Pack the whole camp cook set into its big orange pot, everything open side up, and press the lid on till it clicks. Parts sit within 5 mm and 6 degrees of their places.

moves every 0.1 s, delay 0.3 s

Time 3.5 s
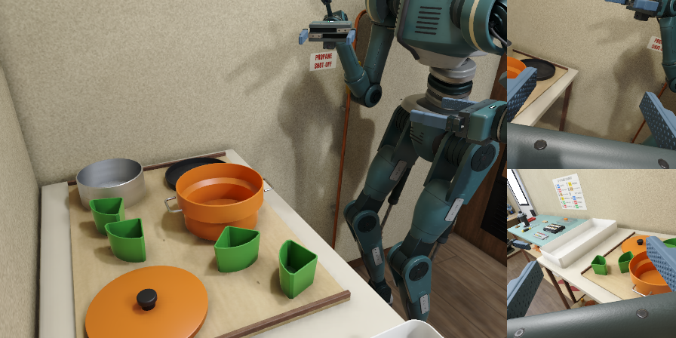C527 R543548510471506405405503530110e596606587 L586571440435507576576501565110e677587444

hold
B503502503
B509506512
B518511524
B527518536
B535523546
B542528555
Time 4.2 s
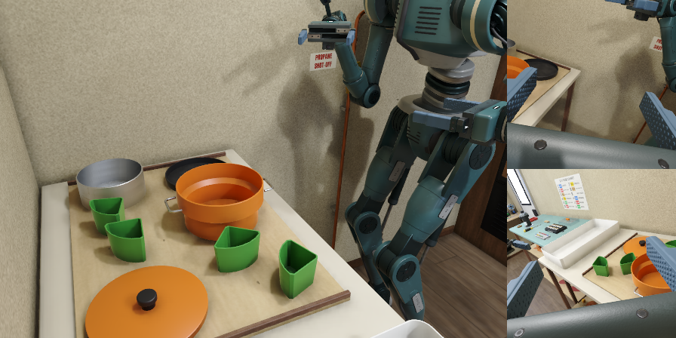C527 R542547506473506404404503527110e594606585 L587570437434507574575501566110e677587443

B548533563
B551536568
B553537571
B554538573
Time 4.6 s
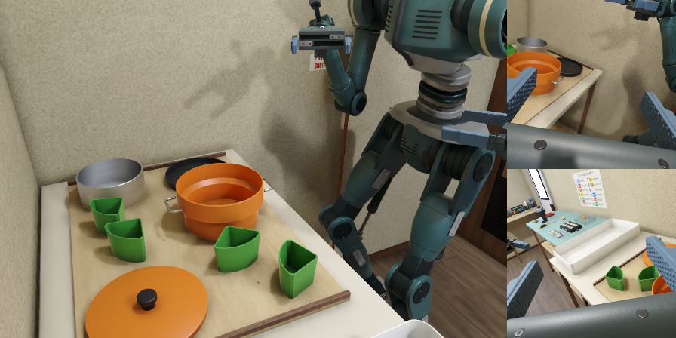C527 R536548477487506401401503513110e577606565 L591570415423507564564501577110e679587436

B553537572
B552537570
B549534565
B544530559
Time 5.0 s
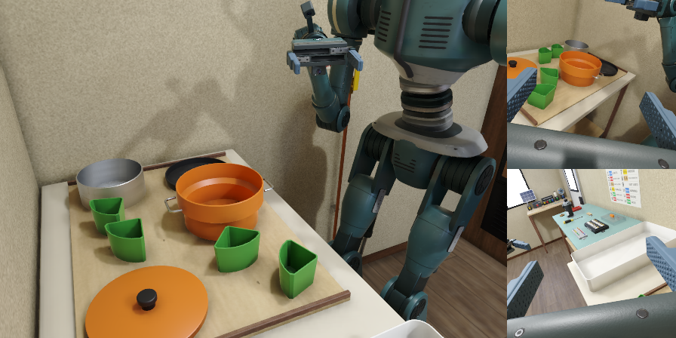C527 R535548434509506401400503491110e557606529 L602571385411507546546501589110e683587425

B537526551
B530521541
B523515530
B514508518
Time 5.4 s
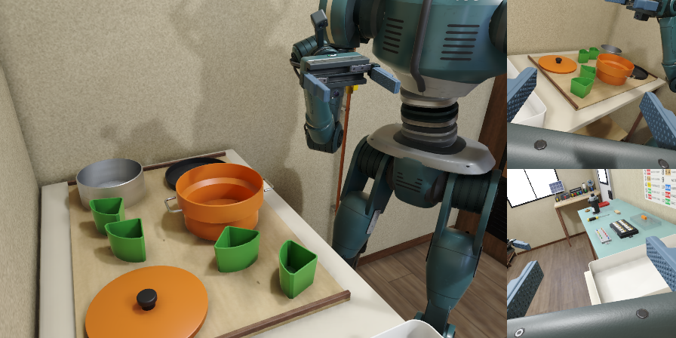C527 R543548396528506404404503472110e545606493 L617571361404507528528501596110e690587416

B505503507
hold
hold
hold
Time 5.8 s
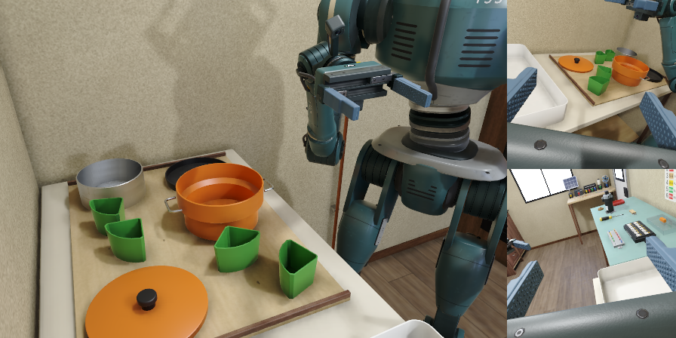C527 R548548381536506407407503465110e542606474 L625571352402507520520501598110e694587412

hold
hold
R499500501500500500460
R496503503501498501460
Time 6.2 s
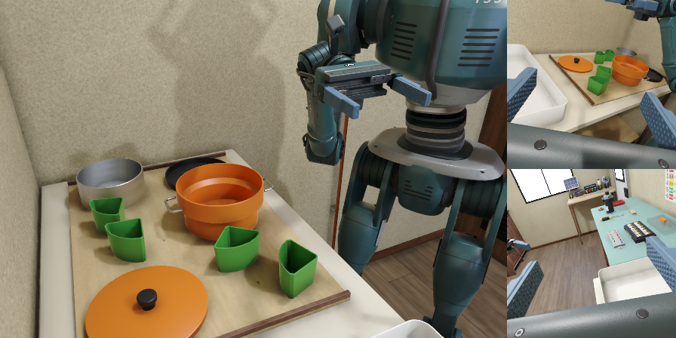C527 R548548382535506407406503465110e542606474 L625571353402507520520501598110e694587412

R491507506503496501460
R483511511506493502460
R477515515508489504460
R472518519509487505460
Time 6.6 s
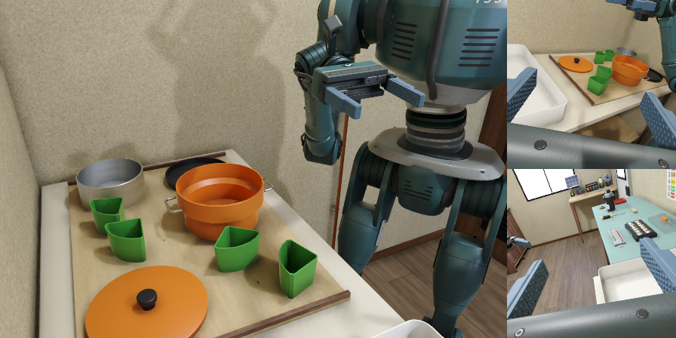C527 R547549383537508408407502463093e541606475 L625571353402507520520501598110e694587412

R470520521509486505460
R470522522509486506462
R470522522509486507500
R469522523509485507500
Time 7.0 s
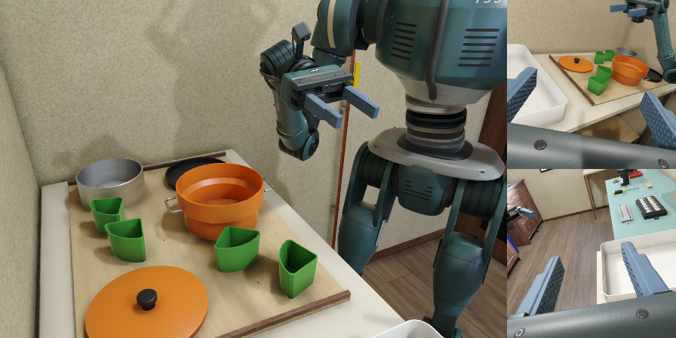C527 R537556390551521416414502448057e527604479 L625571353402507520520501598110e694587412

R469522522508485507500e473486507
R469523522508485508500e474484508
R469523522508485509500e466476518
R469523522507486509500e462469525
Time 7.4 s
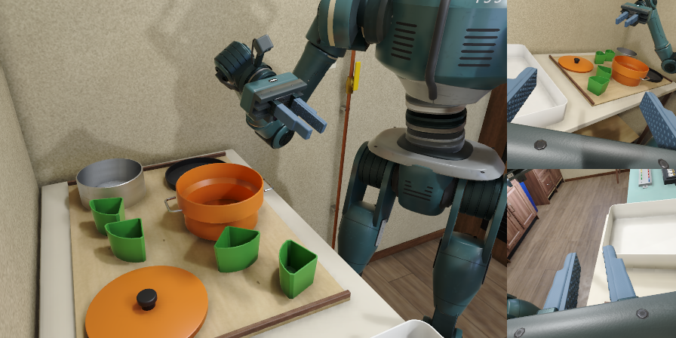C527 R523565400564537433427502431024e512598485 L625571353402507520520501598110e694587412

R468523523506486510500e465467523
R467523523506486510500e468464520
R467522523506486510500e470461517
R467522522505486511500e474462514
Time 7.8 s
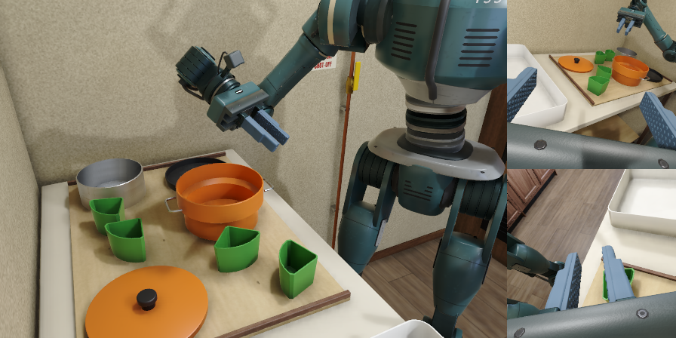C527 R509576409571552453444502417024e498588492 L625571353402507520520501598110e694587412

R466522523504486511500e478463510
R466522523504486511500e484470505
R465522523503485511500e487475501
R465522522502485511500e489479499
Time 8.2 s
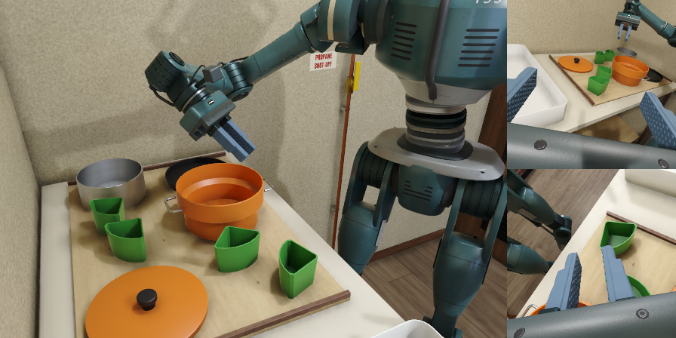C527 R495585419570566473463501407024e485572500 L625571353402507520520501598110e694587412

R465521522502486512500e492484499
R465520522501486512500e495489498
R465520521501485512500e496489499
R464520521500485512500e496489499
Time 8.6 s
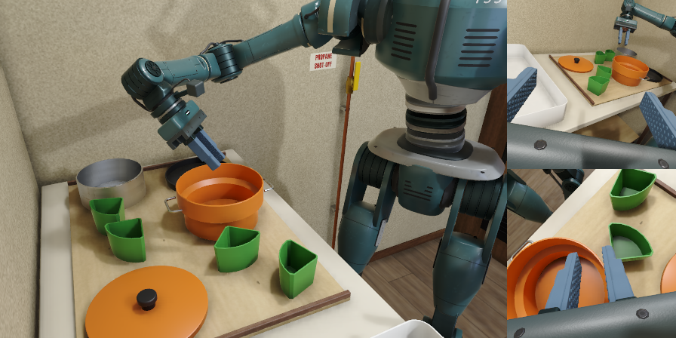C527 R480595429562578491484501401024e479560501 L625571353402507520520501598110e694587412

R463519522499485512500
R463518522499485512500
R463518521498486512500
R462517521497486511500
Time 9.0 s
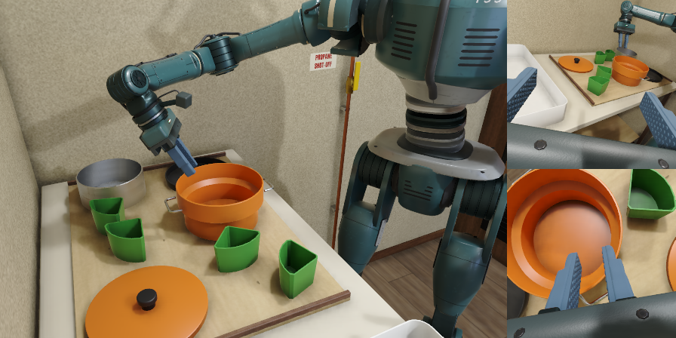C527 R464604438548588503506501400024e477556501 L625571353402507520520501598110e694587412

R462516521497485511500
R461514521497485512500
R462513520496485511500
R462512520495485511500
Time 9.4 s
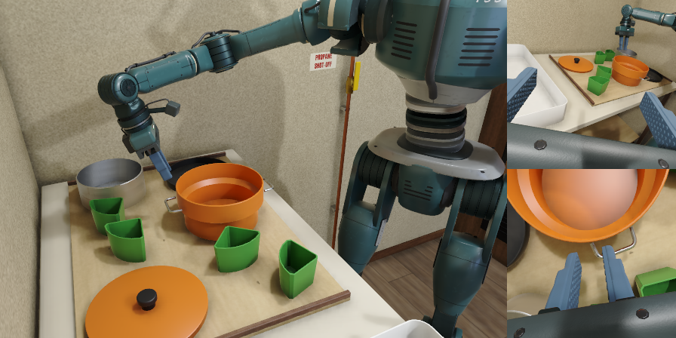C527 R448611447531595508527500404024e477554502 L625571353402507520520501598110e694587412

R462511520495486510500
R465509518495487509500
R471506515495489508500
R479503510497492506500
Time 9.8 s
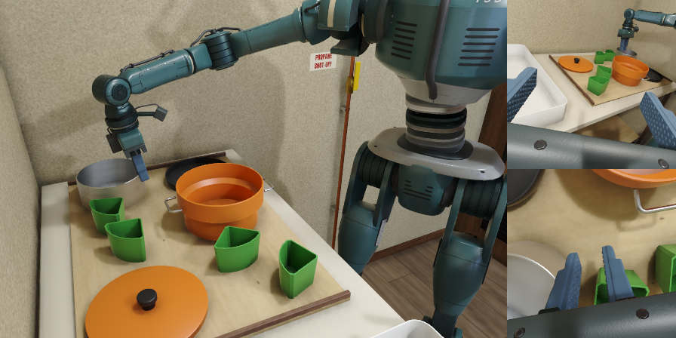C527 R431617456513599507548500412024e477553504 L625571353402507520520501598110e694587412

R486502507498495504500
R491501503498497502500
R494501503499498501500
R495501502499498501500
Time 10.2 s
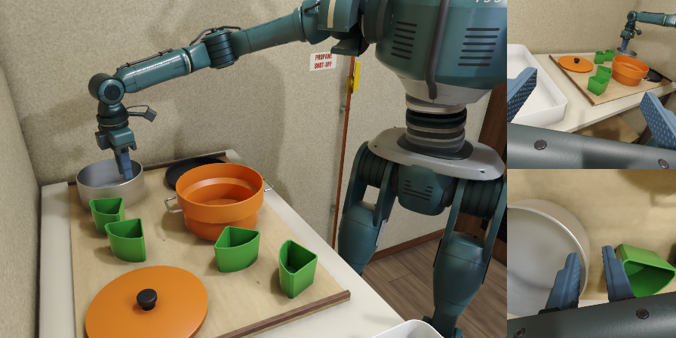C527 R419619462503600502560500420024e477552505 L625571353402507520520501598110e694587412

R496500502499498501500
R497500501
hold
R500500500
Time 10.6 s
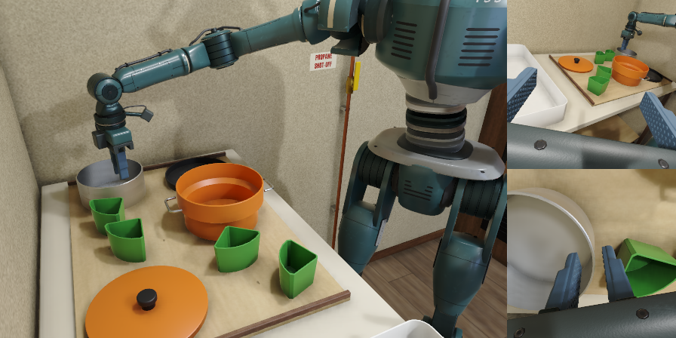C527 R416620463501600500563500422024e477552505 L625571353402507520520501598110e694587412

hold
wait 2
R501507498
R501515497
R501519498
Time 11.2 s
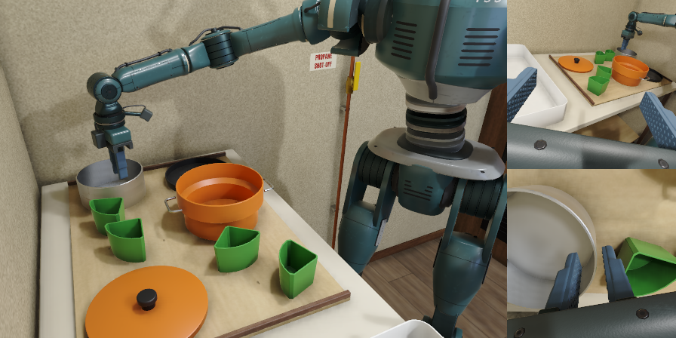C527 R416620463500600500563500422024e477552505 L625571353402507520520501598110e694587412

R500517500
R501513500
R500508500500500501476
R500504500
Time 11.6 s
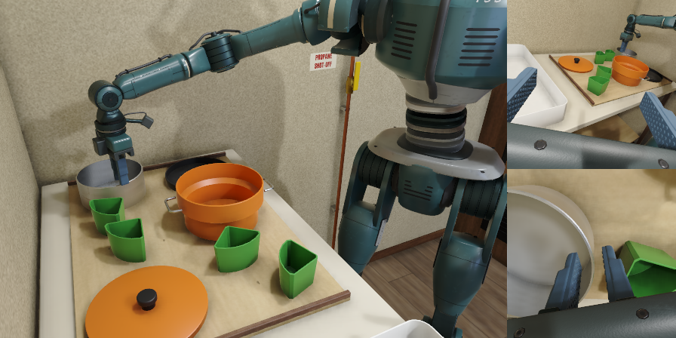C527 R416625463500600500563500423024e477555503 L625571353402507520520501598110e694587412

R500502500500500500500
hold
hold
hold
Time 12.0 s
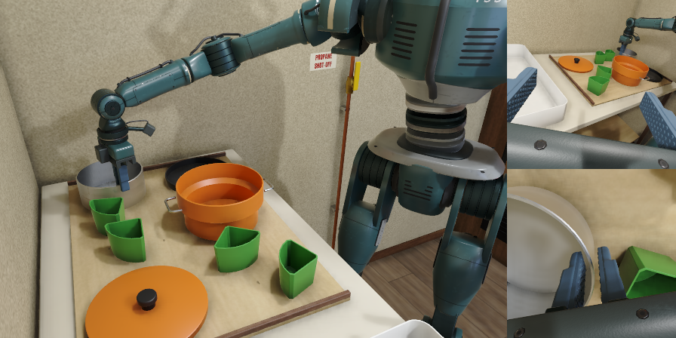C527 R416629463500600500563500423011e478556503 L625571353402507520520501598110e694587412

R500495500
R500488500500501500500
R501479499500503500500
R504473498500506501500
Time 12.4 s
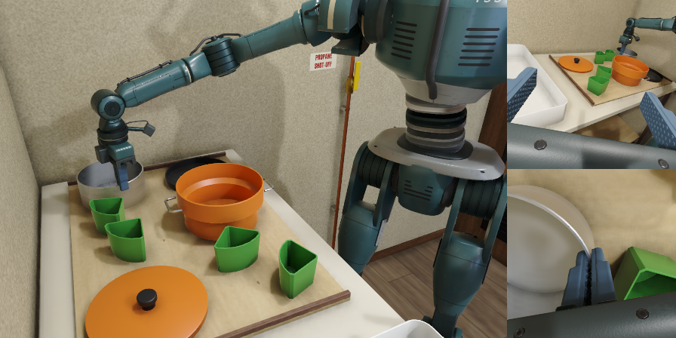C527 R416629463500600500563500422003e478557502 L625571353402507520520501598110e694587412

R510466494501508501500
R518460490501510500500
R526462485500511500500
R533466482500512500500
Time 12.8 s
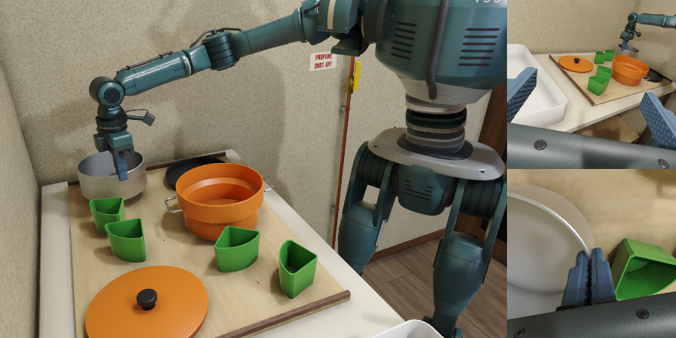C527 R418620462500600500558500418003e478553506 L625571353402507520520501598110e694587412

R538472480500512500500
R541477479500512500500
R543482478500512500500
R544485476501512500500
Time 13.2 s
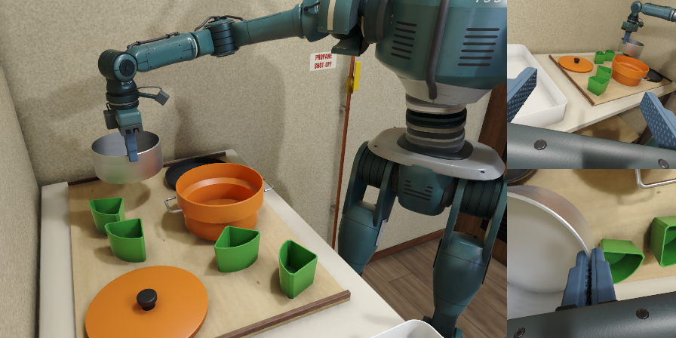C527 R430604455500600500543500410003e478547513 L625571353402507520520501598110e694587412

R545489476501512500500
R546493475500512500500
R546497475500512500500
R544500476500511500500e497512485
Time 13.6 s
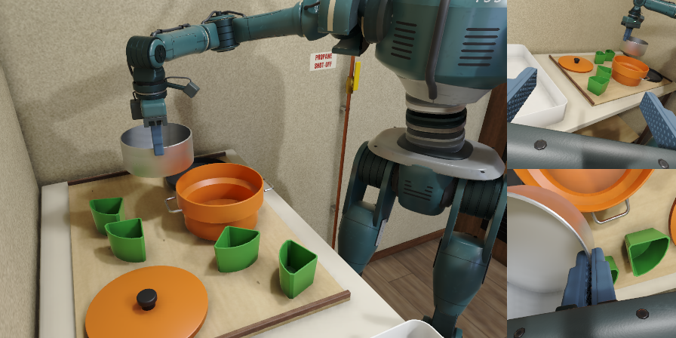C527 R449597446500600500526500403003e479544515 L625571353402507520520501598110e694587412

R540504478500510499500e497512483
R533505482500509499500
R524505488501506500500
R515504493501504500500
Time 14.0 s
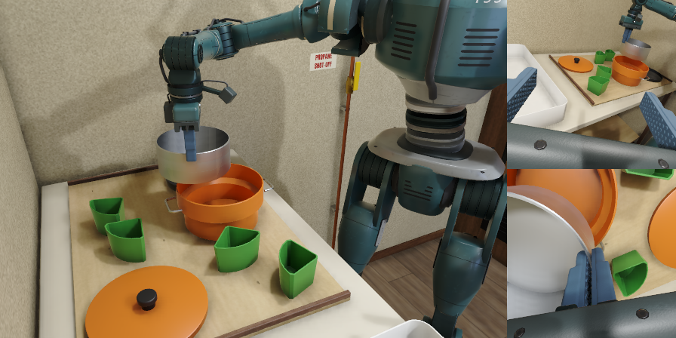C527 R468596435500600499508499400003e478548511 L625571353402507520520501598110e694587412

R509503495
R505502497501501500500
R503501499501501500500
hold
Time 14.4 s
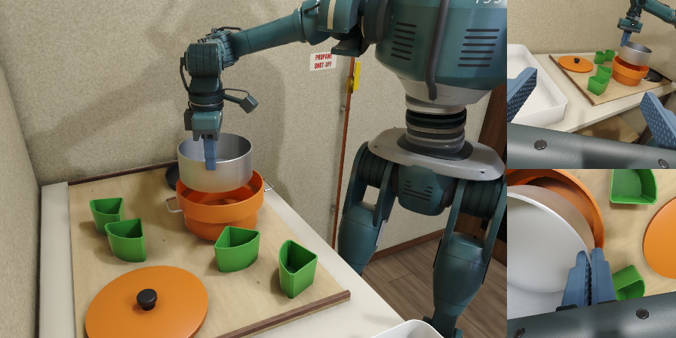C527 R477598430500600499499499400003e477553506 L625571353402507520520501598110e694587412

hold
hold
hold
hold
R500499501
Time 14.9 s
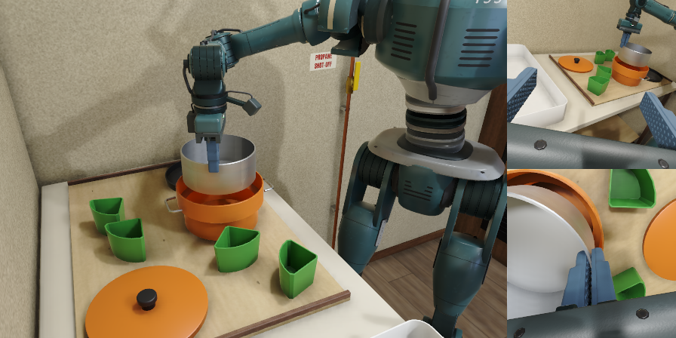C527 R478599430500600500498500400003e477554505 L625571353402507520520501598110e694587412

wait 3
R500507502
R500517503
R500528503
R500534502
R500532501
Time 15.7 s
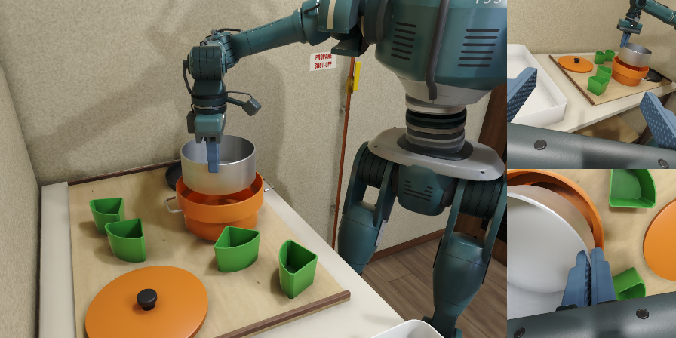C527 R478600430500600500498500400003e478554505 L625571353402507520520501598110e694587412

R500528501
R500525500
R500522500
R500516501
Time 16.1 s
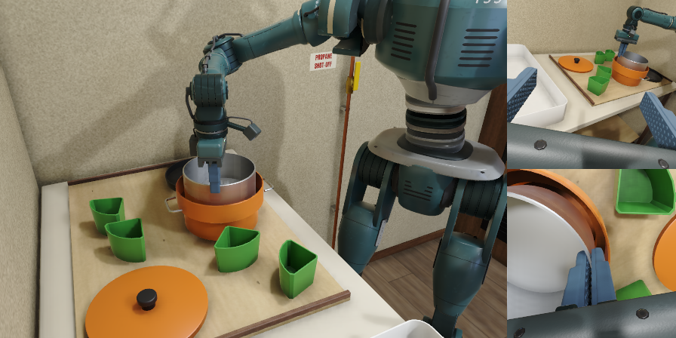C527 R478613431500600500498500400003e479557507 L625571353402507520520501598110e694587412

R501510501
R500504500
hold
hold
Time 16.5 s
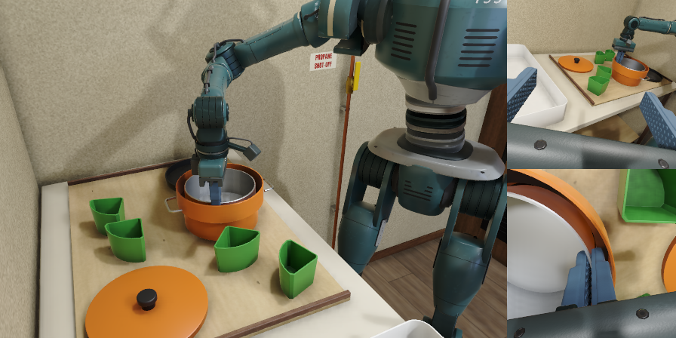C527 R478623431500600500498500400003e481561506 L625571353402507520520501598110e694587412

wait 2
R501500500
R501502499
R501505500
R500507500
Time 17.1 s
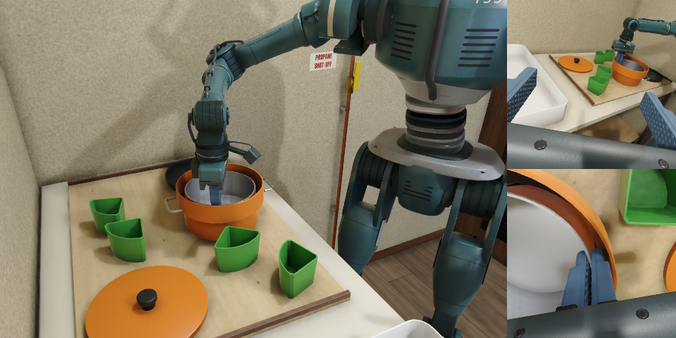C527 R478625431500600500498500400003e481561506 L625571353402507520520501598110e694587412

R500506501
R500503501
R500502501
R500502500501500500510
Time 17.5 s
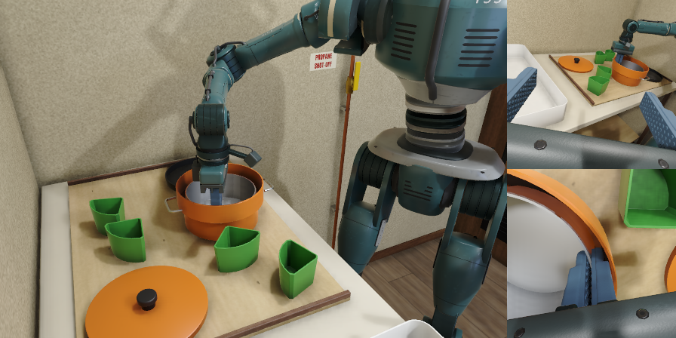C527 R479627430500600499498499400003e481562506 L625571353402507520520501598110e694587412

R500501500500500500506
hold
hold
hold
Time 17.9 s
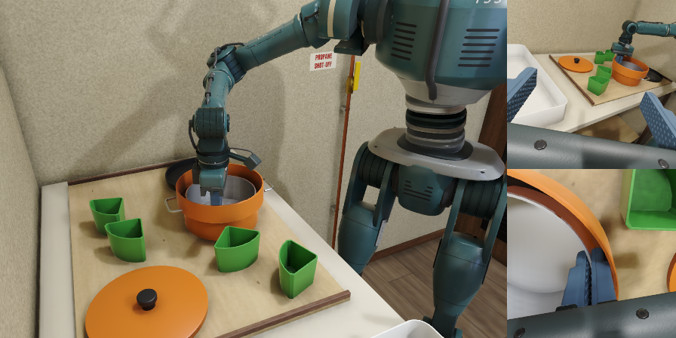C527 R478628431500600500498500400004e481563505 L625571353402507520520501598110e694587412

hold
R500495500
R500489500
R499479500
R499472499
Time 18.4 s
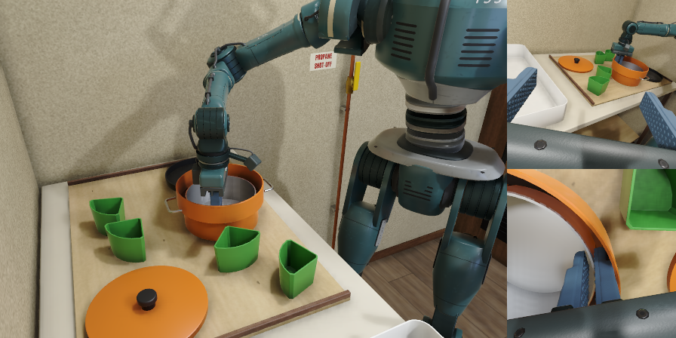C527 R479628431500600500498500400008e481563506 L625571353402507520520501598110e694587412

R496467498500503500500
R491467498500506500500
R478476495500508500500
R466488492501509500521
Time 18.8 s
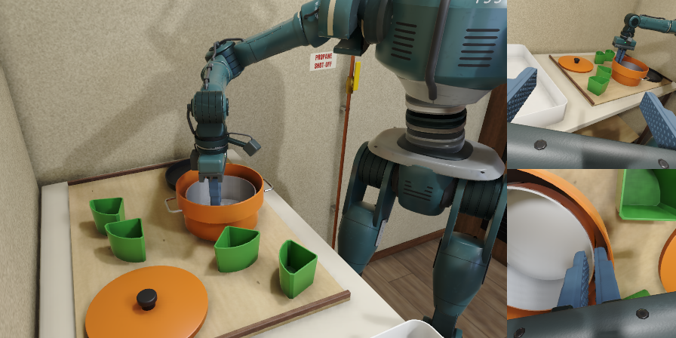C527 R478618431500600500498500400009e480560506 L625571353402507520520501598110e694587412

R458500489501510500500
R453508489500512500500
R452513489500512500500
R451516489500512501500
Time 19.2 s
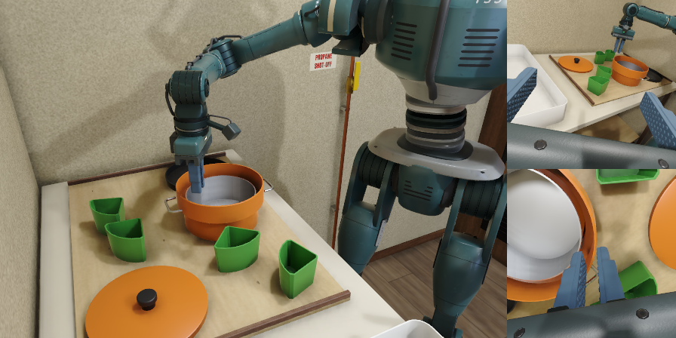C527 R467609428500600500485500401018e479558503 L625571353402507520520501598110e694587412

R454517489500511501500
R459516491500510501500
R468512493500508501500
R476509494500506501500
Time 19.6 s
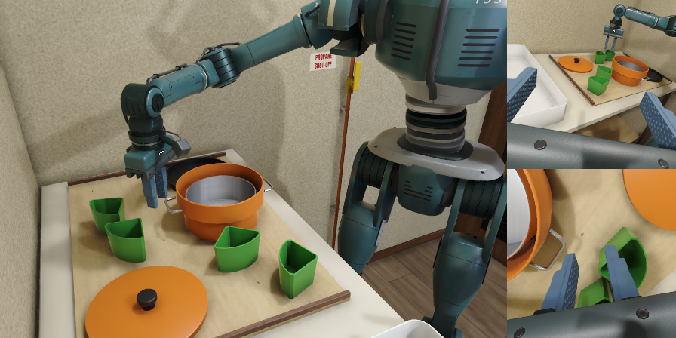C527 R446615423501600500468501405030e478561493 L625571353402507520520501598110e694587412

R485506496500504502500
R491503498
R496501500500501501500
hold
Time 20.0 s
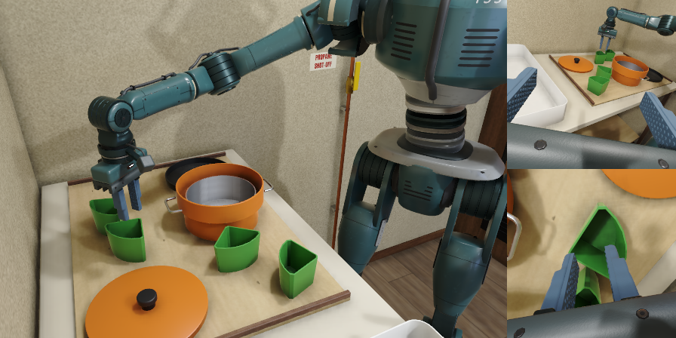C527 R434620420501600500457501410030e478562481 L625571353402507520520501598110e694587412

hold
R499507499
R498513499
R499519499
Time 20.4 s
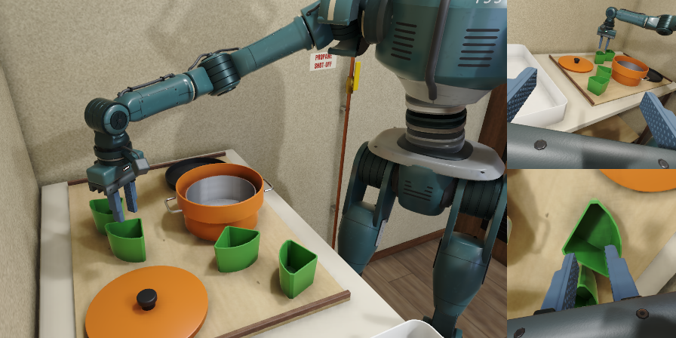C527 R432620420500600500456500410030e478562479 L625571353402507520520501598110e694587412

R499522500
R500520500
R500514501
R500509500
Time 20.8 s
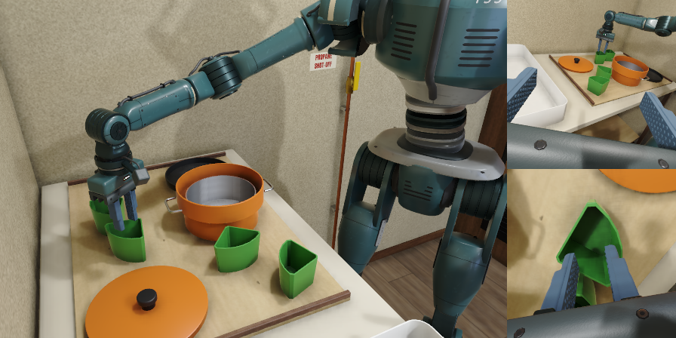C527 R432626419500600500456500410030e479563477 L625571353402507520520501598110e694587412

R500506500500500500515
R500504500
R500502500
hold
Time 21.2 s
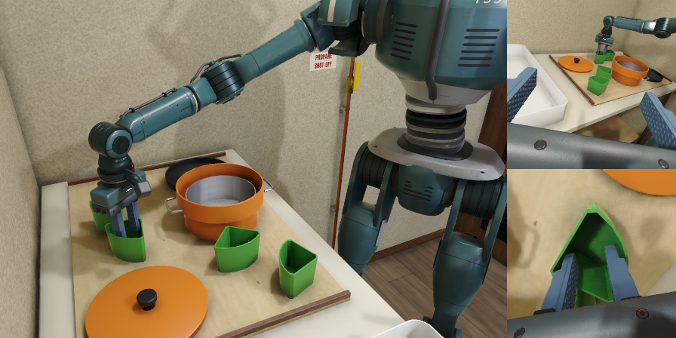C527 R432632419500600500456500410030e480566476 L625571353402507520520501598110e694587412

hold
R500496500e498496503
R500490500e496494505
R499480500499500500500
R502473500
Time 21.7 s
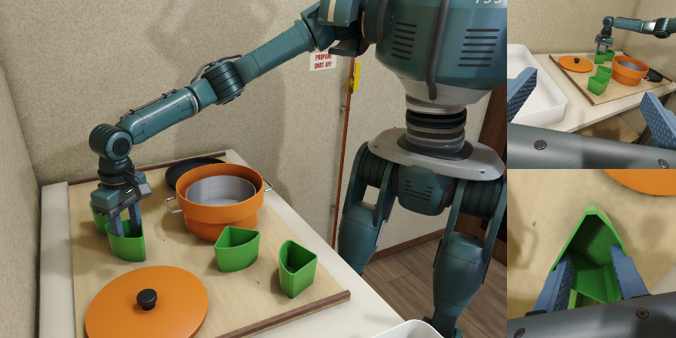C527 R432633419500600501456500410040e481566475 L625571353402507520520501598110e694587412

R506464503500499500500
R512459505500498500500
R520460509500498499500
R529464514500498499500
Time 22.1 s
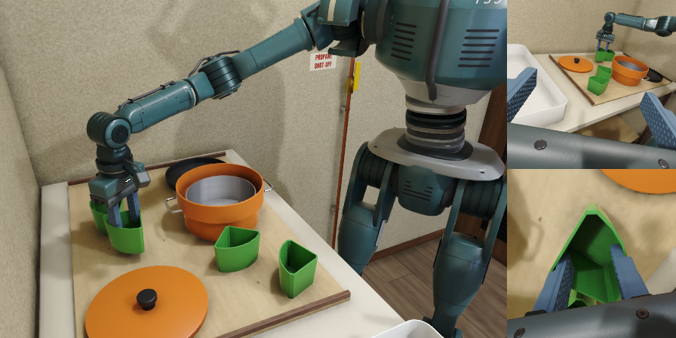C527 R432625419500600500456500410040e479563478 L625571353402507520520501598110e694587412

R535471517500498500500
R540479519500498500500
R543486520500498499500e502487535
R544491521500498499500
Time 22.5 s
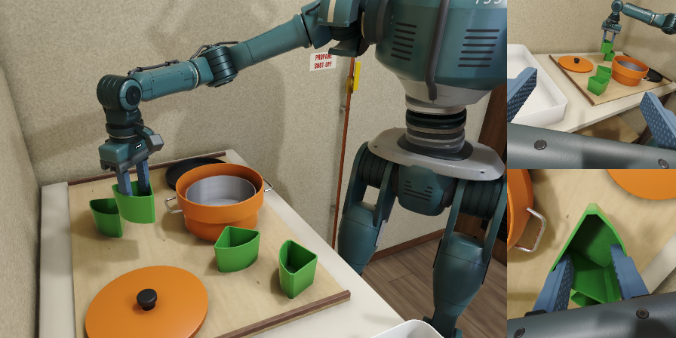C527 R440608423500600500459500409040e477559490 L625571353402507520520501598110e694587412

R543497520500498499500
R541501519
R532503515500499499500
R522503510
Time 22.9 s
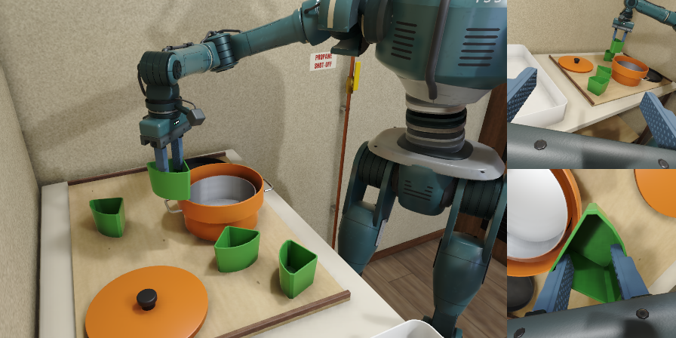C527 R458601432499600499462499408040e477553505 L625571353402507520520501598110e694587412

R514503506
R508502504
R504501502
hold
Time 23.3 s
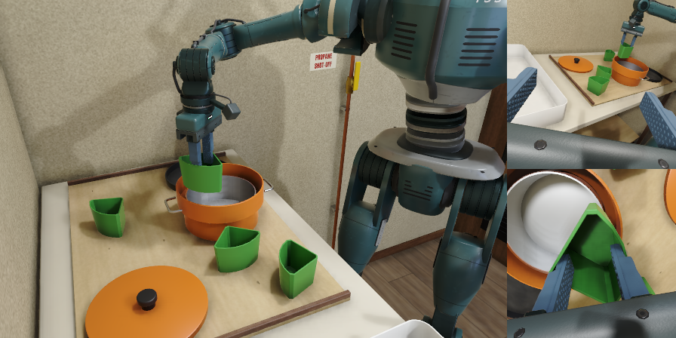C527 R472602439499600500463499407040e479548514 L625571353402507520520501598110e694587412

R500500500501499500500
hold
R500500500500500500500
hold
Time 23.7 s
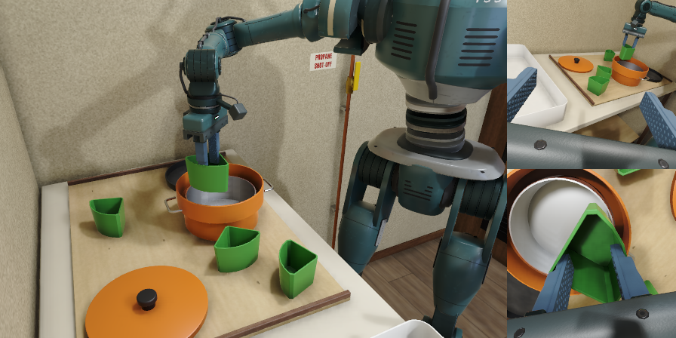C527 R475602440500600500463500407040e479548516 L625571353402507520520501598110e694587412

hold
R500507500
R501515501
R501524502
R500531501
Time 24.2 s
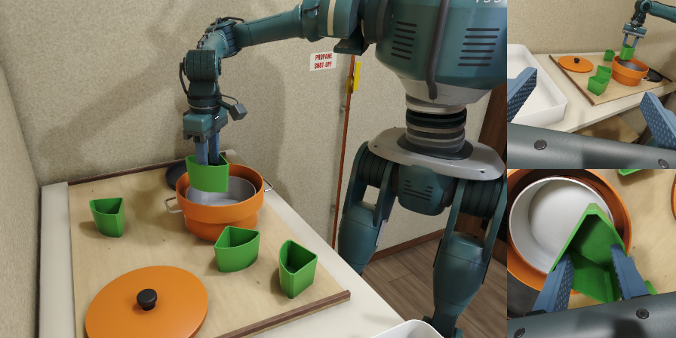C527 R475602440500600500464500407040e479548515 L625571353402507520520501598110e694587412

R500533500
R500532500
R501529501
R500525500
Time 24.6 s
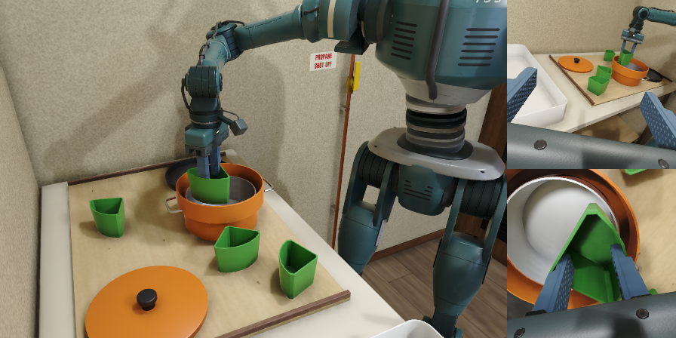C527 R475612440500600500464500407040e480551515 L625571353402507520520501598110e694587412

R500521500
R500516500
R500510501
R500506500
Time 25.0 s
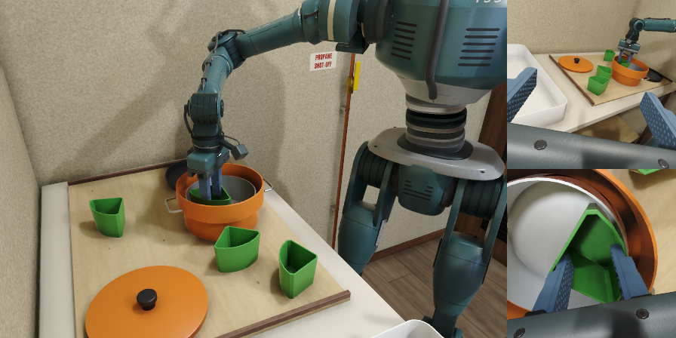C527 R475625440500600500464500407040e482556514 L625571353402507520520501598110e694587412

R500504500
R500503500
R500502500
R500502500500499500490
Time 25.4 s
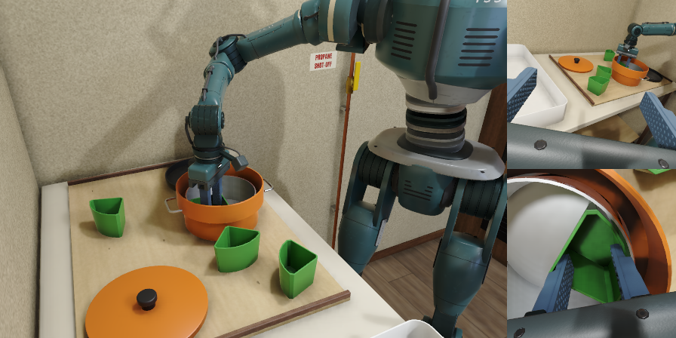C527 R475630440500600500464500407041e482558514 L625571353402507520520501598110e694587412

hold
R500501500500500500500
hold
hold
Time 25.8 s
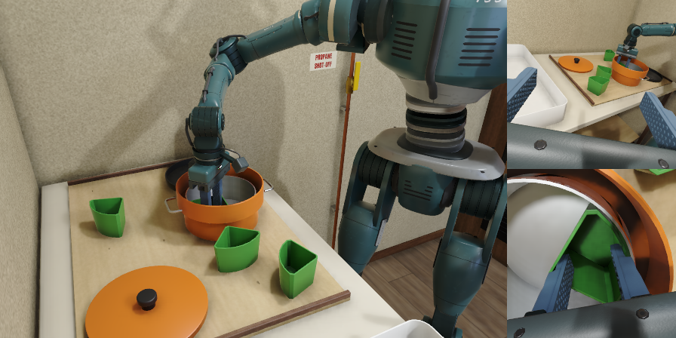C527 R475631440500600500464500407037e482559513 L625571353402507520520501598110e694587412

hold
R500495500
R500489500
R499480500
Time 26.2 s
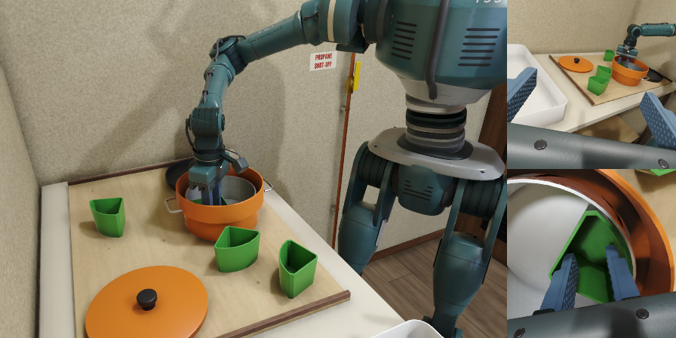C527 R475631440500600500464500407031e482559513 L625571353402507520520501598110e694587412

R497473500500501500500
R487468500500503500500
R476467500500505500500
R464473501500506500500
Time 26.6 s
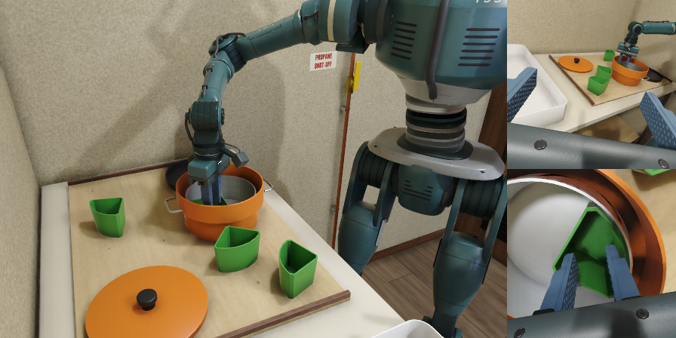C527 R475626440500600500464500407031e482557514 L625571353402507520520501598110e694587412

R455481501500505500500
R451489501500505500500
R450495501500506500500
R449500502500506500500
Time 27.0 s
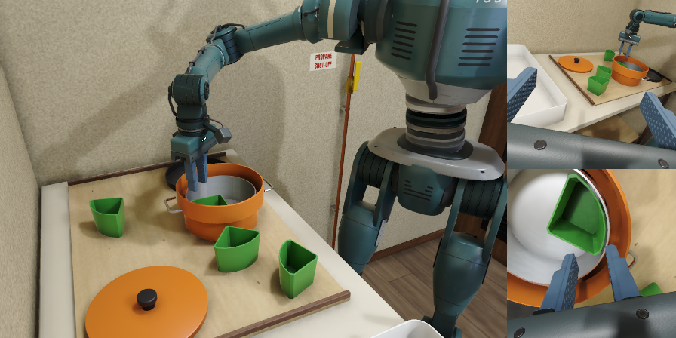C527 R465613441500600500458500409031e480552514 L625571353402507520520501598110e694587412

R449504502500505500500
R450510502500505501500
R451514502500506501500
R457516501500505501500
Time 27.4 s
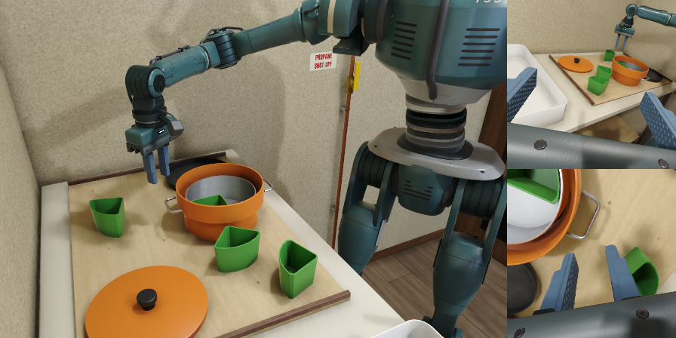C527 R443610441501600500451500413031e478554508 L625571353402507520520501598110e694587412

R465516501501504501500
R475513501501503501500
R485510501500502502500
R491507500500501502500
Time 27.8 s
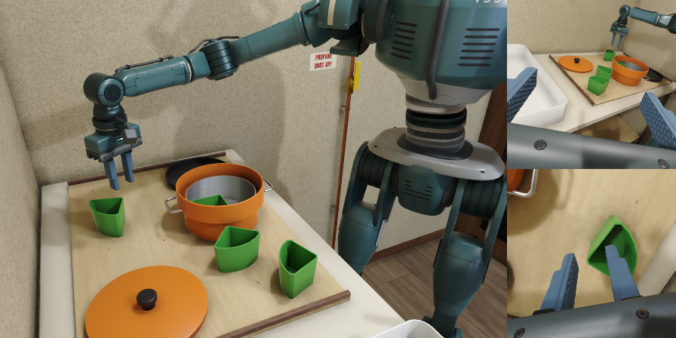C527 R423615442501600499444500417031e477557494 L625571353402507520520501598110e694587412

R494505500
hold
hold
R500500501
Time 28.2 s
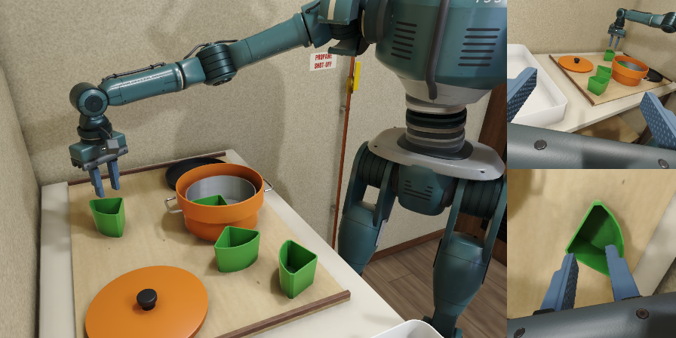C527 R415620442500600500441500419031e476558485 L625571353402507520520501598110e694587412

hold
R500501500
R500506500
R500513500
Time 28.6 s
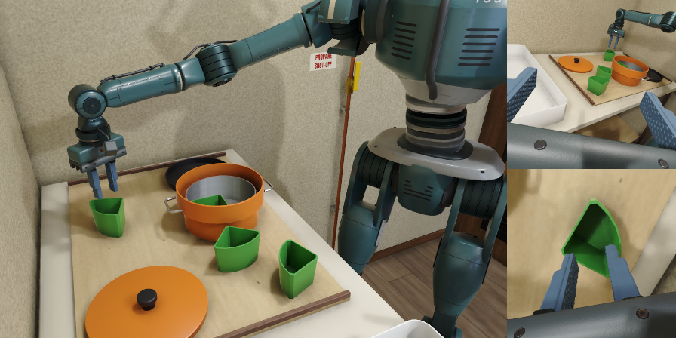C527 R414620442500600500441500419031e476558484 L625571353402507520520501598110e694587412

R500519499
R500522499
R500519500
R500514500
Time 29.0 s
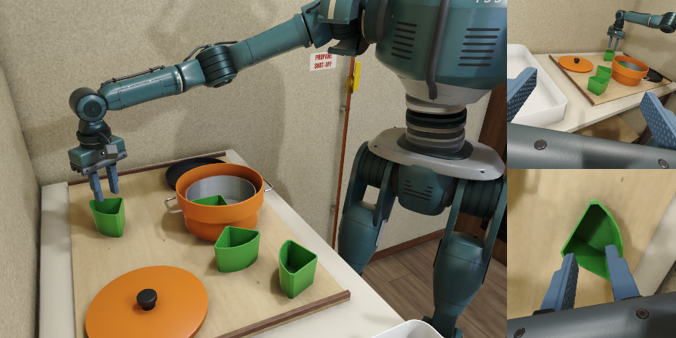C527 R414623442500600500441500419031e477558483 L625571353402507520520501598110e694587412

R499509500
R500506499500500500515
R500504500
hold
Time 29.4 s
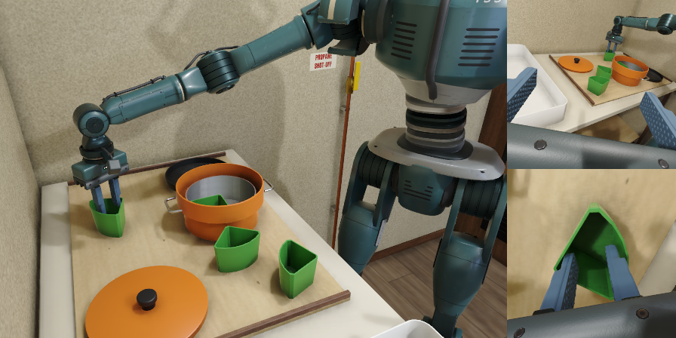C527 R414631442500600500441500419031e478561479 L625571353402507520520501598110e694587412

hold
hold
R500496500
R500489500500498500500
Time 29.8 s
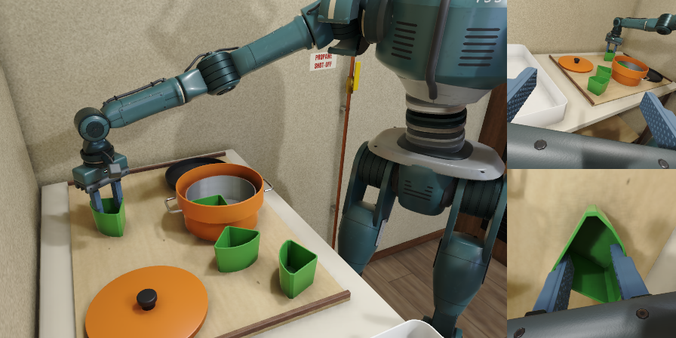C527 R414633442500600500441500419040e478561478 L625571353402507520520501598110e694587412

R501482500500493500500
R504478500500489500500e495492517
R507474500500485500500
R511471500500482499500
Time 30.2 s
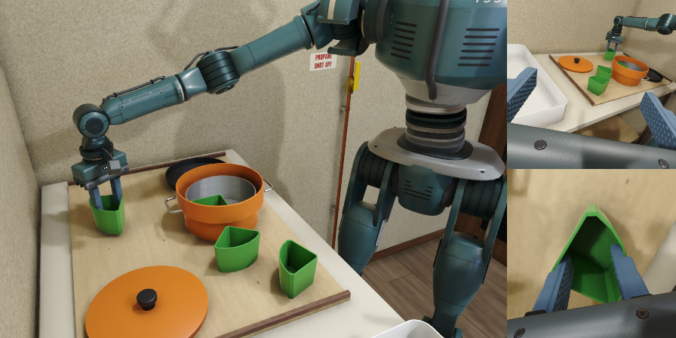C527 R414630442500600500443500418041e478561479 L625571353402507520520501598110e694587412

R516472501500482499500
R519474501500482500500
R522477501500482500500
R524479501500481499500
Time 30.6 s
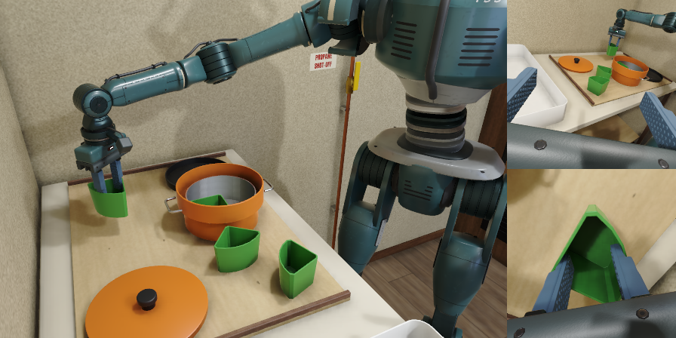C527 R418618442500600500464500407041e476557488 L625571353402507520520501598110e694587412

R526481501500482499500
R527482501500482499500
R528484502500482499500
R528486501500482499500
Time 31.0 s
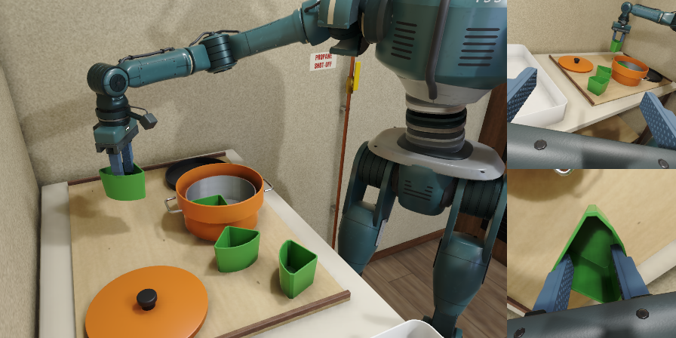C527 R428608443500600500492500400041e476554499 L625571353402507520520501598110e694587412

R529488501500481499500
R530489501500481499500
R531491502500482500500
R531492502500482500500
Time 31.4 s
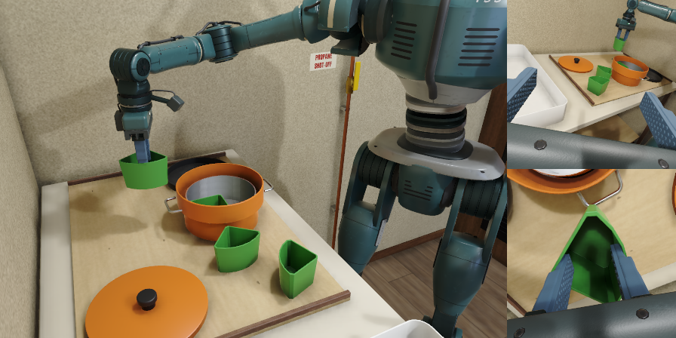C527 R440602443500600500519500402041e477550508 L625571353402507520520501598110e694587412

R531494502500482499500
R531495501500482499500
R532496501500482499500
R532498502500482499500
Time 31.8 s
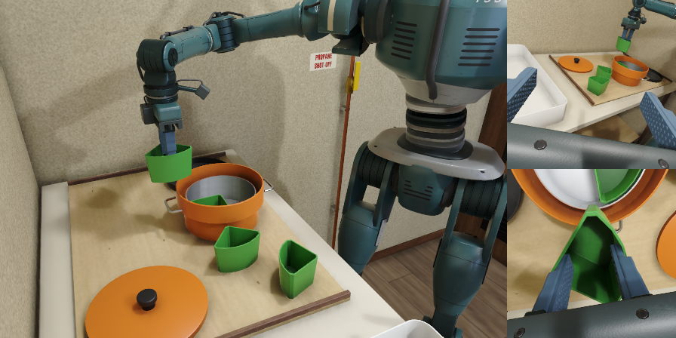C527 R454598444499600500546501411041e478545515 L625571353402507520520501598110e694587412

R532500502500482499500
R532502502500482499500
R532504502500482500500
R531506502500482500500
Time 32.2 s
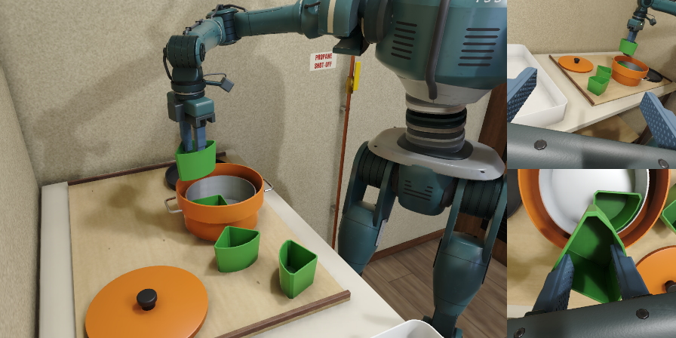C527 R468597445500600500568500427041e480540519 L625571353402507520520501598110e694587412

R527508501500483499500
R524509501500485499500
R518508501500489500500
R512505500500493500500
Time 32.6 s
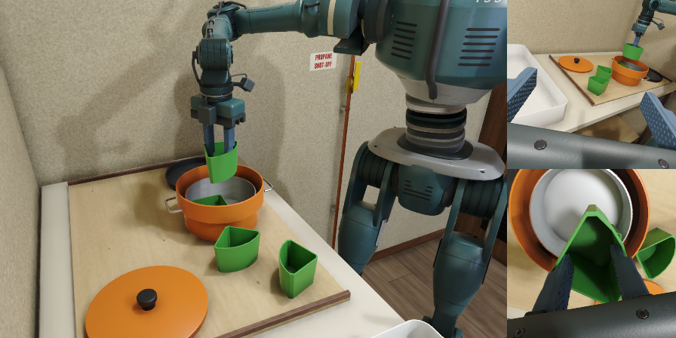C527 R482599446500600500586500448041e480539521 L625571353402507520520501598110e694587412

R507504500500495499500
R504503501500497500500
R502501501500499500500
R501500500
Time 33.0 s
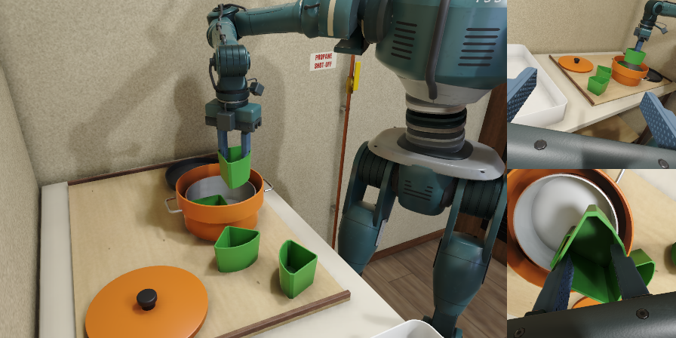C527 R489602446500600500593500462041e480540521 L625571353402507520520501598110e694587412

R500500500500500500500
hold
R500500500
R500504501
R501511502499500501500
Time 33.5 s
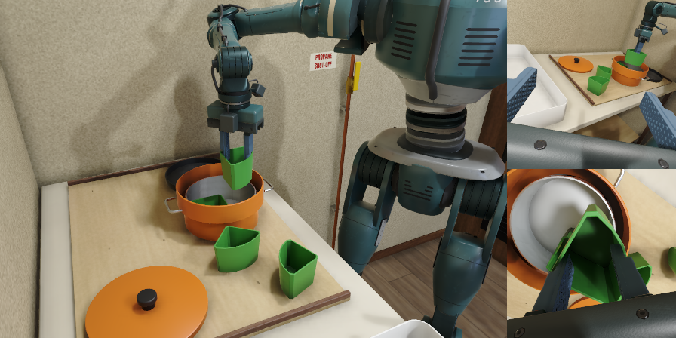C527 R489602446500600500593500464041e480540521 L625571353402507520520501598110e694587412

R501520503499499501500
R500528502499499501500
R500532501
R500533500
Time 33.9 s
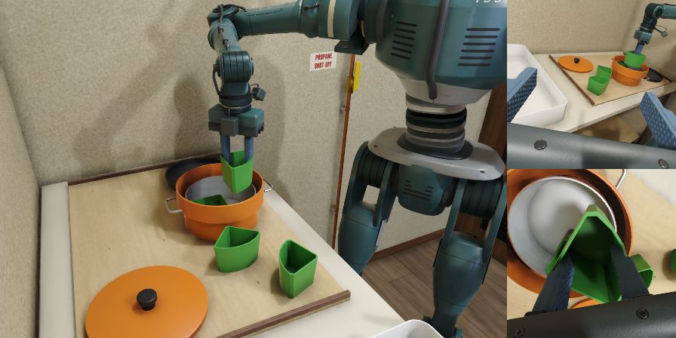C527 R490606447499600499593501464041e481540521 L625571353402507520520501598110e694587412

R500530500
R500527500
R500523501
R500517500
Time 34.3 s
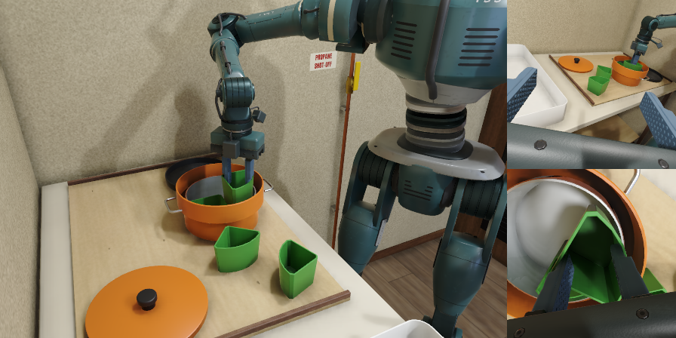C527 R490620447499600499594501465041e481545521 L625571353402507520520501598110e694587412

R500512500500500501500
R500508500
R500505500
R500503500
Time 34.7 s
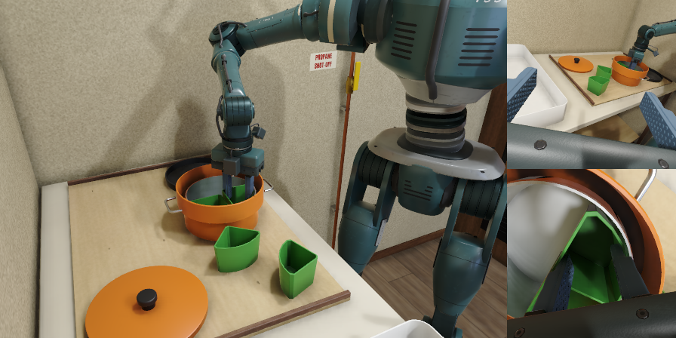C527 R490629447499600499594501465041e482550519 L625571353402507520520501598110e694587412

R500502500
R500502500500500500488
hold
hold
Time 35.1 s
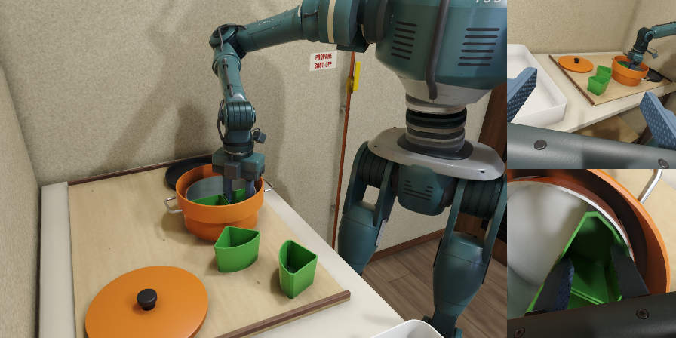C527 R490631447498600499594501465041e482552519 L625571353402507520520501598110e694587412

hold
hold
hold
R500495500
R500489500
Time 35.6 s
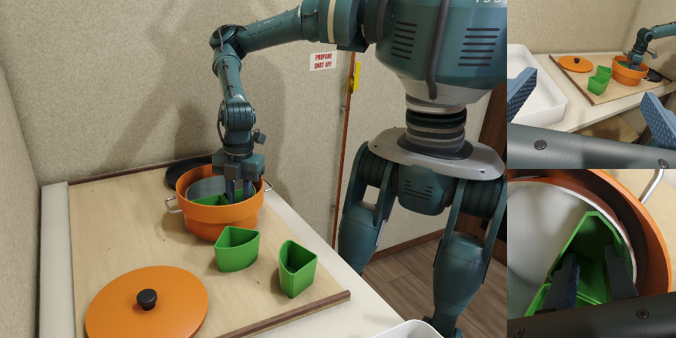C527 R490631447498600499594501465029e482552519 L625571353402507520520501598110e694587412

R500480500500499500500
R501473498
R506468489500497500500
R512467480500494499500e494504485
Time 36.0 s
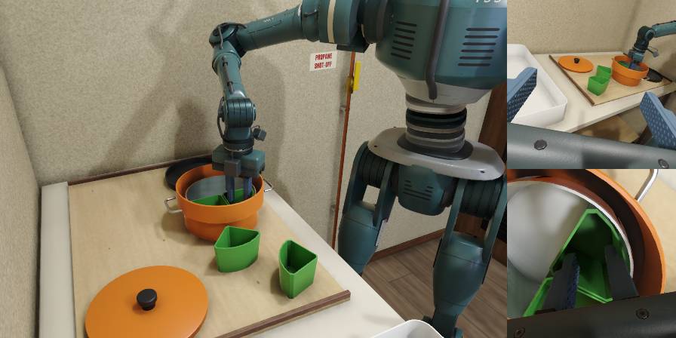C527 R490628447498600499594501465029e482551519 L625571353402507520520501598110e694587412

R518472469500493499500e494520472
R522480462501493499500
R524489458501493499500
R524496456500493500500
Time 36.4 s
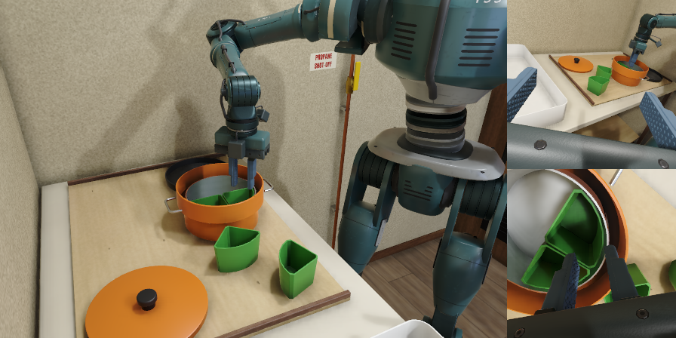C527 R493614441498600498596501471029e480549517 L625571353402507520520501598110e694587412

R525501456500493500500
R526505456500493500500
R525510458500493500500
R524513459500493500500
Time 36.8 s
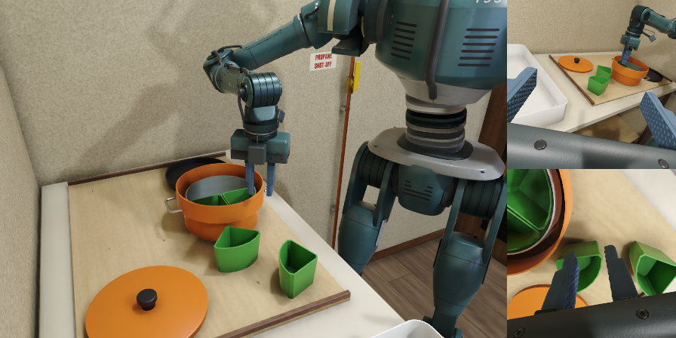C527 R504610423499600499598501481029e480563497 L625571353402507520520501598110e694587412

R521515465500493499500
R517515471500494499500
R511513480500496500500
R507510487
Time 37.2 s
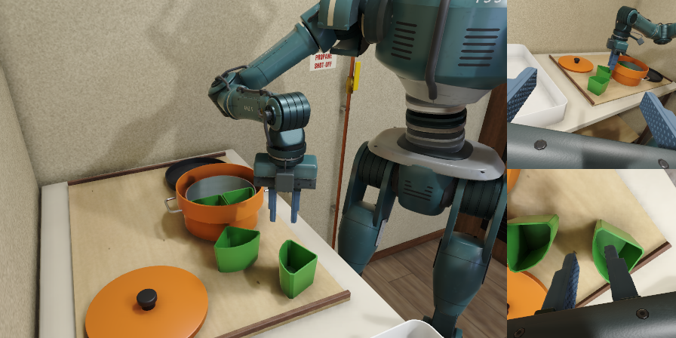C527 R514614405500600500600500492029e485573475 L625571353402507520520501598110e694587412

R504506493499499500500
R503504496
hold
hold
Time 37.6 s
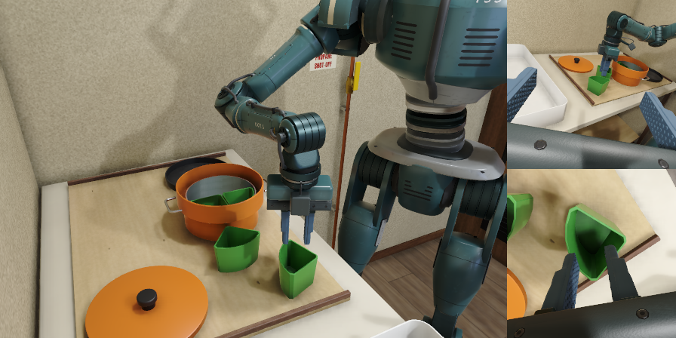C527 R519619397500600500600500497029e489576466 L625571353402507520520501598110e694587412

R500500500
hold
R500501500
R500506501
R500512502500499500500
R500518501
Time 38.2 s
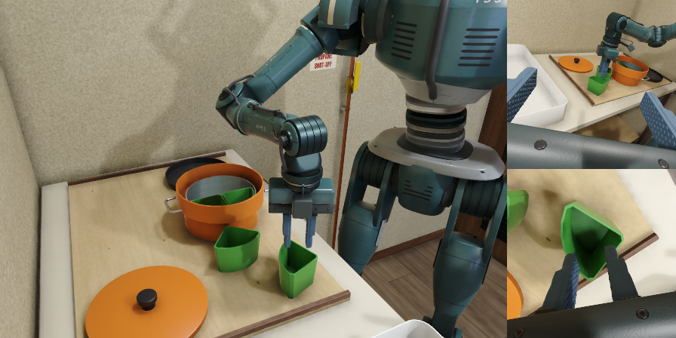C527 R520620396500600500600500498029e490576465 L625571353402507520520501598110e694587412

R500521500
R500519500
R500514500
R500509500
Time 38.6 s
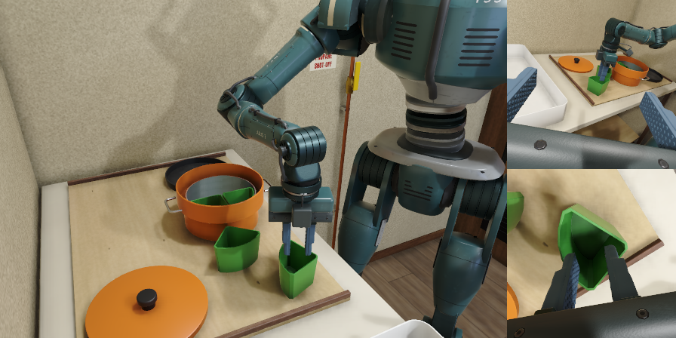C527 R520626396500600500600500499029e491578466 L625571353402507520520501598110e694587412

R500507500500500500516
R500504500
hold
hold
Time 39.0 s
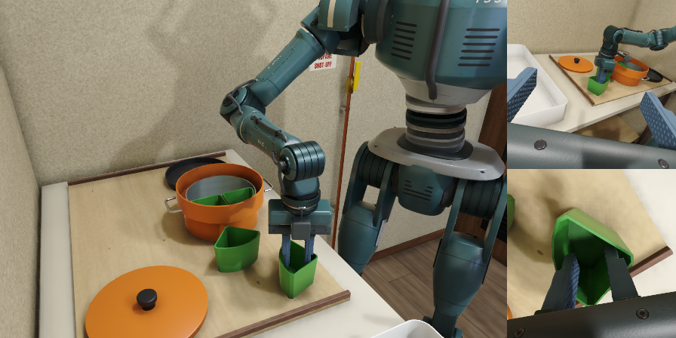C527 R519632396500600500600500499029e492580467 L625571353402507520520501598110e694587412

R500501500
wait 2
R500495500
R500487500
R498477502500502500500e492491499
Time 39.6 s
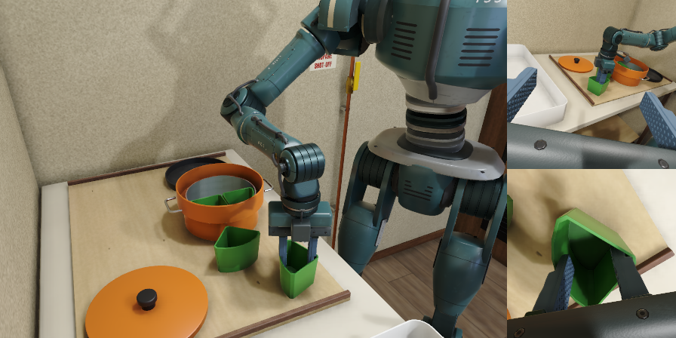C527 R520633396500600500600500499040e492580467 L625571353402507520520501598110e694587412

R496471505500503500500
R489464512500505500500
R482461520500506500500
R475463527500506500500e478476526
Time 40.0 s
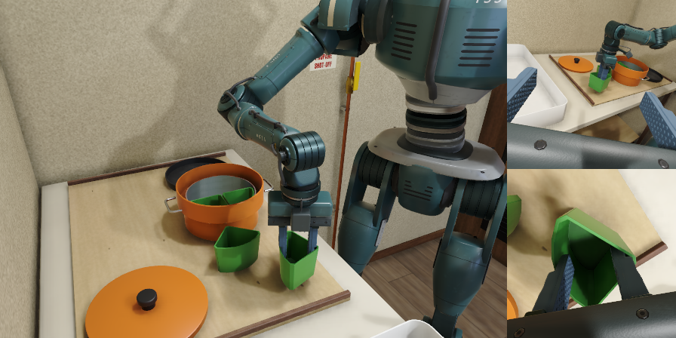C527 R519626397500600500600500497040e491578467 L625571353402507520520501598110e694587412

R472469532501506500500e476470533
R469474536501506500500
R468479538500506500500
R467484539500506500500
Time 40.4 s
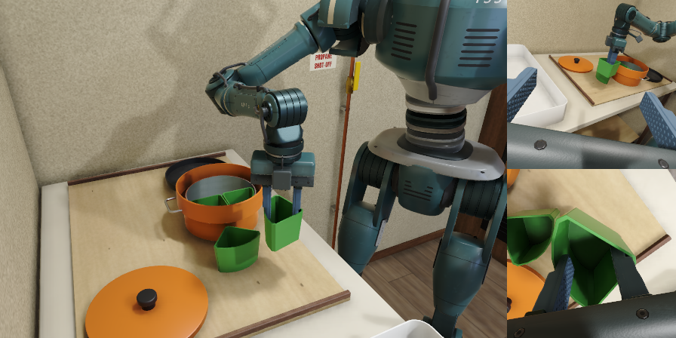C527 R511610407500600499599500488040e484571474 L625571353402507520520501598110e694587412

R465487540501506500500
R464490541501506500500
R464493541500506500500
R465497540500506500500
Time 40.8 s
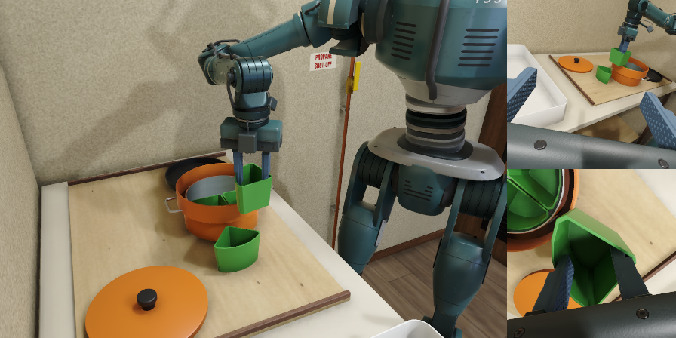C527 R496601423500600499598500479040e477559493 L625571353402507520520501598110e694587412

R465500540500506500500
R469503537500505500500
R472505533500505500500
R481506523
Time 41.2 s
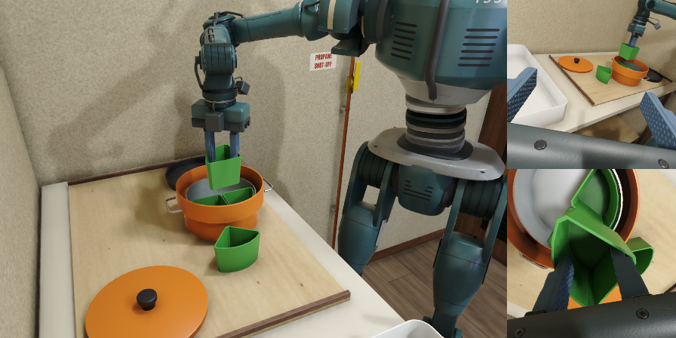C527 R481599441500600500596500470040e478544515 L625571353402507520520501598110e694587412

R487504514501502501500
R493503508
R496502505500501500500
R498501503
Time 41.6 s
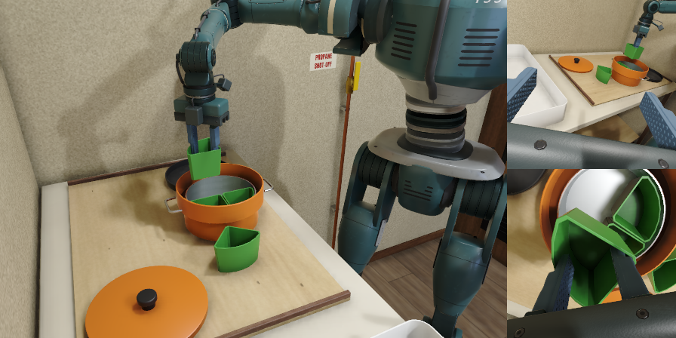C527 R470601453500600500594499465040e482531526 L625571353402507520520501598110e694587412

hold
hold
hold
hold
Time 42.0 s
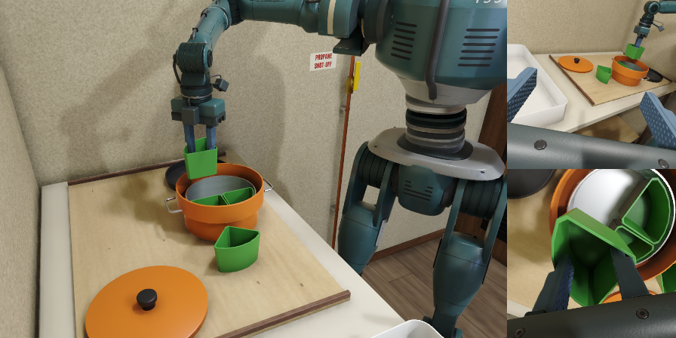C527 R469602455500600500593500464040e483529527 L625571353402507520520501598110e694587412

R500507499
R499515499
R499525500501500500500
R500531500
R500534500
R500532500
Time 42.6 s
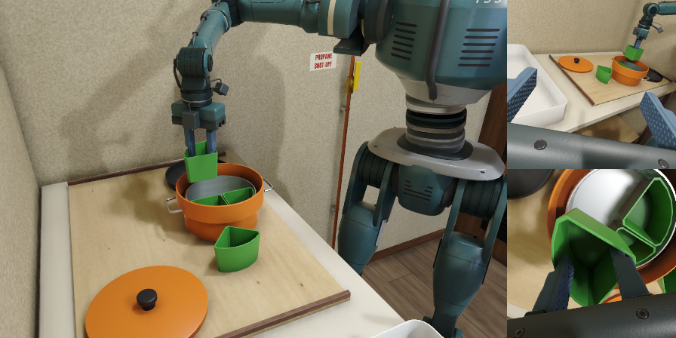C527 R469605455500600500593500464041e483530526 L625571353402507520520501598110e694587412

R500530501
R500525500500500500500
R500520500
R500516500
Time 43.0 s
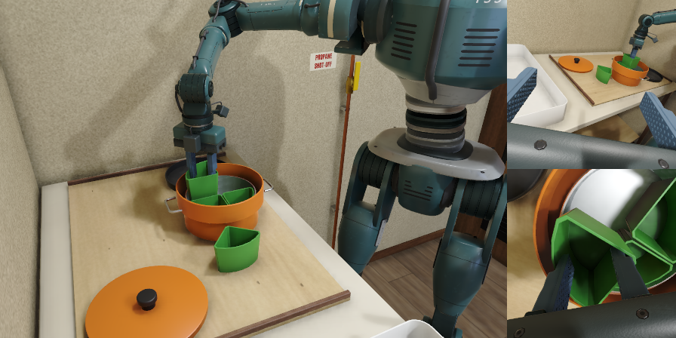C527 R468619455500600501593500464041e481537524 L625571353402507520520501598110e694587412

R500511500
R500506500
R500504500
R500503500
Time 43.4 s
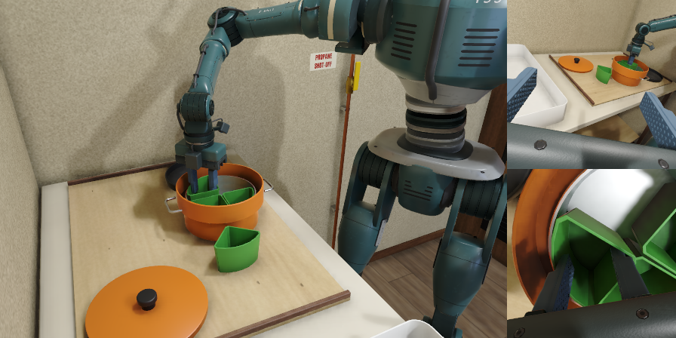C527 R468629455501600501593500464041e481542522 L625571353402507520520501598110e694587412

R500502500
hold
R500501500500500500490
hold
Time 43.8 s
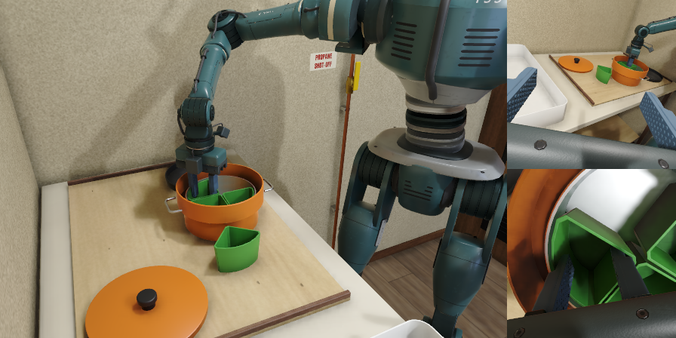C527 R468631455501600501593500464041e481543521 L625571353402507520520501598110e694587412

hold
hold
hold
hold
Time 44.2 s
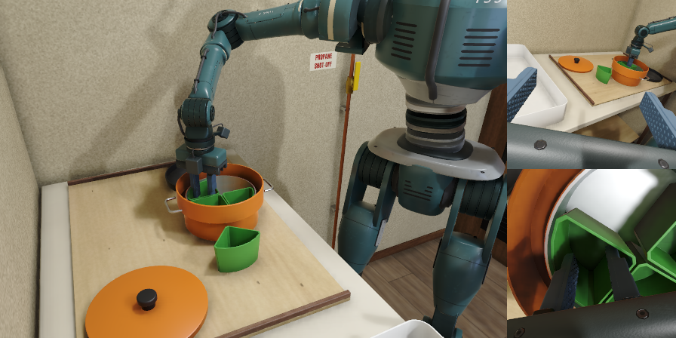C527 R468631455500600501593500464031e481543521 L625571353402507520520501598110e694587412

R500495500
R500488500
R500478500500502500500
R501470498500504500500
R503462493500509500500
R507459485500514500500
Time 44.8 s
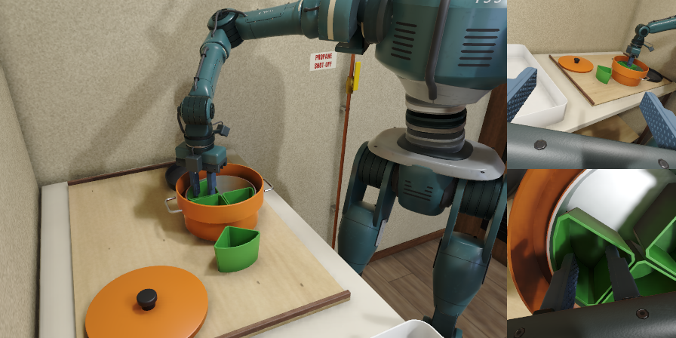C527 R468629455500600501593500464031e481542522 L625571353402507520520501598110e694587412

R513465473500516500500
R518475462500516500500
R522489455500517500500
R523502452500517500500
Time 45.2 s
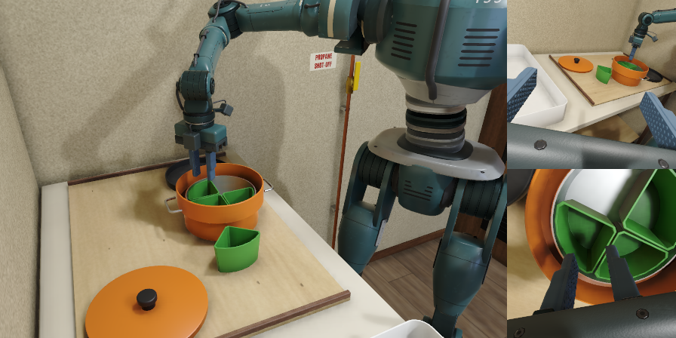C527 R470613452500600501588500452031e481537523 L625571353402507520520501598110e694587412

R522512453500517500500
R522518455500517500500
R520522461500516500500
R516522468499513501500
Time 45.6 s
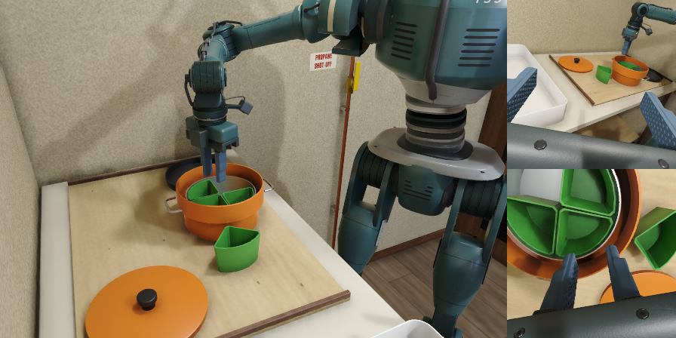C527 R479607434500600501573500432031e478552509 L625571353402507520520501598110e694587412

R511518478499510501500e505513479
R507513485499507500500
R503509491500504500500
R503506495500502500500
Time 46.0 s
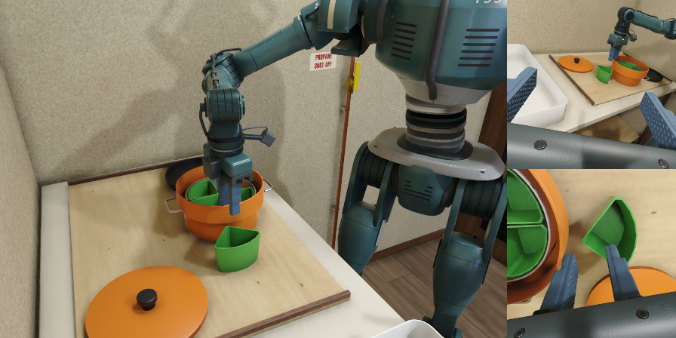C527 R487616416500600501555500416031e480566491 L625571353402507520520501598110e694587412

hold
hold
hold
R500506500
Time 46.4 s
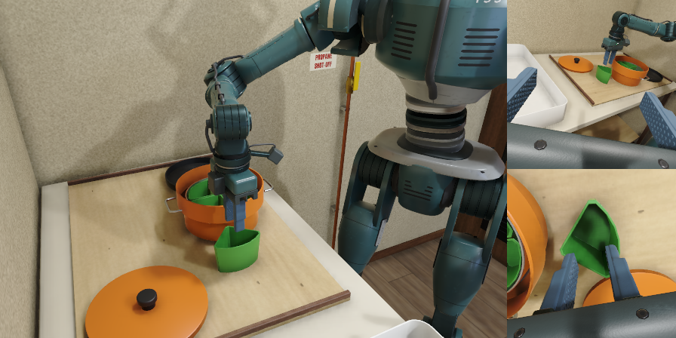C527 R489620412500600500548500412031e481568487 L625571353402507520520501598110e694587412

R500513501
R501519501
R501522501
R500519500
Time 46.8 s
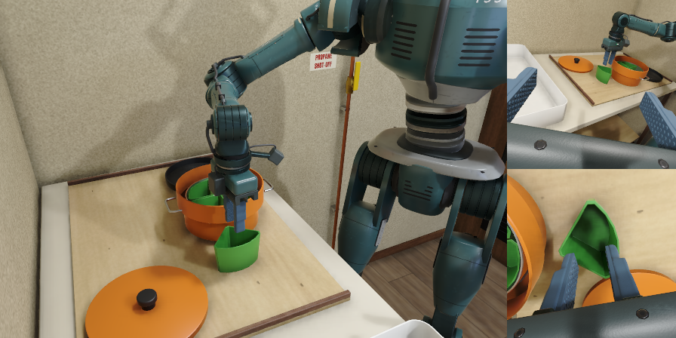C527 R489621412500600500548500412031e482569487 L625571353402507520520501598110e694587412

R500514500
R500509500
R500506500500500500514
R500504500
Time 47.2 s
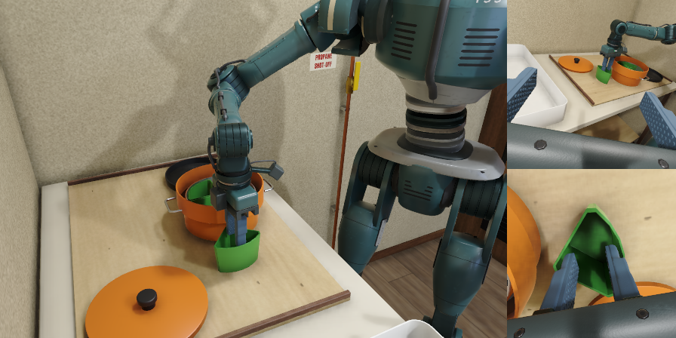C527 R490630412500600500548500412031e483571487 L625571353402507520520501598110e694587412

R500502500
hold
hold
hold
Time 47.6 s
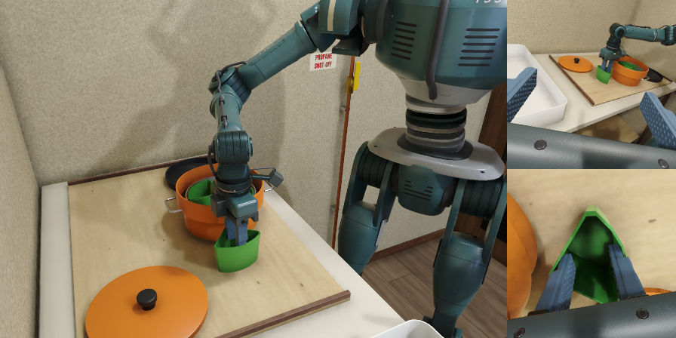C527 R490633412500600500548500412038e484572487 L625571353402507520520501598110e694587412

hold
R500496500
R500489500
R499476499
R499467500500499500500
R500463500500497500500
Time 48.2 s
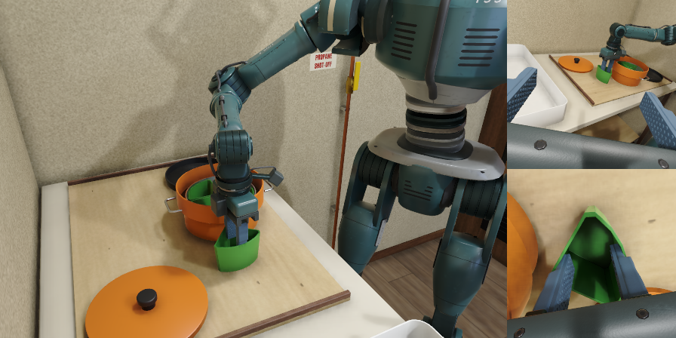C527 R490631412500600500548500412040e484572487 L625571353402507520520501598110e694587412

R500463500500493500500
R500471501500487500500
R500478502500483500500
R499482503500482500500
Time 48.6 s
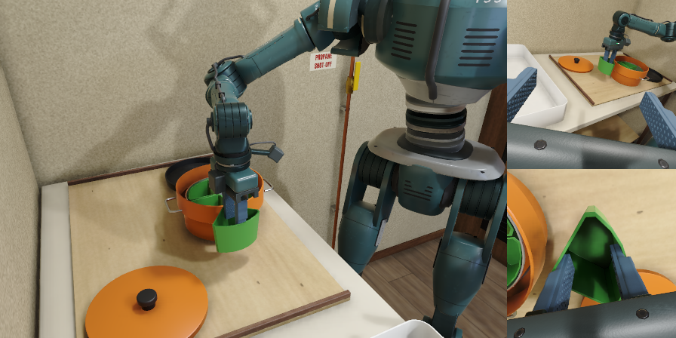C527 R490617412500600500551500414040e481568487 L625571353402507520520501598110e694587412

R499483505500481500500
R499484507500481499500
R499485509501481499500
R499486511500481500500
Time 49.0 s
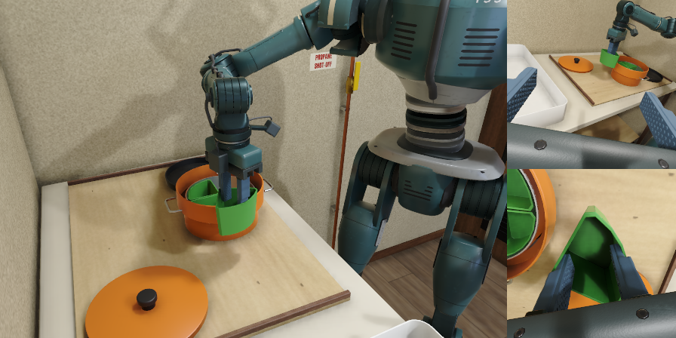C527 R489608413500600500571500430040e479564487 L625571353402507520520501598110e694587412

R498488513500481500500
R498490515500481500500
R498491516500481500500
R498494516500481500500
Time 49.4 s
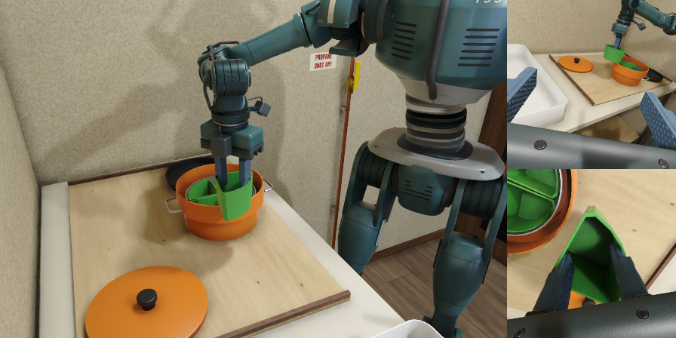C527 R489601417500600500588500453040e477560490 L625571353402507520520501598110e694587412

R498495517500481500500
R498496517500482500500
R498497518500481499500
R498499518501481500500
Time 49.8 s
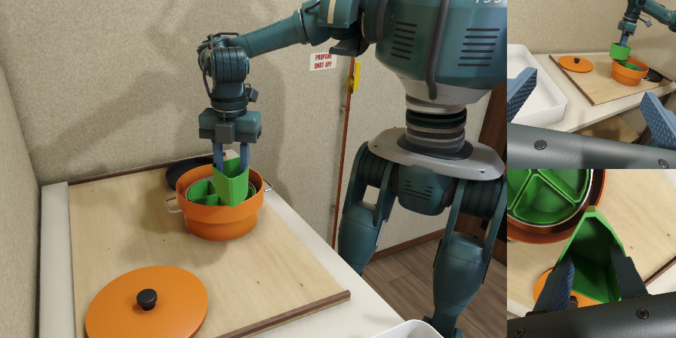C527 R488598424500600500598500481040e476555497 L625571353402507520520501598110e694587412

R498500518501481500500
R497500518500481500500
R497500518500481500500
R498501518500481500500
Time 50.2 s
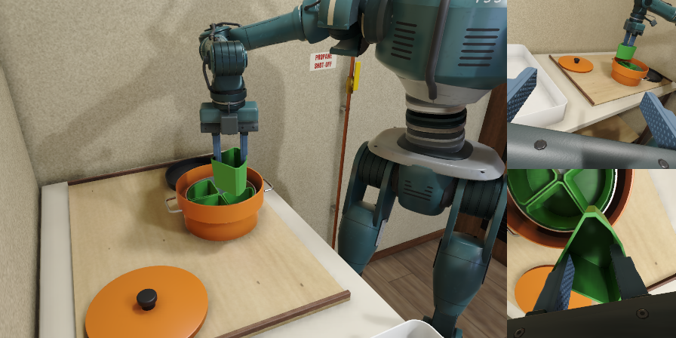C527 R487597432500600500600500510040e477550506 L625571353402507520520501598110e694587412

R498502517500481499500
R497503517500481500500
R498503518500481500500
R498503518500481500500
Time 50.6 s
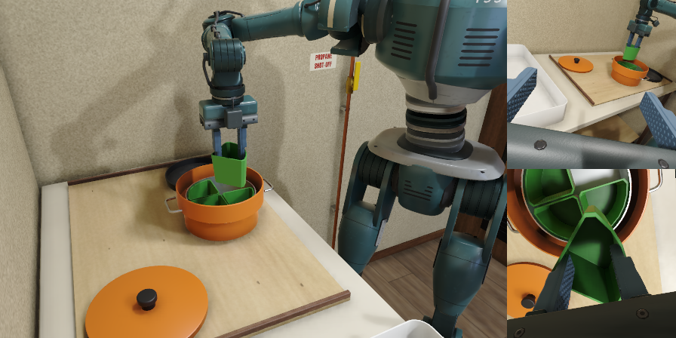C527 R486598440500600500593500538040e478544514 L625571353402507520520501598110e694587412

R498503518500481500500
R498503518500481500500
R498503517500481500500
R498504517500481500500
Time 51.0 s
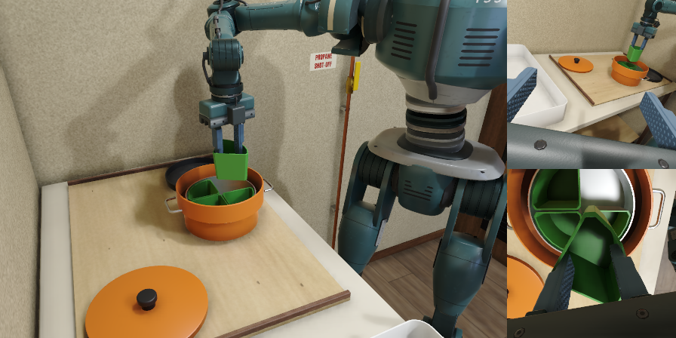C527 R485599448500600500578500563040e480536522 L625571353402507520520501598110e694587412

R498504517500481500500
R498504517501482500500
R498503515501484500500
R498502510500489500500
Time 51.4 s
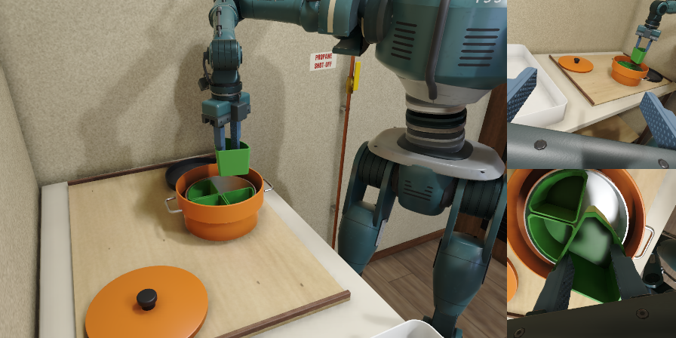C527 R484601455500600499557501582040e484528528 L625571353402507520520501598110e694587412

R499502507500493499500
R500501504500496499500
hold
hold
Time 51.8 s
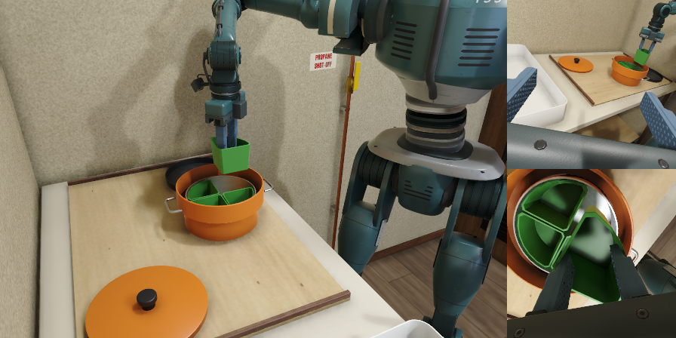C527 R483602461500600500539500592040e487521531 L625571353402507520520501598110e694587412

hold
R499507501500500501500
R498515501
R498524501499500501500
R499531501499501501500
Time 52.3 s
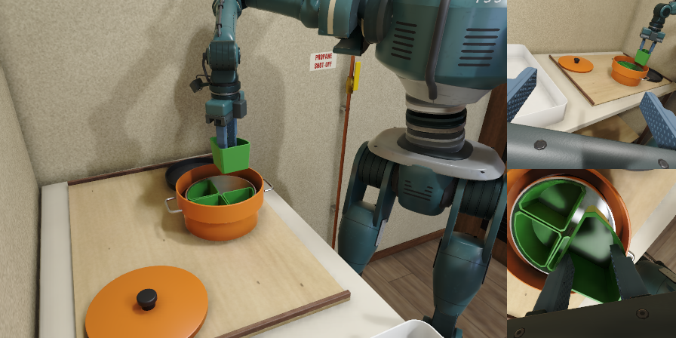C527 R483602462500600500536500593040e487520532 L625571353402507520520501598110e694587412

R500533501
R500532500
R500529500
R500525500
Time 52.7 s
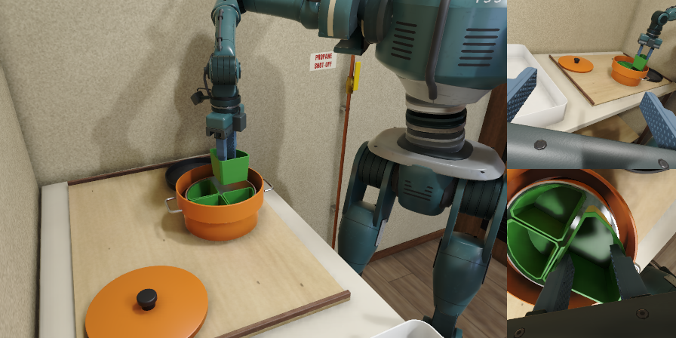C527 R483612462499600499537501593040e485524530 L625571353402507520520501598110e694587412

R500521501
R500516500
R500511500
R500506500
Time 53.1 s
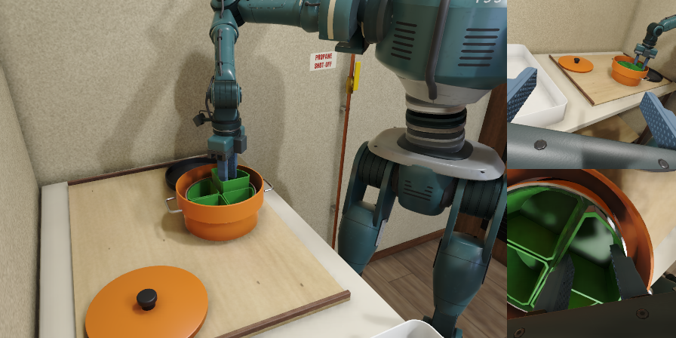C527 R483625462499600499537501593040e483531527 L625571353402507520520501598110e694587412

R500503500
R500503500
hold
hold
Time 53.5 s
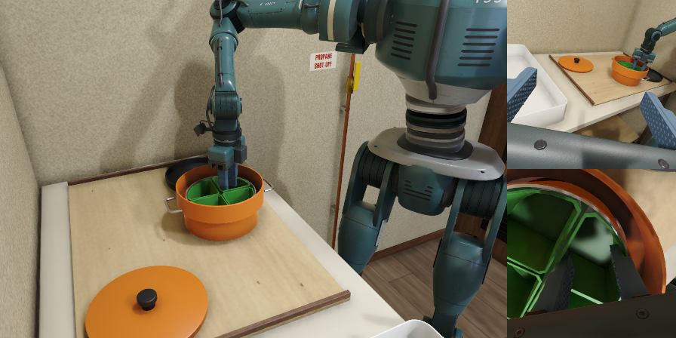C527 R483630462499600499537501593040e483535526 L625571353402507520520501598110e694587412

R500501500500499500490
hold
hold
hold
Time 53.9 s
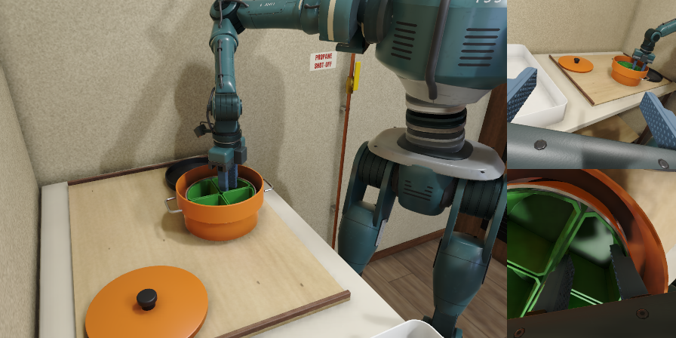C527 R483631462499600499537501593040e483535526 L625571353402507520520501598110e694587412

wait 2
R500495500
R500488500
R500480500500502501500
R499473501501503503500
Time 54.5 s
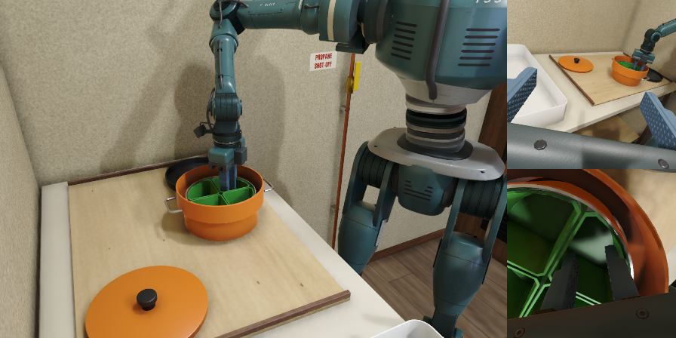C527 R483631462499600499537501593030e483535526 L625571353402507520520501598110e694587412

R494466504503506505500
R487463507504510508500
R476470514505512509500
R467481521506512510491e506489506
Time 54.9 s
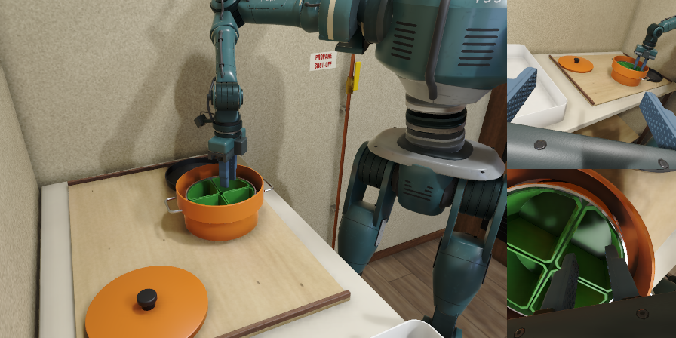C527 R483623462497600499539502592030e483530528 L625571353402507520520501598110e694587412

R461495525507512510500
R458505526508513510500
R459513527508513509500
R461518526508513509500
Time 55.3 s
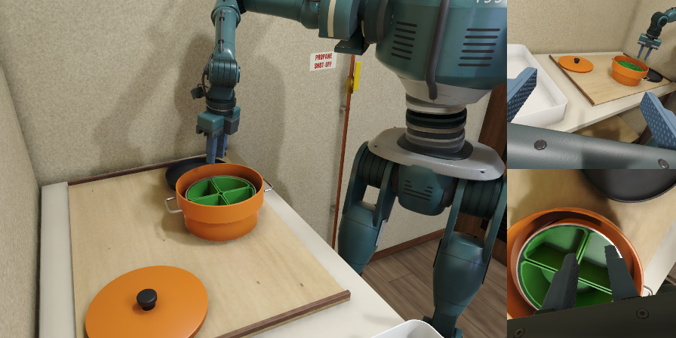C527 R473611468484598508553501585025e486522531 L625571353402507520520501598110e694587412

R463522526509513509500
R465523524510512509500
R469523522509511507500
R475521518507510506500
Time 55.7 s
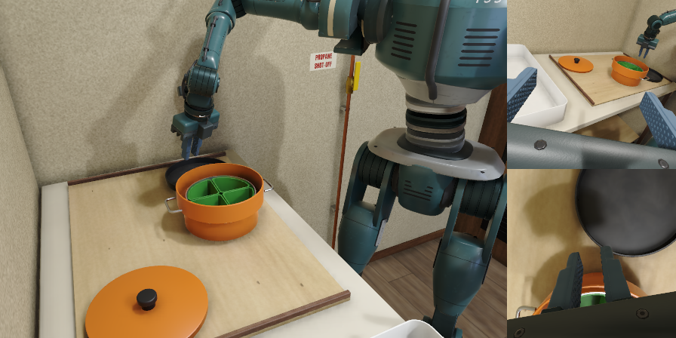C527 R455615479474594524569500573021e485526530 L625571353402507520520501598110e694587412

R483517513506507505500
R489511508504505503500
R493507504502503502500
R496504502501502501500
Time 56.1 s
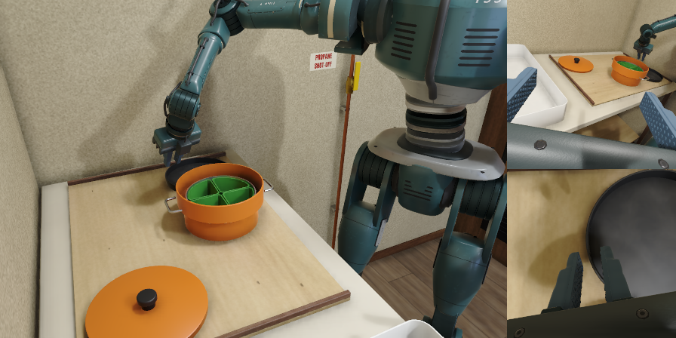C527 R442625489470587540580500560021e482536525 L625571353402507520520501598110e694587412

hold
hold
R500500500
hold
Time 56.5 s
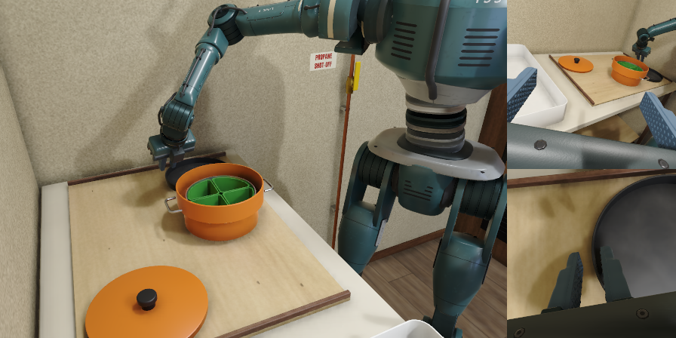C527 R438629491470584546583500555021e481540523 L625571353402507520520501598110e694587412

R500501500
R500506499
R500512499
R499517499
R499520499
R500518499
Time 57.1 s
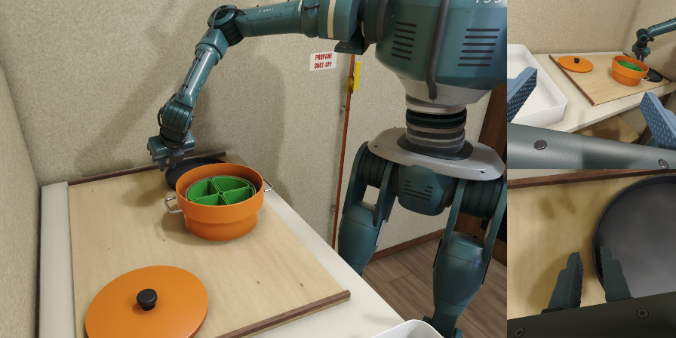C527 R438630491470584546584500555021e481541522 L625571353402507520520501598110e694587412

R500513500
R501509500
R500506501500500500479
R500504500
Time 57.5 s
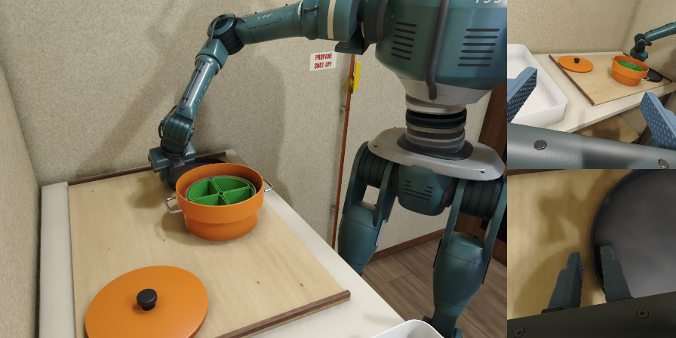C527 R438638491470584546584500555021e481546520 L625571353402507520520501598110e694587412

hold
hold
hold
R500494500
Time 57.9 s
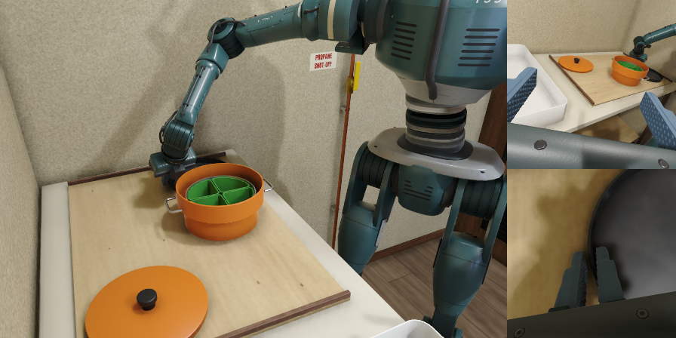C527 R438641491470584546584500555008e481548519 L625571353402507520520501598110e694587412

R500487500
R500477500
R500467500501499500500
R500456499
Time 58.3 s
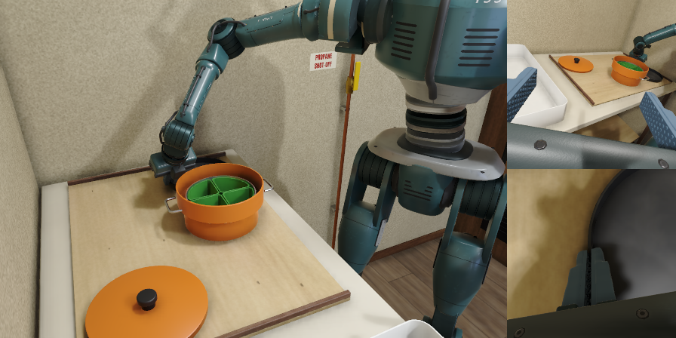C527 R438640491470584545584500555003e481548519 L625571353402507520520501598110e694587412

R501450498501497499500
R505451491501490499500
R510455482501484499500
R517464471500482499500
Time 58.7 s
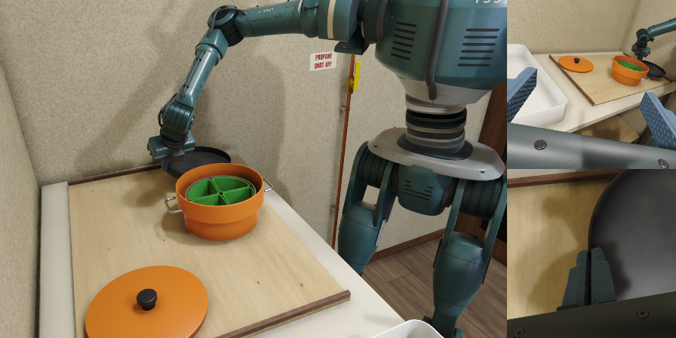C527 R438626491469584545583501556003e482539523 L625571353402507520520501598110e694587412

R523475463500482499500
R527484458501482500500
R528491456501481500500
R529497455501481499500
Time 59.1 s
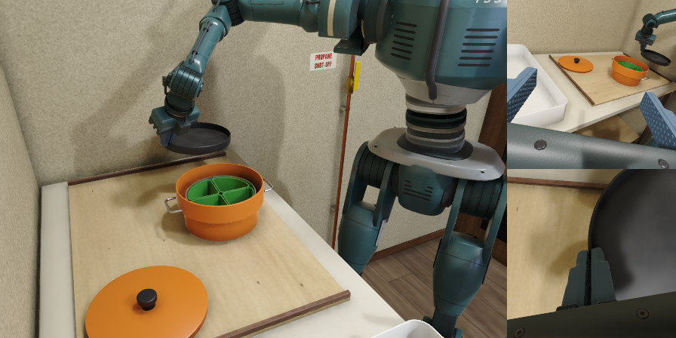C527 R442607483461584538570501572003e484529528 L625571353402507520520501598110e694587412

R530500454501481499500
R530503454500482500500e492531474
R530505454500482500500e493531471
R530506454501481499500e494530469
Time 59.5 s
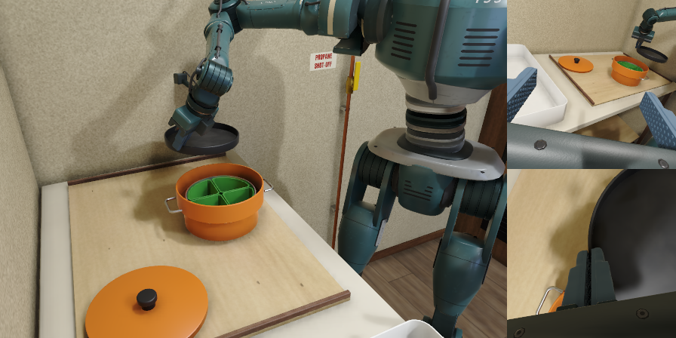C527 R454602465451583525546500589003e481536523 L625571353402507520520501598110e694587412

R529507456501481499500
R527507460500483500500
R523507466500486500500
R517505475501490500500
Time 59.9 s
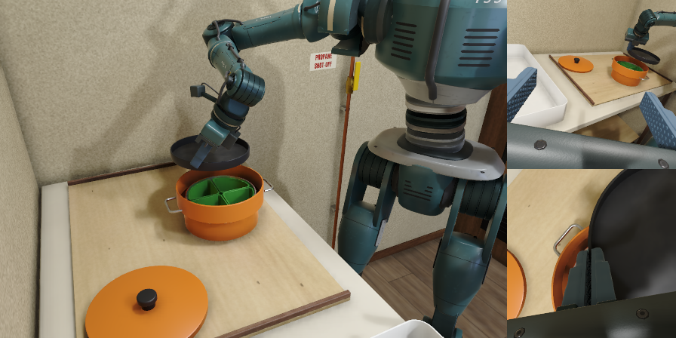C527 R467604444446583511520500598003e478550511 L625571353402507520520501598110e694587412

R511503484501493500500
R507501491501496500500
R504501495501498500500
R502500497501499500500
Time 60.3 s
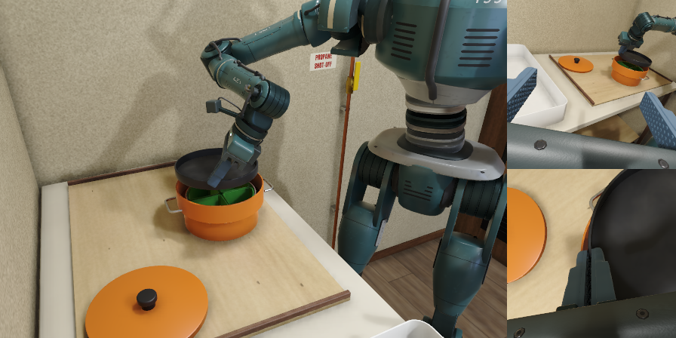C527 R477607429445583499498500600003e478559500 L625571353402507520520501598110e694587412

hold
hold
hold
R501503503500500500500
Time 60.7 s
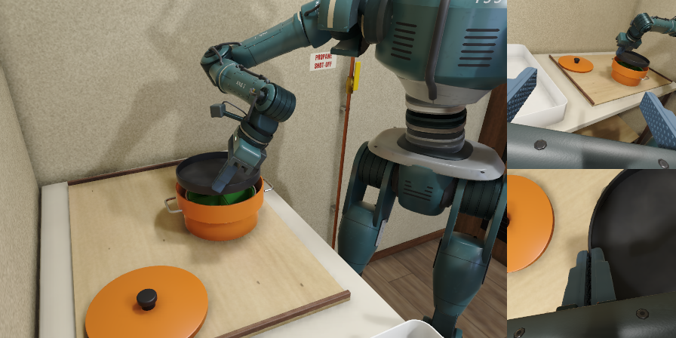C527 R479608426445583496494500600003e479561497 L625571353402507520520501598110e694587412

R502507504499500499500
R502509503499500499500
R501509502499500500500
R500510501
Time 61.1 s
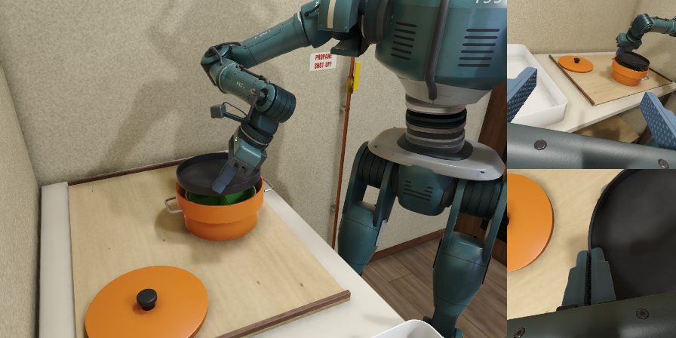C527 R479609427445584496494501600003e479561498 L625571353402507520520501598110e694587412

R500510501
R500508500
R500507500
R500505500
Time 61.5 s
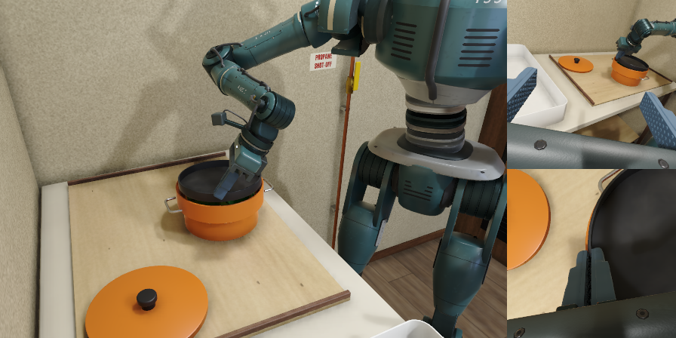C527 R480613427446584494494503600003e479561500 L625571353402507520520501598110e694587412

R501503500
R501501500
R500501500500500500513
hold
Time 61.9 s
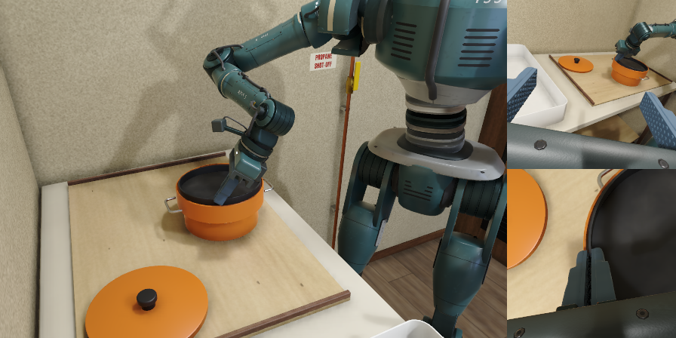C527 R480616427446584494494503600003e480563500 L625571353402507520520501598110e694587412

hold
hold
hold
hold
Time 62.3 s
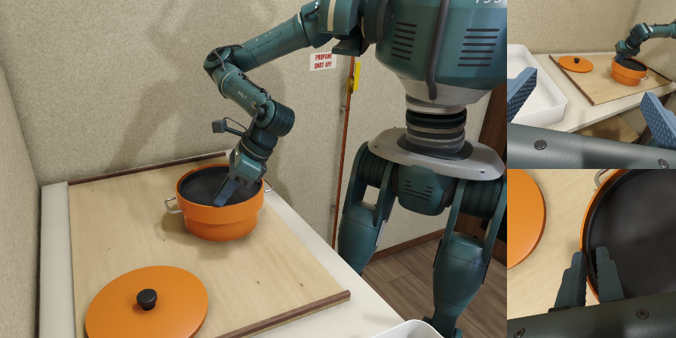C527 R480617428446584494494503600015e480563500 L625571353402507520520501598110e694587412

R500493498
R499487496499498500500
R494487489500496501500
R488491480501493501540
R480498468501491501540
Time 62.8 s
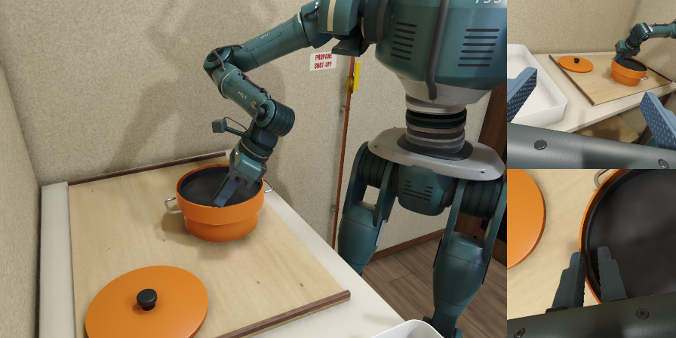C527 R480616428446584494494503600016e480562500 L625571353402507520520501598110e694587412

R474506459500489502539
R472513455500487502500
R472516454500486502500
R472517454500486502500
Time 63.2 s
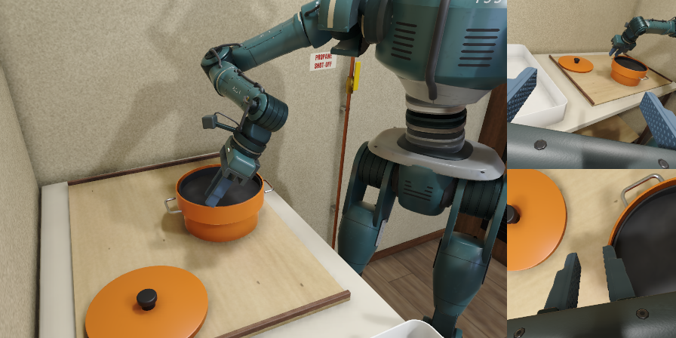C527 R474612419445583489484502599030e479562495 L625571353402507520520501598110e694587412

R472518454499487502500
R473518455499487503500
R475516459499488503500
R481511469499490502500
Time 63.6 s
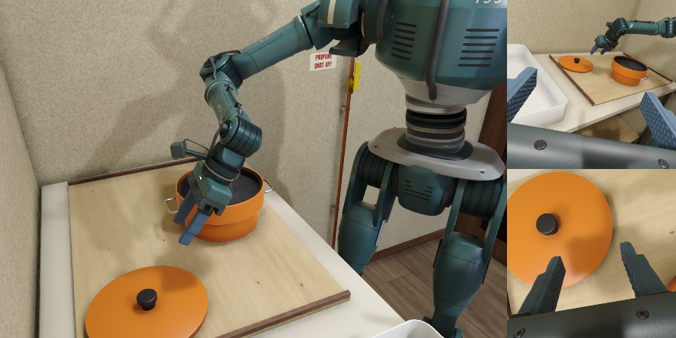C527 R462618399446582479465501594060e479565484 L625571353402507520520501598110e694587412

R486507478500493501500
R492505486500496501500
R495503491499498500500
R498501496499499500500
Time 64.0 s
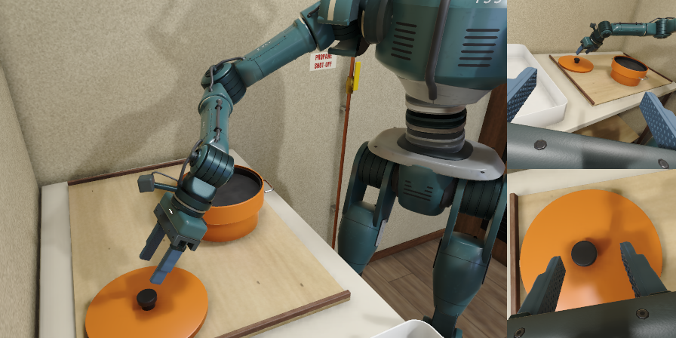C527 R452625382448580470450500587060e481567473 L625571353402507520520501598110e694587412

hold
hold
hold
R501507500
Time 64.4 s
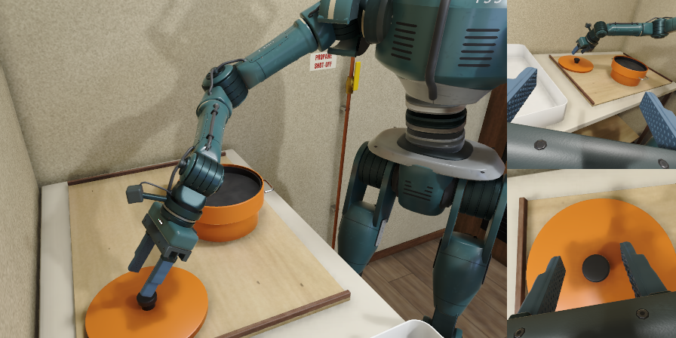C527 R449626377449579467447500585060e482567469 L625571353402507520520501598110e694587412

R502513500
R502519500
R500520500
R500519500
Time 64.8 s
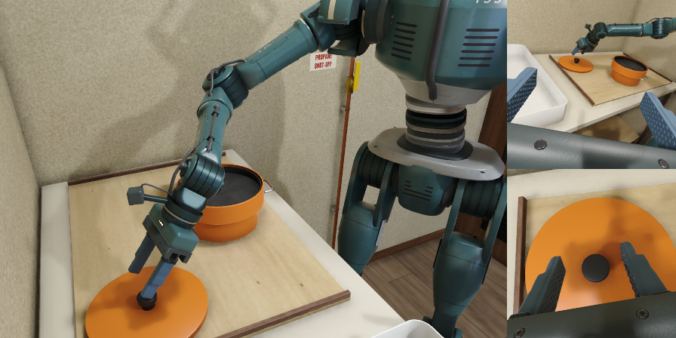C527 R449628377448579467447500585060e483567469 L625571353402507520520501598110e694587412

R500514500
R500509500
R500506500500500500460
R500504500500500500460
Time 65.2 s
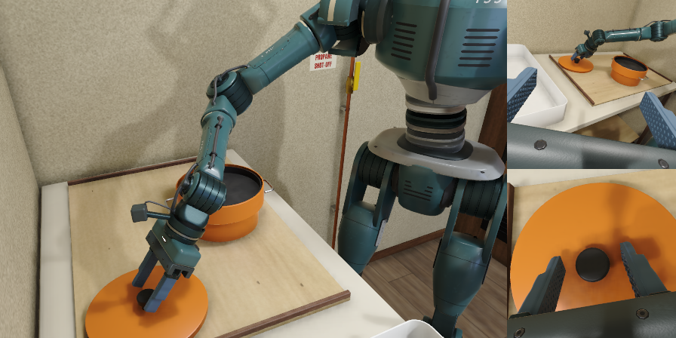C527 R450636377449579467447500585060e485570468 L625571353402507520520501598110e694587412

R500502500500499500460
R500501500500500500460
R500500501500500500463
hold
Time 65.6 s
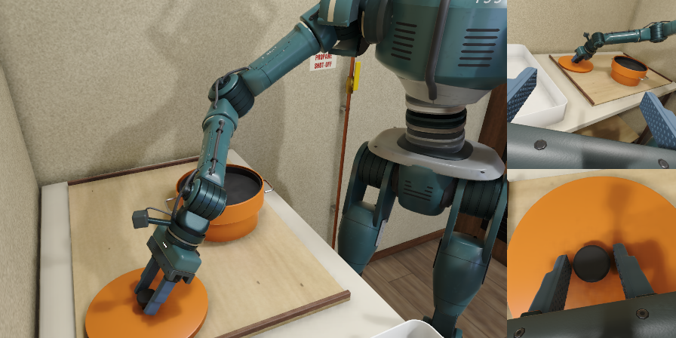C527 R450638377449579467446500584041e486572467 L625571353402507520520501598110e694587412

hold
R500494500
R500487500
R500477500500502500500
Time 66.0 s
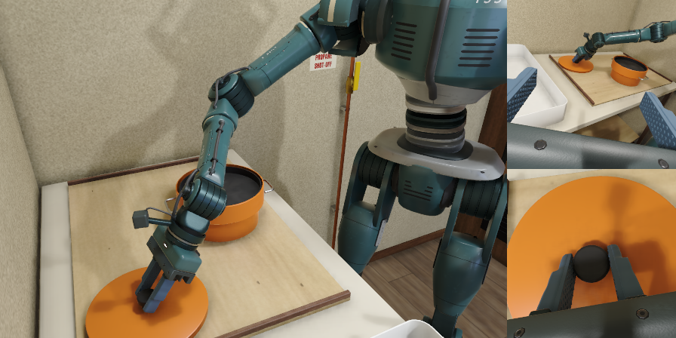C527 R450638377449579467446500584035e486572467 L625571353402507520520501598110e694587412

R501468503500505500500
R504460512500508500500
R508457523500511500500
R512461532500512500500
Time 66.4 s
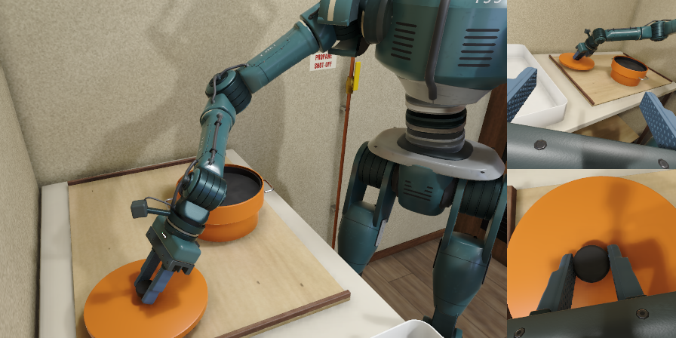C527 R450632378448579468448500585035e484570468 L625571353402507520520501598110e694587412

R514467539500512500500
R517474545501513500500
R518478549501513500500
R520484551500513500500
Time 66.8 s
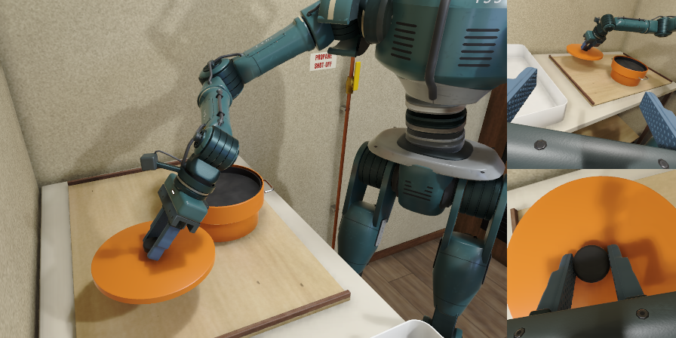C527 R454614389444579476462501592035e480565475 L625571353402507520520501598110e694587412

R520488552500513500500
R520493552501513500500
R520496552501512500500
R521499553500513500500
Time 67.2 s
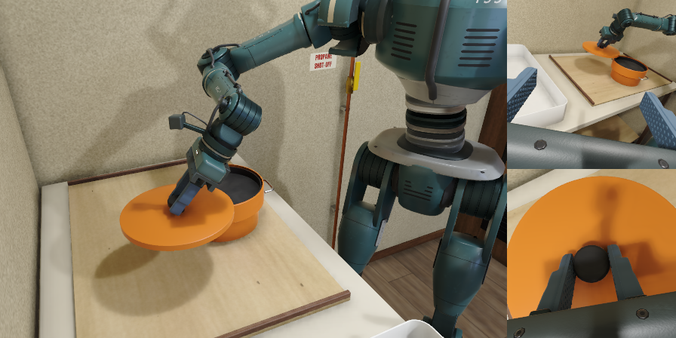C527 R462606410440579487480501598035e478561489 L625571353402507520520501598110e694587412

R521502552500513500500
R519505547501511500500
R516507540501510500500
R511507529500507500500
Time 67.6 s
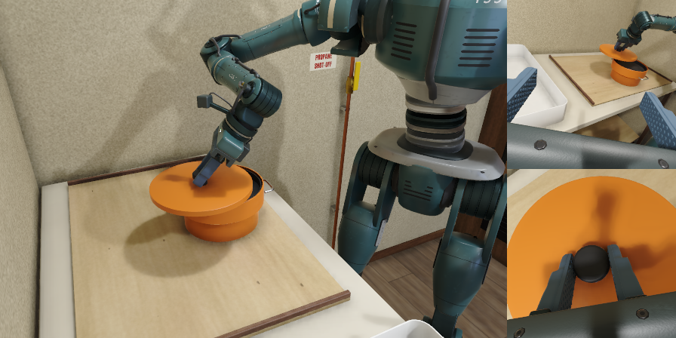C527 R471604432439579498498501600035e478557502 L625571353402507520520501598110e694587412

R507506518500504500500
R504504511500503499500
R503502507
R502501503500501500500
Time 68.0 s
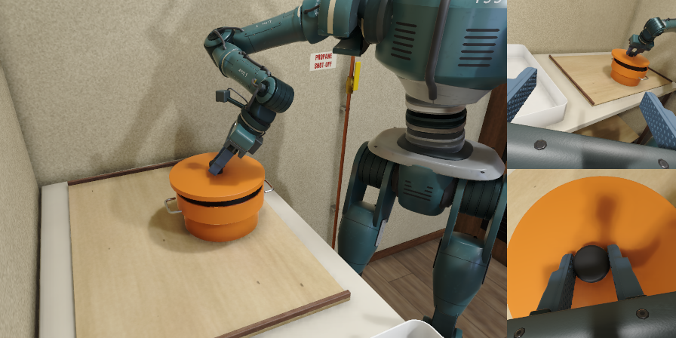C527 R477607448439579506511501599035e479553512 L625571353402507520520501598110e694587412

hold
hold
hold
R499503500
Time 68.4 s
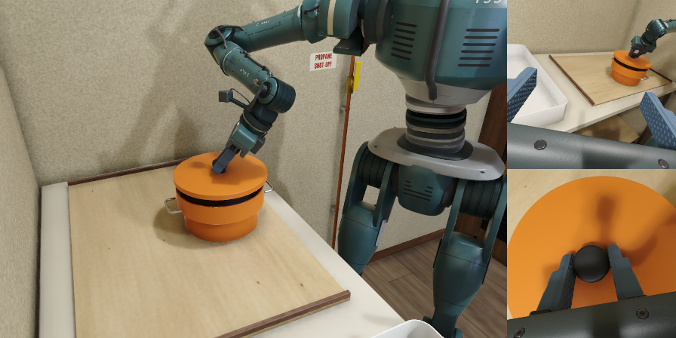C527 R478608450440579508513500599035e480552514 L625571353402507520520501598110e694587412

R498507501
R499509501
R500509501
R500509500
R500509500
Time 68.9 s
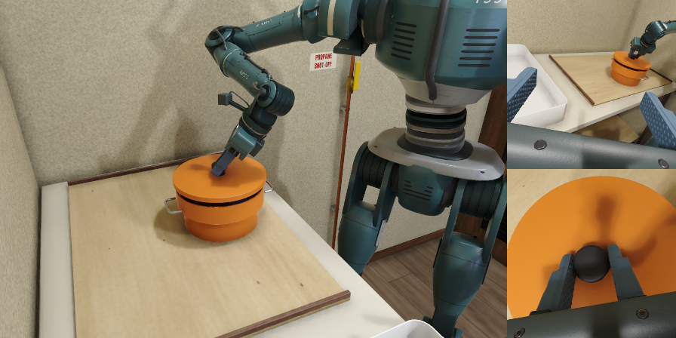C527 R477610450440579508513500599035e480552514 L625571353402507520520501598110e694587412

R500508500
R500508500
R501508500
R501510500
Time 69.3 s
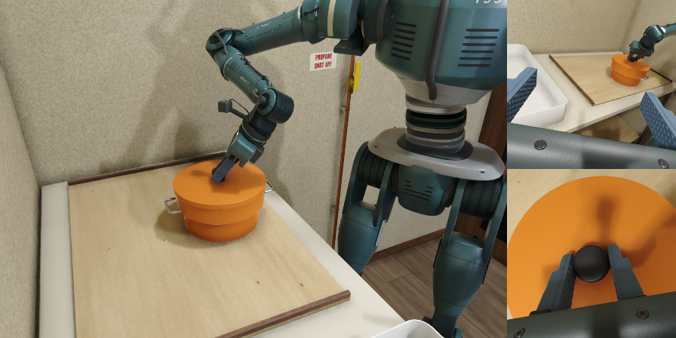C527 R477614450440579508513500599035e480554514 L625571353402507520520501598110e694587412

R501514500
R501517501
R501517501e500502498
R501518501
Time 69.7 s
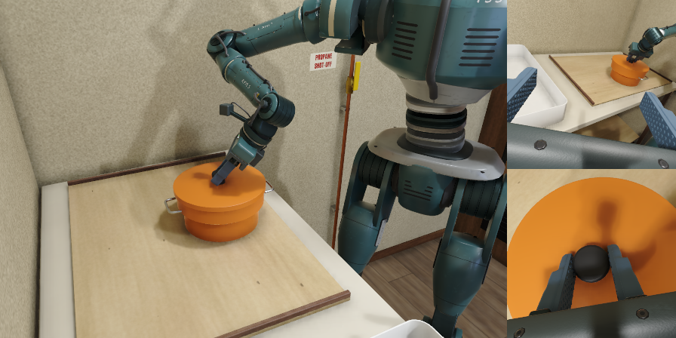C527 R477615450438578508514501599035e481555513 L626571353402507520520501598110e694587412

R501519501
hold
R501515501
R501511501
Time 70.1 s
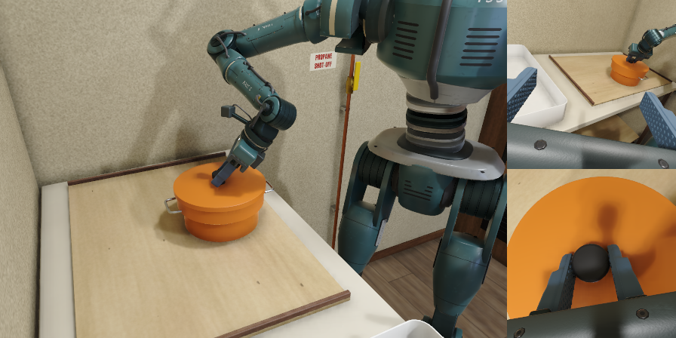C527 R477616450437577508514501599035e481555512 L626571353402507520520501598110e694587412

R501506501
R501502501
R501498500
R501495500
R500494500
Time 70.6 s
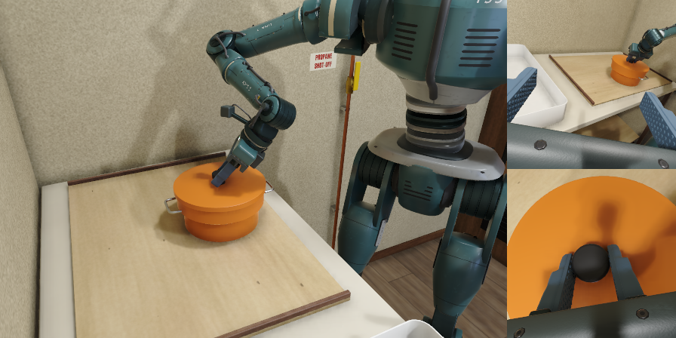C527 R477616450438578508514501599035e480555513 L626571353402507520520501598110e694587412

R500494500
hold
hold
hold
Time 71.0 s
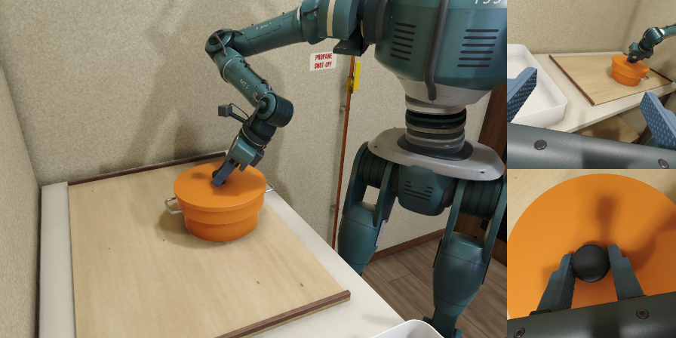C527 R477616450440580508513500599035e480554513 L625571353402507520520501598110e694587412

R501497500
R501498500
hold
R501498500500500500521
hold
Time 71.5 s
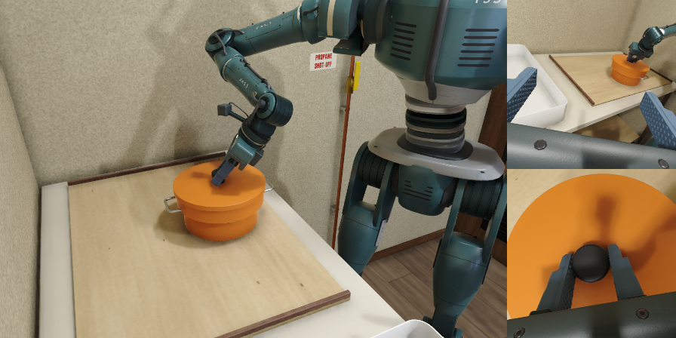C527 R477615450440580508513500599035e480554513 L625570353402507520520501598110e694587412

hold
hold
hold
hold
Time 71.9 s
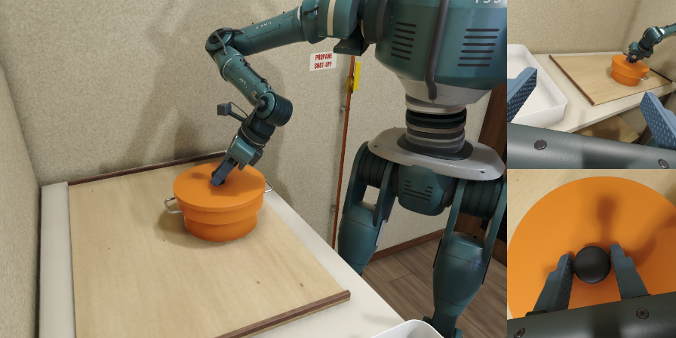C527 R477615450440580507513501599044e480553513 L625570353402507520520501598110e694587412

R501500500
R500493499
R500485497
R499477490
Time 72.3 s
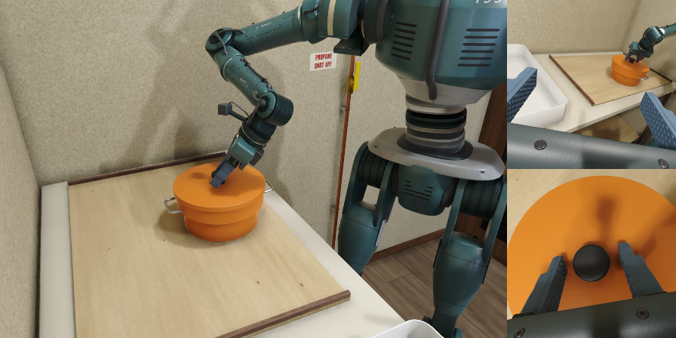C527 R477615450440580508513500599056e480553513 L625571353402507520520501598110e694587412

R498471483
R497470475
R496473470
R495477467
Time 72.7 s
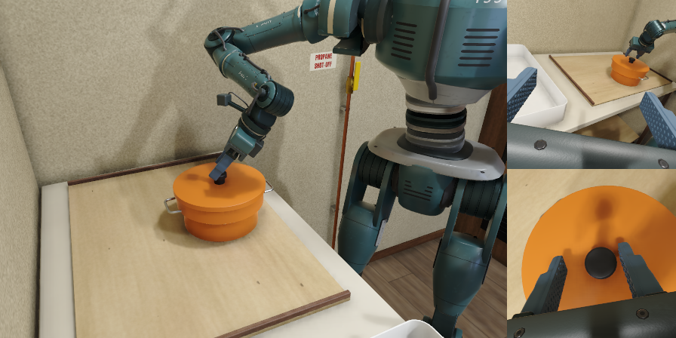C527 R477607447440580508513500599056e480553512 L625571353402507520520501598110e694587412

R495481468e493500466
R497486474e492492472
R497491482e494491482
R499496492e498496491
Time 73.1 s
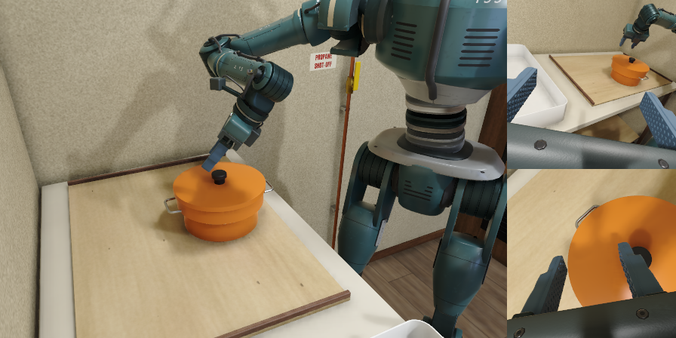C527 R475596435440580508513500599056e477556501 L625571353402507520520501598110e694587412

R500499498e500499497
hold
hold
hold
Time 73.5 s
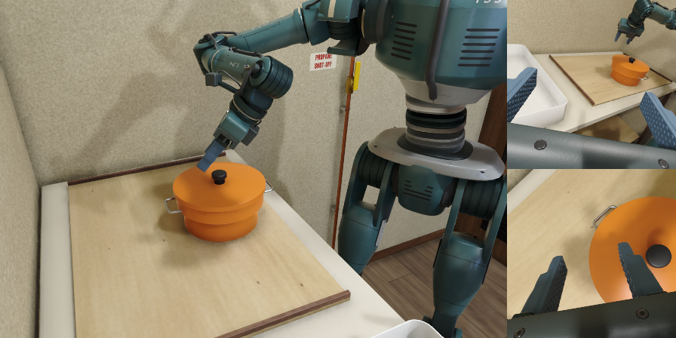C527 R474592428440580508513500599056e475554492 L625571353402507520520501598110e694587412

hold
hold
hold
hold
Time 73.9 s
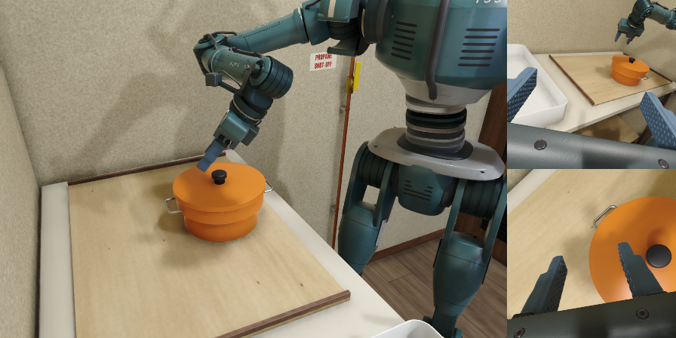C527 R474593428440580508513500599056e475554492 L625571353402507520520501598110e694587412

hold
hold
hold
hold
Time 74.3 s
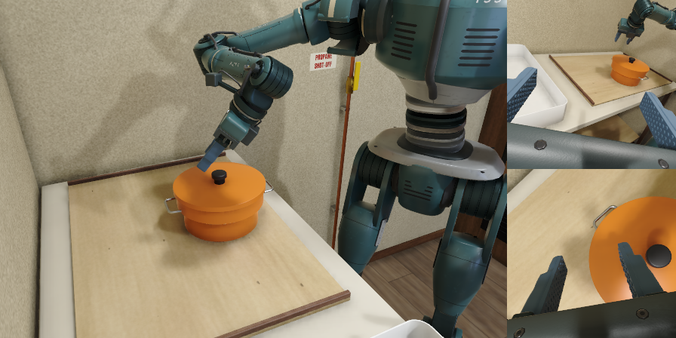C527 R474593428440580508513500599056e475554492 L625571353402507520520501598110e694587412

done
